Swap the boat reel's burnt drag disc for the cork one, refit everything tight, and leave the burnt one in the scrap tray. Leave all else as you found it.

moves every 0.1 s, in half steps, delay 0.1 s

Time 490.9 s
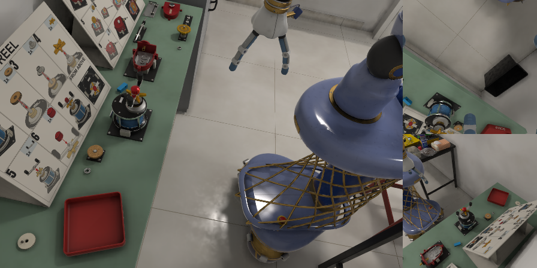C553 R556628412501600501507501400142t500418647i571541647m429541647e624523402

hold
R489500502500514500500t500506500i495497500m505497500
R469500506499536502500t500512500i490494500m510494500
R468500507499538502500t500511500i490494500m510494500
Rt500509499i491495499m509495499
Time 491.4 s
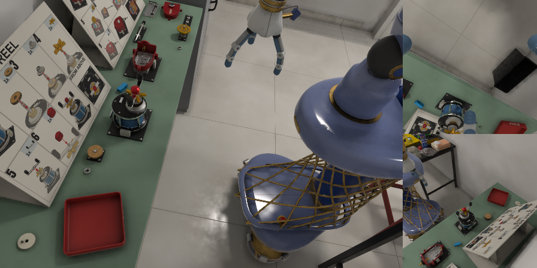C553 R552628413500600500490500400130t500427647i563536647m437536647e622523402

Rt500506500i491495500m509495500
Rt500505500i490495500m510495500
Rt500506500i490494500m510494500
Rt500507500i490494500m510494500
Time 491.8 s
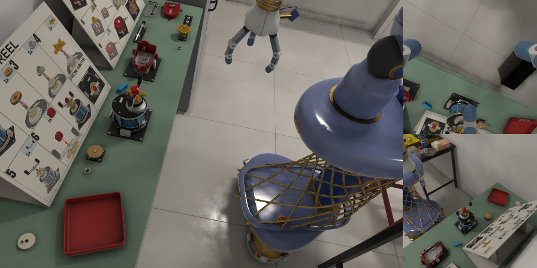C553 R551628413500600500486500401104t500436647i550529647m450529647e620523402

Rt500508500i490494500m510494500
Rt500508500i490494500m510494500
Rt500508500i490494500m510494500
Rt500508500i490494500m510494500 B505502500
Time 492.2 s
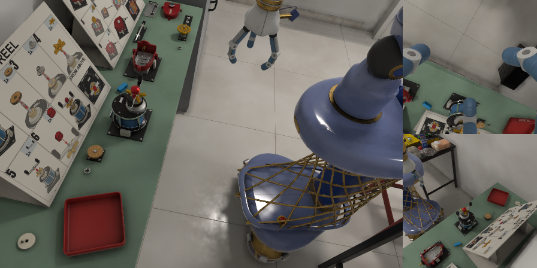C553 R551628413500600500486500401079t500446647i539522647m461522647e620523402

Rt500508500i489494500m511494500 B512506500
Rt500511500i489494500m511494500 B520509500
Rt500512500i489494500m511494500 B527512500
R497500501t500512500i489494500m511494500 B533515499
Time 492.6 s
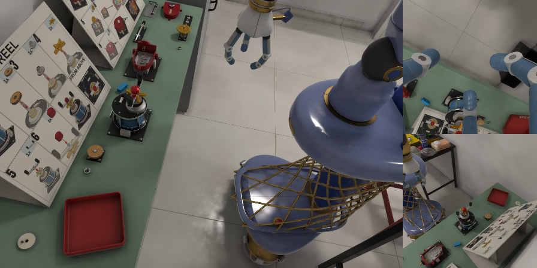C553 R543628409500600500486500401052t500459647i526515647m474515647e612523398

Rt500512500i495497500m505497500 B538517499
Rt500513500i496497500m504497500 B542519500
Rt500512500 B544520500
Rt500511496i484490492m516490492 B545520499
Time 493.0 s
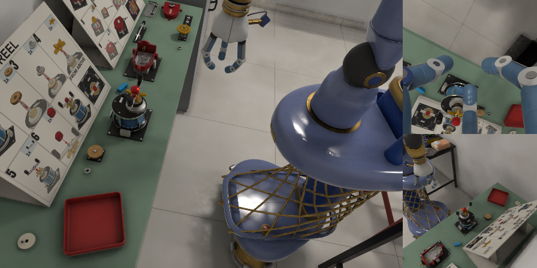C553 R526628400500600500486500401031t500475647i520511647m480511647e595524389

Rt500502500i499500500m501500500 B543519499
Rt500501501 B540518500
Rt500499502 B536516500
Ri503502501m497502501 B531514500
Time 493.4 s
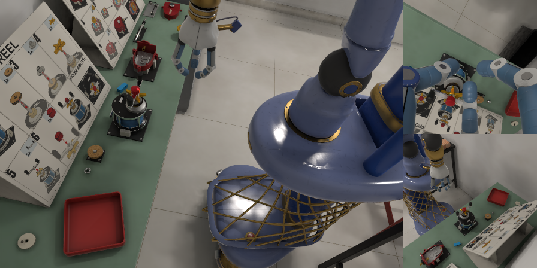C553 R509628391500600500486500401026t500478647i517510647m483510647e578524380

B524511500
B516507500
B508503500
hold
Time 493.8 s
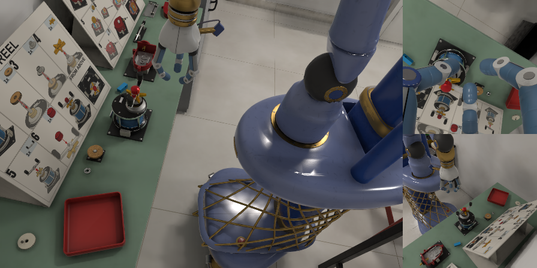C553 R502628388500600500486500401027t500478647i518511647m482511647e572524377

hold
hold
hold
hold
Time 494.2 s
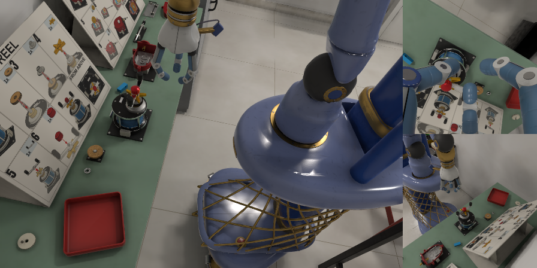C553 R502628388500600500486500401027t500478647i518511647m482511647e571524377

R492502502500546500500
R482504502500592500500
R478506504498610499500
R481508504497612501500
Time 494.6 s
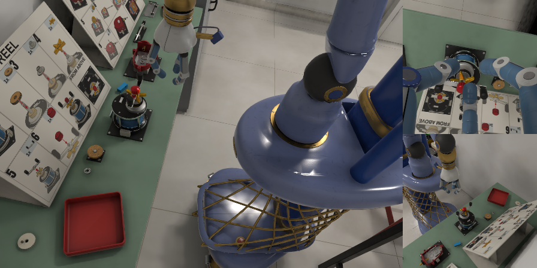C553 R499629388500600500437500423027t500478647i518511647m482511647e568524376

R479508502499612502500
R479508502500610500500
R479508502498610499500
R481508504498612499500
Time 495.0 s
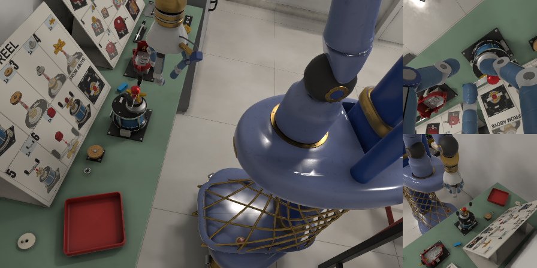C553 R494631389500600500400500495027t500478647i518511647m482511647e563526376

R481510504500612500500
R481510504500610500500
R481510504499608502500
R479508502499610502500
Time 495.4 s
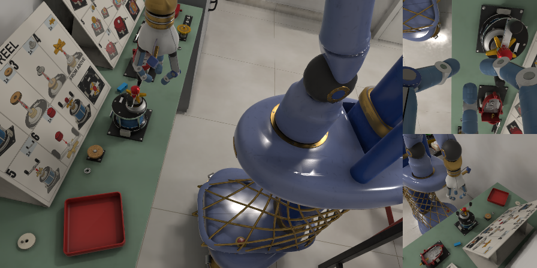C553 R491632390501600500423500564027t500478647i518511647m482511647e559527374

R481508504500610500500
R481510504500612500500
R479510502500610500500
R479510502497610501500
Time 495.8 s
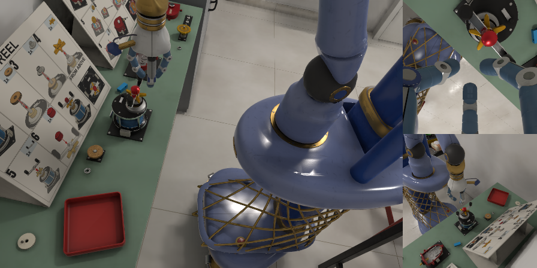C553 R486635390500600500505500600027t500478647i518511647m482511647e552530371

R481510504499610502500
R481510504500612500500e474516470
R479510502500612500500
R479510502500610500500
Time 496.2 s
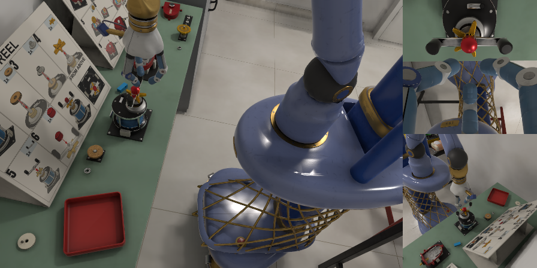C553 R482637391500600500571500570027t500478647i518511647m482511647e548532367

R481508504500608500500
R483508503500602500500
R489506502499564502500
hold
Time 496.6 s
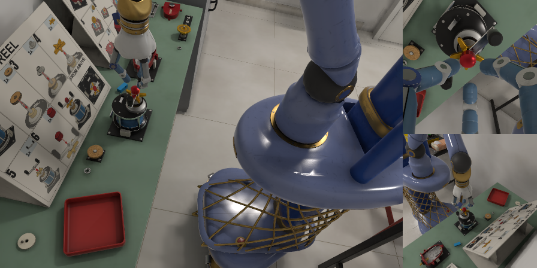C553 R477639392500600500600500499027t500478647i518511647m482511647e542537360

R502500501500504500500
hold
hold
R498514499
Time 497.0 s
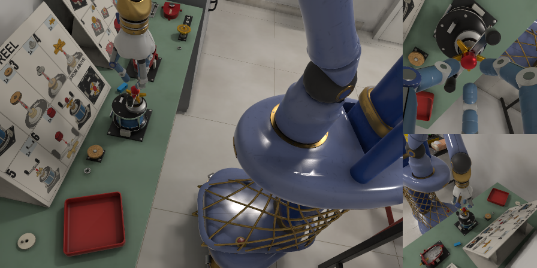C553 R478639392500600500600500497027t500478647i518511647m482511647e542537360

R498530499
R498536499
R500530500
R500516500
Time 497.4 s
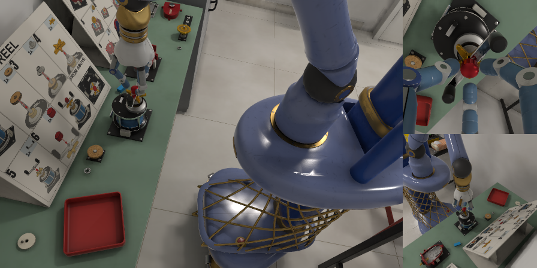C553 R477645391500600500600500497027t500478647i518511647m482511647e539539360

hold
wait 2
R500500500
Rt500506500i496497500m504497500
R500500500500498500500
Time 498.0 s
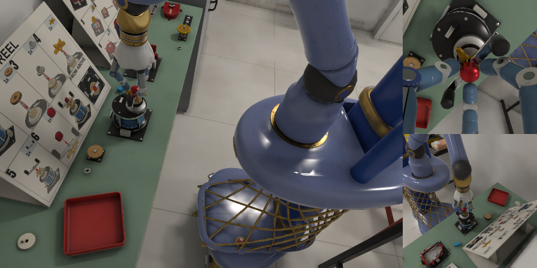C553 R477646391500600500600500497027t500479647i518511647m482511647e538539360

Rt500506500i495497500m505497500
R500500500500498500500t500500499i495497500m505497500
R500500500500498500500t500504498i496498498m504498498
R500500500500496500500t500508496i491495495m509495495
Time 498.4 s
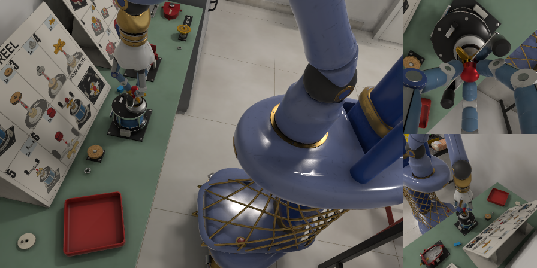C553 R477646391500600500600500499019t500482647i515508648m485508648e538539360

R500500500500470500500t500513494i486492491m514492491
R502500501500424500500
R502498501502394501500
R500498500502386501500t500511495i488492493
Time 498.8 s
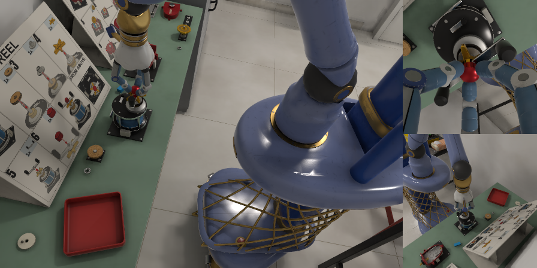C553 R477646391500600500593500536016t500484646i513509646m486507646e539539362

R500500500500384500500i490489493m514495493
R502498501500384500500
R502498501500384500500
R502498501500384500500
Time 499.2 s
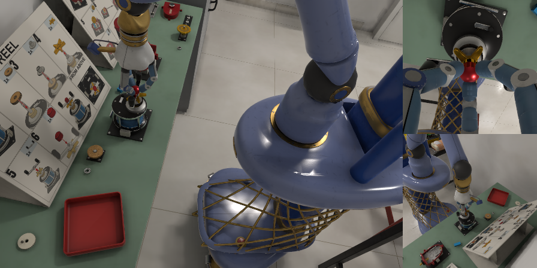C553 R477646391500600500533500595017t500484646i514508646m486508646e540537368

R502498501500382500500
R502498501502384501500
R500498500502384501500
R500498500500384500500
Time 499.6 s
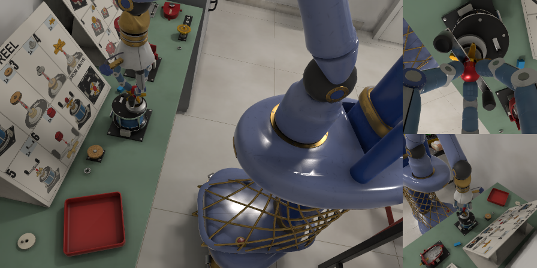C553 R477646391500600501439499580017t500484646i515507646m487508646e541535375

R500498500500382500500
R502498501500382500500i486492492m512492493
R502498501500384500500
R502498501502386501500
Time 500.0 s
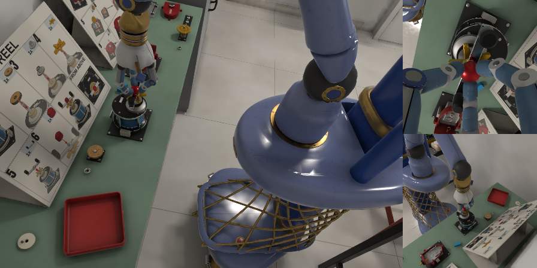C553 R477646391500600500400500504016t500484646i515508647m487508646e542535381

R502498501502384501500
R502498501500384500500
R502498501500384500500
R503498499502384501500
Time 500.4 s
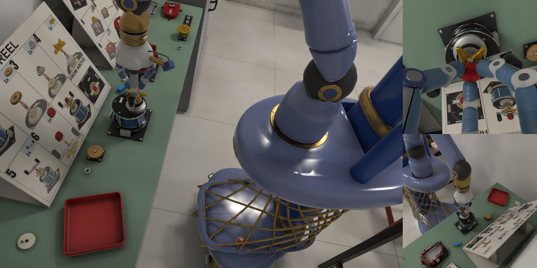C553 R477646391500600500434500425017t500485646i514509646m486508646e543535386

R502498501502386501500
R502498501503384499500
R502498501503382499500
R502498501500384500500i488490492m513491492
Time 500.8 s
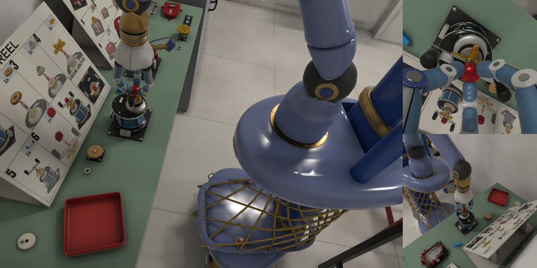C553 R477646391500600501503501400017t500485646i514509646m486508646e543536390

R502498501500410500500
R502498501500456500500
hold
hold
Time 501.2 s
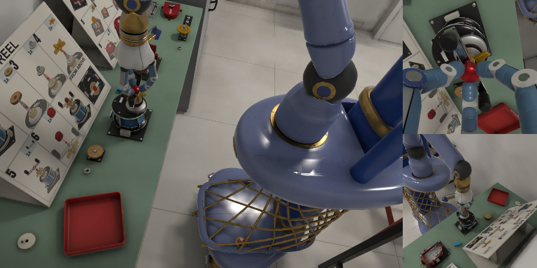C553 R477646391500600500553500415016t500484646i514508646m485508646e544536394

Rt500508497i491492495m511494495
R502498501500504500500t500503499i497497498m504498498
R502492501500508500500t500499500i501500500m499500500
R503488499500518500500i501501500m499500500
R503488499500554500500t500498500i502501500m499501500
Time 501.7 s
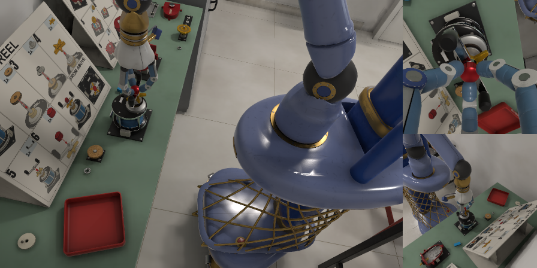C553 R477645391500600500549500413019t500483647i514509646m484508647e545536393

R500494500498592499500t500497500m498501500
R498498499498610499500i502501500
R498500499498614499500t500498500i502501500m499501500
R500500500500614500500
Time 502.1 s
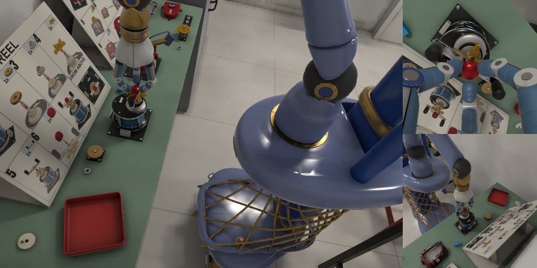C553 R477644391500600500494500400023t500481647i516510646m483509647e544535390

R500500500500616500500
R500500500498614499500
R500500500498614499500
R500500500498614499500
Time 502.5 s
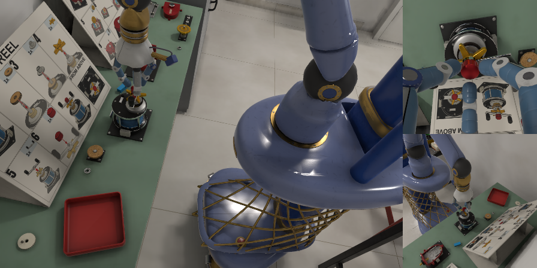C553 R477644391500600500415500448025t500480647i517510646m482510647e543535383

R500498500500614500500
R500498500500614500500
R500500500498612499500
R500500500498612499500
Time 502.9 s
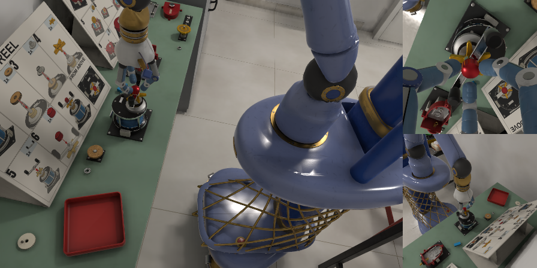C553 R477644391500600500402500521025t500480647i518510646m482510647e543534380

R500500500500614500500
R498500499500614500500
R500500500500614500500
R500500500500612500500
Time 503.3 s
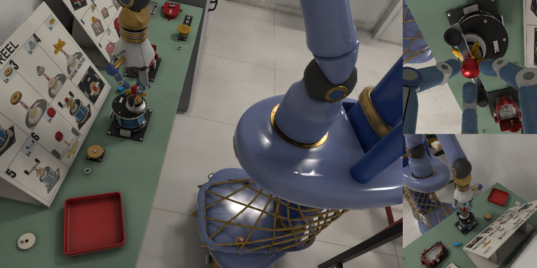C553 R477644391500600500461500592025t500480647i518510646m482510647e542535373

R500500500500612500500
R500500500499614502500
R500500500497614501500
R501498498498614499500
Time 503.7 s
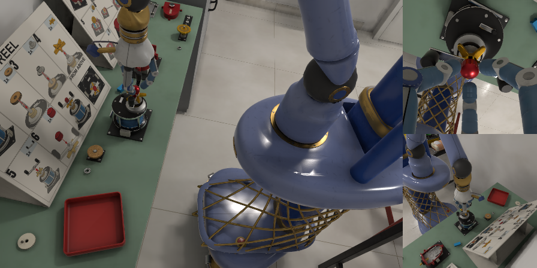C553 R477644391500600500534500594025t500480647i518510646m482510647e541536369

R500500500499612497500
R500500500500612500500
R500500500500608500500
R500508500500576500500
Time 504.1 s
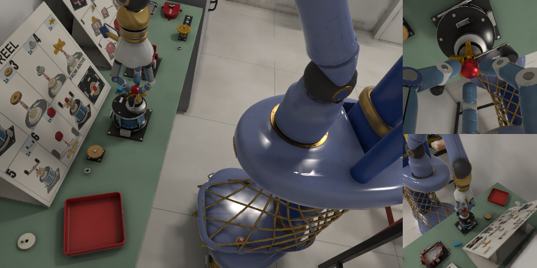C553 R477644391500600500597500526025t500480647i518510646m482510647e540538362

R500514500500540500500
R500510500500516500500
R500504500
hold
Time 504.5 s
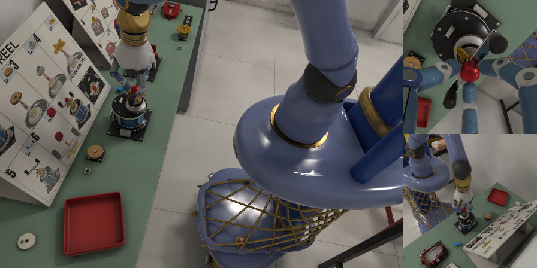C553 R477646391500600500600500498025t500480647i518510646m482510647e538539360

hold
Rt500503500i498499500m503498500
R500500500500498500500t500505500i496498500m505497500
Rt500505500m505497500
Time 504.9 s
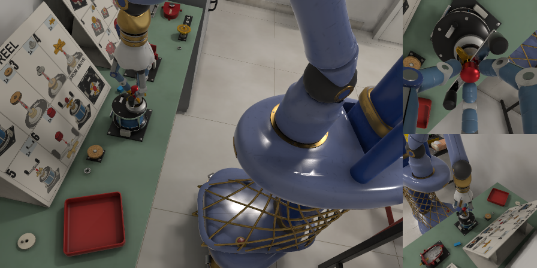C553 R477646391500600500600500498022t500481647i517510646m484509647e538539361

Ri496497500m503499500
R500500500500496500500t500503498i497498498m505498497
R500500500500486500500t500507496i492495495m510494494
R500500500500448500500t500510495i489493493m513492492
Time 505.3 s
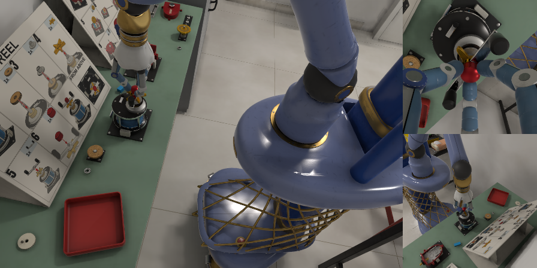C553 R477646391500600500600500501018t500483647i515509647m486508647e538539361

R502498501500408500500t500508497i491494496m510494495
R502498501502388501500t500508497i491494496m511494495
R500498500502384501500t500509496i490493495m512494494
R500498500502382501500t500510495i488493493m514493493
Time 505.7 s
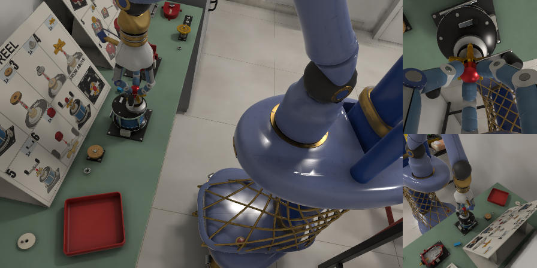C553 R477646391500600500569500572017t500484647i515509646m486508647e540537367

R500498500502384501500t500511495i487492493
R500498500500384500500m514492492
R500498500500384500500i488492493
R502498501502386501500
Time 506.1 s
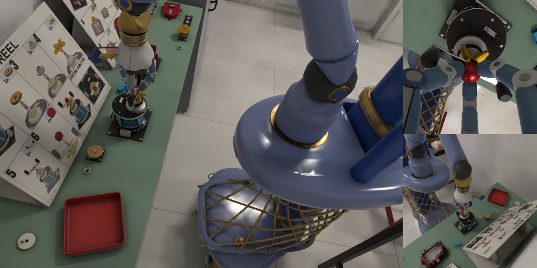C553 R477646391500600500489500599017t500484646i514509646m486508647e541536373

R500498500502384501500
R500498500500384500500
R500498500500384500500
R500498500500384500500
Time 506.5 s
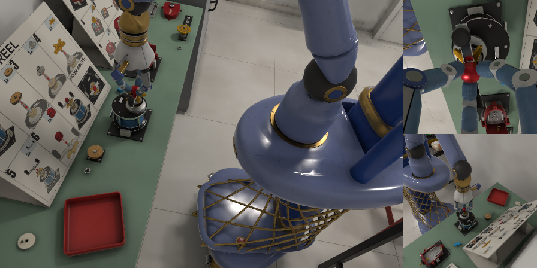C553 R477646391500600500417500555016t500484646i514509646m486508647e542535378

R500498500502384501500
R500498500502384501500
R500498500500384500500
R500498500500384500500
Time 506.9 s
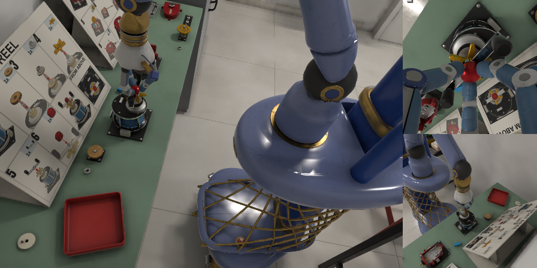C553 R477646391500600500404500471016t500484646i514509646m486507647e542535383

R501498498500386500500
R503498499500384500500
R502500501500382500500
R503498499502384501500
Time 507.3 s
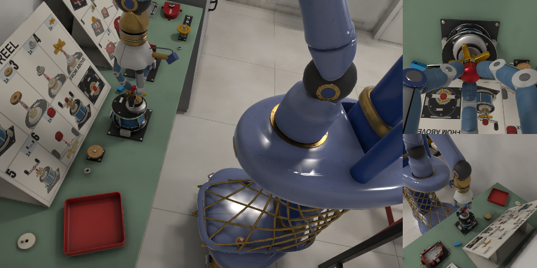C553 R477646391500600500461500408016t500484646i514509646m486507647e543536389

R503498499502384501500
R503500499500384500500
R502498501500394500500
R503498499500434500500
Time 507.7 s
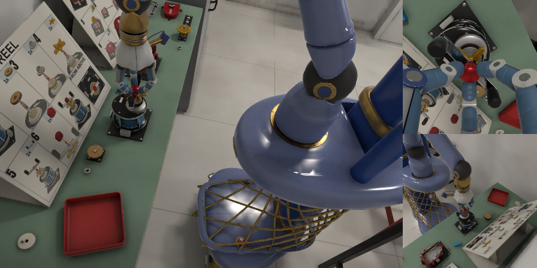C553 R477646391500600500544500410016t500484646i514509646m486507647e544536394

R503500499500476500500
hold
hold
R502498501501504498500t500508496i491493495m511495494
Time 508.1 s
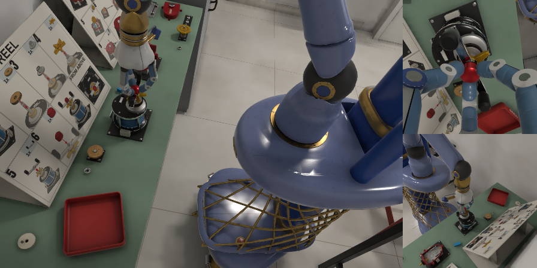C553 R477646391499600500553500415016t500484646i514509646m486507647e544537395

Rt500503499i497498499m504498499
R502492501500508500500t500499500i501500500m499500500
R502486501500518500500t500499500i501501500m499500500
R502488501500554500500t500498499i502501499m499500499
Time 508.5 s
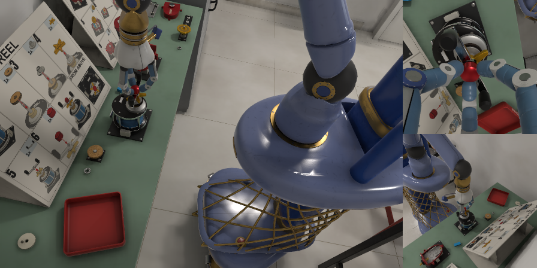C553 R477645391500600500549500413019t500483647i515509646m484508648e544536394

R500496500500592500500t500497500m499501499
R498500499498610499500i501501500m498502500
R498500499498614499500i501500501
R500498500500614500500t500499500i501500501
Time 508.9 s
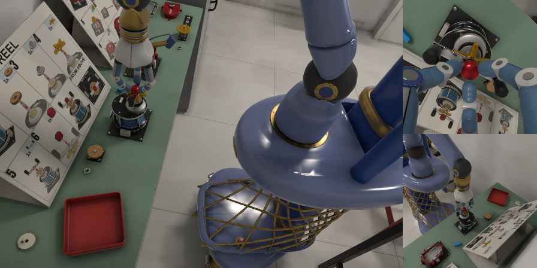C553 R477644391500600500473500404023t500480647i516510646m483509647e544535389

R500498500500614500500
R500500500498614499500i501500500
R500500500498614499500
R500500500500614500500
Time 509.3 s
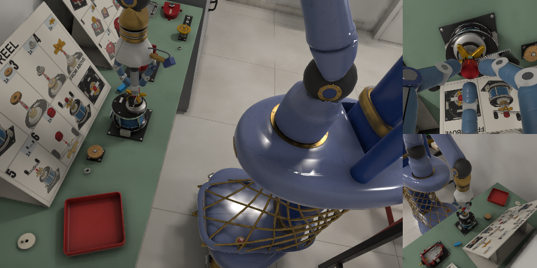C553 R477644391500600500409500458025t500480646i517510647m483510647e543535384

R500500500500612500500
R500500500498612499500
R500498500498614499500
R500498500500616500500
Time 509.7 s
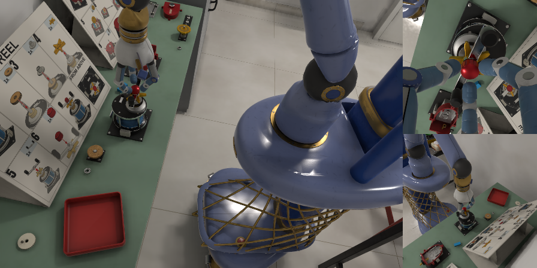C553 R477644391500600500405500531025t500480646i518510646m483510647e543535380

R500500500500614500500
R500500500500614500500
R500500500500614500500
R500500500500614500500
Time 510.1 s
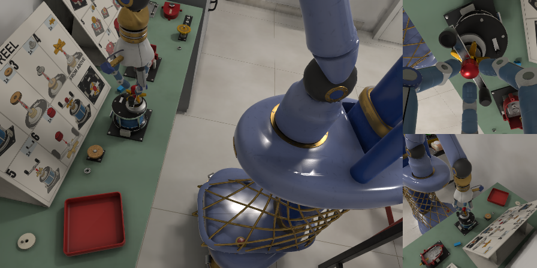C553 R477644391500600500471500596025t500480646i518510647m483510647e542535374

R500500500499614502500
R500500500499614502500
R501500498498614499500
R500500500498612499500
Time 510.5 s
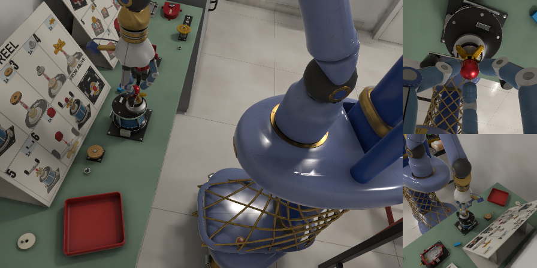C553 R477644391500600500554500584025t500480646i518510647m483510647e541536369

R500500500498612499500
R500500500498614499500
R498500499500608500500
R500508500500574500500
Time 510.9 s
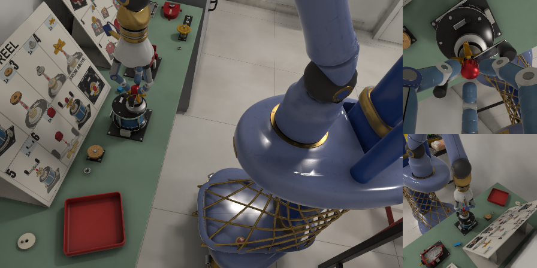C553 R477644391500600500597500525025t500480646i518510647m483510647e540537364

R501514498500538500500
R500510500500516500500
hold
hold
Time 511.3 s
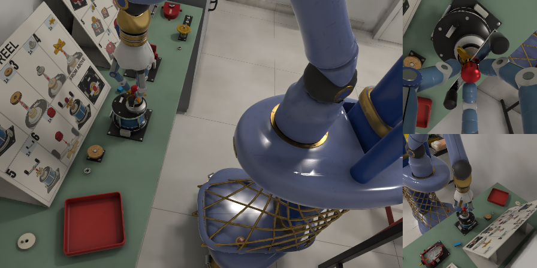C553 R477646391500600500600500498025t500480646i518510647m483510647e539539361

Rt500503500i498499500m503499500
R500500500500498500500t500505500i496498500m505498500
Rm505497500
Rt500505500i498499500m505497500
R500500500500496500500t500503499i496498498m504497498
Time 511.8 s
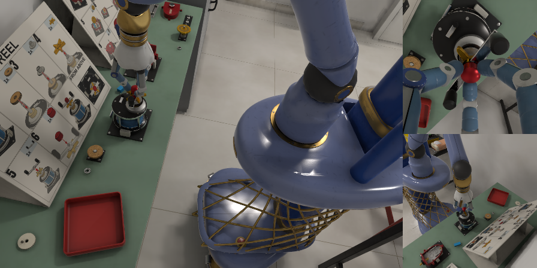C553 R477646391500600500600500499019t500483647i516509647m485509648e538539361

R500500500500486500500t500506496i491495495m509495494
R502500501501448498500t500510494i486492492m514492491
R502500501503408499500
R501498503502386501500
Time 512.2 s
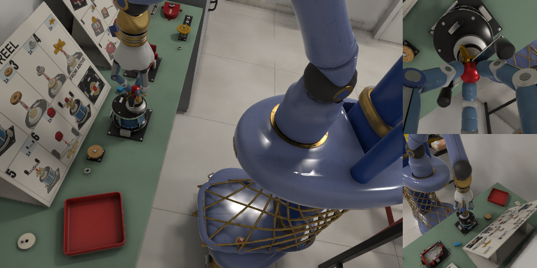C553 R477646391500600500593500536017t500484646i514509646m486507646e539538364

R500498500500384500500
R499498502500384500500m514494493
R499498502499384502500
R499498502501384503500
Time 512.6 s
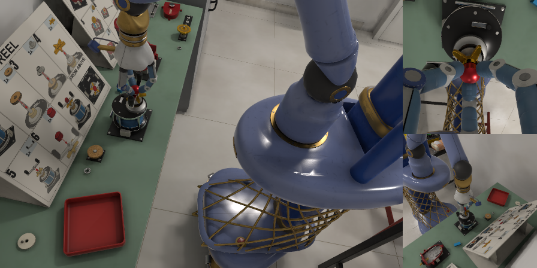C553 R477646391500600500532500595017t500484646i514509646m486507646e540536370

R500498500502384501500
R500498500502386501500i489492494m515494492
R499498502500384500500
R499498502500384500500
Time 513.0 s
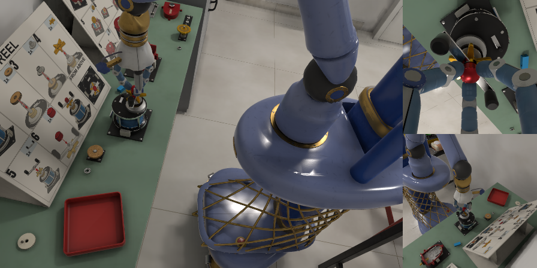C553 R477646391500600500448500585017t500484646i515508646m486507646e541535376

R500498500500384500500
R500498500502384501500
R500500500502384501500
R500498500500384500500
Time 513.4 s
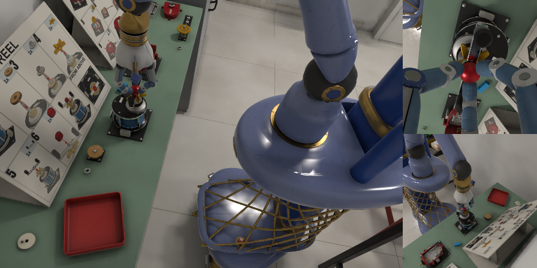C553 R477646391499600500401499515017t500484646i515508646m487508646e542535381

R500498500500384500500e503502534
R500500500500384500500
R502498501502384501500
R502498501502384501500
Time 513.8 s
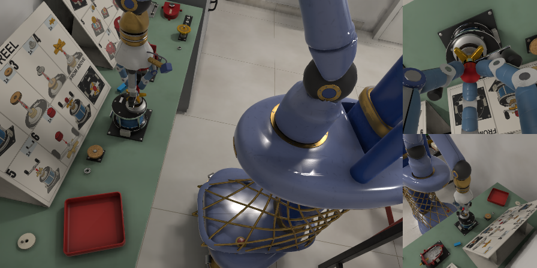C553 R477646391500600500418500442017t500484646i515508646m487508646e543535386

R502498501503382499500
R502498501501384498500
R503498499500384500500
R502500501500384500500
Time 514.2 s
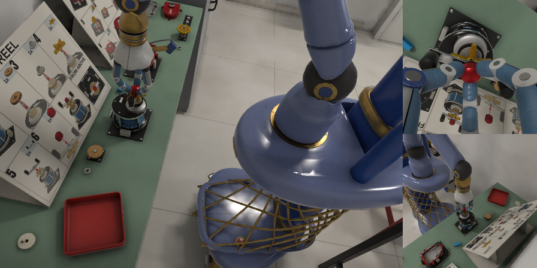C553 R477646391500600500503500400016t500484646i515508646m486508646e544536393

R502500501502390501500
R502498501502434501500
R503498502500476500500
hold
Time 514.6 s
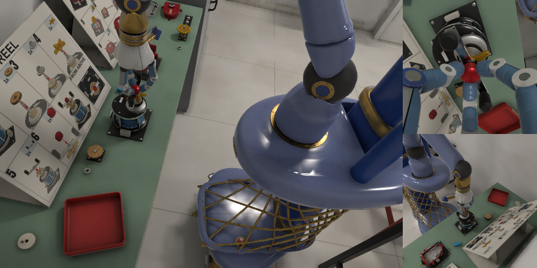C553 R477646391500600500553500415017t500484646i515508646m486508646e544537396

hold
R502500501500500500500
hold
R502498501
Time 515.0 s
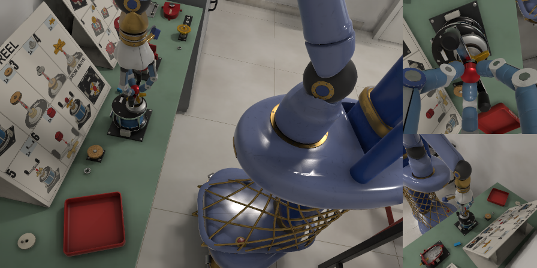C553 R477646391500600500554500416016t500484646i515508646m486508646e544537397

hold
R500500500500500500500
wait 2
Ri487493493
Rt500509496i488494494m513494493
R502498501500502500500t500504498i494497497m507497497
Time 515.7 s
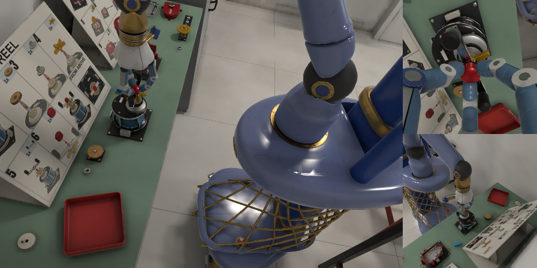C553 R477646391500600500555500416016t500484646i515508646m486508646e544537397

R502498501500506500500t500499500i500499500m501500500
R502496501500508500500i501500500m499500500
R500488500500510500500t500499500i502501500m499501500
R500488500500538500500t500498500m499501499
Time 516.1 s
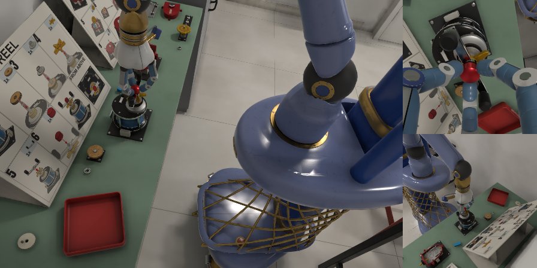C553 R477646391500600500551500414020t500483646i516508646m484509647e544537396

R500492500500576500500
R498498499500602500500i501501500m498501500
R498500499498608499500t500499500
R500500500498608499500
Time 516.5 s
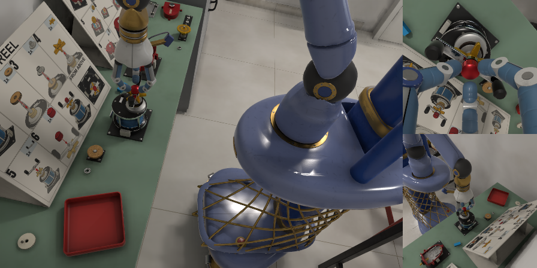C553 R477644391500600500494500400023t500481646i517509646m483510646e544536392

R500498500500608500500
R500498500500608500500t500499500
R500500500498610499500
R500500500498610499500
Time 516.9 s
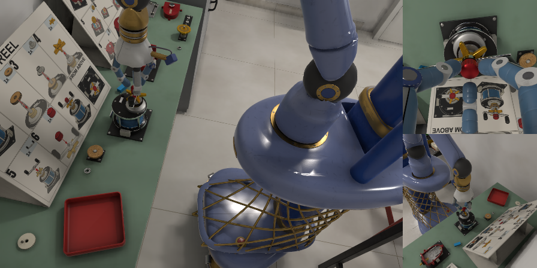C553 R477644391500600500423500436024t500480646i518510646m483510647e544535387

R500500500498610499500
R501500498500610500500
R500500500500610500500
R500498500498608499500
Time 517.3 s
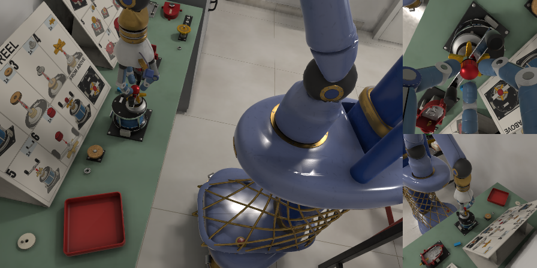C553 R477644391500600500401500514025t500479646i518510646m483510647e543535382

R500498500498610499500
R500500500500610500500
R500500500500610500500
R500500500500610500500
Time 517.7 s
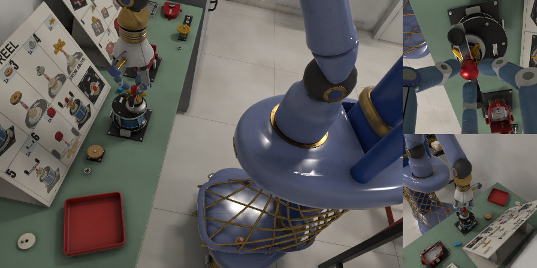C553 R477644391500600500452500588025t500479646i518510646m483510647e542535376

R500500500500610500500
R500506500500586500500
R500512500500550500500
R500512500500524500500
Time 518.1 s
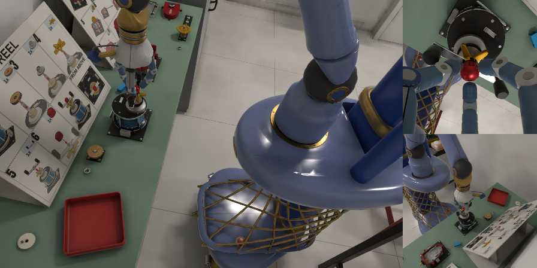C553 R477646391500600500513500599025t500479646i518510646m483510647e541536372

hold
hold
Rm501500500
R500500500t500504500i496498500m504498500
R500500500500498500500
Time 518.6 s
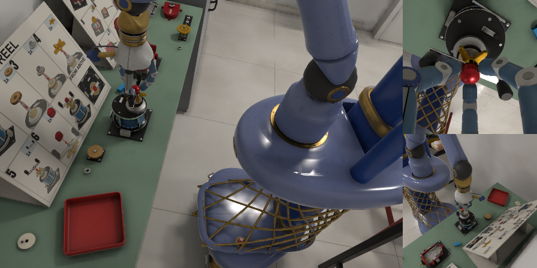C553 R477646391500600500516500599024t500480646i517510646m483510647e540536372

Rt500504500i496498500m502499500
Rt500504500i500501500m500500499
R500500500500496500500t500503499i495498498m506496497
R500500500500486500500t500506497i490495495m512493494
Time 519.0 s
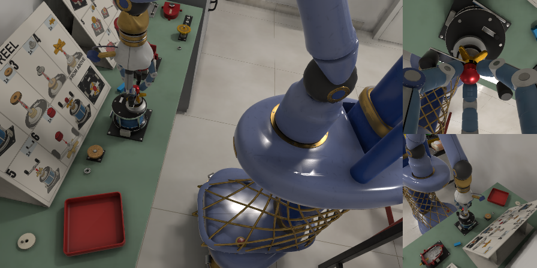C553 R477646391500600500515500599020t500483647i515509647m484510647e541536372

R500500500500450500500i490494495
R500500500500410500500t500506497
R500498500500390500500t500506497i491494495m512495495
R500498500500388500500t500507496i490493494m513495494
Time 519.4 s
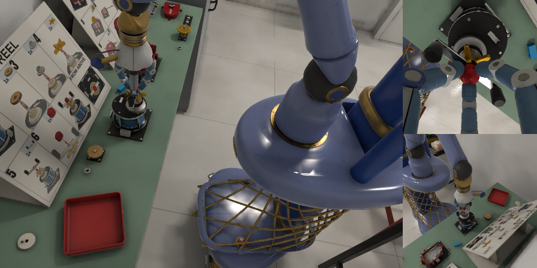C553 R477646391500600500468500595017t500484646i514508646m485508646e541536376

R500500500500388500500t500509496i489493494m515494493
R500500500502386501500i488492493
R499498502502386501500t500509496
R499498502500388500500
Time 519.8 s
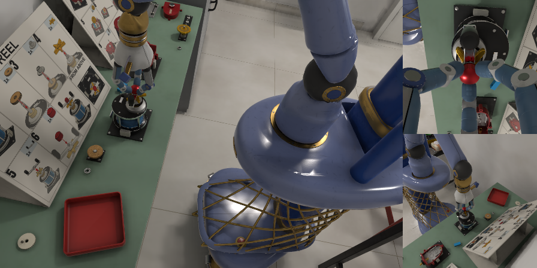C553 R477646391500600501412500548017t500484646i514507646m485508646e542535380

R500500500500388500500i488494494
R500500500500388500500
R500500500500388500500
R499500502500386500500
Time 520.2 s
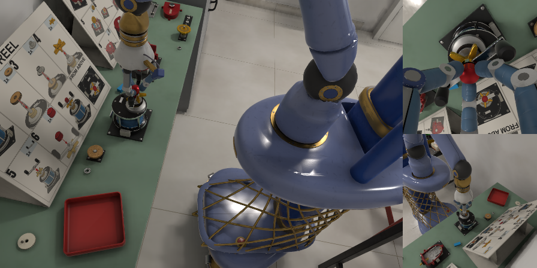C553 R477646391500600500406500466017t500484646i514507646m486507646e543535385

R499498502502388501500
R499498502502388501500
R500500500500388500500
R500500500500386500500
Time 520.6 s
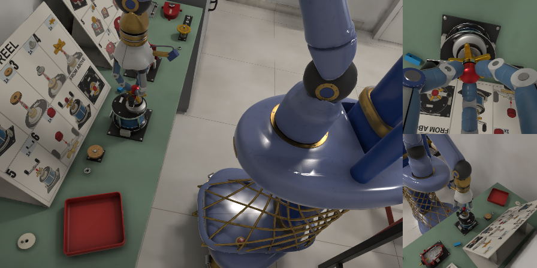C553 R477646391500600500463500407017t500484646i514507646m486508646e543536390

R500500500502388501500
R500500500502396501500e503506531
R500498500500434500500
R499496502500476500500
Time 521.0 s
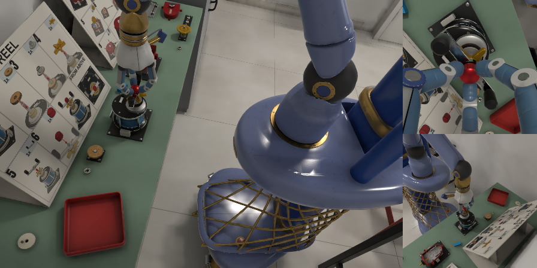C553 R477646391500600500549500413017t500484646i514507646m486508646e544537397

R500496500
Rt500506497i491496496m510496496
hold
hold
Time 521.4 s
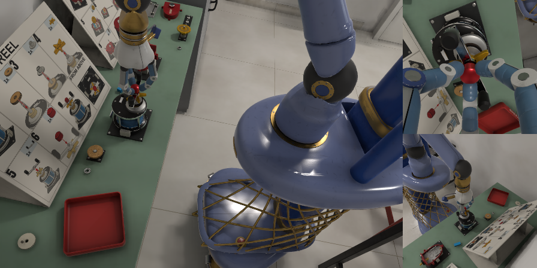C553 R477646391500600500553500415017t500484646i514507646m486508647e544537397

R500484500i491495495m510495495
R500468500
R505458503500506500500
R511460515500518500500
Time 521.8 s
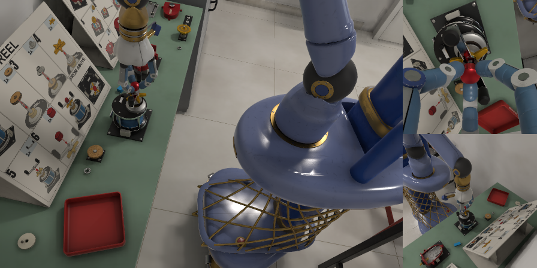C553 R477642391500600500553500415017t500484646i514508646m486509647e546536397

R531476546500552500500
R552498572498590499500
R561520584498608499500
R558538579498604499500t500507496i488495494m512494493
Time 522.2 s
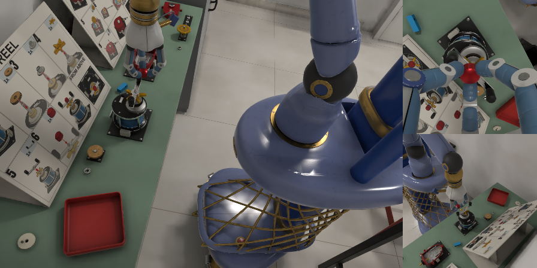C553 R485638402500600500507500400017t500484646i514507646m486509647e554531395

R546554563500574500500t500509496i487494493m514493493
R531564546501538498500i486494493
R518568527501514498500m514493493
R511566512
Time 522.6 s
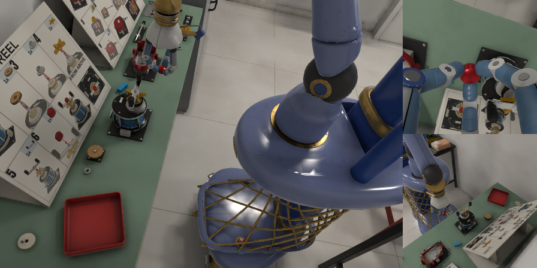C553 R494648414500600500462499408017t500484645i514508646m486509647e553532398

R504562505
R500558500
R500560500
R502558501
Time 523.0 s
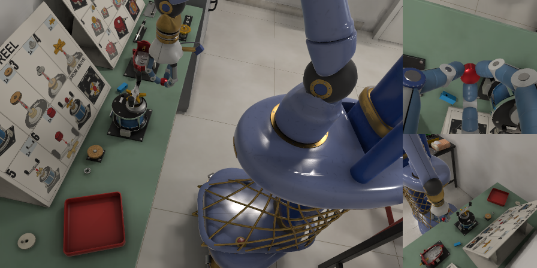C553 R495664416500600500460500408016t500484645i514508646m486509647e544539404

R500556500
R500554500
R499552502
R500544500
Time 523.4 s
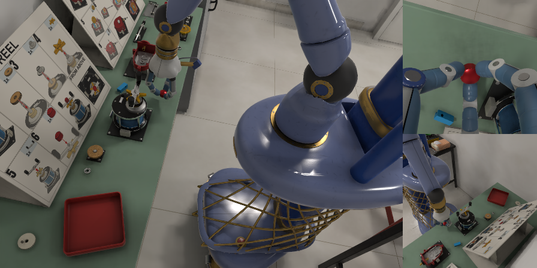C553 R495676416500600500461500408016t500485645i514508646m486509647e537546407

R500526500
Rt500507497i488494494m512494494
Rt500506498i490496495m511495495
Rt500507497i488495494m512494494
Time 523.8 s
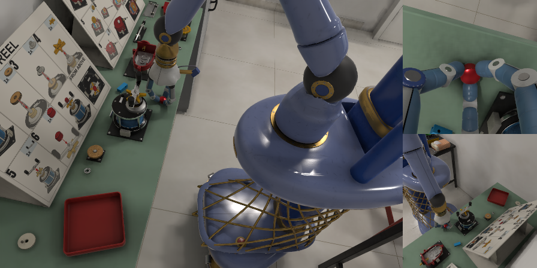C553 R495681416500600500461500408017t500484646i514508646m486509647e535548407

Rt500506497i491496495m510495495
Rt500502499i497499499m503498499
R500500500500498500500t500499500i501500500m499500500
Rt500499500i501501500m499501500
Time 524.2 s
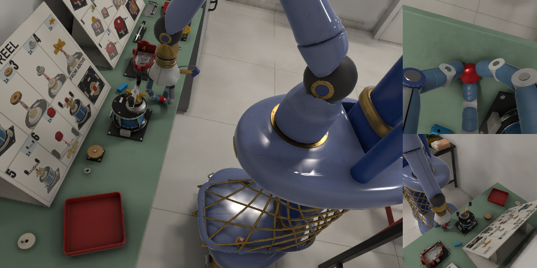C553 R495681416500600500461500408017t500484646i514508646m486508647e535548407

Rt500498500i501501500m499501500
Rt500498500i502501500m498502500
Ri502501500
R500494500500506500500
R500474500500534500500t500497500i503502500m497501500
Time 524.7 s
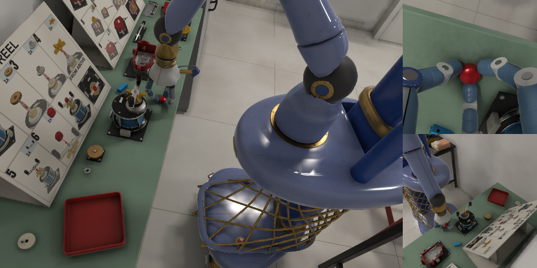C553 R495681416500600500461500408023t500481646i517509646m483510647e535548407

R500448500500564500500
R501420498500580500500
R499398497498584499500t500499500
R498390496498582499500
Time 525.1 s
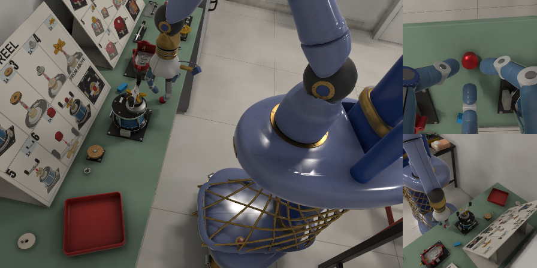C553 R495670416500600500428500431029t500478646i520511646m480511647e540541401

R492388494498582499500
R480390484498582499500
R464394471498582499500
R442416453498582499500
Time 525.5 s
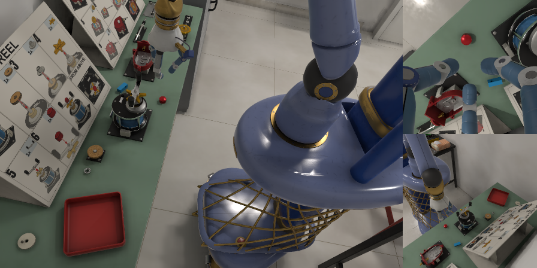C553 R493647414500600500401500485030t500478646i520511646m480511647e551531390

R429450441498580499500
R444494454498582499500
R470524477498576499500
R488524492499548502500
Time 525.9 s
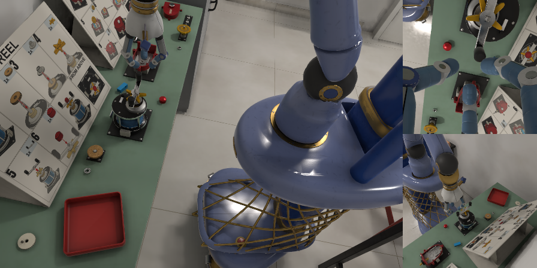C553 R481636404500600500411500546030t500478646i520511646m480511647e548532383

R495510497499518502500
hold
hold
R497516501500492500500
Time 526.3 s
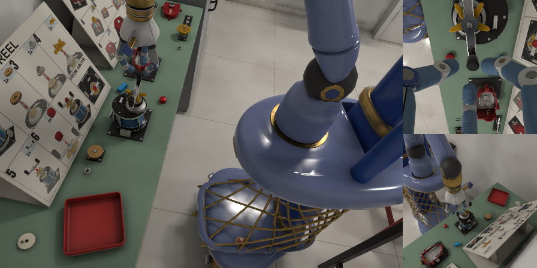C553 R479639403500600500423500564030t500478646i520511646m480511647e546533383

R494530501500486500500
R494536501500488500500
R497532501
R500520500
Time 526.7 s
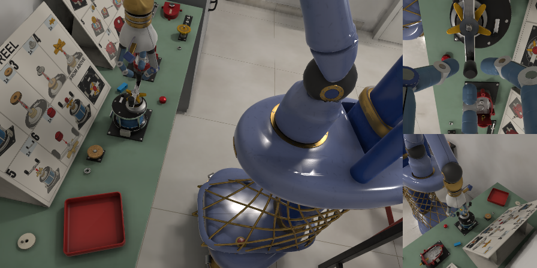C553 R478645403500600500419500558030t500478646i520511646m480511647e542536384

hold
hold
hold
Rt500504500i496498500m505497499
hold
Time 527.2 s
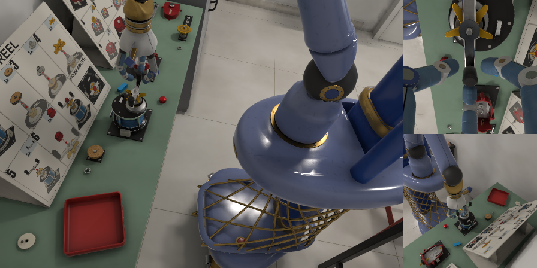C553 R478646403500600500419500558030t500478646i520511646m480511647e541536384

Rt500504500m505497499
Rt500504500i496498500m504498500
Rt500504500i496498500m504498500
Rt500504500i496498500
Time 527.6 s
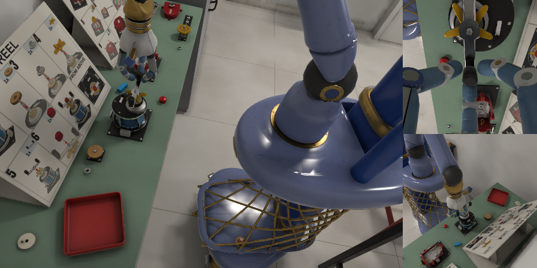C553 R478646403500600500419500558018t500483646i515509646m486508646e541536384

Rt500504500i496498500m504498500
Rt500499500i498499500m500501500
Rt500506497i492495495m508495495
Rt500512493i484491489m517490489
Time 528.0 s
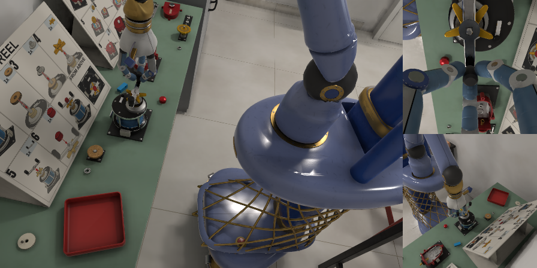C553 R478646403500600500419500558014t500485647i513508647m487507647e541536384

Rt500518490i478488485m522487485
Ri480489486m521488486
hold
Rt500516491
hold
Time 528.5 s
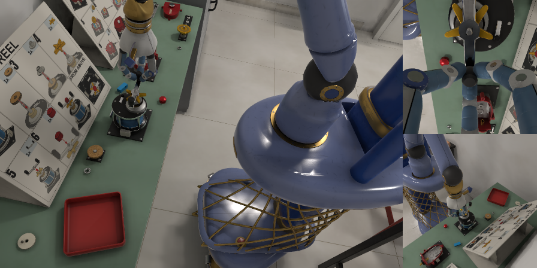C553 R478646403500600500419500558010t500487645i511506645m489506645e541536384

hold
R503498499497508501500
R506498499494514501500
R504496501494510501500
R502494501
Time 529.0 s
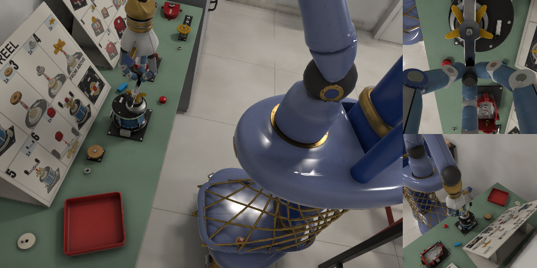C553 R479646403499600497423501563010t500487645i511506645m489506645e542535384

R500490500
R500486500
R500478500
R502468494
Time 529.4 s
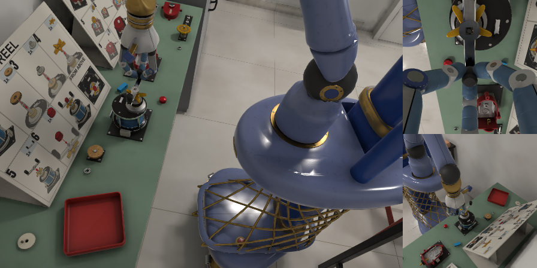C553 R479643403499600497423502563010t500487645i511506645m489506645e544534384

R509470465500504500500
R519482430500506500500
R526496399500508500500
R531510385498510499500
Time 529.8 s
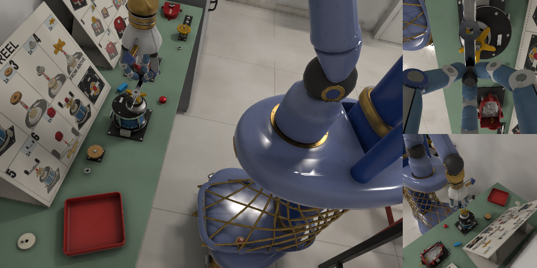C553 R482639389499600497425501566010t500487645i511506645m489506645e550531378

R528530393498510499500
R524548412498510499500
R516562438
R510568461
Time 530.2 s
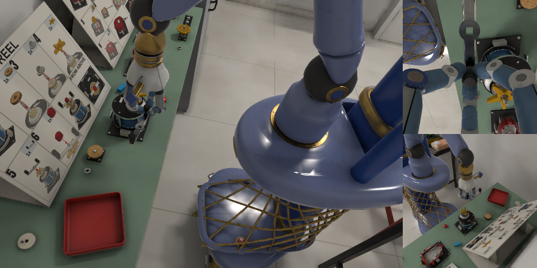C553 R487649370499600497430501571010t500487645i511506645m489506645e548531372

R506568480
R503564492
R499560497
R500558500
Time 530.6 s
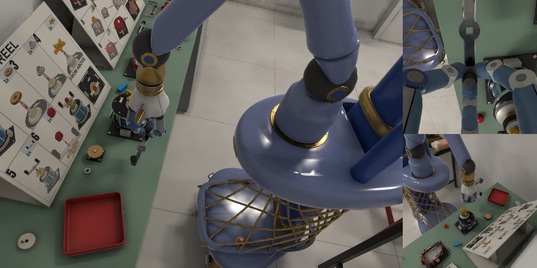C553 R488663367499600497430502571010t500487645i511506645m489506645e539537370

R502558501
R500558500
R499552502
R499544502
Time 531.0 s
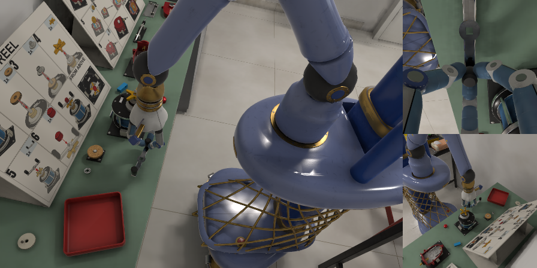C553 R488676367499600496430502571010t500487645i511506645m489506645e531543370

R502524501
hold
R501500498
R500500500
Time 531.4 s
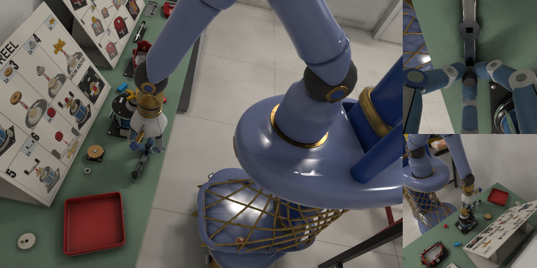C553 R488679367499600496430502571010t500487645i511506645m489506645e529545370

R500500500t500513494i485491491m515490491
Rt500504498i495497497m505497497
R500498500500498500500t500499500i501500500m500501500
Rt500499500i501501500m499501500
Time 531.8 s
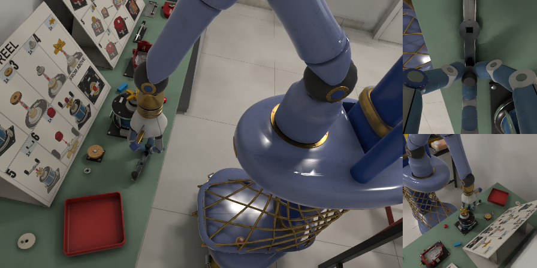C553 R488679367499600496429502571012t500486646i512507646m488506646e529545371

R500500500t500498500i501501500m499501500
Ri501501499m499501499
hold
Rm499500500
hold
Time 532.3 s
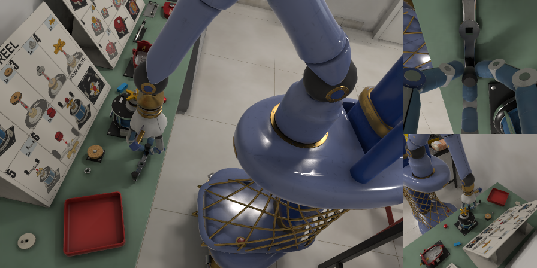C553 R488679367499600496429502570016t500484646i514508645m487508645e529545371

R500496500500498500500t500497500i503502501m497502501
R500476500506486499500t500491500i508505501m491505501
R500450500508472498500t500485501i513508502m487508501
R500422500506464499500t500482501i516509501m484509501
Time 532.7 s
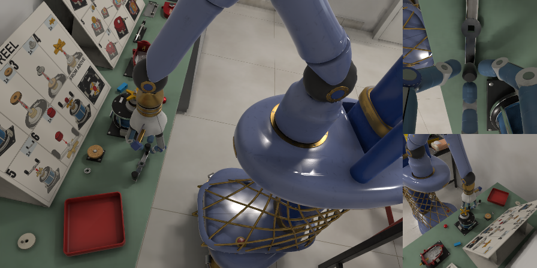C553 R488675367500600499424501565028t500478646i519511646m481511646e530544370

R499404502503462499500t500486500i513507500m487507500
R494396508500464500500m492505500
R486394520500464500500
R472400541501462498500t500499500
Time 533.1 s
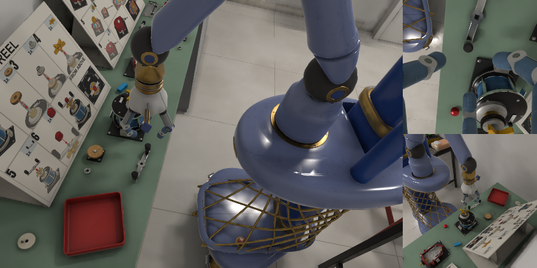C553 R487652369499600500408499538061t500461646i533519646m467519647e546533373

R458418561501464498500
R443446575499464497500
R441476583500464500500
R456510560500464500500
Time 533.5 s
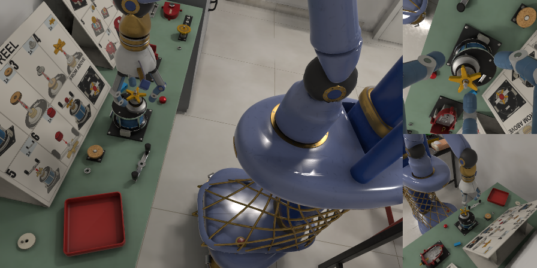C553 R477639382500600500401500515062t500461646i534519646m467519647e547532377

R482532526500466500500e473520525
R495526507502478501500e487512515
R499510502
hold
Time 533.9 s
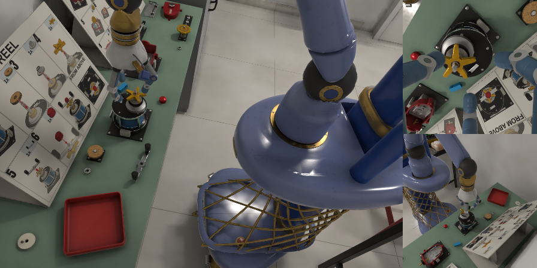C553 R473644388500600500400500495062t500461646i534519646m467519647e541536383

hold
R497518501
R497534501
R498540499
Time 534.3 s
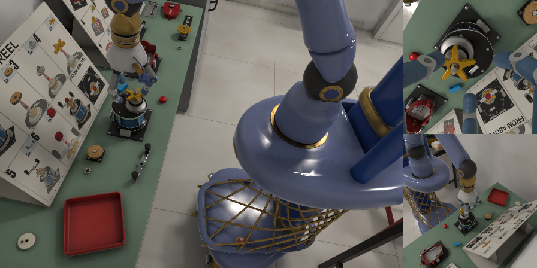C553 R473648388500600500400500495062t500461646i534519646m467519647e539538383

R500534500
R500520500
hold
hold
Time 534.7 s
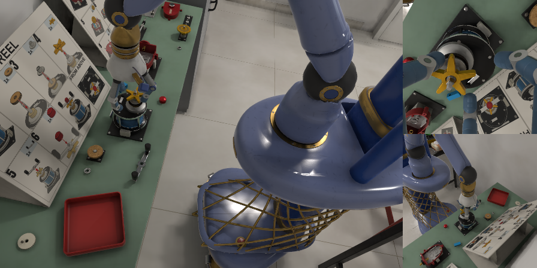C553 R473653388500600500400500495062t500461646i534519646m467519647e537539383

hold
R503500507
R504500512
R504498519
R500498522
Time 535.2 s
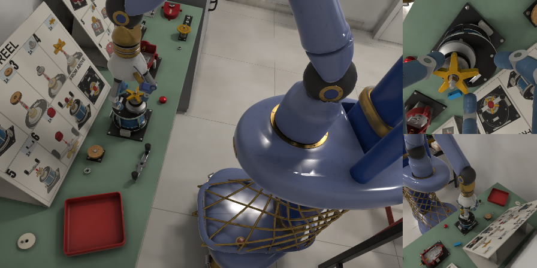C553 R473653389500600500400500495062t500461646i534519646m467519647e537539384

R495500528
R489500536
R476498539
R465500527t500502500
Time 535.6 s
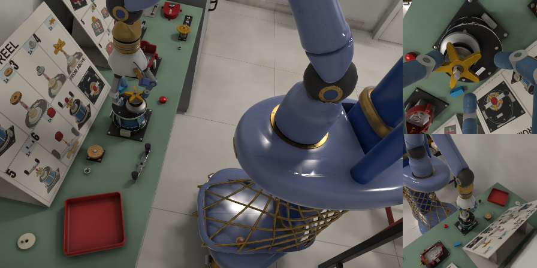C553 R473653393500600500400500496063t500460647i534519646m467519647e537540386

R458500508
R458500493t500503500
R464498478
R474500463t500504499
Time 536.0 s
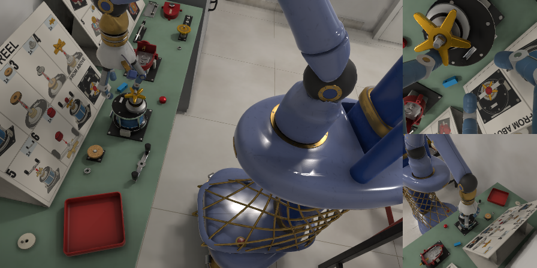C553 R463652396500600500400500496063t500459647i534519646m467519647e530545387

R491500457
R505500457
R522498464
R535500473
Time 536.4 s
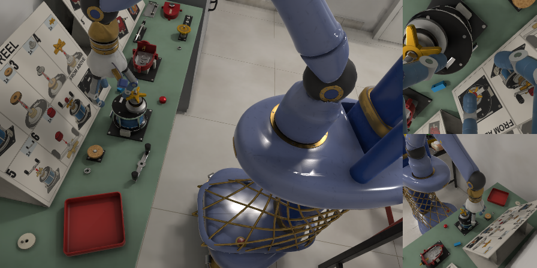C553 R462652387500600500400500495060t500464646i534519646m467519647e531544383

R541500490t500498501
R543500505t500497501
R537498521t500496501
R528498534t500495501
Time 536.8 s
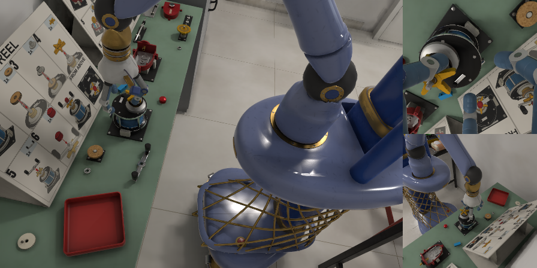C553 R471652386499600500400499495060t500464646i534519646m467519647e536540383

R512500542
R495500545t500496501
R478498539
R468498529
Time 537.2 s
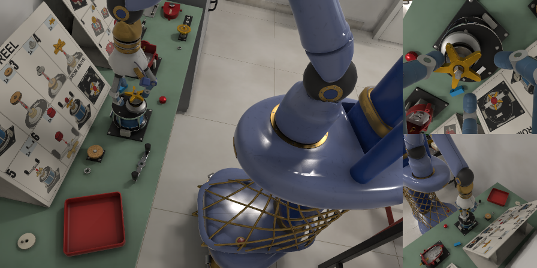C553 R472652394500600500400500496064t500458647i534519646m467519647e536540386

R460500512t500502499
R456500497t500503499
R461500478t500504499
R472500466t500505499
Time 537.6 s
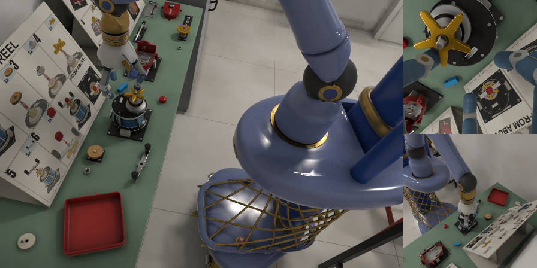C553 R464652396500600500400500496064t500457647i534519646m467519647e530545386

R487498459t500505499
R503500456t500504499
R520500460
R533500469
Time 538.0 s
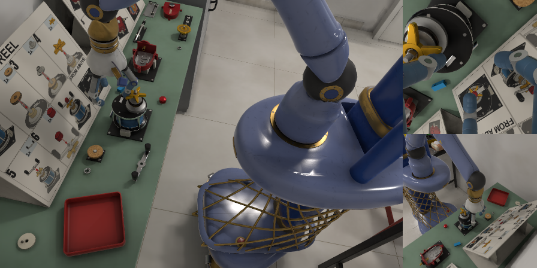C553 R462652388500600500400500495060t500463646i534519646m467519647e531544383

R541498487t500499501
R542500502t500497501
R538500519
R531500533t500495501
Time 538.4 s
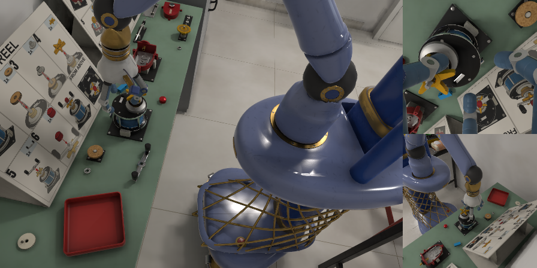C553 R470652385499600500400499495060t500465646i534519646m467519647e536540382

R515498542
R498498545t500496501
R483500539
R470500530
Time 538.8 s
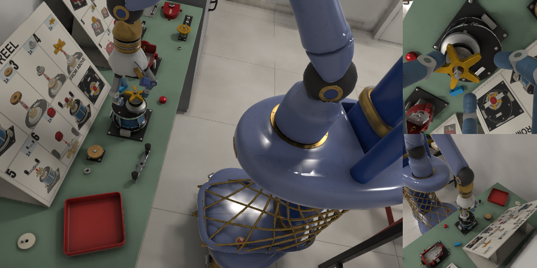C553 R473652393500600500400500496063t500460647i534519646m467519647e537539385

R460500516
R456498501t500502500
R461498483t500503499
R468500468t500504499
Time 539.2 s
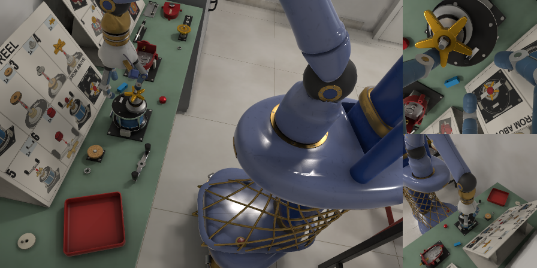C553 R465652397500600500400500496065t500457647i534519646m467519647e532544387

R484500460t500505499
R499500456
R516498460t500503500
R530500467t500501500
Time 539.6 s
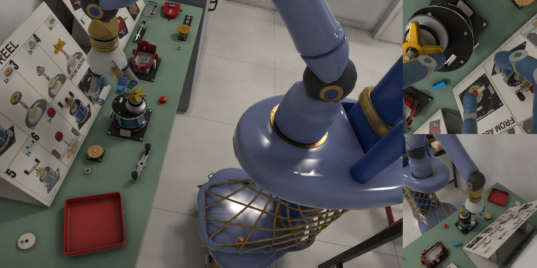C553 R461652389500600500400500495061t500462646i534519646m467519647e530545384

R540500484
R544500499t500498500
R540498516t500497500
R531498529t500495501
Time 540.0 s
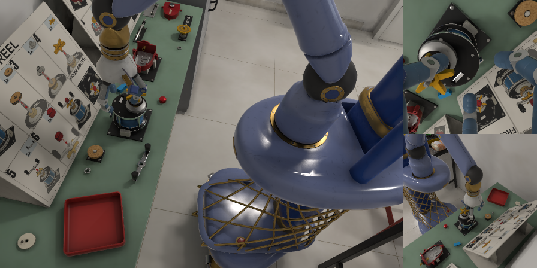C553 R470652385499600500400499495059t500465646i534519646m467519647e536540382

R519500540t500495501
R504500544
R486500541t500497500
R472498534t500499500
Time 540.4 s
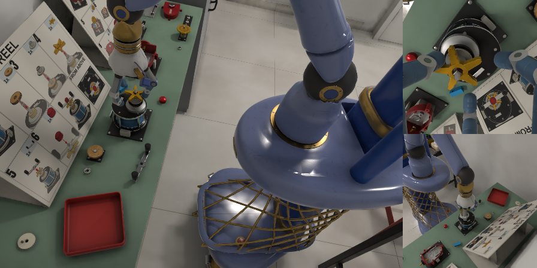C553 R473652393500600500400500496063t500459647i534519646m467519647e537540386

R460498519
R456500504t500502500
R461500486t500503500
R467500470t500504499
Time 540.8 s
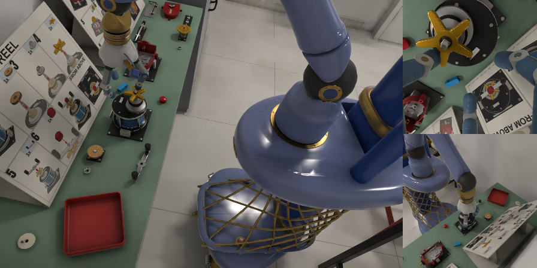C553 R466652397500600500400500496065t500457647i534519646m467519647e532543387

R480500462t500505499
R495500458t500505499
R514498459
R528500463
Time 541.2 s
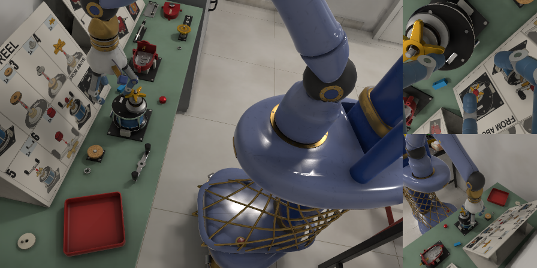C553 R461651389500600500400500495061t500463646i534519646m467519647e531544383

R538500480
R542500495t500498501
R540498513t500497501
R533498525t500496501
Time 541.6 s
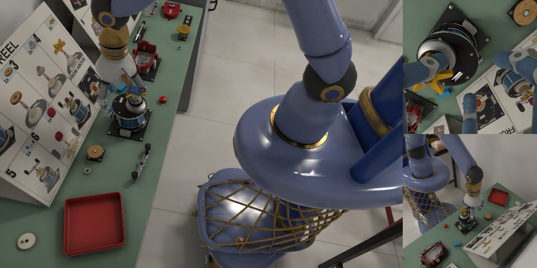C553 R469652385499600500400499495060t500465646i534519646m467519647e536540382

R523500530t500496501
R512500528t500496501
R502500521
R500500514t500499500
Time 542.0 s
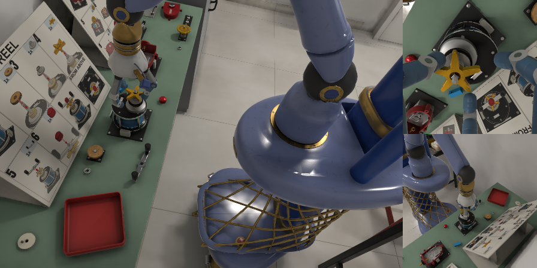C553 R474651391500600500400500495062t500460647i534519646m467519647e538539384

R499498502t500501499
R500498493
hold
hold
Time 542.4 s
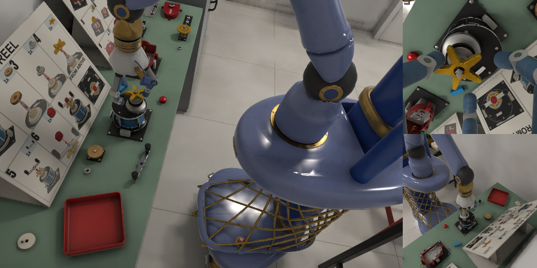C553 R474651391500600500400500495062t500461646i534519646m467519647e538539384

hold
R504498501500502500500t500504500i496498500m504497500
R507496500500504500500
R507496500500504500500t500504500i496498500m504497500
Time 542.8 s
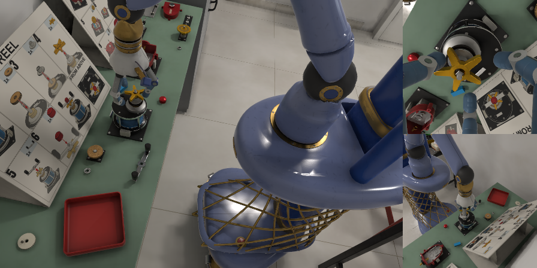C553 R474651391500600500400500496058t500463646i532518646m468518647e538538384

R506498502500504500500t500504500i496498500m504498500
Rt500504500i496498500m504498500
R502498501t500504500i496498500m504498500
Rt500504500i496498500m504498500
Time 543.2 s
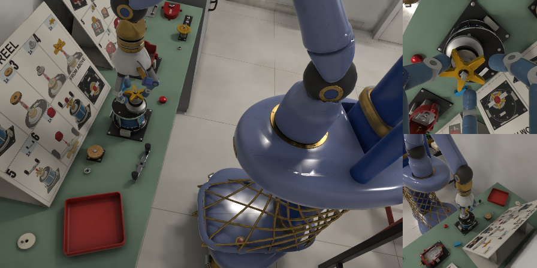C553 R475651391500600500400500499046t500469646i527516646m473515647e539538384

Rt500504500i496498500m504498500
Rt500504500i496498500m504498500
R500500500t500504500i496498500m504498500
Rt500504500i496498500m504497500
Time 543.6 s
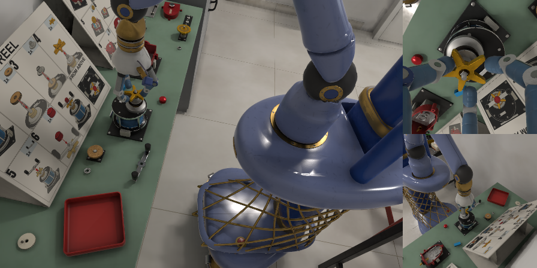C553 R475651391500600500400500499037t500473646i523513646m478513647e539537384

Rt500499500i497498500m504497500
Ri497498500m504497500
Ri496498500m505498500
Ri496498500m505498500
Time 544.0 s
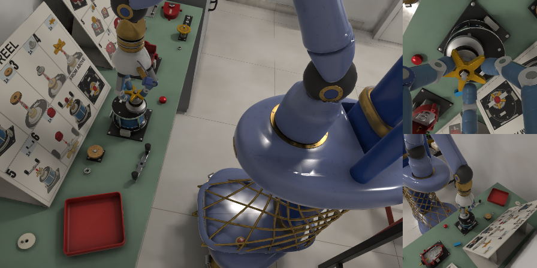C553 R475651391500600500400500499031t500472646i519511646m483510647e539538384

Ri496498500m505497500
Ri496498500m505497500
Ri496497500m505497500
Ri496497500m505497499
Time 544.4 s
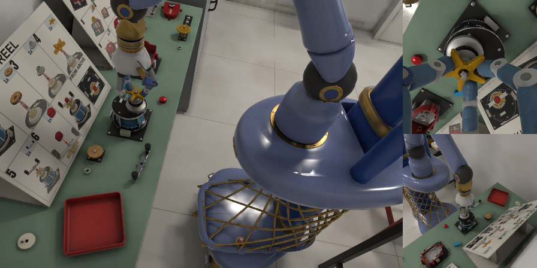C553 R475651391500600500400500499024t500472646i514509647m488508647e539538384

Ri496497500m505496499
Ri496497500m501498499
Ri495497500
Rt500502499i497498498m504497497
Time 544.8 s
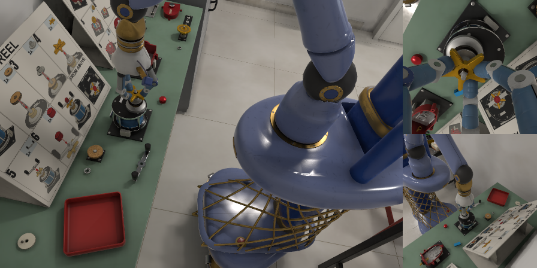C553 R475651391500600500400500499021t500472646i511507648m489507647e539538384

Rt500506498i494496495m510494495
Rt500509497i490493493m514492492
Rm513492493
hold
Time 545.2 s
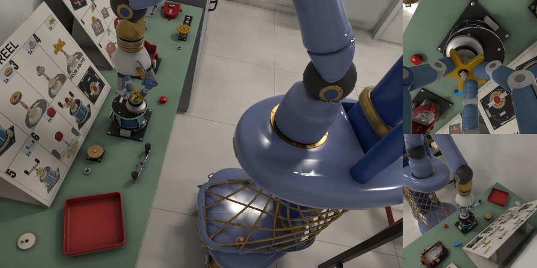C553 R475651391500600500400500499018t500474646i511506646m491506646e539538384

Rm511492494
Ri489494494
hold
hold
R503484499
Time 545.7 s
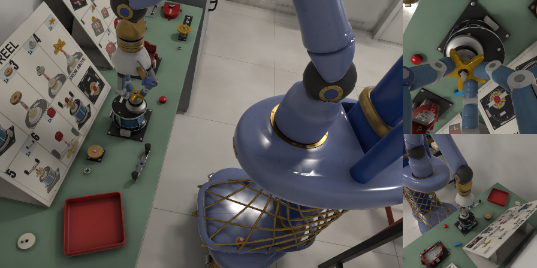C553 R475651391500600500400500499018t500474646i511506646m491506647e539538384

R502468501
R501458506500502500500
R502462518500504500500
R503480556500514500500
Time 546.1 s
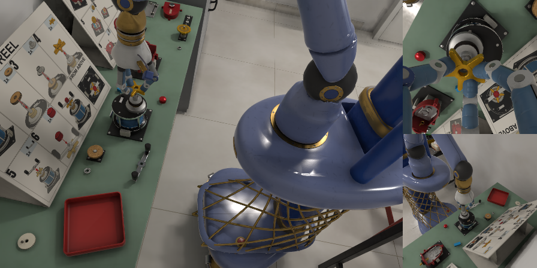C553 R475644392499600500400499500017t500473646i511506646m491506647e543535383

R502504589498522499500
R503526602498526499500
R505544595500526500500
R504556576502518501500
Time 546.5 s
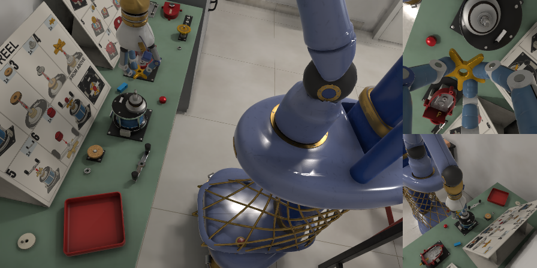C553 R476645408500600499401500513017t500473646i511506646m491506647e541537389

R502564557502508501500i490496494
R502568540502504501500
R502568526
R501566513
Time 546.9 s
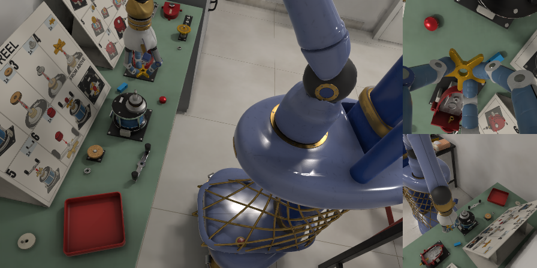C553 R477659421500600500402500522017t500473646i511506646m491506647e534544396

R500562507
R501560503
R500556500
R500550500
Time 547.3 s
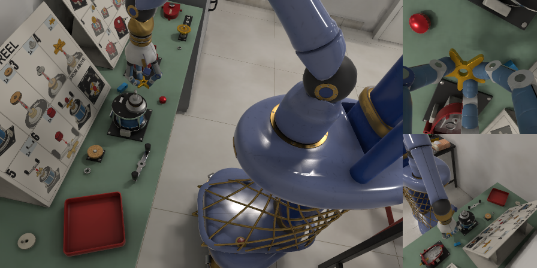C553 R477673423500600500403500522017t500473646i511506646m491506647e528551400

R500542500
R500524500500500500500
R501508498
hold
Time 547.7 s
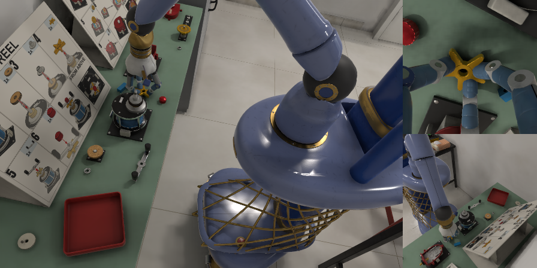C553 R477681423500600500403500522017t500473646i511506646m491506647e525556401

hold
R500500500500498500500t500504499i495498498m506497497
R500498500t500501500i499500500m501500500
Rt500499500i501501500m499500500
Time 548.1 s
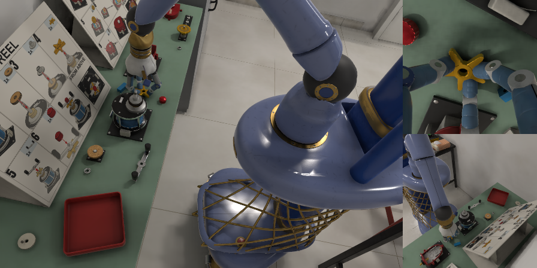C553 R477681423500600500402500521019t500473646i511506646m491506647e525556401

Rt500498500m498501500
Ri502501499
Rt500497500i502501500m497501500
Rt500491499i512507500m488506499
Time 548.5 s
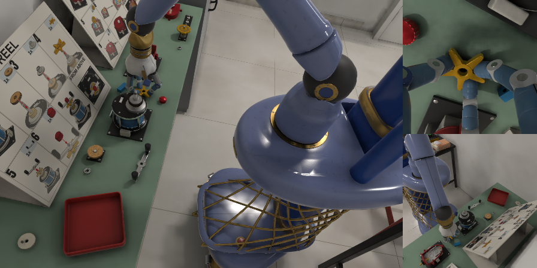C553 R477681423500600500402500521022t500471646i513507646m489507647e525556401

Rt500491500i512507501m484509499
Rt500496500i510506501m487507500
R500496500500498500500t500501501m493504501
R500478500500492500500t500504500
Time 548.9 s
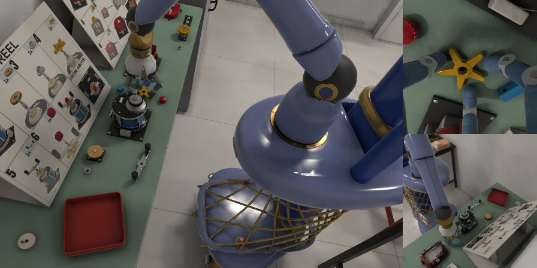C553 R477681423500600500402500521047t500463646i524514647m475514646e525556401

R503456499500486500500t500504500i501501500
R503430499500482500500t500505500i501501500
R500410500500482500500t500504500
R500400493500482500500
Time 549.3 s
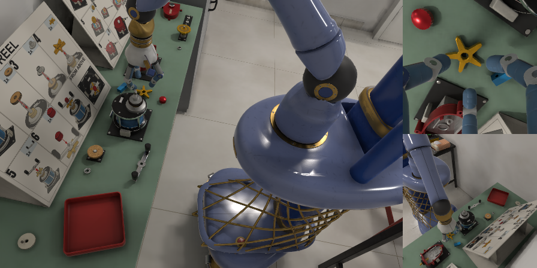C553 R477670423499600500401499511046t500468647i526515647m473515647e529550400

R500398483501480498500
R499404466499482497500
R500412444498482499500
R501428421500480500500
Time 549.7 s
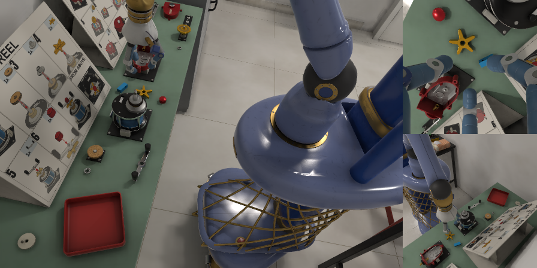C553 R477648418499600500400499497045t500470646i526515647m473515647e539540396

R501448403500482500500
R500474393499482497500
R500498401499482497500
R501522435498482499500
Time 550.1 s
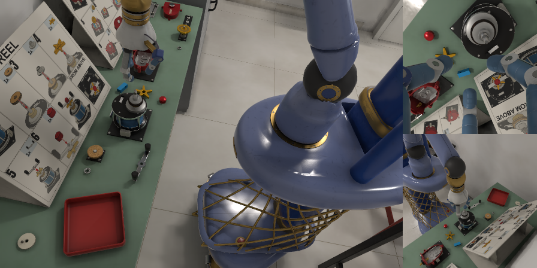C553 R477639397500600501402500483045t500470646i526515647m473515647e546534387

R501534474498482499500
R501526496
R500508500499496502500
hold
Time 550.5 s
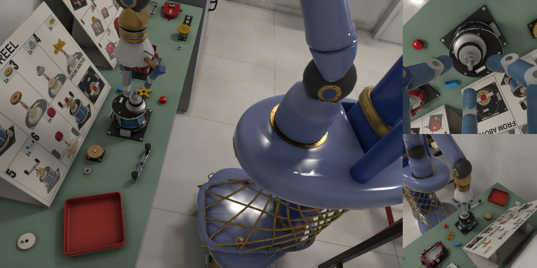C553 R477644391500600500404500473045t500470646i526515647m473515647e544535385

R500498500500500500500
hold
R500500500
Rt500502500i497498500m503498500
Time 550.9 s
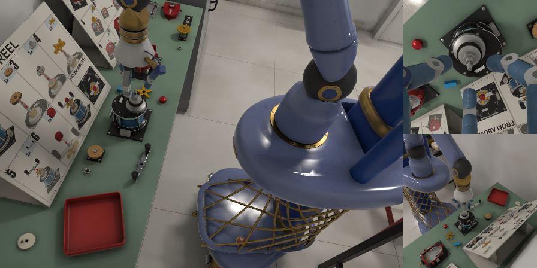C553 R477644391500600500404500473045t500470646i526515647m473515647e544535385

R500506500t500508500i492495500m508495500
R500514500t500512500i489494500m511493500
R500518500t500512500i490494499m510494499
R499516502t500502499i496498498m505498498
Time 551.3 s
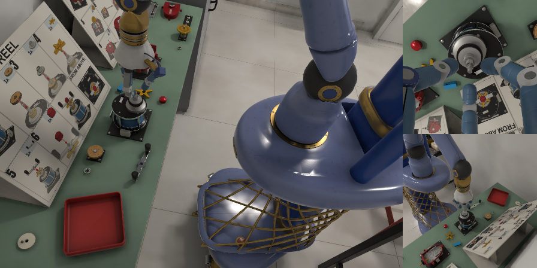C553 R477646391500600500404500473026t500479647i518510647m481510647e543535385

R500514500t500501500i498499500m503499500
R500514500t500501500i499499500m502499500
R500514500t500504500i498498500m503498500
R500512500t500501500i499499500m501499500
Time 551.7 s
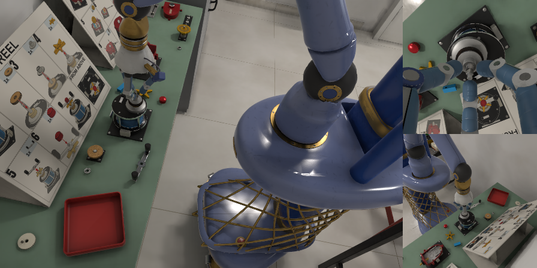C553 R477650391500600500404500473018t500482646i514508646m486508647e541536385

R502510501t500501499i498499499m502499499
R502510501t500500501i500500501m499500500
R500512500
R498512499
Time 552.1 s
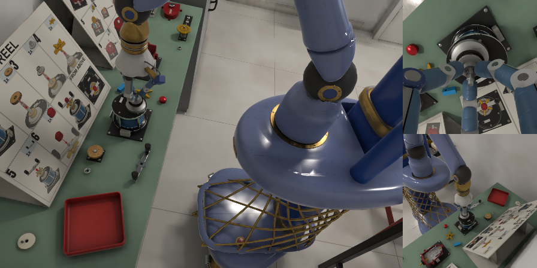C553 R477653391500600500404500473016t500484647i514508647m487507646e540538386

R499510502
R500508500
R500506500t500501499
hold
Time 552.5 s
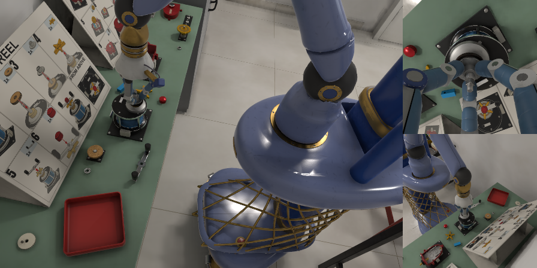C553 R477654391500600500404500473016t500484647i513507647m486507646e539538386

hold
Ri500501500
Ri497499500m502499500
Ri495498500m504498500
hold
Rt500503499i497499498m503499498
Rt500506497i494497495m507497495
Rt500509496i490495494m510495494
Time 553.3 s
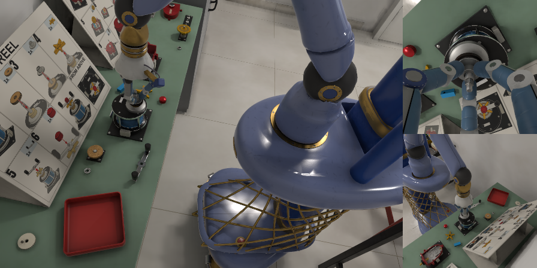C553 R477654391500600500404500473014t500484646i512507647m487507647e539538386

hold
Rt500507497
hold
hold
R500486500
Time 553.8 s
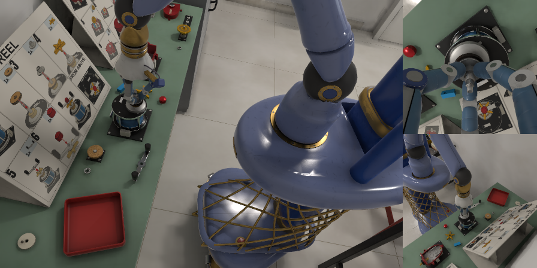C553 R477654391500600500404500473012t500486646i511507646m488507646e539538386

R500470500
R502462501
R500460500
R499458497
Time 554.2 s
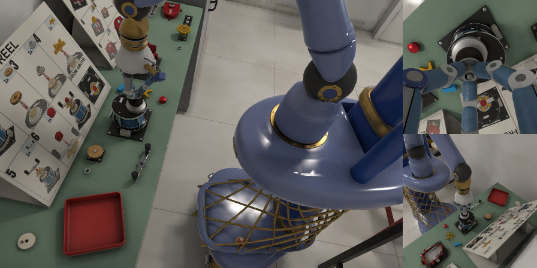C553 R477647391500600500404500473012t500486646i511507646m488507646e542536385

R498460489
R491478457
R482500424
R478526412
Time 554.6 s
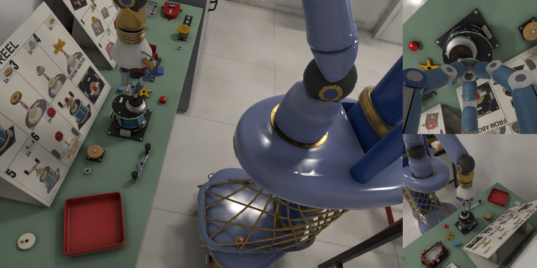C553 R475643382500600500404500473012t500486646i511507646m488507646e543535381

R477544416e460524480
R482558431
R488566450
R492570465
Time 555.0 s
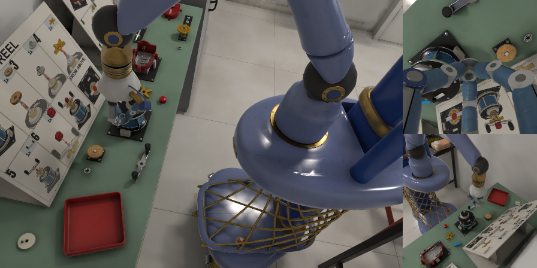C553 R471654368500600501404500473012t500486646i511507646m488507646e534541377

R495568479
R498564489
R499560494
R499558497
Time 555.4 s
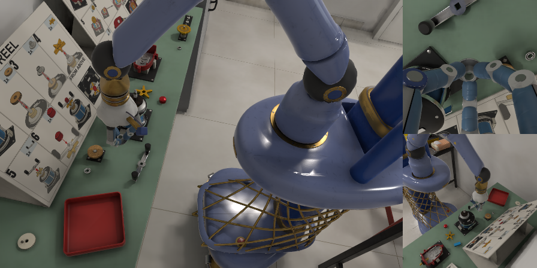C553 R470669364500600500404500473012t500486646i511507646m488507646e526548375

R500554500
R500550500i491494495m509493495
R500542500
R500524500
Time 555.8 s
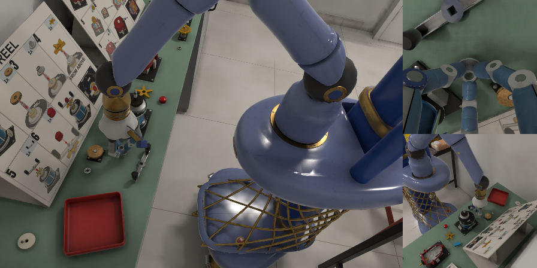C553 R470679364500600500404500473012t500486646i511507646m487507646e522553374

hold
hold
hold
Rt500505498i493496496m508496496
R500500500500498500500t500502499i498499499m503499499
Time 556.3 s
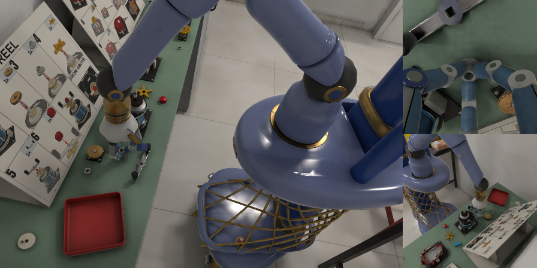C553 R470681364500600500404500473012t500485646i511506646m487506646e520554374

Rt500499500i501500500m499500500
Rt500499500i501501500m499500500
Rt500498500i502501500m498501500
Rt500498500i502501500m498501500
R500496500t500498500
R500480500t500493500i509505500m493505500
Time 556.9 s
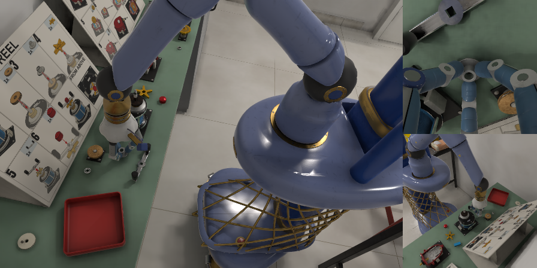C553 R470681364500600500404500472018t500483646i513508646m485508646e521554374

R502458501t500487500i513507500m489507500
R501432503t500486500i514508500m488508500
R502412504
R504404515
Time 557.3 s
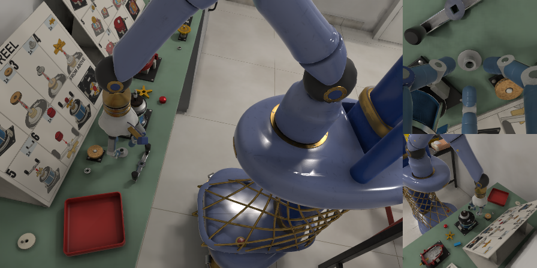C553 R470672364499600500404499472041t500471646i524514646m476514646e525549375

R508406530
R514414551
R518428569
R520450584
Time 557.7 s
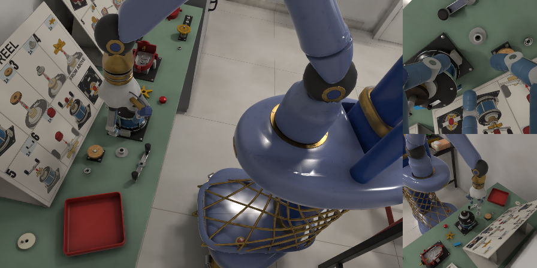C553 R473650373499600500404499472051t500467646i529517646m471516646e539537380

R523468591
R518484576
R513494552
R506500526
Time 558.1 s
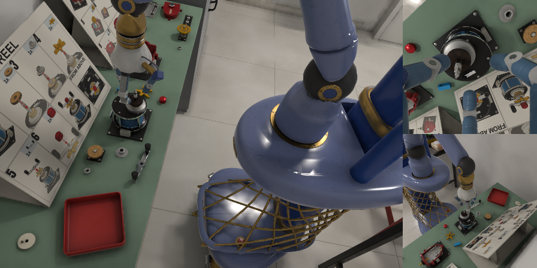C553 R476644388499600500404499472051t500467646i529517646m471517646e543535385

hold
hold
hold
R500518500
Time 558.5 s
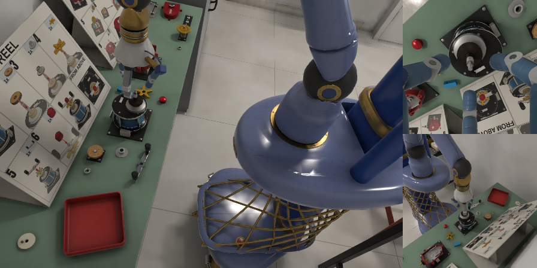C553 R477644391500600500404500472051t500467646i529517646m471517646e544535386

R500536500
R500544500
R500544500
R500540500
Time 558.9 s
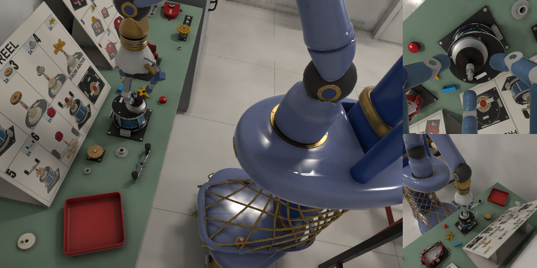C553 R477651391500600500404500472051t500467646i529517646m471517646e541537386

R499532502
R500518500
R500506500
hold
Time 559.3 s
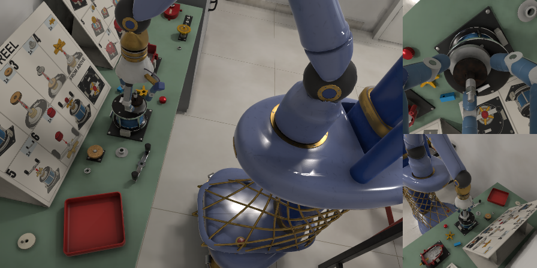C553 R477658391500600500404500472051t500467646i529517646m471517646e537540387

hold
Rt500502500i498499500m502499500
Rt500504500i496498500m504498500
hold
Rt500504500i496498500m504498500
Rt500504500i496498500m504498500
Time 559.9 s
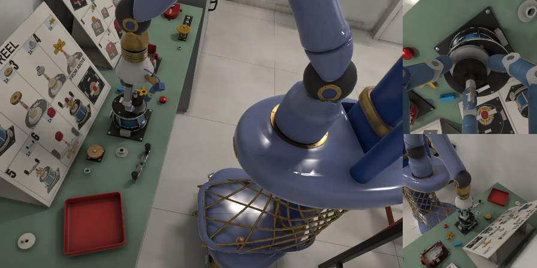C553 R477658391500600500404500472044t500471646i526515646m475515646e537540387

hold
Rt500504500i496498500m503498500
Rt500504500i496498500m504498500
Rt500501500i498498499m503498499
Rt500504498i493496497m507496497
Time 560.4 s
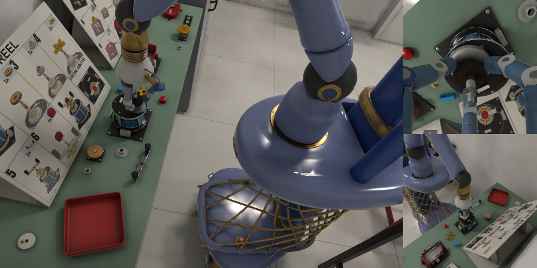C553 R477658391500600500404500472036t500474647i523513647m478513647e537539387

Rt500508496i488493494m512493494
Rt500509496
hold
Ri489494496
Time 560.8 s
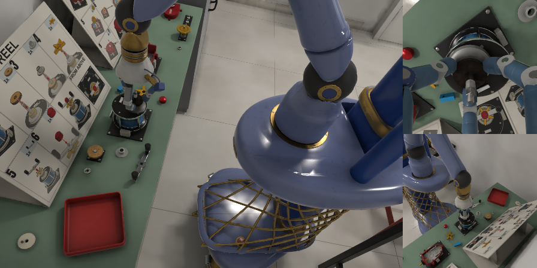C553 R477658391500600500404500472034t500475646i522513646m479512646e537540387

hold
hold
R500484500
R500468500
R500460500
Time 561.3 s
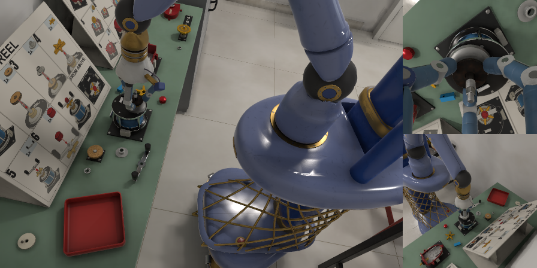C553 R477656391500600500404500472034t500475646i522513646m479512646e538539387

R500460500
R500458500
R501460496
R498466474
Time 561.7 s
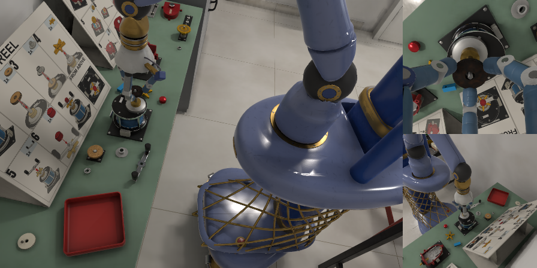C553 R477648391500600500404500472034t500475646i522513646m479512646e542536386

R494474449
R489484414500498500500
R485496385
R485502371498498499500
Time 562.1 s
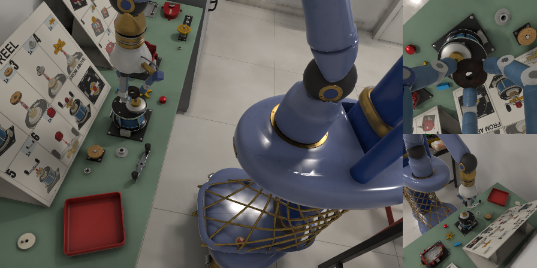C553 R475642377499600500404500471034t500475646i522513646m479512646e543535379

R485504373498498499500
R485504373
R483502369499498502500
R484504372499496502500
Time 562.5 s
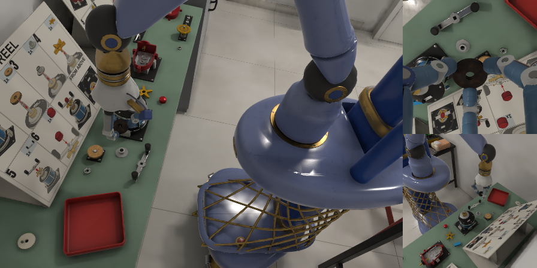C553 R472643349500600500405500470034t500475646i522513646m479512646e537538368

R486510376
R486524386498498499500
R487538399
R490554420499498502500
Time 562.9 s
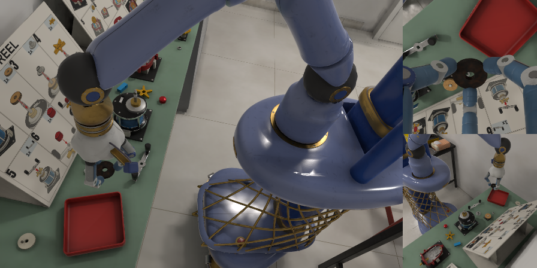C553 R468646323501600501405501468034t500475646i522513646m479512646e530547356

R493566437
R493574457499498502500
R495574475
R497566491499498502500
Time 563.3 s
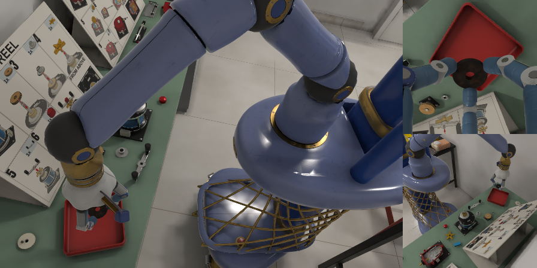C553 R467659311501600501406501467034t500475646i522513646m479512646e525555350

R499552497499496502500
R500528500
hold
hold
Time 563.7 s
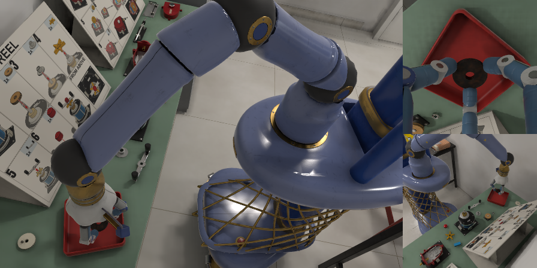C553 R466670310500600501406500465034t500475646i522513646m479512646e522561347

hold
R498514503
R495526504
R496534502i489493495m510494496
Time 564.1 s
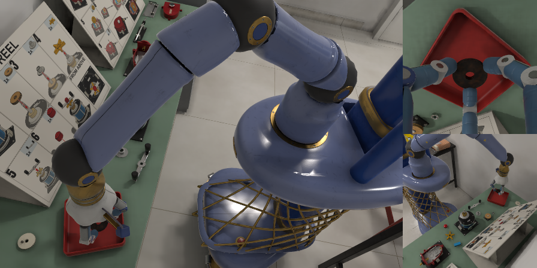C553 R466671310500600500406500465034t500475646i522513646m479512646e521561347

R499536502
R499532502
R499526502
R500514500
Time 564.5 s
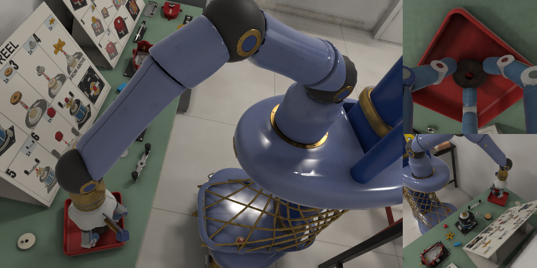C553 R466679310500600500406500465034t500475646i522512646m479512646e519566346

R500504500
hold
hold
Rt500504499i495496498m505497498
Rt500501500i499500500m501500500
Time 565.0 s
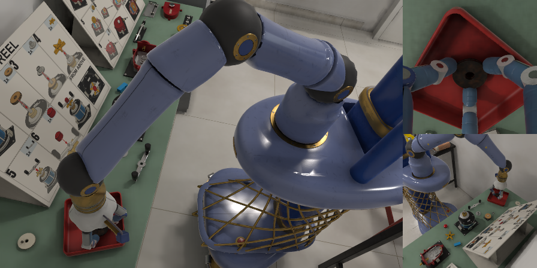C553 R466680310500600500406500465034t500475646i522512646m479512646e518567346

R500500500500498500500t500499500i501501500m499500500
Rt500499500i501501500m499501500
Rt500498500i502501500m498501500
Rt500498500i502501500
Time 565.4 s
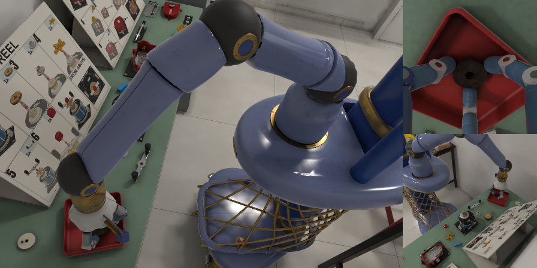C553 R466681310500600500406500465039t500473646i524514646m477513646e518567346

Rm498501500
hold
R500496500500502500500t500499500i502501500
R501476503500512500500t500497500i504502500m496502500
R499454504500522500500t500496500i504502500
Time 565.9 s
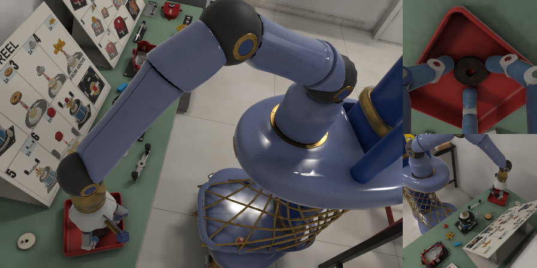C553 R466680310500600500406500465042t500471646i525515646m475514646e518567346

R496430519500526500500m497502500
R490416539500528500500t500498500
R482426568498528499500
R477448593498528499500
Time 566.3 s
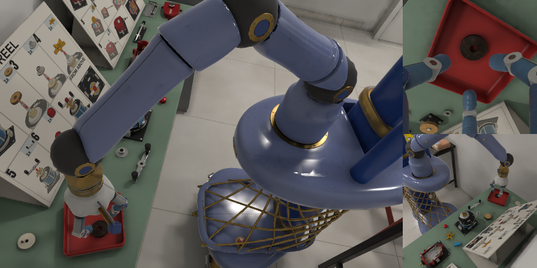C553 R464664317499600500401499485050t500467646i529517646m471516646e524556352

R472472612501528498500
R470490618501528498500e492492558
R469506615500528500500
R469514612500528500500
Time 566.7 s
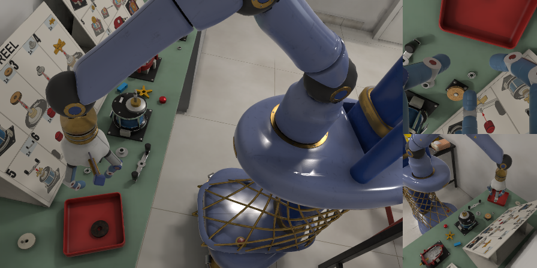C553 R459659337500600500400500504051t500467646i529517646m471517646e524553361

R475530592501526498500
R482546572501526498500
R488550545502528501500
R495544521501526503500
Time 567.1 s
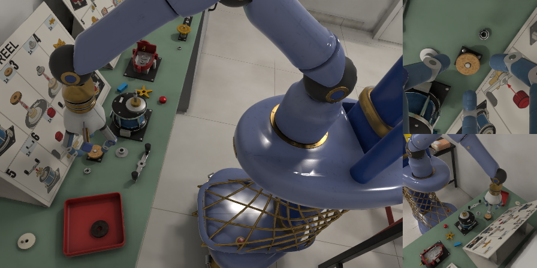C553 R454666358501600500403501524051t500467646i529517646m471517646e519556369

R498528506502516501500
hold
R501500498
hold
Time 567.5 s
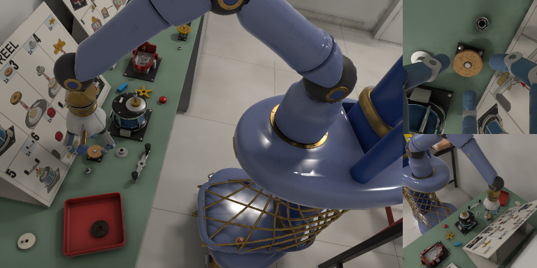C553 R453672360500600500407500537051t500467646i529517646m471517646e517560369

R500500500
R502514501
R505528503
R503532502
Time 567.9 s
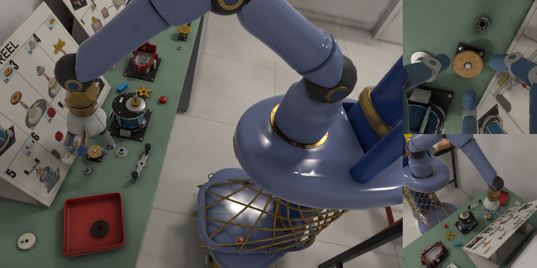C553 R453674360500600500407500536051t500467646i529517646m471517646e516561368

R502528501
R500516500
hold
hold
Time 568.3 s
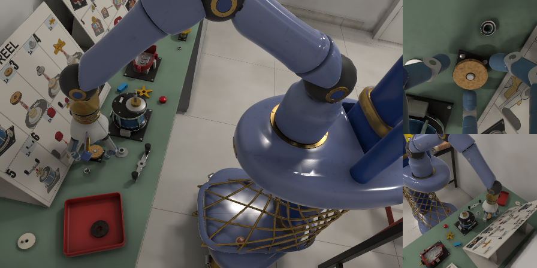C553 R454679361500600500407500536051t500467646i529517646m471517646e515563368

Rt500502500i498499500m502499500
Rt500504500i496498500m504498500
Rt500504500
Rt500504500i496498500m504498500
Rt500504500i496498500m504498500
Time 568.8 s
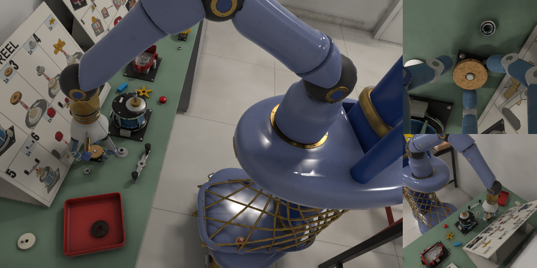C553 R454679361500600500407500536043t500471646i526515646m475515646e515563368

Rt500504500i496498500m504498500
Rt500504500i496498500m504498500
Rt500502499i497498499m503498499
Rt500506497i492495496m508495496
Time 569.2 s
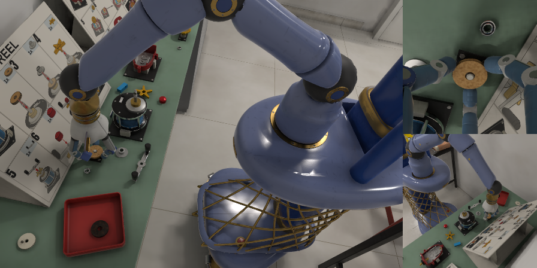C553 R454679361500600500407500536037t500474647i523514647m477514647e515563368

Rt500510495i486492493m514492493
Rt500511496i486492493m515492493
Ri487492494
hold
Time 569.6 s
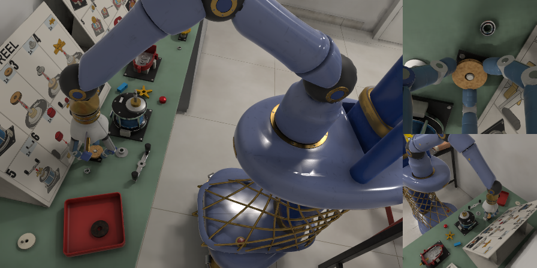C553 R454679361500600500407500536035t500475646i521513645m478512646e515563368

hold
R502486501
R502470501
R500452500
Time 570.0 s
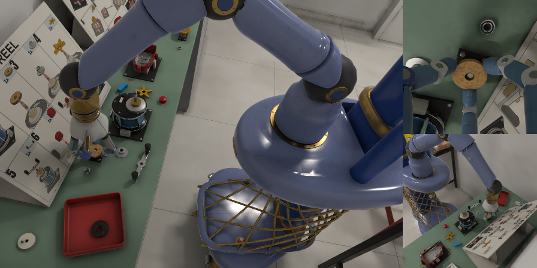C553 R454676361500600500407500536035t500475646i522513646m478512646e516561369

R500436500
R503420502
R507406507
R515404517498500499500
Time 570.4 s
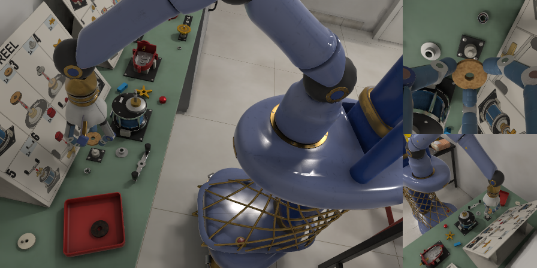C553 R454662361500600500407499536034t500475646i522513646m478512646e521555369

R524406531
R537420552
R552436570
R561458584
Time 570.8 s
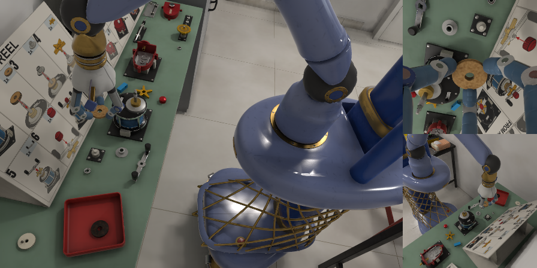C553 R460643370499600500407499536034t500475646i522513646m478512646e531543373

R567478590501500498500
R565498586
R555516575
R533532547
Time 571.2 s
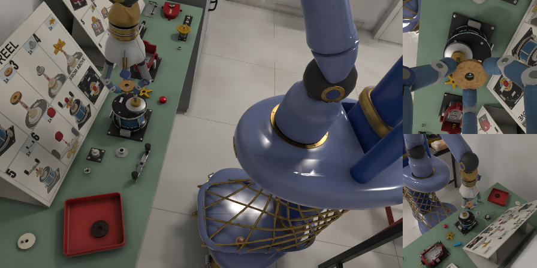C553 R474640387499600500407499536034t500475646i522513646m478512646e543535380

R512538518
R503526502
hold
hold
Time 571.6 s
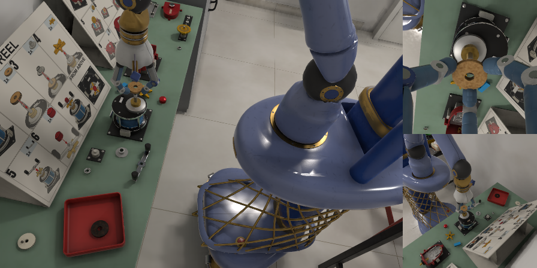C553 R477646391500600500407500536034t500475646i522513646m478512646e543535382

hold
R498500499
R498502499
R498504499
R500506500
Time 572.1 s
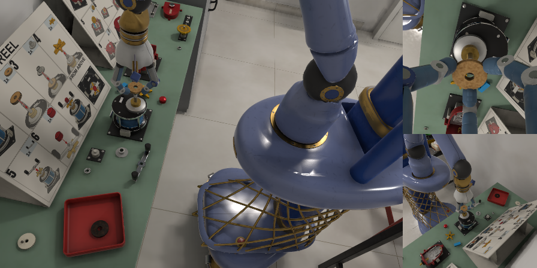C553 R477646391500600500407500536034t500475646i522513646m478512646e542535382

R500508500
R500510500
R500512500
R500512500
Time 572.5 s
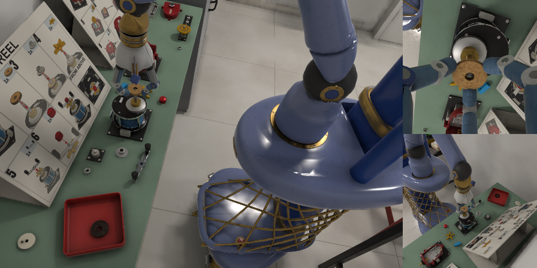C553 R477647391500600500407500536034t500475646i522513646m478512646e542536382

R500510500
R500510500
R500510500i488491495m514493494
R500510500
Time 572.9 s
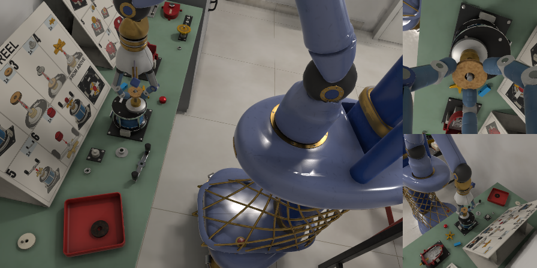C553 R477650391500600500407500536034t500475646i522513646m478512646e540537382

R502510501
R500510500
R500510500
R500510500
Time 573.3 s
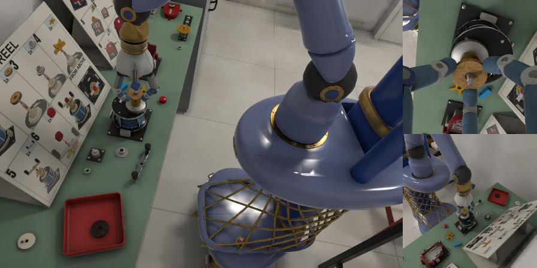C553 R477653391500600500407500536035t500475646i522512646m479513646e539538382

R500510500
R500510500
R500512500
R500512500
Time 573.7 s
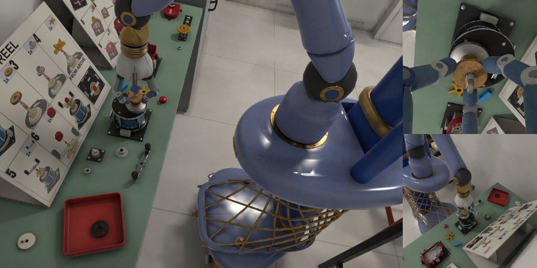C553 R477655391500600500407500536035t500475646i522512646m479513646e538538382

R500510500
R500510500i486493494
R500510500
hold
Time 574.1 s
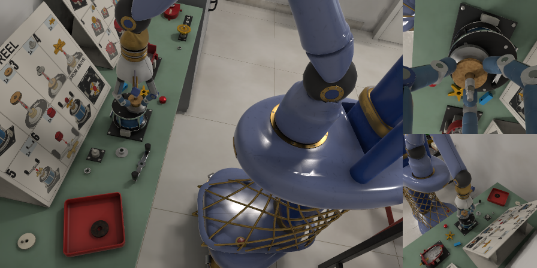C553 R477657391500600500407500536035t500475646i522512646m479513646e537539383

hold
hold
Rt500505498i493496497m507496497
Rt500499500i500499500m501500500
R500500500500498500500i501500500m499501500
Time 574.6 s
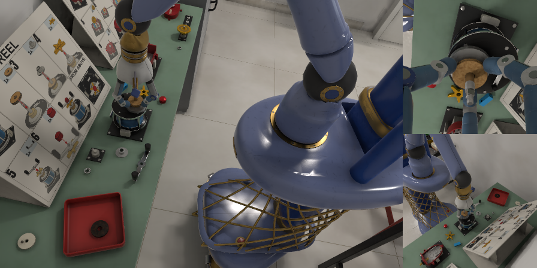C553 R477658391500600500407500536036t500474646i522513646m478513646e536540383

Rt500499500i501501500m499501500
Rt500498500i502501500m498501500
Rt500498500i502501500
R500496500t500498500
R500480500i502501500m498501500
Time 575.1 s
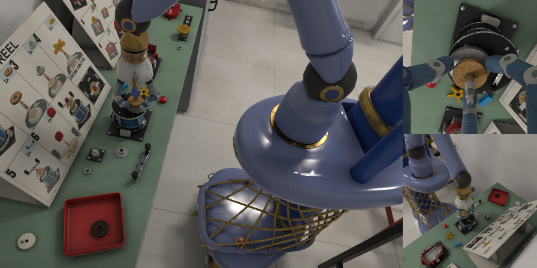C553 R477658391500600500406500535041t500471646i525514646m476514646e536540383

R500462500t500499500
R500448500t500499500i501501500m498501500
R499444497
R497448483500494500500
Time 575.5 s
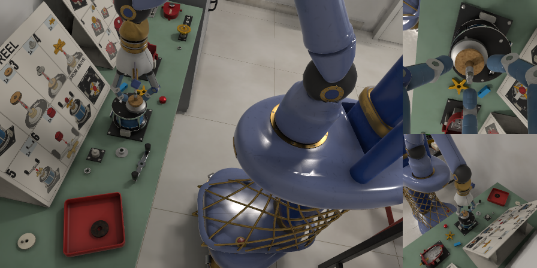C553 R477648391500600500406500535045t500470646i526515646m474515646e542536382

R492460463500488500500
R483490433500480500500
R476520411500472500500
R478546412500468500500
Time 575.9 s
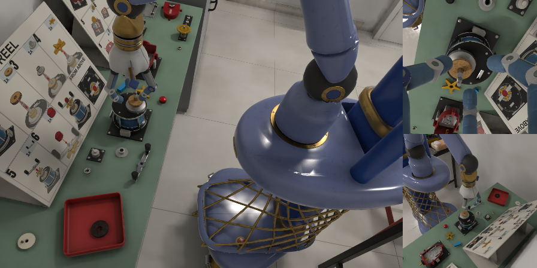C553 R474645378500600500402500521045t500470646i526515646m474515646e541536378

R481562429500466500500
R488570450500466500500
R493572468500468500500
R495572479499468502500
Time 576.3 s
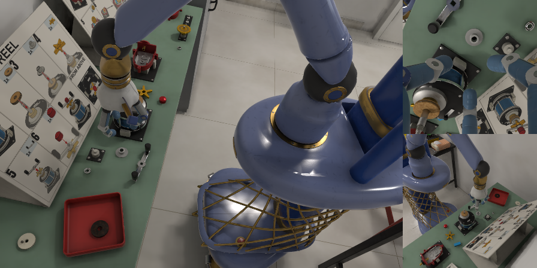C553 R471660366501600500400501496045t500470646i526515646m474515646e531543374

R496568488499468502500
R499558494500466500500
R501546498500468500500
R500526500501482503500
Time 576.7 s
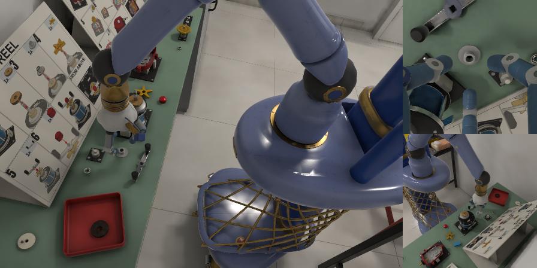C553 R470673364501600500404501472045t500470646i526515646m474515646e524550375

hold
R502500501500500500500
hold
hold
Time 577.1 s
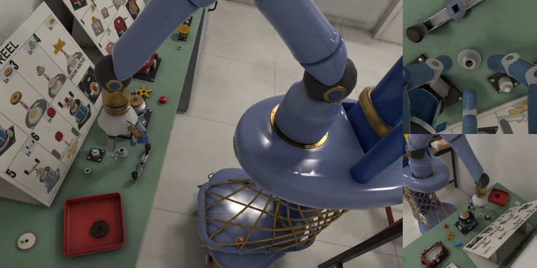C553 R470674364500600500405500470045t500470646i526515646m474515646e524550375

R500504500t500501500i498499500m502499500
R500508500t500507500i493496500m506496500
R500510500t500511500i490494500m510494500
R502510501t500511500i490494500m510494500
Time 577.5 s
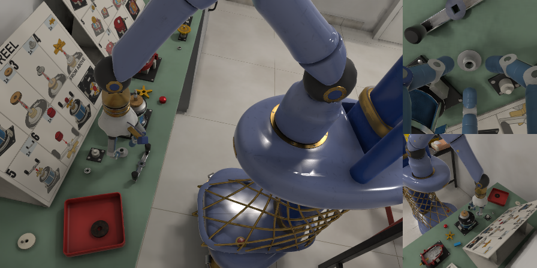C553 R470675364500600500405500470033t500476646i521512647m478512646e523551375

R502510501t500501500i498499499m502499499
R500510500t500501500i497498499m503499499
R500510500t500504500i497498500m503498500
R500508500t500502500i497499500m502499500
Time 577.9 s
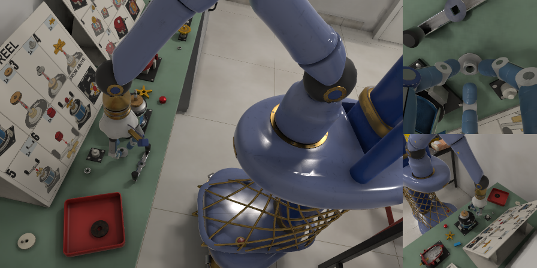C553 R470678364500600500405500470022t500481646i516509646m484510646e522553375

R500508500t500501500m502499500
R500508500t500502500i499499500m502499500
R500508500i498499499
R500508500t500501501i499499501m500500501
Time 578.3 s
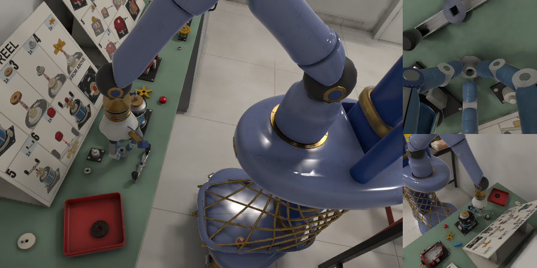C553 R470679364500600500405500470017t500484646i514508646m486508646e521554375

R500506500t500501499i498499499m502499499
R500506500t500501499
R500504500t500501500i500500501m501500500
Rt500499500i501500500
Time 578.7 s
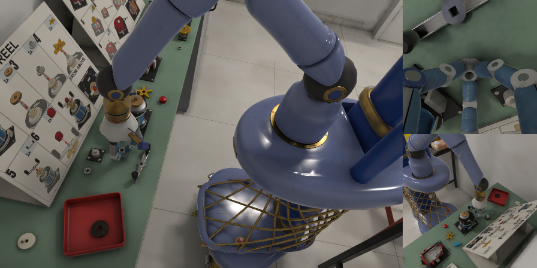C553 R470681364500600500405500470015t500484646i513507646m487508646e521554375

Rt500501500i498499500m501499500
Ri498499499m502498499
Rt500503499i496498498m504497498
Rt500506497i492496496m508495496
Rt500507496i491495495m509495495
Rt500507497
hold
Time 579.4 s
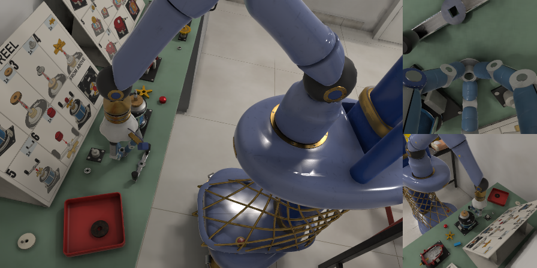C553 R470681364500600500405500470012t500485645i511507645m488507646e520555375

hold
R500482500m508495496
R500460500
R502434501
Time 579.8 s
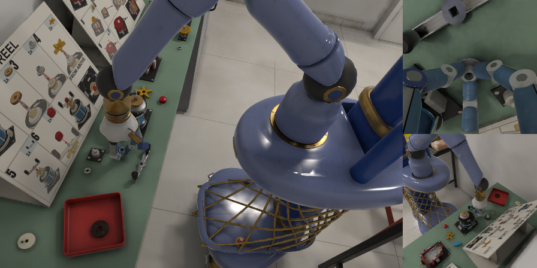C553 R470679364500600500405500470012t500485646i511507645m488507645e521554375

R502414501
R502402504
R503402509
R506404523
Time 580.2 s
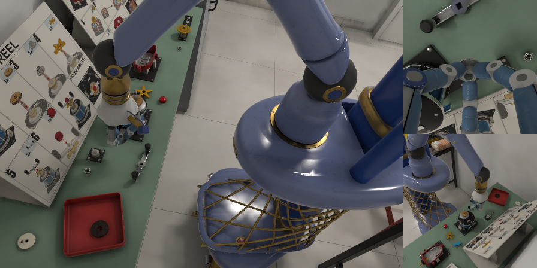C553 R471662365500600500405500470012t500485646i511507645m488507646e530544376

R510406541
R516420565
R521440585
R522468595
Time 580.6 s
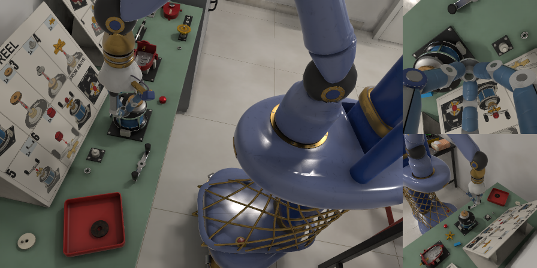C553 R473643373499600500405500470012t500485646i511507645m488507646e541536379

R521494592e518492537
R514520561
R506534523
R501526503
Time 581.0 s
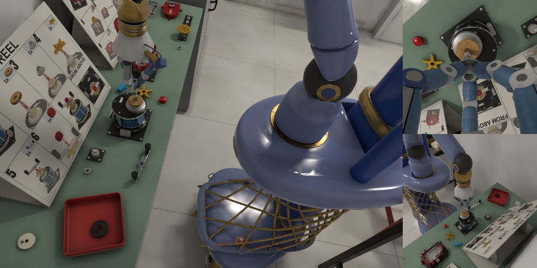C553 R477642391500600500405500470012t500485646i511507645m488507646e545534387

hold
hold
Ri493495497
hold
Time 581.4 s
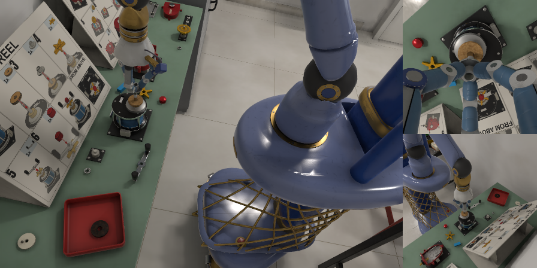C553 R477644391500600500405500470012t500485646i511507645m488507646e544535387

R500500500
R498502499
R498506499t500506498i494496497m506495497
R500510500t500504498i496497497m505496497
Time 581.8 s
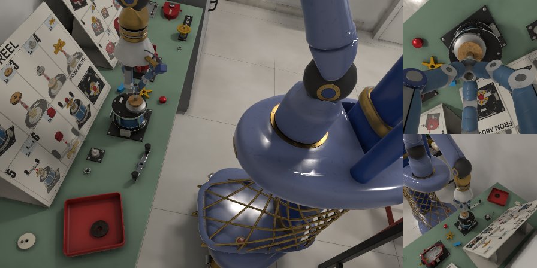C553 R477644391500600500405500470012t500485646i512506646m488507646e544535387

R500512500
R500510500
R500510500t500505498
R500510500
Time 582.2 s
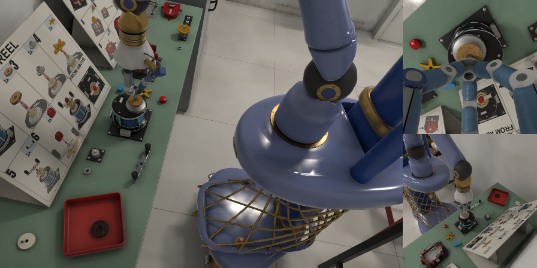C553 R477647391500600500405500470013t500485646i512506645m488507646e542536387

R500510500
R500510500
R500510500
R500510500
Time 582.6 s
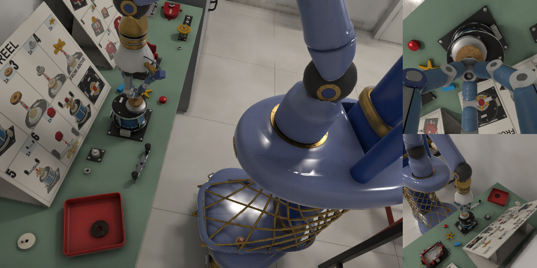C553 R477649391500600500405500470013t500485646i512506645m488507646e541537387

R500510500
R500510500
R500510500
R500510500
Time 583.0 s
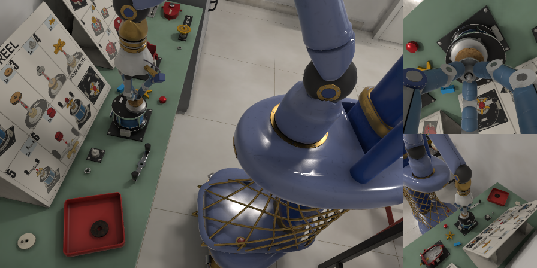C553 R477651391500600500405500470013t500485646i512506645m488507646e540537387

R502510501
R502510501
R500510500
R500510500
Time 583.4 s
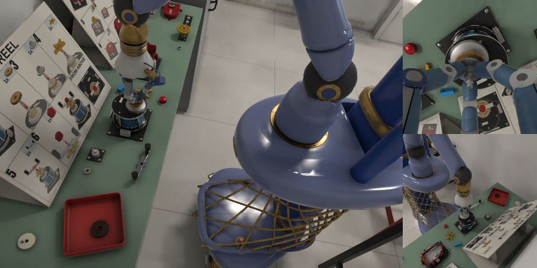C553 R477653391500600500405500470013t500485646i512506645m488507646e539538388

hold
R500500500t500505498i494497498
Rt500506497m506496497
hold
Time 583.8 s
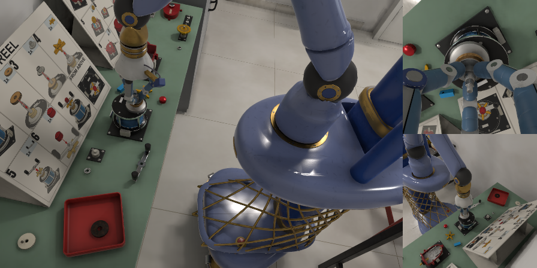C553 R477654391500600500405500470013t500485646i512507645m488507646e538538388

Ri494497497
hold
hold
R500498500499498502500t500505498i495497497
Rt500502499i498499499m503498499
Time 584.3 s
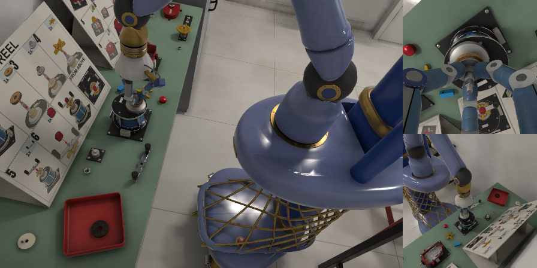C553 R477654391500600500405500469013t500486646i512507646m488507646e539538388

Rt500499500i501500500m499500500
R500500500t500499500m499501500
Rt500498500i501501500m499501500
Ri501501500m499501500
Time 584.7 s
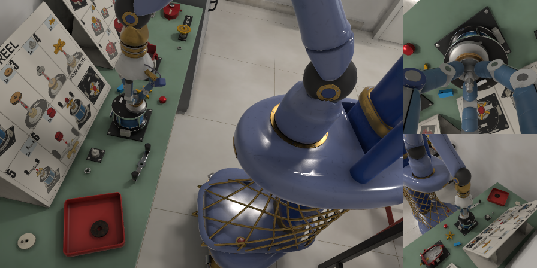C553 R477654391500600500405499469016t500483646i513508646m486509646e539538388

R500496500
R500480500t500494500i506504500m494503500
R500462500t500488500i512507500m489506500
R502448501t500488501i512507501m489506501
R500446510
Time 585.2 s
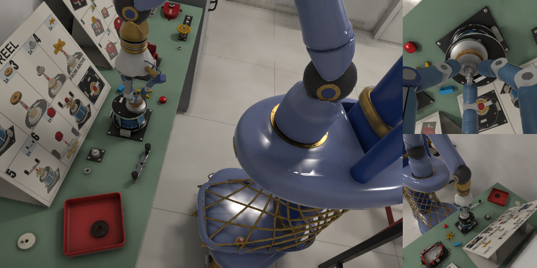C553 R477650391499600500405499469028t500477646i518511646m481511646e541537388

R500466546500508500500m496502500
R499492582500518500500m498501500
R498518598500522500500t500499500
R499536597501524498500
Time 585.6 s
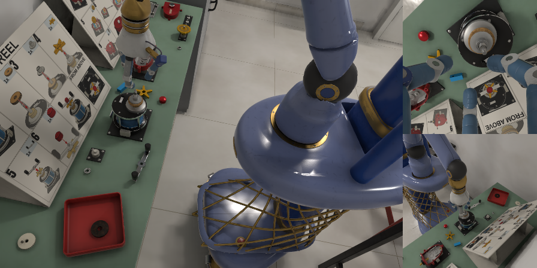C553 R477643400499600500403499475045t500470647i526515647m474515647e544535390

R498552584500524500500
R499562565502524501500
R500568546502524501500
R498570530500524500500
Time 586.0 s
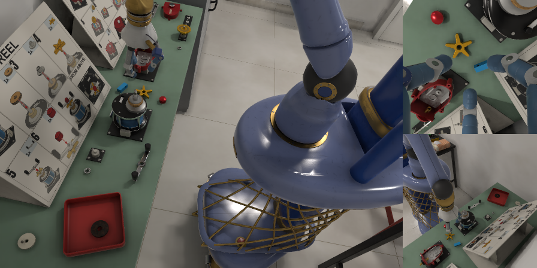C553 R477654418500600499400500493046t500469647i526515647m474516647e538541398

R499570519500524500500
R500566510502524501500
R501558503502524501500
R500546500502522501500
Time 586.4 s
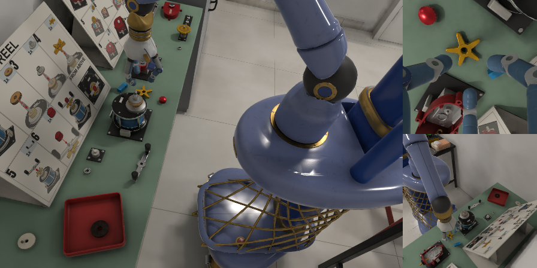C553 R477669423500600500401500511046t500469647i526515647m474516647e531549401

R500526500502514501500
hold
hold
hold
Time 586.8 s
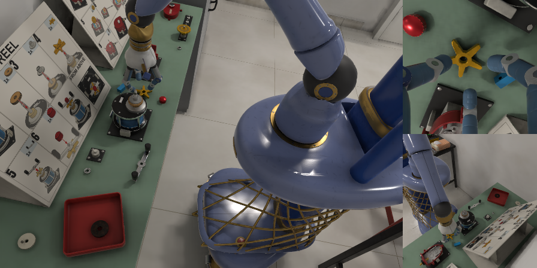C553 R477675423500600500402500522046t500469647i526515647m474516647e528552401

R501512498
R504526498500498500500
R503532499
R500528500
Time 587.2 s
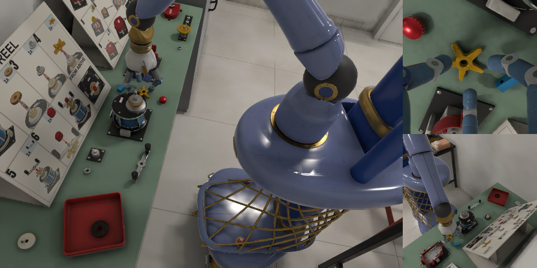C553 R477679423500600500402500521046t500469647i526515647m474516647e526555402

R500516500
hold
hold
R500502500t500505500i495497500m504497500
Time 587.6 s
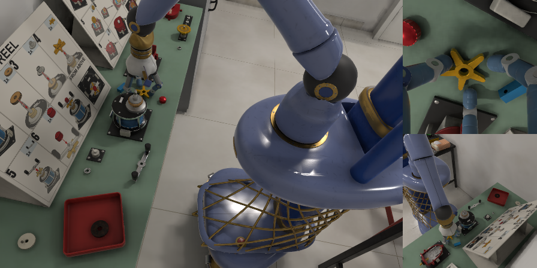C553 R477681423500600500402500521046t500469647i526515647m474515647e525556402

hold
Rt500505500m504497500
R500502500t500505500i495497500m505498500
Rt500505500i495497500m505498500
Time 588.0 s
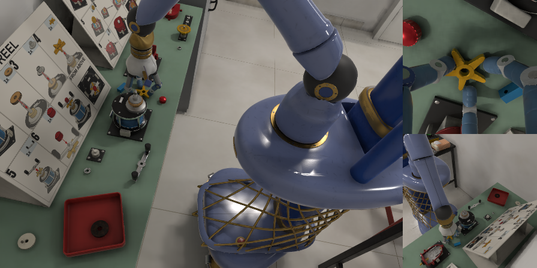C553 R477681423500600500402500521035t500473647i521513647m478512647e525556402

Rt500506500i495497500m505498500
Rt500501500i495497500m504497500
Ri495496500m504497500
Rt500500499i495496499m505496499
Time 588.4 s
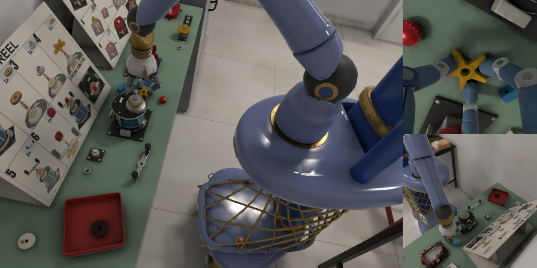C553 R477681423500600500402500521028t500474647i516510647m483511647e525556402

Ri494496499m505496499
Ri494496499m505497499
Rm504497500
Rt500501500i495496500m504497500
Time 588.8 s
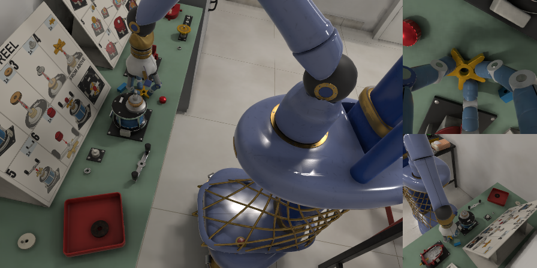C553 R477681423500600500402500521021t500474647i512508647m488508647e525556402

Ri495496500m504497500
Ri494496499m500499499
Rt500505498i496497497m504497497
Rt500508497i493495495m507496495
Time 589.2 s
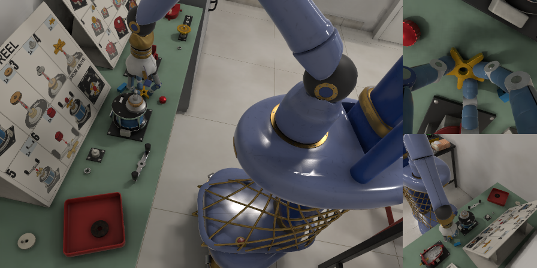C553 R477681423499600500402499521020t500473647i510507648m488507647e525555402

Rm508496496
hold
Rm507496497
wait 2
R500482500
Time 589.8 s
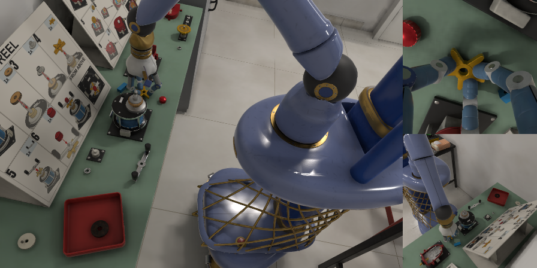C553 R477681423500600500402500521018t500474647i510507647m489507646e525556402

R500460500
R502430501
R500410500
R502400494498500499500
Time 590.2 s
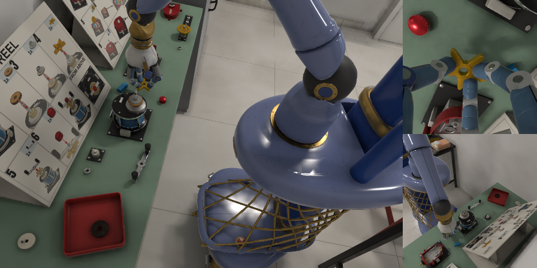C553 R477668423499600501402499521018t500474647i510507647m489507647e531548400

R500398486
R500400468
R497406447
R496424424
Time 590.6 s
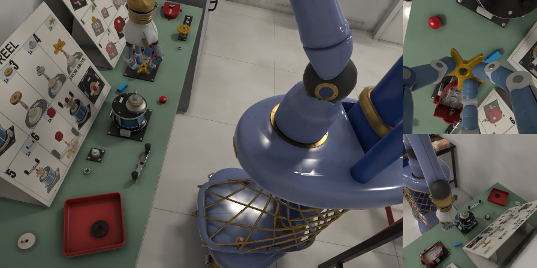C553 R477649418499600500402499521018t500474647i510507647m489507647e539540395

R495446405
R494472392
R494494399
R497520434i494494496
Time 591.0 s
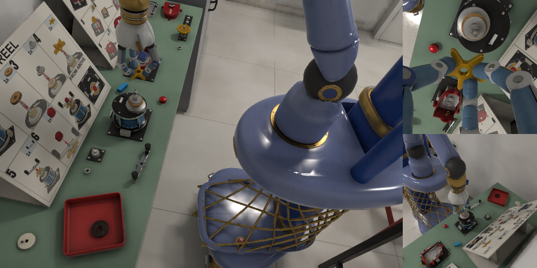C553 R476639395499600501402499521018t500474647i510507647m489507647e545534384

R499536473
R499526494
R500508500
hold
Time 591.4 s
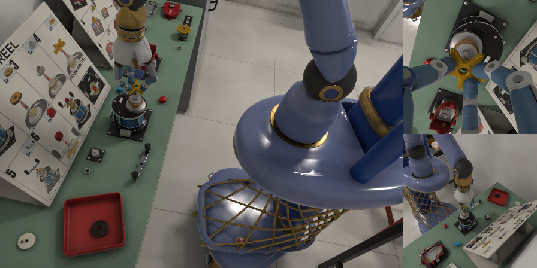C553 R476644392500600500402500521018t500474647i510506647m490507646e543535383

hold
hold
R497502501
hold
R497506501
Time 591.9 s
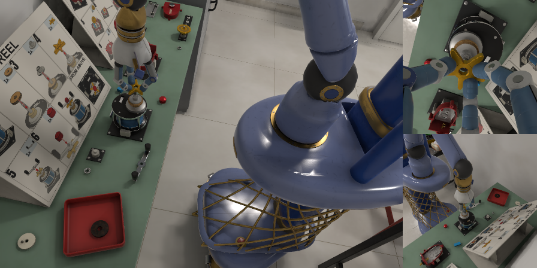C553 R475645392500600500402500521018t500474647i510506647m490507646e542535383

R500508500
R500510500
R500510500
R500510500
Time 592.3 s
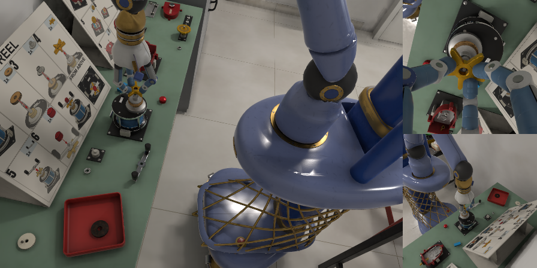C553 R475646392500600500402500521018t500474647i510506647m490507646e541536383

R500510500
R500510500
R500510500
R502510501
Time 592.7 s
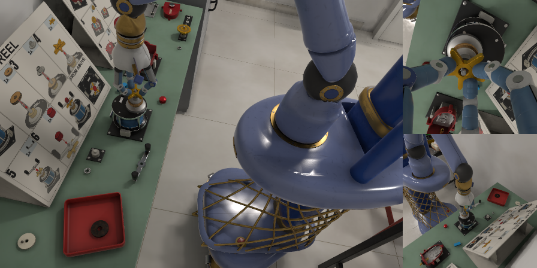C553 R475649392500600500402500521018t500474647i510506647m490507646e540537383

R502508501
R500506500m505495497
R500502500
hold
hold
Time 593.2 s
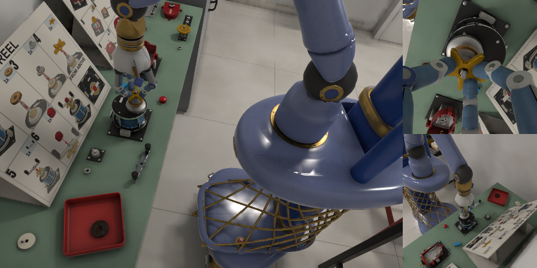C553 R475650392500600500402500521020t500473647i511507647m489507647e539537383

Rt500503499i497497498m503498499
Rt500501500i499500500m501500500
Rt500499500i501500500m499500500
Rt500498500i501501500m498501500
Rt500497500i502501500m498501500
Rt500497500i503501500m497501500
Rt500492500i512506500m487506500
Rt500488500i520510499m480510499
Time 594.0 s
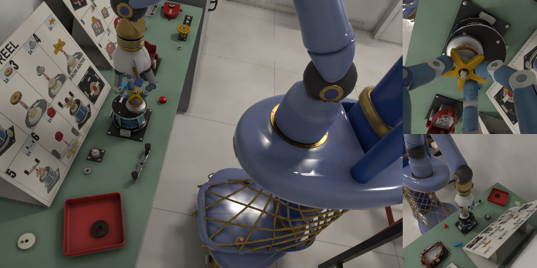C553 R475650392500600500402500521025t500470647i513509647m487509647e539537383

Rt500486500i519511500m480510500
Rt500492500i513507500m488507500
Rt500498500
Rt500502500i502501500
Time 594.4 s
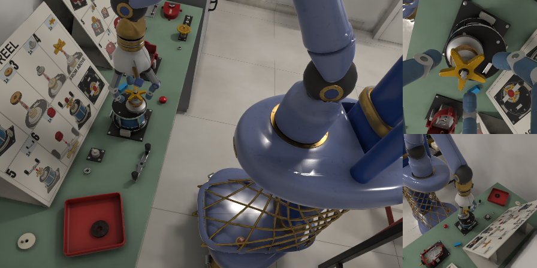C553 R475650392500600500402500521064t500456647i533519647m467519646e539537383

R497502501t500504500
R492506502
R491506499
R493504493
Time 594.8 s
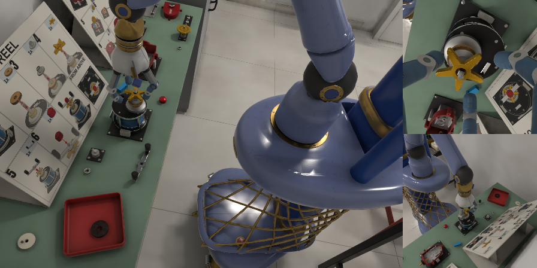C553 R474651392500600500402500521063t500460647i534519647m467519646e538538384

R491500484
R485500480
R473500479
R464500485t500501499
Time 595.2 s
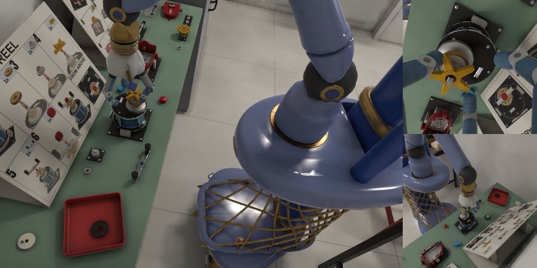C553 R471651389500600500402500521063t500460647i534519647m467519646e537539382

R461500497t500502499
R459500513t500503499
R467500526t500504499
R479500537
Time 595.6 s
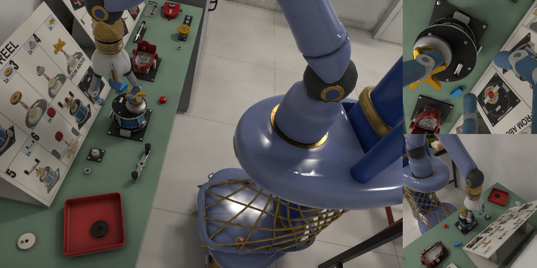C553 R463652389500600500402500521063t500459647i534519647m467519646e531543382

R497498544t500504500
R512500542t500503500
R527500535
R539502522
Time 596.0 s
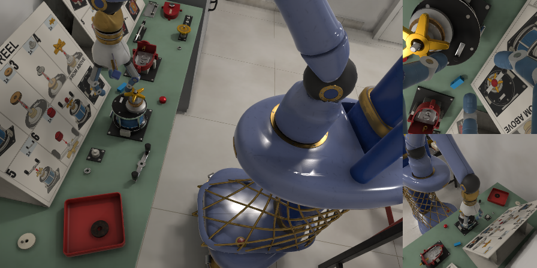C553 R464652398500600500402500521060t500464646i534519647m467519646e531544387

R543500505t500498501
R541500490t500497501
R535500473t500496501
R522500461t500495501
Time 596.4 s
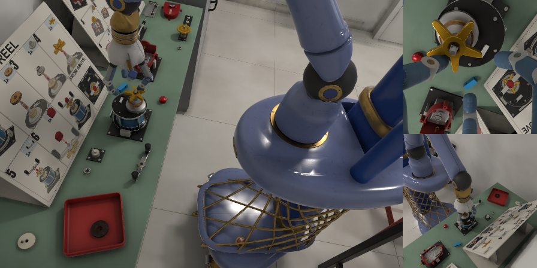C553 R473652397499600500402499521060t500464646i534519647m467519646e537539386

R505500457
R489500456t500496500
R473500465t500498500
R463500477
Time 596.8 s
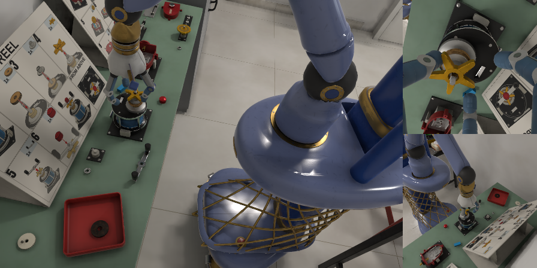C553 R471652388500600500402500521064t500458647i534519647m467519646e536540382

R458500493
R459500510t500502500
R466500525t500504499
R477500537
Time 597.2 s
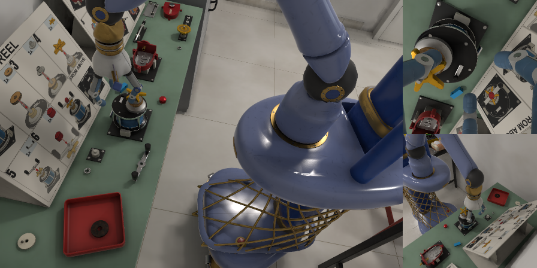C553 R463652390500600500402500521064t500457647i534519647m467519646e530544383

R492500543t500505499
R509500543t500504499
R524500536t500503500
R536500525
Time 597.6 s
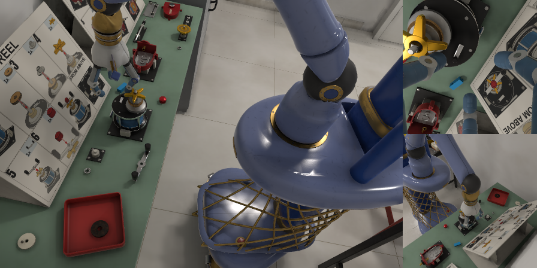C553 R464652398500600500402500521060t500464646i534519647m467519646e531544387

R542500509t500499501
R543500493t500497501
R538500477t500496501
R525500464t500495501
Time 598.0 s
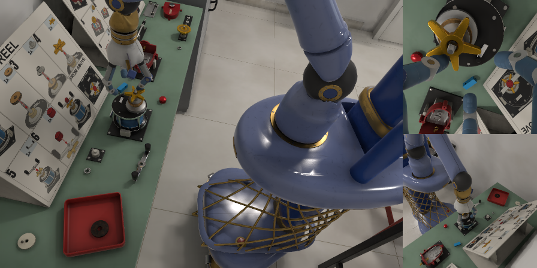C553 R472652397499600500402499521060t500464646i534519647m467519646e536540386

R509500458t500495501
R493500457
R477500462t500497500
R465500473t500499500
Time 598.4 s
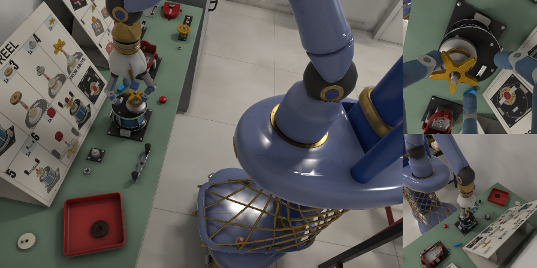C553 R472652389500600500402500521064t500459647i534519647m467519646e536540382

R459500489
R458500505t500503499
R462500523
R472500537t500505499
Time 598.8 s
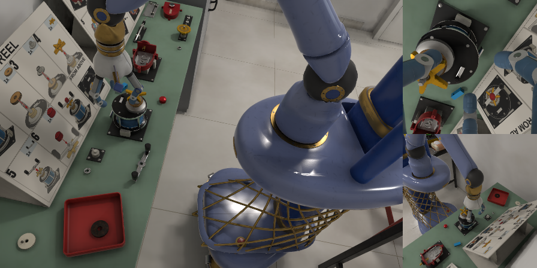C553 R463652389500600500402500521064t500457647i534519647m467519646e530544383

R491500542t500505499e496508527
R507500543
R520500538t500503500
R534500528
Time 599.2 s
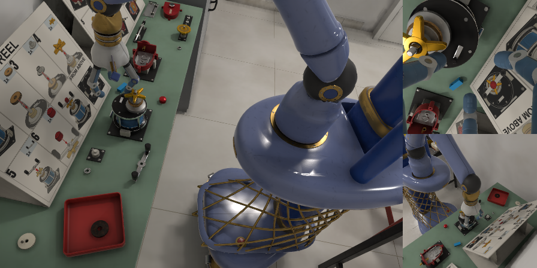C553 R463652398500600500402500521060t500463646i534519647m467519646e531545387

R543500512t500499500
R544500496
R538500480t500496501
R527500465t500495501
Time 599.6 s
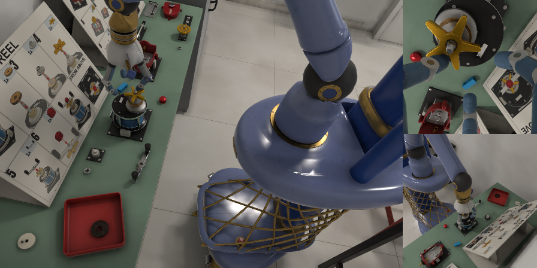C553 R472652398499600500402499521059t500465646i534519647m467519646e536540387

R512500457t500495501
R496500456t500496501
R480500462t500497501
R466500472
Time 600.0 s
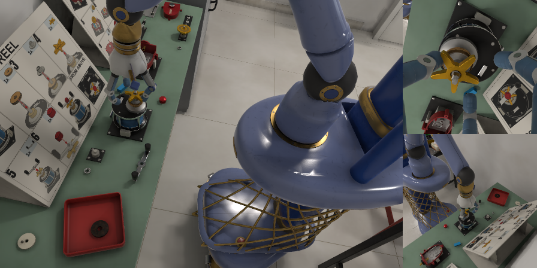C553 R473652390500600500402500521063t500459647i534519647m467519646e537539384

R460500487
R457500502t500502499
R462500520t500503499
R472500534t500504499
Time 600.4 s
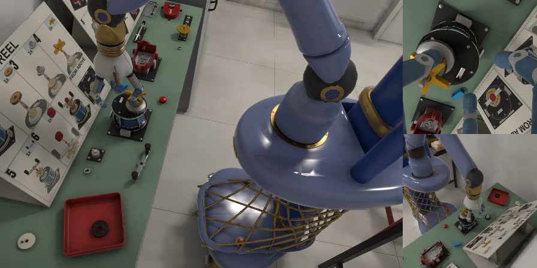C553 R464652388500600500402500521065t500457647i534519647m467519646e532543383

R486500541t500505499
R502500543t500505499
R519500540t500504499
R532500532t500502500
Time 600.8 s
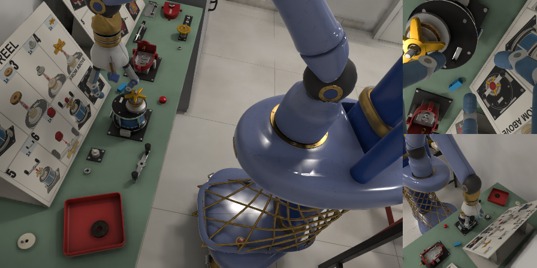C553 R462652396500600500402500521061t500463646i534519647m467519646e530545386

R540502516t500500501
R543500498t500498501
R539500486t500496501
R529500479t500495501
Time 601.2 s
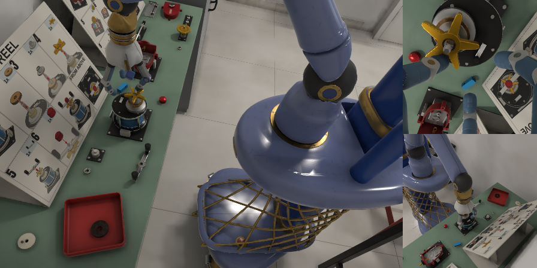C553 R471653398499600500402499521059t500465646i534519647m467519646e536540387

R517500475t500495501
R509500477t500495501
R504500483
hold
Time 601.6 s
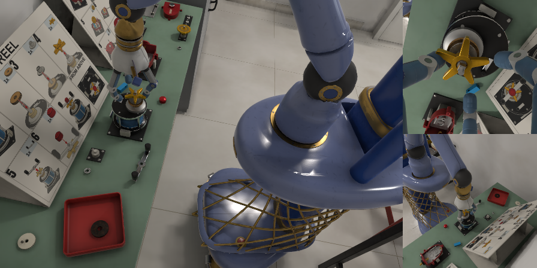C553 R474653394500600500402500521063t500460647i534519647m467519646e537539385

hold
hold
R499500497
R496500492t500500499
R494498491
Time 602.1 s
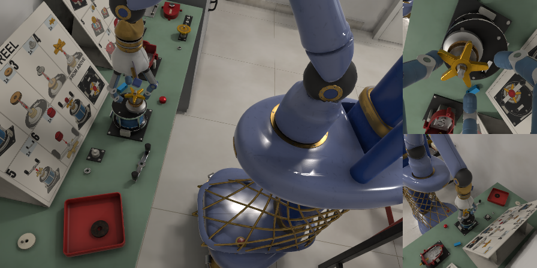C553 R474653393500600500402500521063t500459647i534519647m467519646e537539385

R495498489t500501499
R495500489t500502500
R494500488
R492500487t500503500
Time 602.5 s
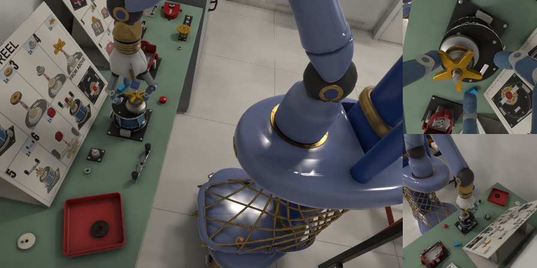C553 R473653392500600500402500521064t500458647i534519647m467519646e537539384

R492500487
R490500486t500505499
R489500485t500506499
R486500485t500508499
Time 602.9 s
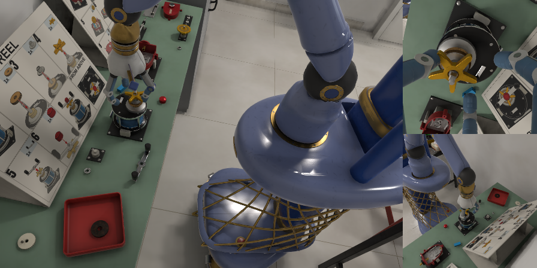C553 R472653390500600500402500520065t500457647i534519647m467519646e536540383

R486500485
R484500484t500511498
R482500483t500513498
R499500497500500500500t500515498
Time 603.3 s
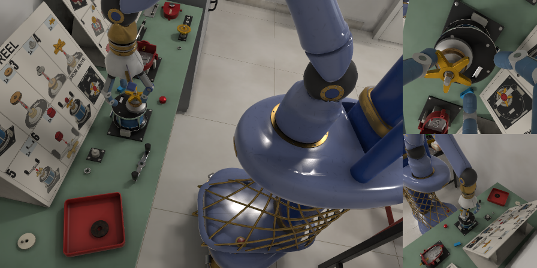C553 R471653390501600501402501519067t500453647i534519647m467519646e535541383

Rt500517497
R498500496t500516497
Rt500515497
Rt500515497
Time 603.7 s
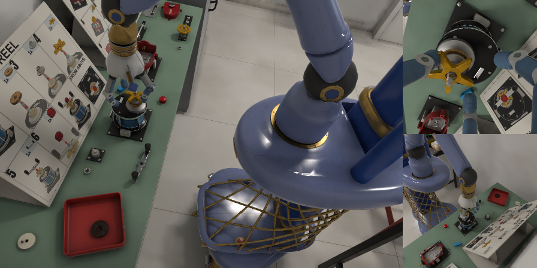C553 R472653390501600501402501518064t500458647i534519647m467519646e535540383

Rt500515497
R497498501t500516497
R506496509498504503500
R509484511
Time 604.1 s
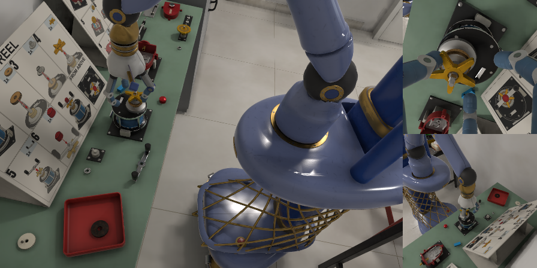C553 R473653390501600501402501518062t500461647i534519647m467519646e536540383

R504466508t500511497
R505454493500504500500t500506498
R515454474500508500500t500494501
R532468447500514500500t500489502
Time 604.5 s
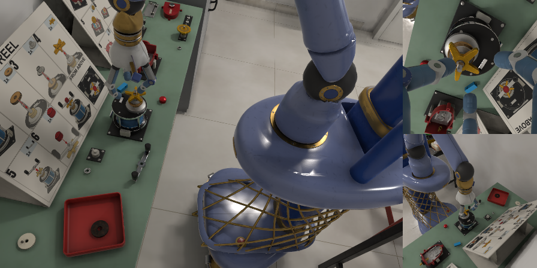C553 R474645390500600500402500521053t500474644i534519647m467519646e540537383

R551492416500522500500t500489502
R555520407500528500500
R548544419498530499500t500497501
R533562445498530499500
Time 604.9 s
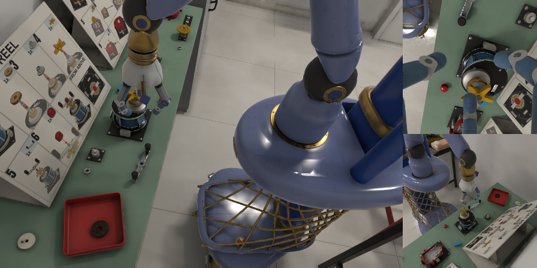C553 R486647371499600500409499540061t500462646i534519647m467519646e548532375

R518570471498528499500
R506570487498528499500
R501568498500530500500
R500564500500530500500
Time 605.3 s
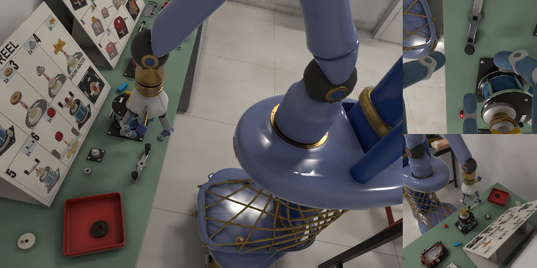C553 R488661367500600500418500557062t500461647i534519647m467519646e542535372

R500556500500530500500
R500538500499522502500
R500516500
hold
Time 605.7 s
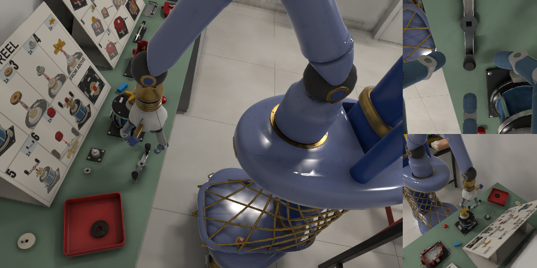C553 R488671367500600500430500571062t500461647i534519647m467519646e534541369

R500500500500500500500
R500500500
R500508500t500506500i495497500m504497500
R500522500500498500500t500511500i490494500m509494500
R500532500t500512500i489494500m510494500
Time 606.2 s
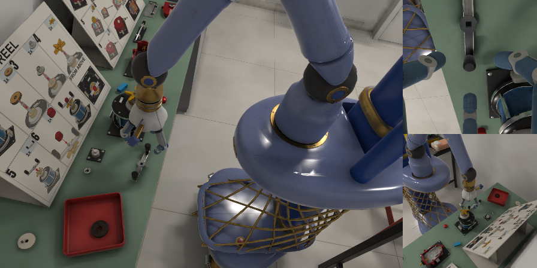C553 R488672367500600500430500572060t500462647i533519647m467519646e534541369

R500532500i490494500m510494500
R500524500t500505500i495497500m504498500
R500510500t500501500i499499500
Rt500505499i495497498m504498499
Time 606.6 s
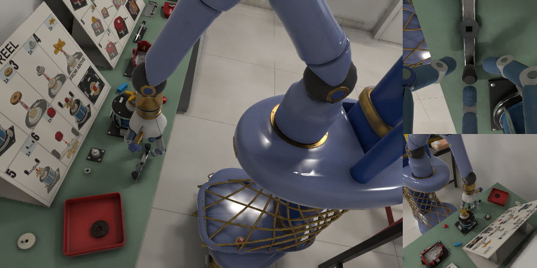C553 R488678367500600500430500571035t500474647i521512647m478512647e529545369

Rt500502500i499499500m502499500
Rt500503499i496498499m503498499
R500500500t500501500i499500500m501500500
Rt500504500i496498500m504498500
Rm503498501
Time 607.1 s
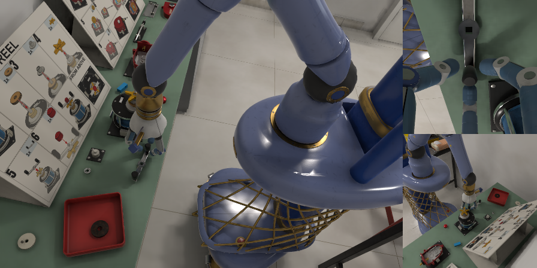C553 R488679367500600500430500571028t500478646i518510646m481511646e529545369

Rt500504500i496498500m503498500
Rt500504500i496498500m504498500
Rt500504500i496498500m504498500
Rt500504500i496498500m504498500
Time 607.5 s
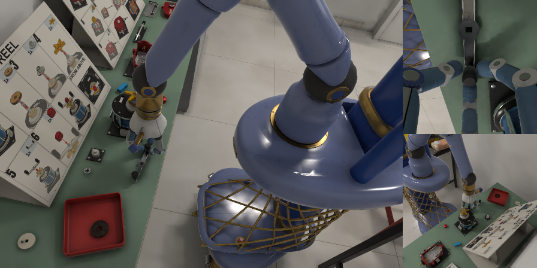C553 R488679367500600500430500571019t500483646i514508646m484509646e529545369

Rt500504500i496497500m504497500
Rt500499500i500499500m504497500
Rt500504498i494496497m506497497
Rt500512494i485491491m514492491
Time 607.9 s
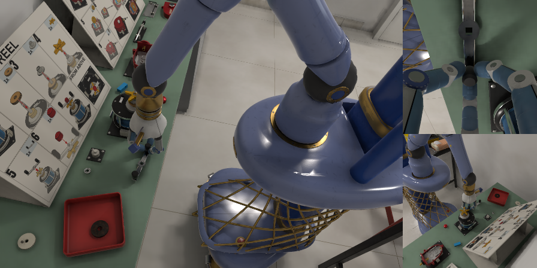C553 R488679367500600500430500571014t500484647i513507647m487507647e529545369

Rt500514493i483491489m515492490
hold
hold
R500478500497498501500
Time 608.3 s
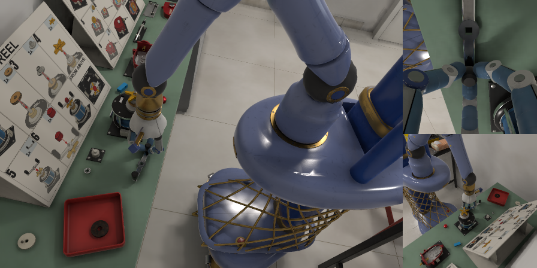C553 R488679367500600500430500571011t500486646i511506646m489506646e529545369

R500452500494498501500
R502424501496498499500
R502404501498496499500t500513493i484490489m515491490
R498392506500496500500t500515492i482489488m517490489
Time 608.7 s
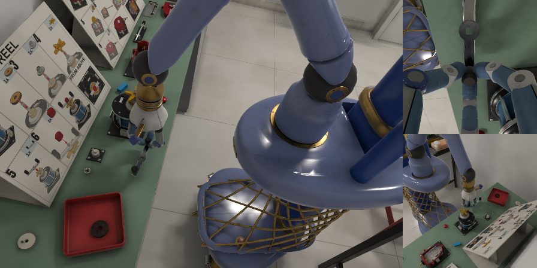C553 R488669367499600498429501570011t500486646i511507646m489506646e535540371

R495390518500496500500t500517491i480488486m519489487
R490396539500496500500t500517490i479487485m520489486
R484406562501496498500
R477428586501496498500
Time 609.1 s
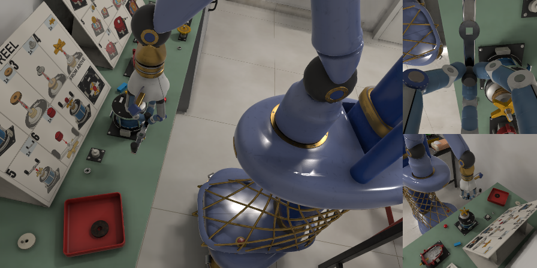C553 R487644373499600498426501567010t500487646i511506646m489506645e552530375

R472452607501496498500
R469476619501496498500
R472498612500496500500
R481522574500496500500
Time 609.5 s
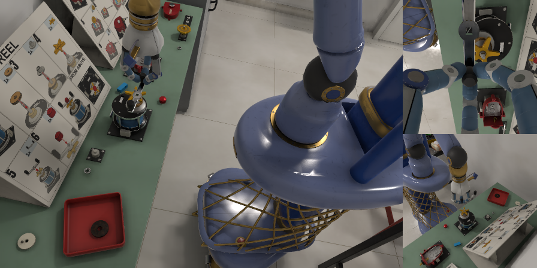C553 R481635396500600498424501565010t500487646i511506646m489506645e548532382

R493536532500496500500
R498528506
hold
Rt500514493i481489488m517490490
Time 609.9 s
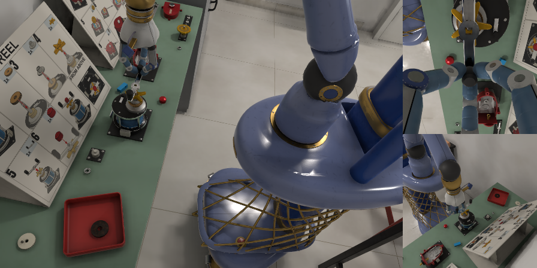C553 R479641403500600497423502563010t500487646i511506646m489506645e545534385

Rt500512494i485491490m513492492
R500500500
R499502502i485490490
hold
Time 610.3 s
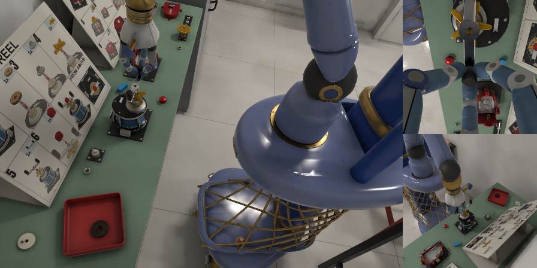C553 R479641403500600497423502564011t500486646i511507646m489506646e545534384

R500506500
R500508500
R500508500
R500508500
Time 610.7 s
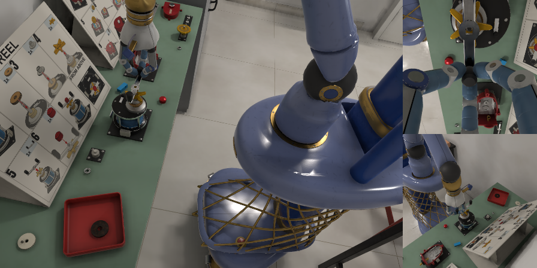C553 R479642403500600497423502564011t500486646i511506646m489506646e544535385

R500510500
R500510500
R500508500
R500508500
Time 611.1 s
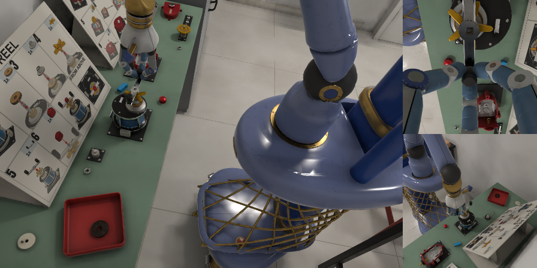C553 R479644403500600497423502564011t500486646i511506646m489506646e543535385

R500510500
R500510500
hold
hold
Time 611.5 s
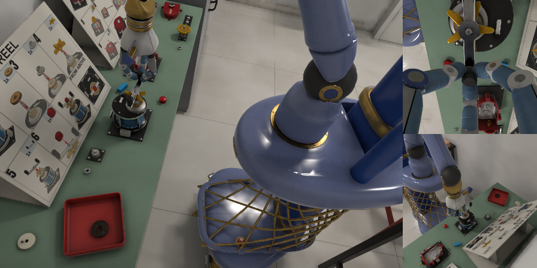C553 R479647403500600497423502564011t500486646i511506646m489506646e542536385

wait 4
R501498503
hold
hold
R500500500500498500500t500510495i487492492m511493494
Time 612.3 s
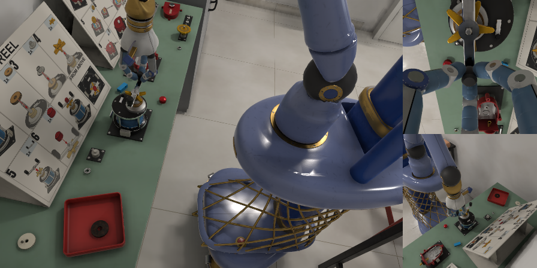C553 R479646403500600497423502563011t500486646i511506646m489506646e542536385

Rt500503499i496497498m504498499
Rt500499500i501500500m499500500
Rt500499500i501501500m499501500
Rt500498499i501501499m499501499
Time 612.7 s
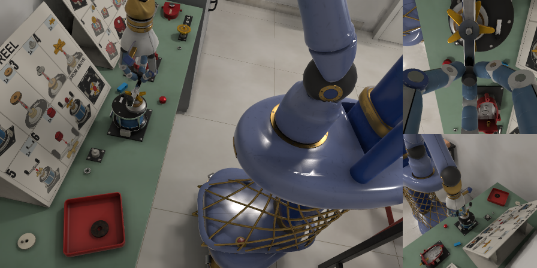C553 R479646403500600497422502563014t500485647i513507647m487507646e542536385

Rt500498499i502501499m498501499
Rt500498500i502501500
hold
Ri502501501m498501501
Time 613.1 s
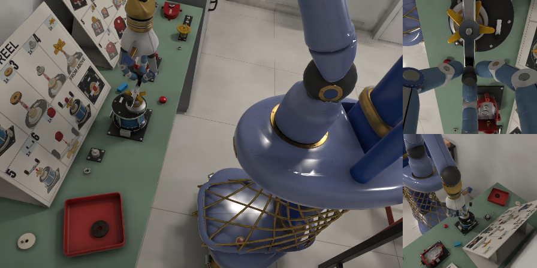C553 R479646403500600497422502563018t500482646i514508646m486508645e542536385

R500496500t500497500i504502500m496502501
R500478500503500499500t500495500i505503500m495503501
R503460499506500499500
R504446501506498499500
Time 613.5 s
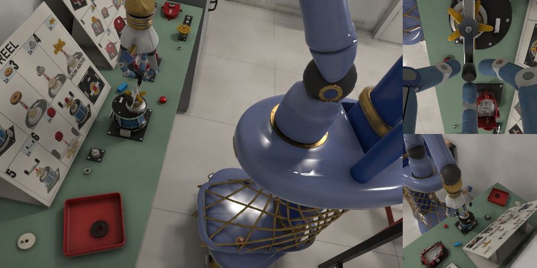C553 R479643403500600499422501563027t500479646i518510646m482510646e543535385

R510444507503494499500
R536472529500468500500
R561508552500440500500
R563542553501428498500
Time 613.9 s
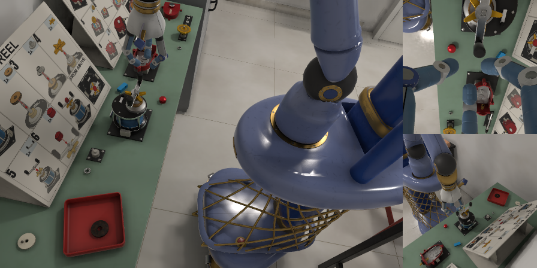C553 R486636409500600500410500543030t500477646i520511646m480511647e552531385

R549566541501426498500
R532576527501426498500
R520576516502426501500
R510574510502424501500
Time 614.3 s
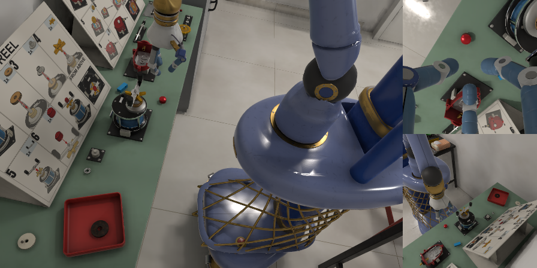C553 R494652415500600500401500488030t500477646i520511646m480511647e549533392

R507570505501426498500
R503568502501426498500e472530541
R500564500502426501500
R500556500502426501500
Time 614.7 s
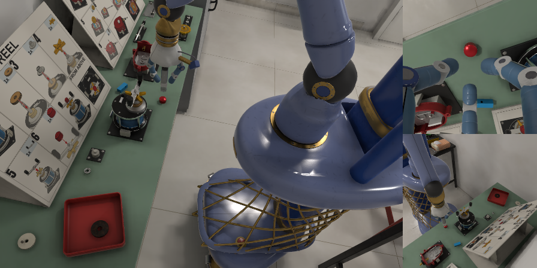C553 R495667416501600500422501437030t500477646i520511646m480511647e543540401

R500546500500432500500
R500526500500458500500
hold
hold
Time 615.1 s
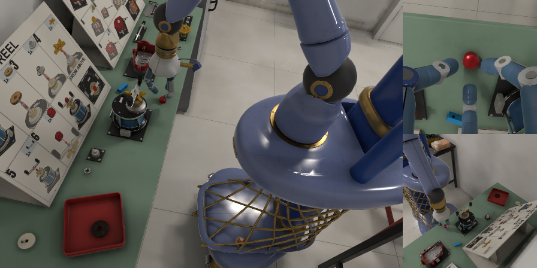C553 R495673416500600500447500415030t500477646i520511646m480511647e540543405

R500500500500500500500
hold
R500502500
R500516500
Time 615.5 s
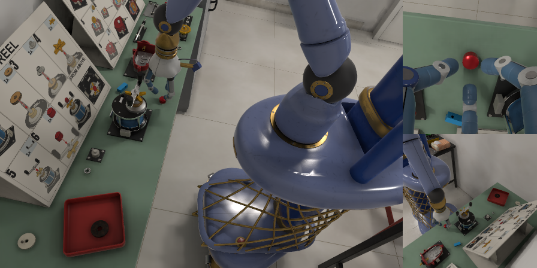C553 R495673416500600500448500415030t500477646i520511646m480511647e540543405

R500530500
R500536500
R500532500
R500518500
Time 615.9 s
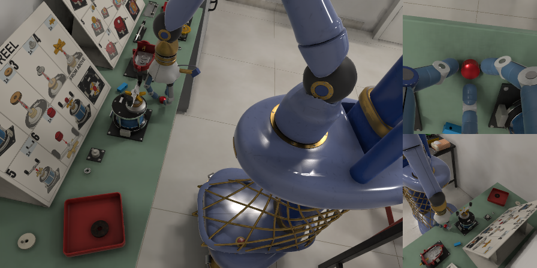C553 R495680416501600500448500415030t500477646i520511646m480511647e536547406

hold
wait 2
Rt500502500i498499500m502499500
Rt500504500i496498500m504498500
Rt500504500m504498500
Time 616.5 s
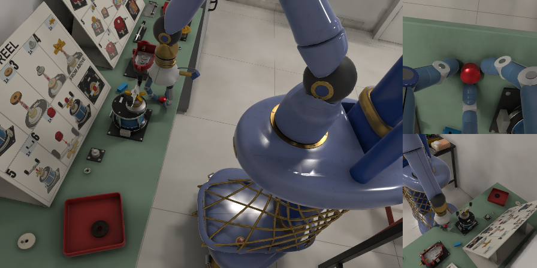C553 R495681416500600500447500415028t500478646i519511646m481511647e535548407

Rt500504500i496498500m504498500
Rt500504500i496498500m504498500
Rt500504500i496498500m505497500
Rt500501500i498499499m503499499
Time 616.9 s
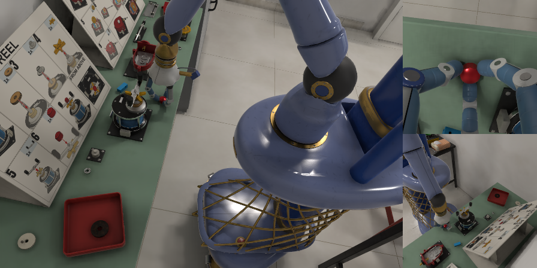C553 R495681416500600500447500415019t500483647i515509647m485509648e535548407

Rt500505498i493496496m508496496
Rt500509495i488493492m512493492
Rt500510495i486492492m514492492
Rt500510495
Rm513493493
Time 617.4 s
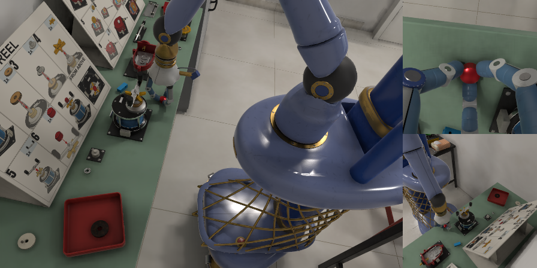C553 R495681416500600500447500415017t500483646i514508646m486508646e535548407

hold
hold
R500478500500490500500
R500452500500476500500
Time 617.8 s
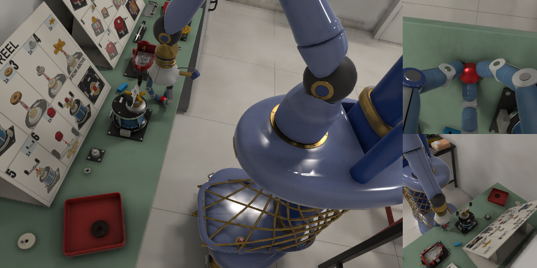C553 R495681416501600500448500414017t500484646i514508646m486508646e536547406

R503422499500466500500
R501402498500460500500
R500392500500456500500i488492494
R498390499498454499500
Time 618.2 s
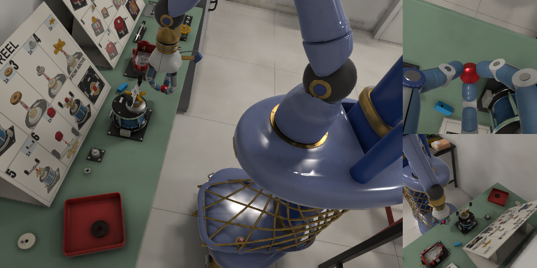C553 R495666416500600501469501405017t500484646i514508646m486508646e545539405

R498390496498454499500
R492398487498456499500
R465432452498456499500
R437468415498454499500
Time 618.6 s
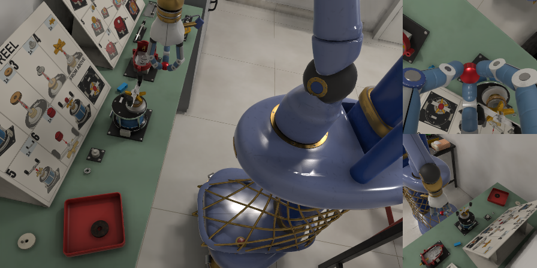C553 R494640414500600501506501400017t500484646i514508646m486508646e558531399

R423492396500454500500
R430504401500456500500
R455522435500456500500
R479536471500460500500
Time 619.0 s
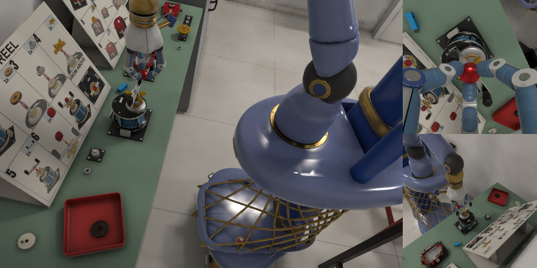C553 R479639393500600501539501408017t500484646i514508646m486508646e547536398

R492526490499474502500
hold
hold
hold
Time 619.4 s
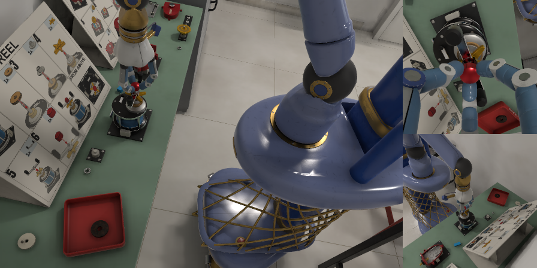C553 R477644391500600501553500415017t500484646i514508646m486508646e545537399

R500500500
R500502500
R498504499
R498506499
R500508500
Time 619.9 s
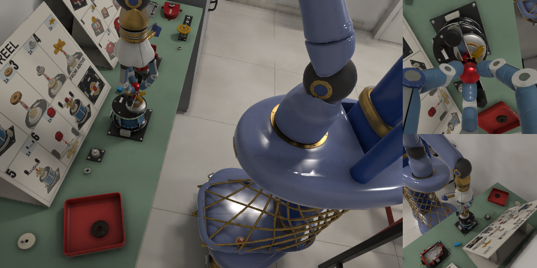C553 R477644391500600500553500415017t500484646i514508646m486508646e545538399

R500508500
R500508500
hold
hold
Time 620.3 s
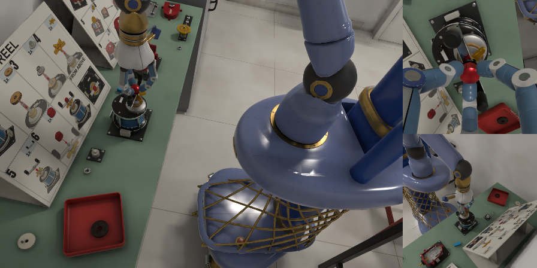C553 R477646391500600500553500415017t500484646i514508646m486508646e544538399

hold
R499500502500548500500
R499500502500598500500
R499500502500616500500
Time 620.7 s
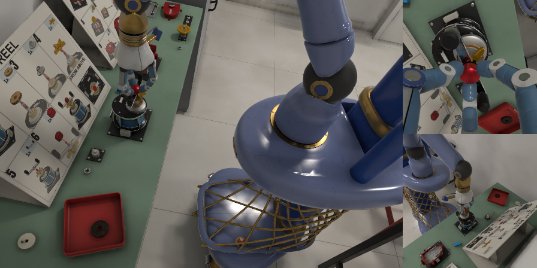C553 R477646391500600500540500409017t500484646i514508646m486508646e544538398

R499500502500616500500
R500500500499616502500
R500500500499616502500
R500500500498616499500
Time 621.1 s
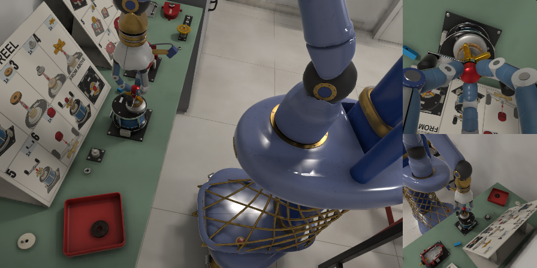C553 R477646391500600501455500410017t500484646i515508646m487508646e543536392

R500500500498614499500
R500498500500618500500
R500498500500618500500
R498500499500616500500
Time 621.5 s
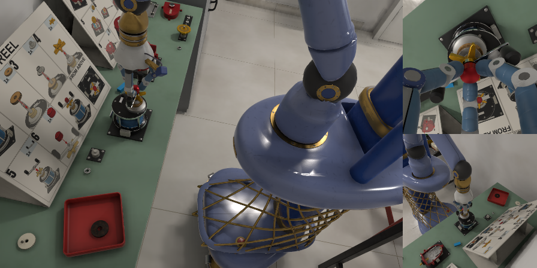C553 R477646391500600500403500477017t500484646i515507646m486508646e543536386

R498500499500616500500
R498498499500618500500i487494493m512493494
R498498499499618502500
R498500499499618502500
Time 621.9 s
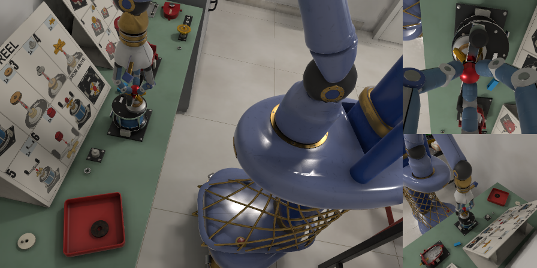C553 R477646391500600500427500569017t500483646i514507646m486508646e542536379

R500500500500618500500
R498500499500616500500
R498498499500614500500
R498498499500616500500
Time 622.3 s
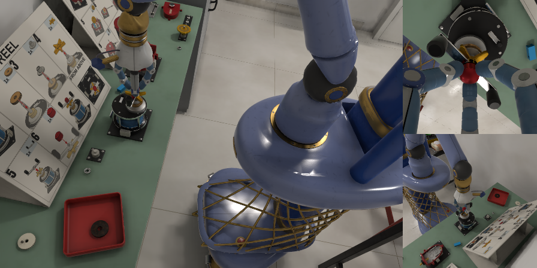C553 R477646391500600501507499600017t500483646i514508646m486508647e541536374

R498500499500618500500
R498500499499618502500t500510495m513492492e496502481
R499500502499616502500
R499500502498618499500
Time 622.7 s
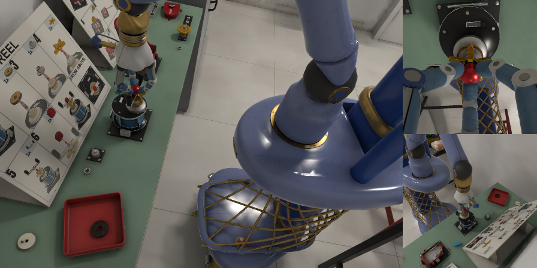C553 R477646391500600500581500558017t500484646i514508646m486509647e540537369

R498498499498610499500
R498498499500566500500
R500500500500522500500
R500498500500504500500
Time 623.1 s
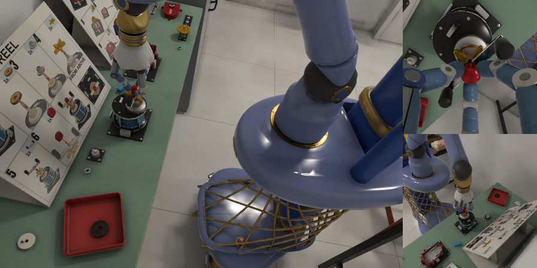C553 R477646391500600500600500500017t500484646i515508646m486509646e539538365

hold
hold
hold
hold
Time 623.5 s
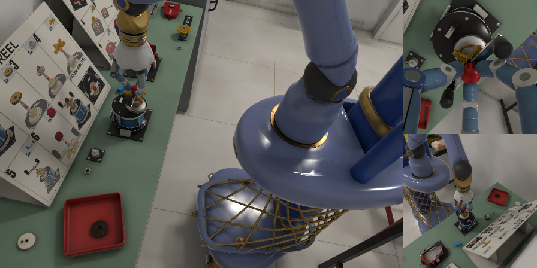C553 R477646391500600500600500498017t500484646i515508646m486509646e539538365

Rt500507497i490495496m509493495
R500498500500498500500t500502499i497498499m503498499
R500492500500494500500t500499500i501500500m499500500
R500484500500482500500t500499500i501501500m499501500
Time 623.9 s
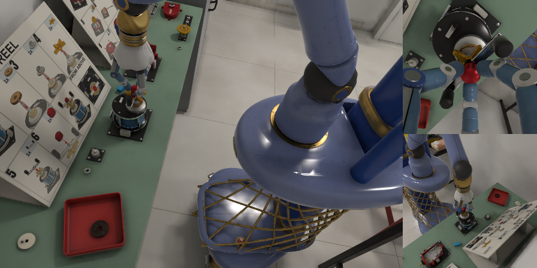C553 R477646391500600500600500499019t500483646i515509647m485509647e539538365

R500486500500446500500t500498499i501501499m499501499
R500494500500408500500t500499500
R499500502502390501500t500498500m498501500
R501500503502388501500t500498501i501500501
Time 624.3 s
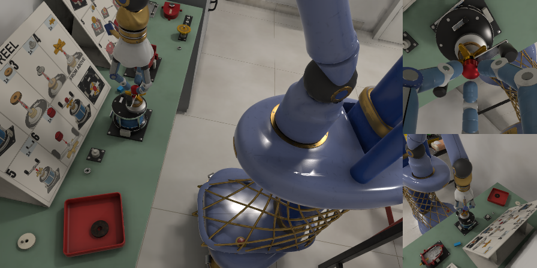C553 R477644391500600500588500547022t500482646i517510646m484510646e541536369

R502500501500386500500i501500501
R500498500500386500500
R500498500500388500500
R500500500500388500500
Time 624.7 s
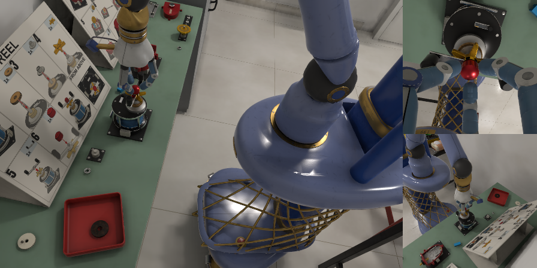C553 R477644391500600500532500595024t500480646i518510647m483510646e542535373

R500500500500386500500
R500500500500386500500
R502500501500388500500
R502500501500386500500t500499500
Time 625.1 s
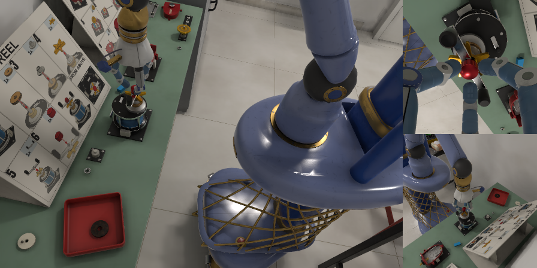C553 R477644391500600500441500581024t500480646i518510647m483510646e543535379

R500500500500386500500
R500498500500386500500
R500498500502384501500
R500500500502386501500
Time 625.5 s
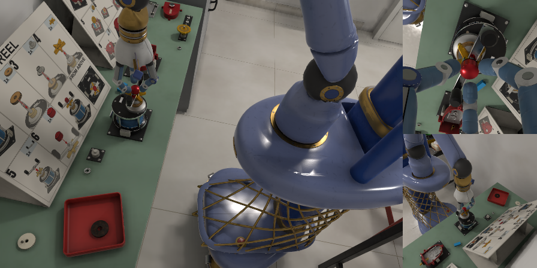C553 R477644391500600500400500508025t500479646i518510647m483510646e544535384

R500500500500388500500
R500500500501388498500
R502500501500388500500
R500500500500386500500
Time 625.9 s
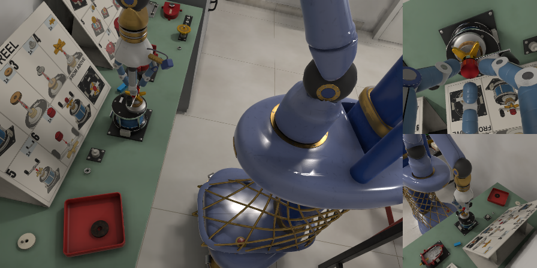C553 R477644391500600501422500438025t500479646i518510647m483510646e544535387

R500500500500386500500e503506531
R500500500500386500500
R502500501500386500500
R500500500502392501500
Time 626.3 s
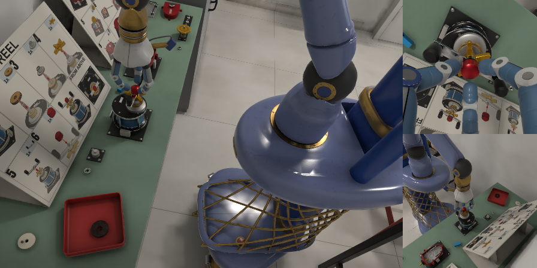C553 R477644391500600500507500400025t500479646i518510647m483510646e545536395

R500508500502424501500
R500514500500460500500
R500510500500484500500
hold
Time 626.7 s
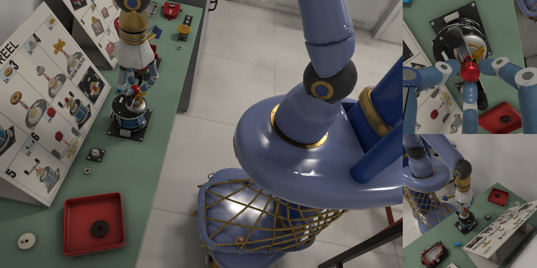C553 R477646391500600500553500415025t500479646i518510647m483510646e544538398

hold
hold
R500500500500502500500t500502500i497499500m501499500
Rt500504500i495498500m503498500
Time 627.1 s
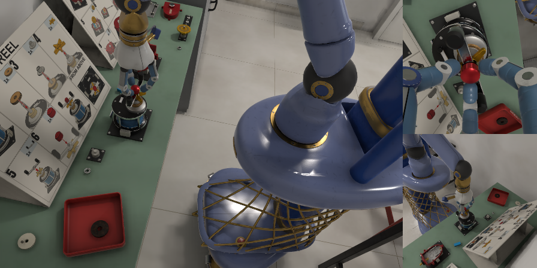C553 R477646391500600500553500415025t500479646i518510647m483510646e544538398

R500500500500502500500t500504500i495497500
Rt500504500i499499499m504498500
R500500500500504500500t500501500i497498499m501499500
R500500500500514500500t500504498i492496496m506496497
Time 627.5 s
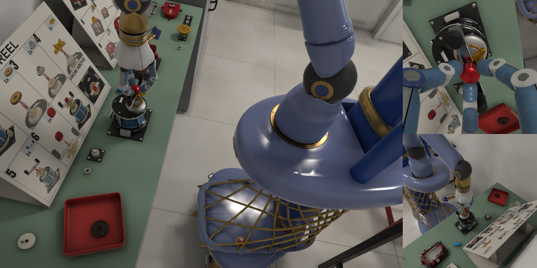C553 R477646391500600501552500415020t500483647i515509647m484509647e544538398

R500500500500552500500t500507496i488493494m510494494
R500500500498592499500i488494494
R500500500500612500500t500507497
R499500502500616500500t500508496i487495493m510493494
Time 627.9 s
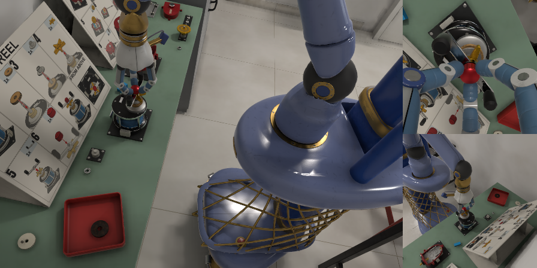C553 R477646391500600500507500400018t500484646i515507647m486509646e543537393

R500498500500618500500t500509496i485494493m512492494
R500498500500618500500i484494492m512491493
R500498500500616500500
R499498502500616500500
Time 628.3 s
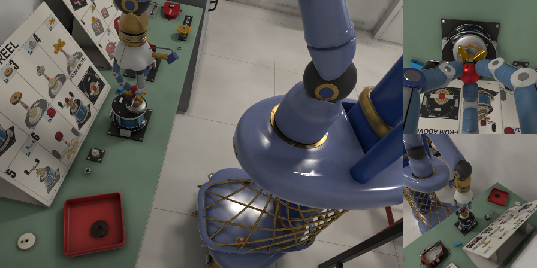C553 R477646391500600501427501431017t500484646i514507647m486509646e543536387

R499498502499616502500
R499498502499618502500
R500500500500616500500
R500500500498616499500
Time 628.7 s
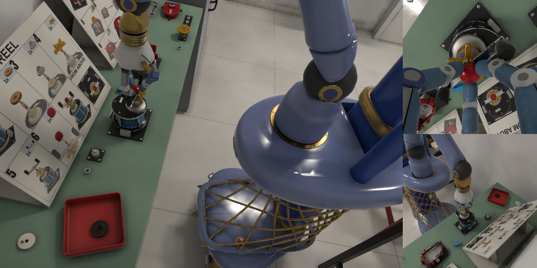C553 R477646391500600500401500513017t500483646i514507646m486508646e542535382

R500498500498614499500
R500498500500616500500
R500500500500616500500
R500498500500614500500
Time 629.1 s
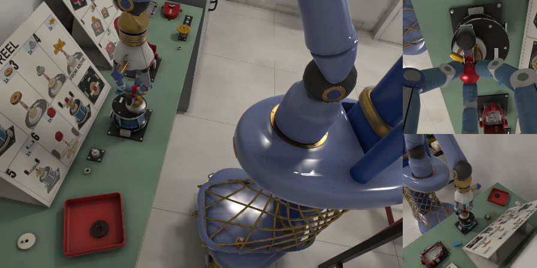C553 R477646391500600500437500578017t500483646i514507646m486508646e541536378

R500498500500616500500
R500500500500616500500
R500498500500616500500
R500498500500616500500i486495493
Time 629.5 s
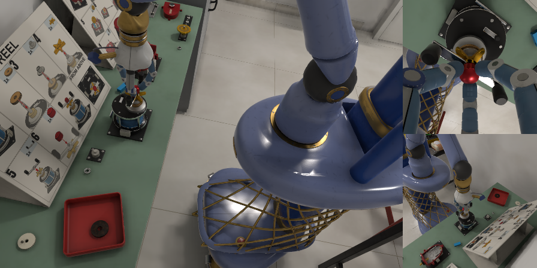C553 R477646391500600500530500595017t500483646i514507646m485508646e540536371

R500500500500616500500
R500500500500616500500
R498498499500616500500e496504478
R498498499500608500500
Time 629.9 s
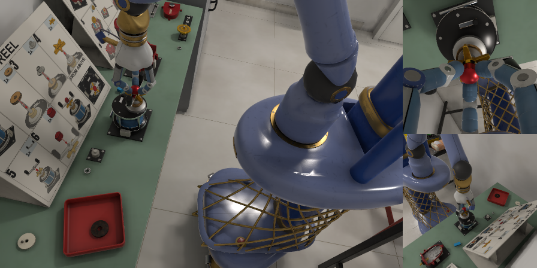C553 R477646392500600500588500548017t500484646i514508646m485508646e539537367

R498500499500568500500
R498498499500524500500
hold
hold
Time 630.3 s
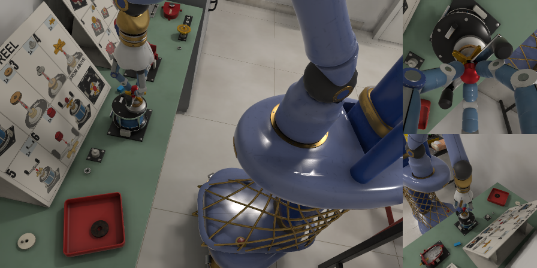C553 R477646392500600501600500498017t500484646i514508646m485509646e539538364

hold
hold
Rt500507497i489495495m510493495
R500498500499496502500t500502499i496498498m503498498
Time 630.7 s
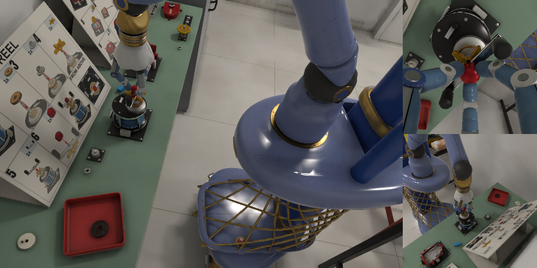C553 R477646392500600501600500498017t500484646i514508646m485509646e539538364

R501492498499492502500t500499500i501500500m499500500
R501484498500482500500t500499500i501501500m499500500
R500486500501444498500t500498500i501501500m499501500
R500494500500408500500
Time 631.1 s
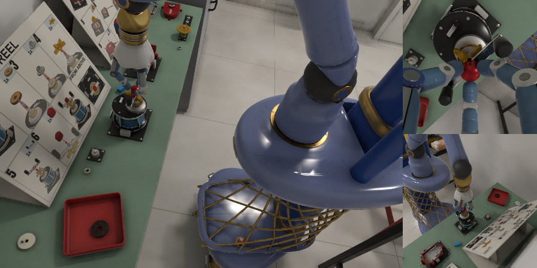C553 R477645391500600500600500504020t500483646i516509647m484509646e540537364

R499500502500390500500t500498500i502501500m499501500
R502500501500386500500m499500500
R502500501500386500500t500499500m499500500
R502498501502386501500
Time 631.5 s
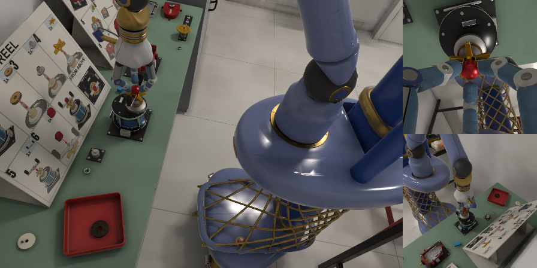C553 R477644391500600500569500572023t500481646i517510647m483510646e541536370

R500498500502386501500
R500500500500386500500
R500500500500388500500
R500500500500386500500
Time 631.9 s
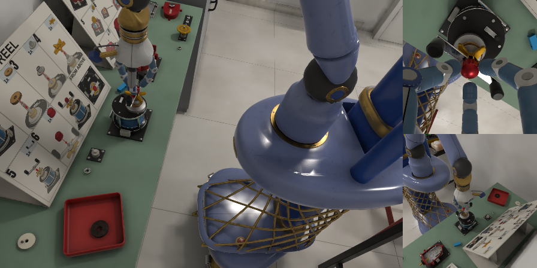C553 R477644391500600501490499600024t500480646i517510647m483510646e542535375

R500500500500386500500t500499500
R500500500500386500500
R502498501500386500500
R502498501500386500500
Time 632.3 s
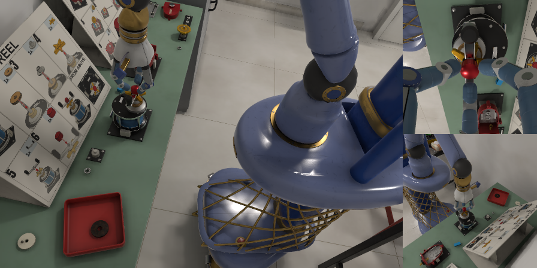C553 R477644391500600500413500549025t500479646i517510647m483510646e543535381

R499500502502386501500
R500500500502386501500
R500500500501386498500
R500500500501386498500
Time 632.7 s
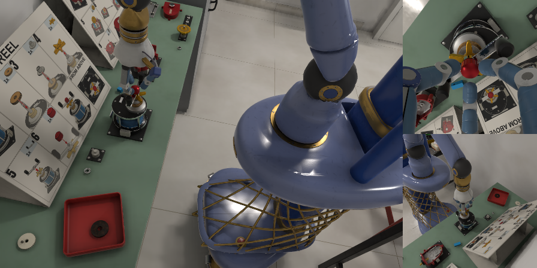C553 R477644391500600500403500476025t500479646i517510647m483510646e544534384

R500500500500386500500
R500500500500386500500
R500500500500386500500
R500500500500386500500
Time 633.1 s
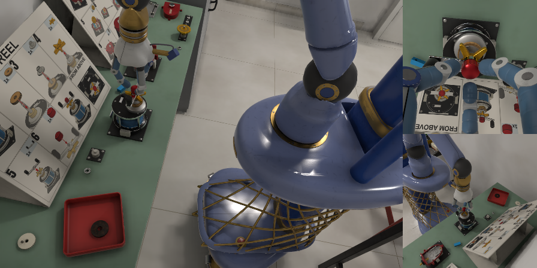C553 R477644391500600500455500411025t500479646i517510647m483510646e544535389

R502498501502388501500
R502500501502394501500
R500508500500424500500
R500514500500460500500
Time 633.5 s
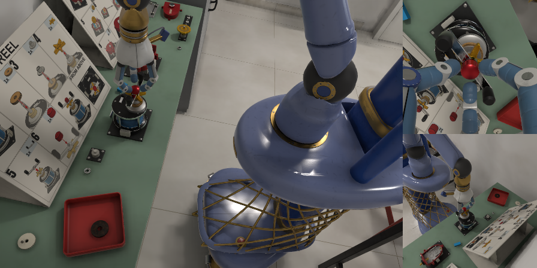C553 R477644391500600501543501410025t500479646i517510647m483510646e544536396

R500510500500484500500
hold
hold
R500500500t500502501i497498500m502499500
R500500500500502500500t500504501i495497500m504497500
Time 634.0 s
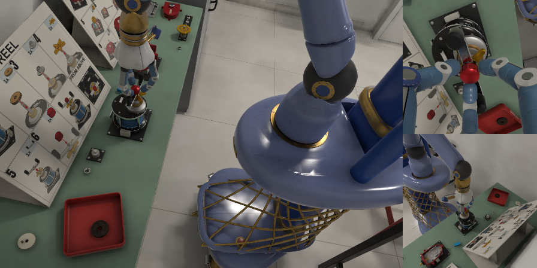C553 R477646391500600500553500415025t500479646i517510647m483510647e544537396

Rt500505500
Rt500506500i495497500m500500499
R500500500500504500500t500502499i497498499m503499499
R500500500500514500500t500505497i492495495m508495496
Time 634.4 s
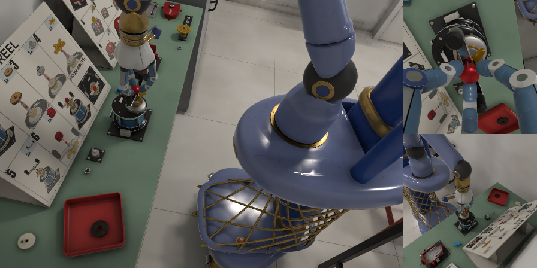C553 R477646391500600500552500415019t500483648i514508648m483510647e544537396

R498500499500552500500t500508496i488493493m513492494
R498500499500592500500m511493494
R500500500500612500500i487495494m511493495
R500500500500616500500t500509495i485495492m511492494
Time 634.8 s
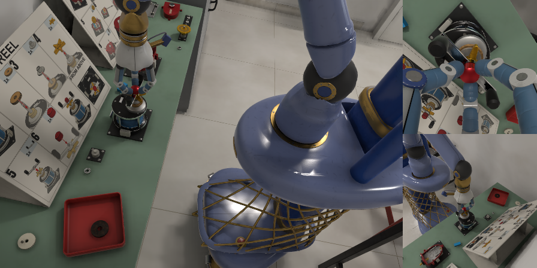C553 R477646391500600500506500400017t500484647i514507647m486509646e543536393

R500500500500616500500t500510495i484494491m512491493
R500500500500616500500i483494491m513490493
R499498502500616500500
R499498502497616501500i484494492
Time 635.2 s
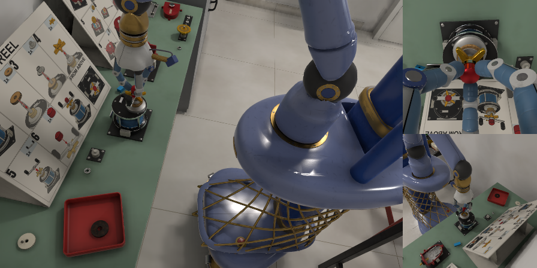C553 R477646391500600501420501440016t500484646i514507647m486509646e543535386

R499500502499616502500
R500500500500616500500
R500498500498618499500
R499498502498616499500
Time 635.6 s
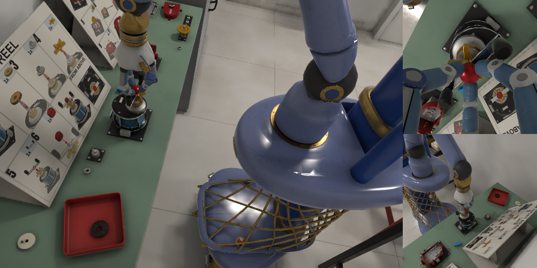C553 R477646391500600500403500523016t500484646i514507647m486509646e542535381

R500500500500616500500
R500500500500616500500
R502498501500618500500i483495491m512490493
R502498501500616500500
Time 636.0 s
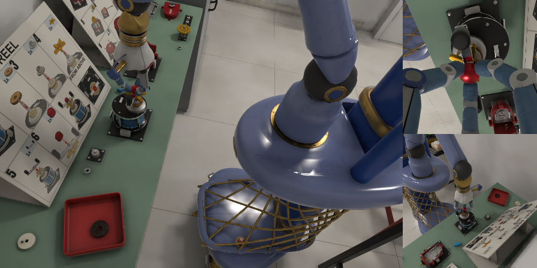C553 R477646391500600500446500584016t500484646i514507647m486509646e541535377

R500500500500614500500e497502483
R500500500498614499500
R500498500497618501500
R501498498500616500500
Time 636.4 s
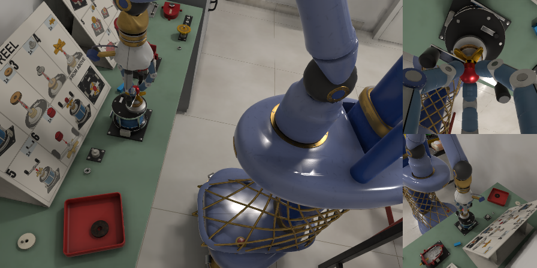C553 R477646391501600500530500595016t500484646i514507647m486508646e540536373

R501500498500616500500
R501500498500616500500
R501498498500614500500
R501498498500606500500
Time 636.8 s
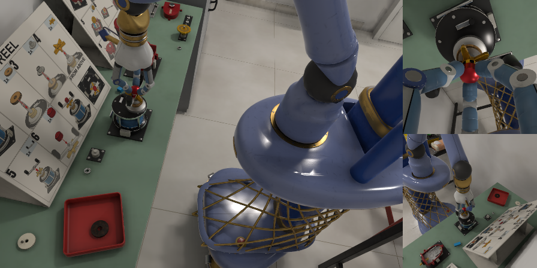C553 R477646392500600500596500528016t500484646i514507647m486508647e539538365

R499500497500568500500
R499498497500526500500
hold
hold
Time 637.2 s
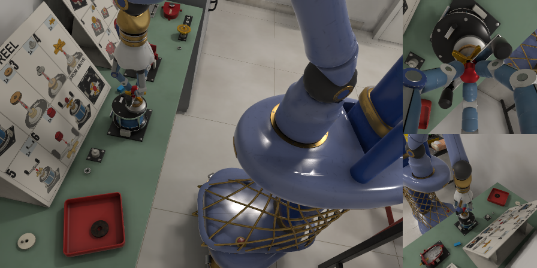C553 R477646392500600500600500497016t500484646i514508647m486508647e539538362

hold
hold
hold
hold
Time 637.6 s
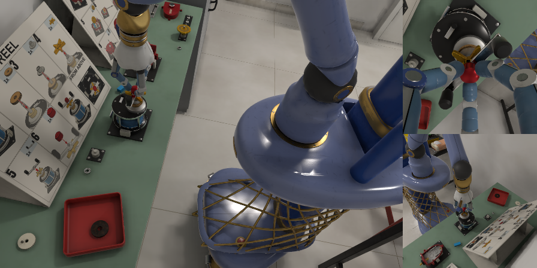C553 R477646392500600500600500497016t500484646i514508647m486508647e539538362

R499498497500496500500t500508497i487496494m510493495
R499498497500494500500t500503499i496499498m503497498
R501492498500492500500t500499500i501500500m499500500
R500484500500482500500t500499500i501500500m499500500
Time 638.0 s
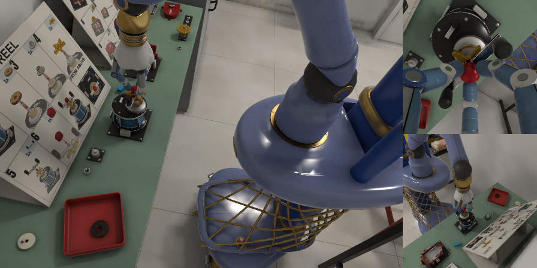C553 R477646391500600501600500500019t500483647i515508647m485509647e539538363

R500486500500446500500t500498500i501500500m499501500
R500494500500408500500t500498500i502501500m498502500
R501500503500392500500t500498500i503502500
R500500500500390500500t500498500
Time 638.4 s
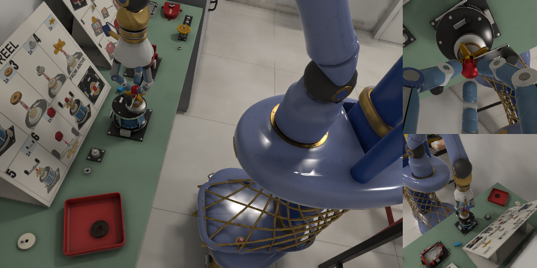C553 R477644391500600500583499555023t500481647i517509647m483510647e540536367

R500498500502390501500
R500498500502388501500
R502500501500388500500
R500500500500390500500
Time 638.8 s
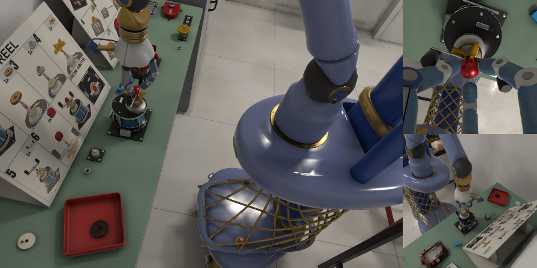C553 R477644391500600501514499599025t500479647i518510647m483510647e542535372

R500500500500390500500
R500500500500390500500
R501500503500390500500
R502498501500388500500
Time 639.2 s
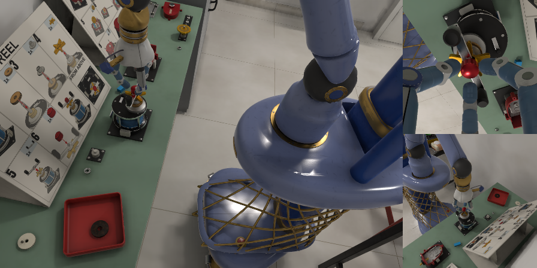C553 R477644391500600500445500583026t500479647i518510647m483510647e542535376

R500498500500390500500
R500500500500390500500
R500500500500390500500
R500500500502390501500
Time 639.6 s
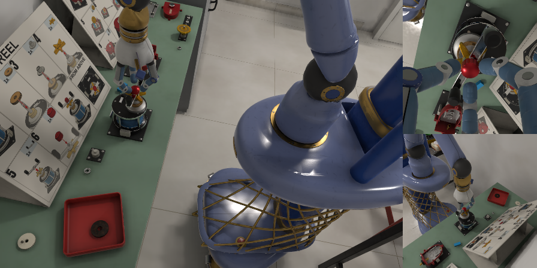C553 R477644391500600500401500515026t500479647i518510647m483510647e543535381

R500500500502388501500
R500500500501394498500
R500506500501426498500
R500514500500460500500
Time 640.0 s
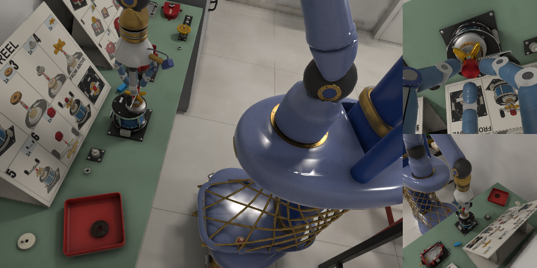C553 R477645391500600501422501437026t500479647i518510647m483510647e543535386

R500512500500484500500
hold
hold
hold
Rt500506500i494497500m505497500
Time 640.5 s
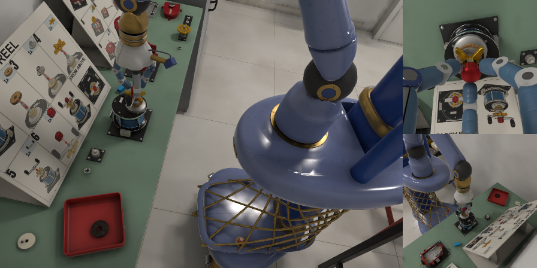C553 R477646391500600500427501432026t500479647i518510647m483510647e543535387

R500500500500502500500
Rt500506500m505497500
Rt500502499i496498498m503498499
R500500500500504500500t500506496i490495494m508495495
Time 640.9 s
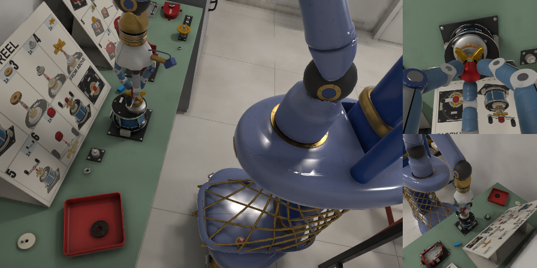C553 R477646391500600500426501432019t500484648i516509648m485509648e543535387

R500500500500514500500t500508496i487493493m511493494
R502500501500552500500t500508496i488494494m510494494
R502498501500592500500
R500498500499610502500m511494494
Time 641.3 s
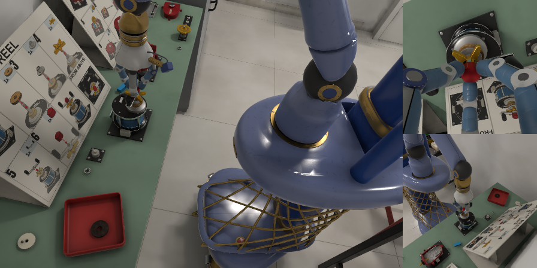C553 R477646391500600501406501465017t500484646i515508647m486509647e542535384

R500498500499614502500t500509496i486493493m512493494
R500498500498614499500t500510495i485492492m513492493
R500498500498614499500t500511495i484492491m513492492
R500498500500614500500
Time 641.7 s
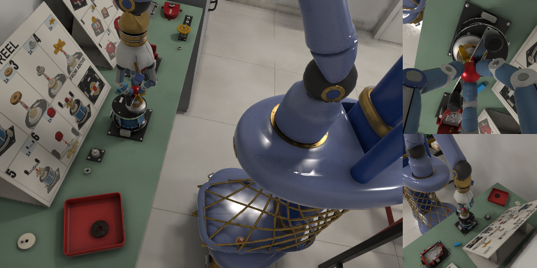C553 R477646391500600500412500548017t500484646i515508647m486508646e542535379

R500498500500614500500
R500498500500614500500t500509496i486494493m510492494
R500498500500614500500t500508496i488495494m509494495
R502498501499614502500t500509496i487494493m511493494
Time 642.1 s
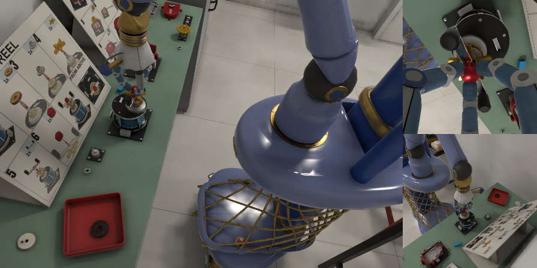C553 R477646391501600500469500595017t500484647i515508647m486508646e541536375

R502498501499614502500t500511495i485493492m513493493
R500498500500612500500
R500498500498612499500
R500498500498614499500i485492492
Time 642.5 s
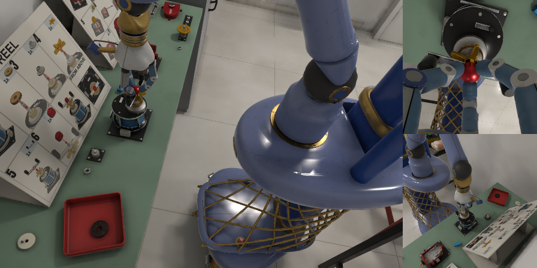C553 R477646391500600500560500580017t500484646i515508647m486508646e540537368

R502498501500614500500m513492493
R502498501500614500500
R500498500500606500500
R502500501500566500500i483497492
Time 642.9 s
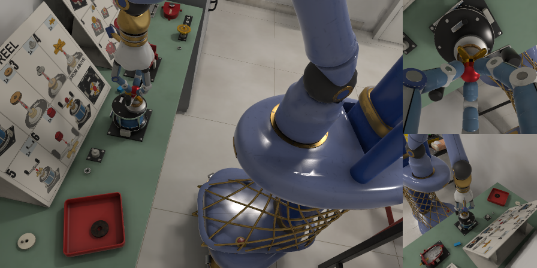C553 R477646391500600500598500518017t500484646i516504647m487510647e539538363

R502500501498526499500t500509496i485501494m510489494
Rt500510495i483501492m510487492
Ri482499492m511487492
R502498501500498500500t500508496i488497494m509491494
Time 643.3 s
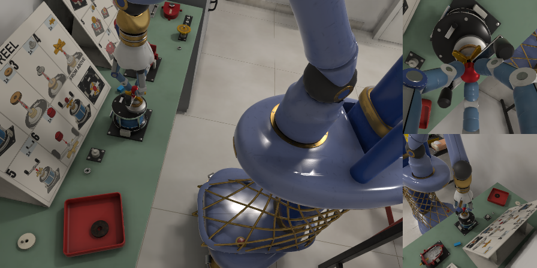C553 R477646392500600500600500498017t500485646i515506647m486510647e538539361

Rt500503499i496499499m504497499
R501498498500496500500t500499500i501500500m500501500
R501492498500494500500t500499500i501500500m499501500
R500486500500484500500t500499500i502501500m499501500
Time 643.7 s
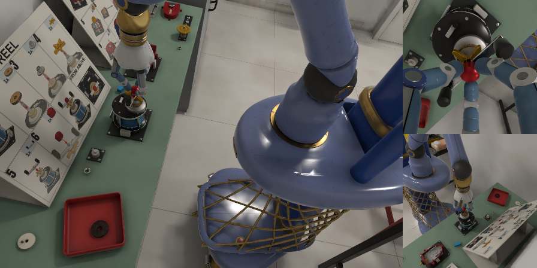C553 R477646391500600500600500500020t500482647i517506647m485511647e539539361

R500488500500454500500t500498499i502501499m498501499
R500494500500422500500i503502500m498501500
R499498502502408501500t500498500i501503500m498500500
R500498500502406501500
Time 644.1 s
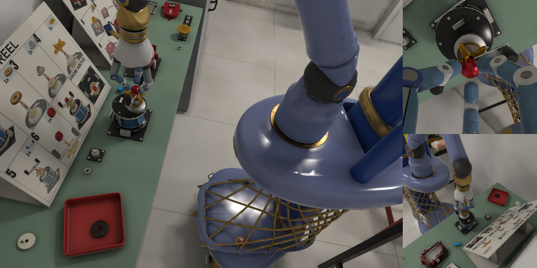C553 R477644391500600500587500548024t500480646i519508647m484511647e540537365

R500498500500406500500i499502500m499499500
R500500500500404500500
R500500500500406500500
R502500501500406500500
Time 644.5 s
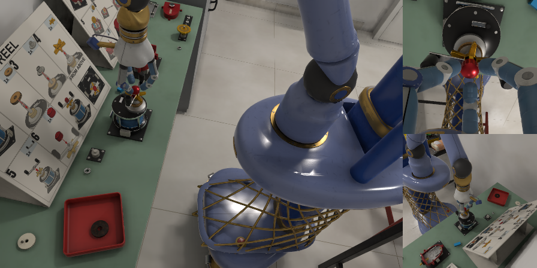C553 R477644391500600500534500594025t500480647i518510647m483510647e541536370

R502498501500406500500
R500500500500408500500
R500510500500434500500
R500518500500464500500
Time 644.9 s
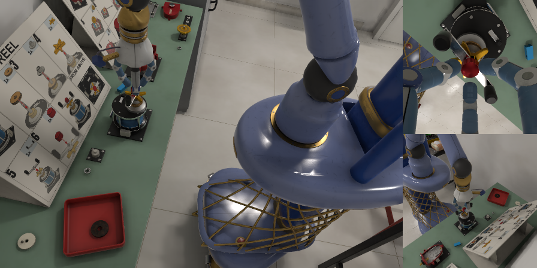C553 R477644391500600500477500597025t500480647i518510647m483510647e542535373

R500514500500484500500
hold
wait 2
Rt500505500i495497500m505497500
hold
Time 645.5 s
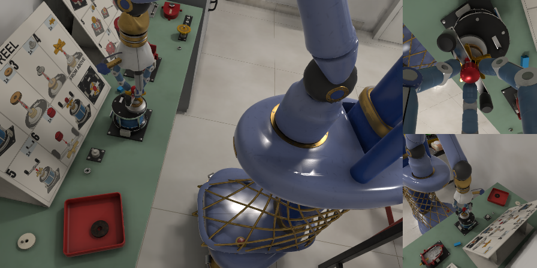C553 R477647391500600500466500594025t500480647i518510647m483510647e541536374

Rt500505500i494497500m505497500
Rt500502499i497499498m502499499
Rt500511494i484492491m514492491
Rt500521488i473485481m526485481
Rt500527483i467481473m532481473
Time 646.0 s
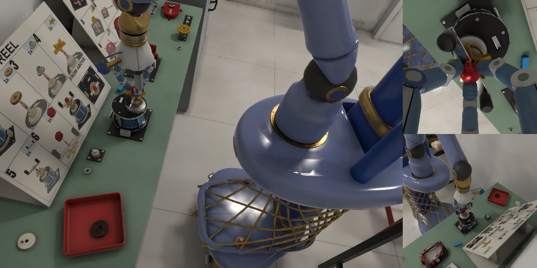C553 R477647391500600500466500594017t500484646i515508647m487508646e541536374

Rm531481475
hold
Ri468483475m531482475
R500500500500508500500
R499498502500522500500
R499498502500530500500
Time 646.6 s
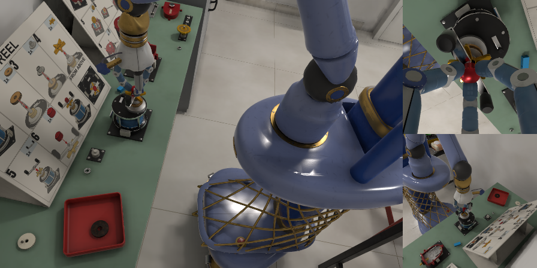C553 R477647391500600500468500595015t500485646i514507646m487508646e541536374

R499500502500532500500
R499500502500532500500
R499498502500534500500
R499498502500534500500
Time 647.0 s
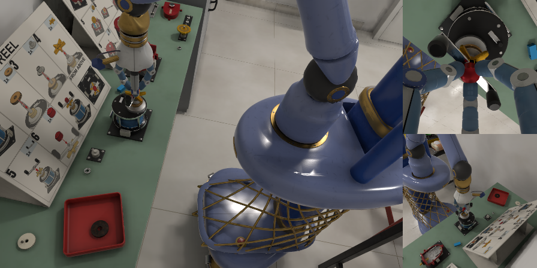C553 R477647391500600500490500600015t500485646i514507646m488508646e540536373

R499500502500532500500
R499500502500532500500i467484475m530480475
R499498502500534500500
R499500502500530500500
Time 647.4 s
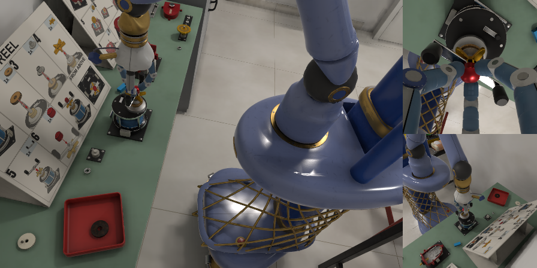C553 R477647391500600500515500599015t500485646i515506646m488509646e540536371

R499500502500520500500
R499498502500514500500
R499500502498512499500i466485475m528479476
R499500502498512499500
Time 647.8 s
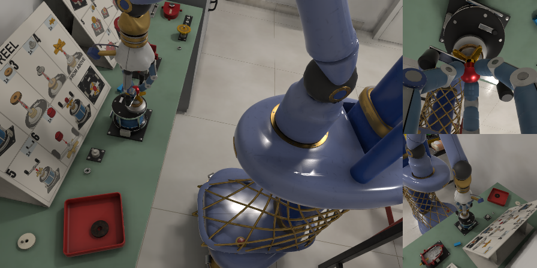C553 R477647391500600501530499595015t500485646i515506646m489509646e540536370

R499498502500512500500
R499500502500512500500
R499500502500512500500
R499498502500512500500i465487475m527478476
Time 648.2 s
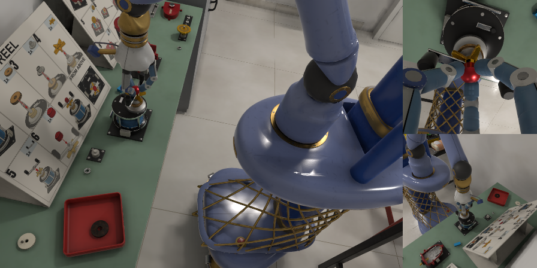C553 R477647391500600500539500592015t500485646i515506646m489509646e540537369

R499500502500512500500
R499500502500512500500
R499498502500512500500
R499500502498514499500m527477476
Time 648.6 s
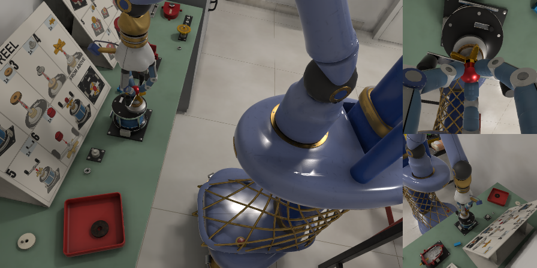C553 R477647391500600501545499589015t500485646i515506646m488509646e540537369

R499500502498514499500
R500500500500496500500
hold
hold
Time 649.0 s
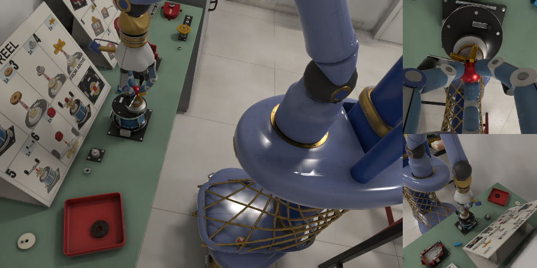C553 R477647391500600501547500588015t500485646i515506646m488508646e540537368

hold
Rt501526484i465487475m527476475
R500500500500498500500t500516491i478491487m518486487
R500500500500494500500t500503499i496498499m503497499
R500500500500492500500t500499500i501500500m500501500
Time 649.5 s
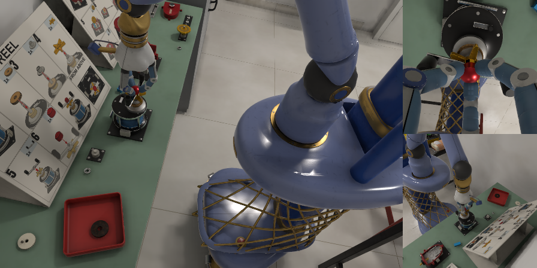C553 R477647391500600501545499589016t500484646i515507646m488508646e540537368

Rt500499500i501501500m499501500
R500492500t500499499i501501499m499501499
R500470500t500498499i501501499m498501499
R500452500t500497499i502501499m498501499
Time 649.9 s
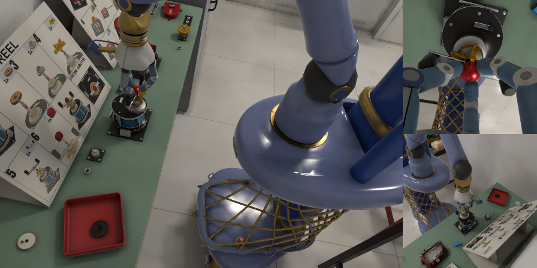C553 R477644391500600501543499590021t500482646i517508646m486510646e541536369

R502448501t500498500i502502500m497501500
R500456500m497500501
R500476500t500499501i500502501
Rm498500501
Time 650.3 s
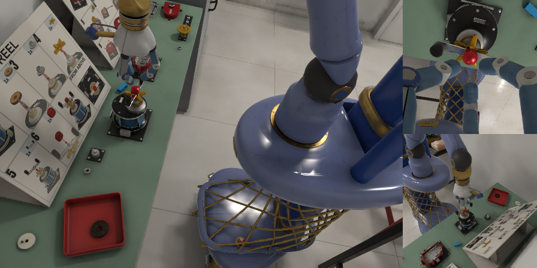C553 R477636391499600501543500590025t500480646i519509646m483511646e545533369

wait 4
R498500499
hold
hold
hold
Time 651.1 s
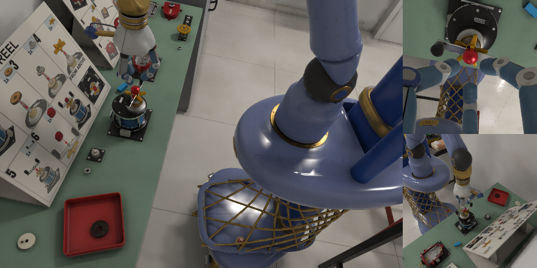C553 R477636391500600501543499590027t500479646i519511647m482511647e545533369

R511480498497498501500t500495500i504502500m496502500
R525458495t500490500i509505500m491505500
R538436494t500485500i513508500m487507500
R543426493t500483500i515509500m485509500
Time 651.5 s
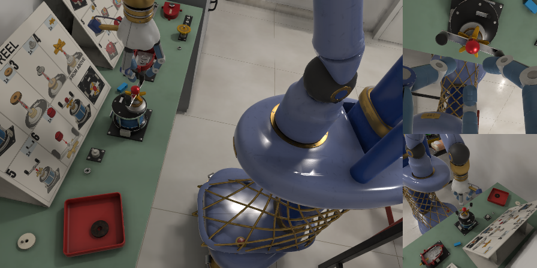C553 R482627390499600500542501591045t500469647i526515647m474515647e553529370

R538434494t500483500i516509500m484509500
R529452496t500483500i516509500m483509500
R516474499t500483500i516509500m483510500
Rt500482500i516510500m484510500
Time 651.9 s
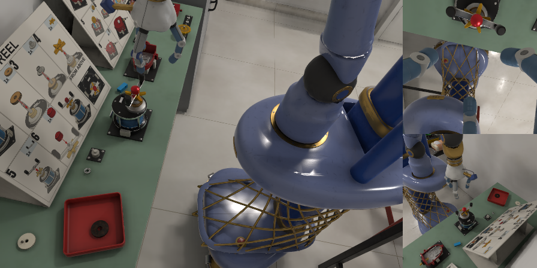C553 R488617389499600500542501591089t500447647i545526647m455526647e563526372

Rt500482500i516510500m484510500
Rt500482499i516509499m484509499
Rt500482499i516509499m484509499
Rt500488500
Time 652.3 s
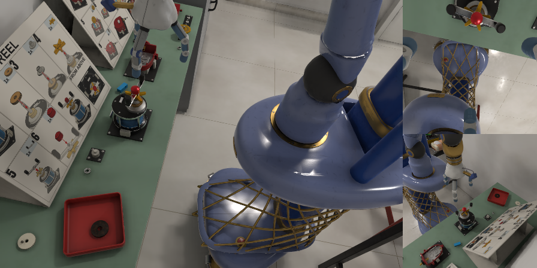C553 R488617389500600500542501591135t500424646i565538647m435538647e563526372

hold
hold
hold
hold
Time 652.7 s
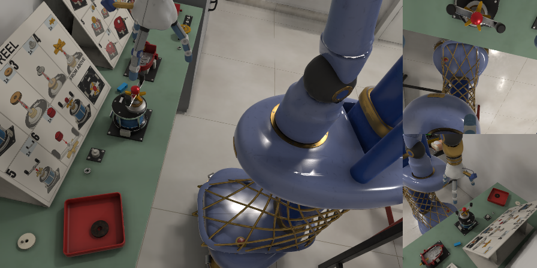C553 R488617389500600500542501591142t500418647i571541646m429541646e563526372

hold
hold
hold
hold
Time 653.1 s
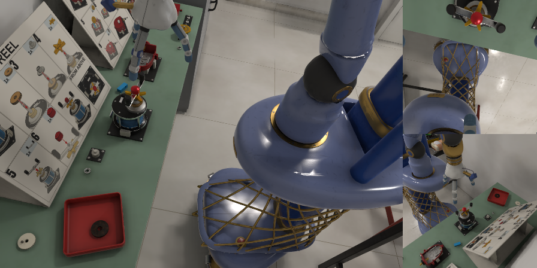C553 R488617389500600500542501591142t500418647i571541646m429541646e563526372

hold
hold
hold
hold
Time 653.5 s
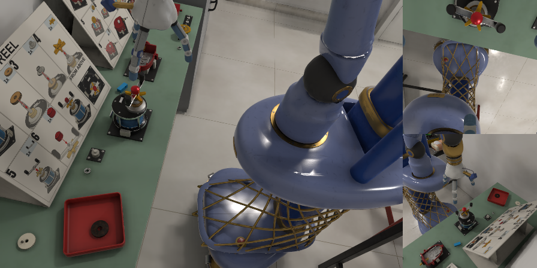C553 R488617389500600500542501591142t500418647i571541646m429541646e563526372

done
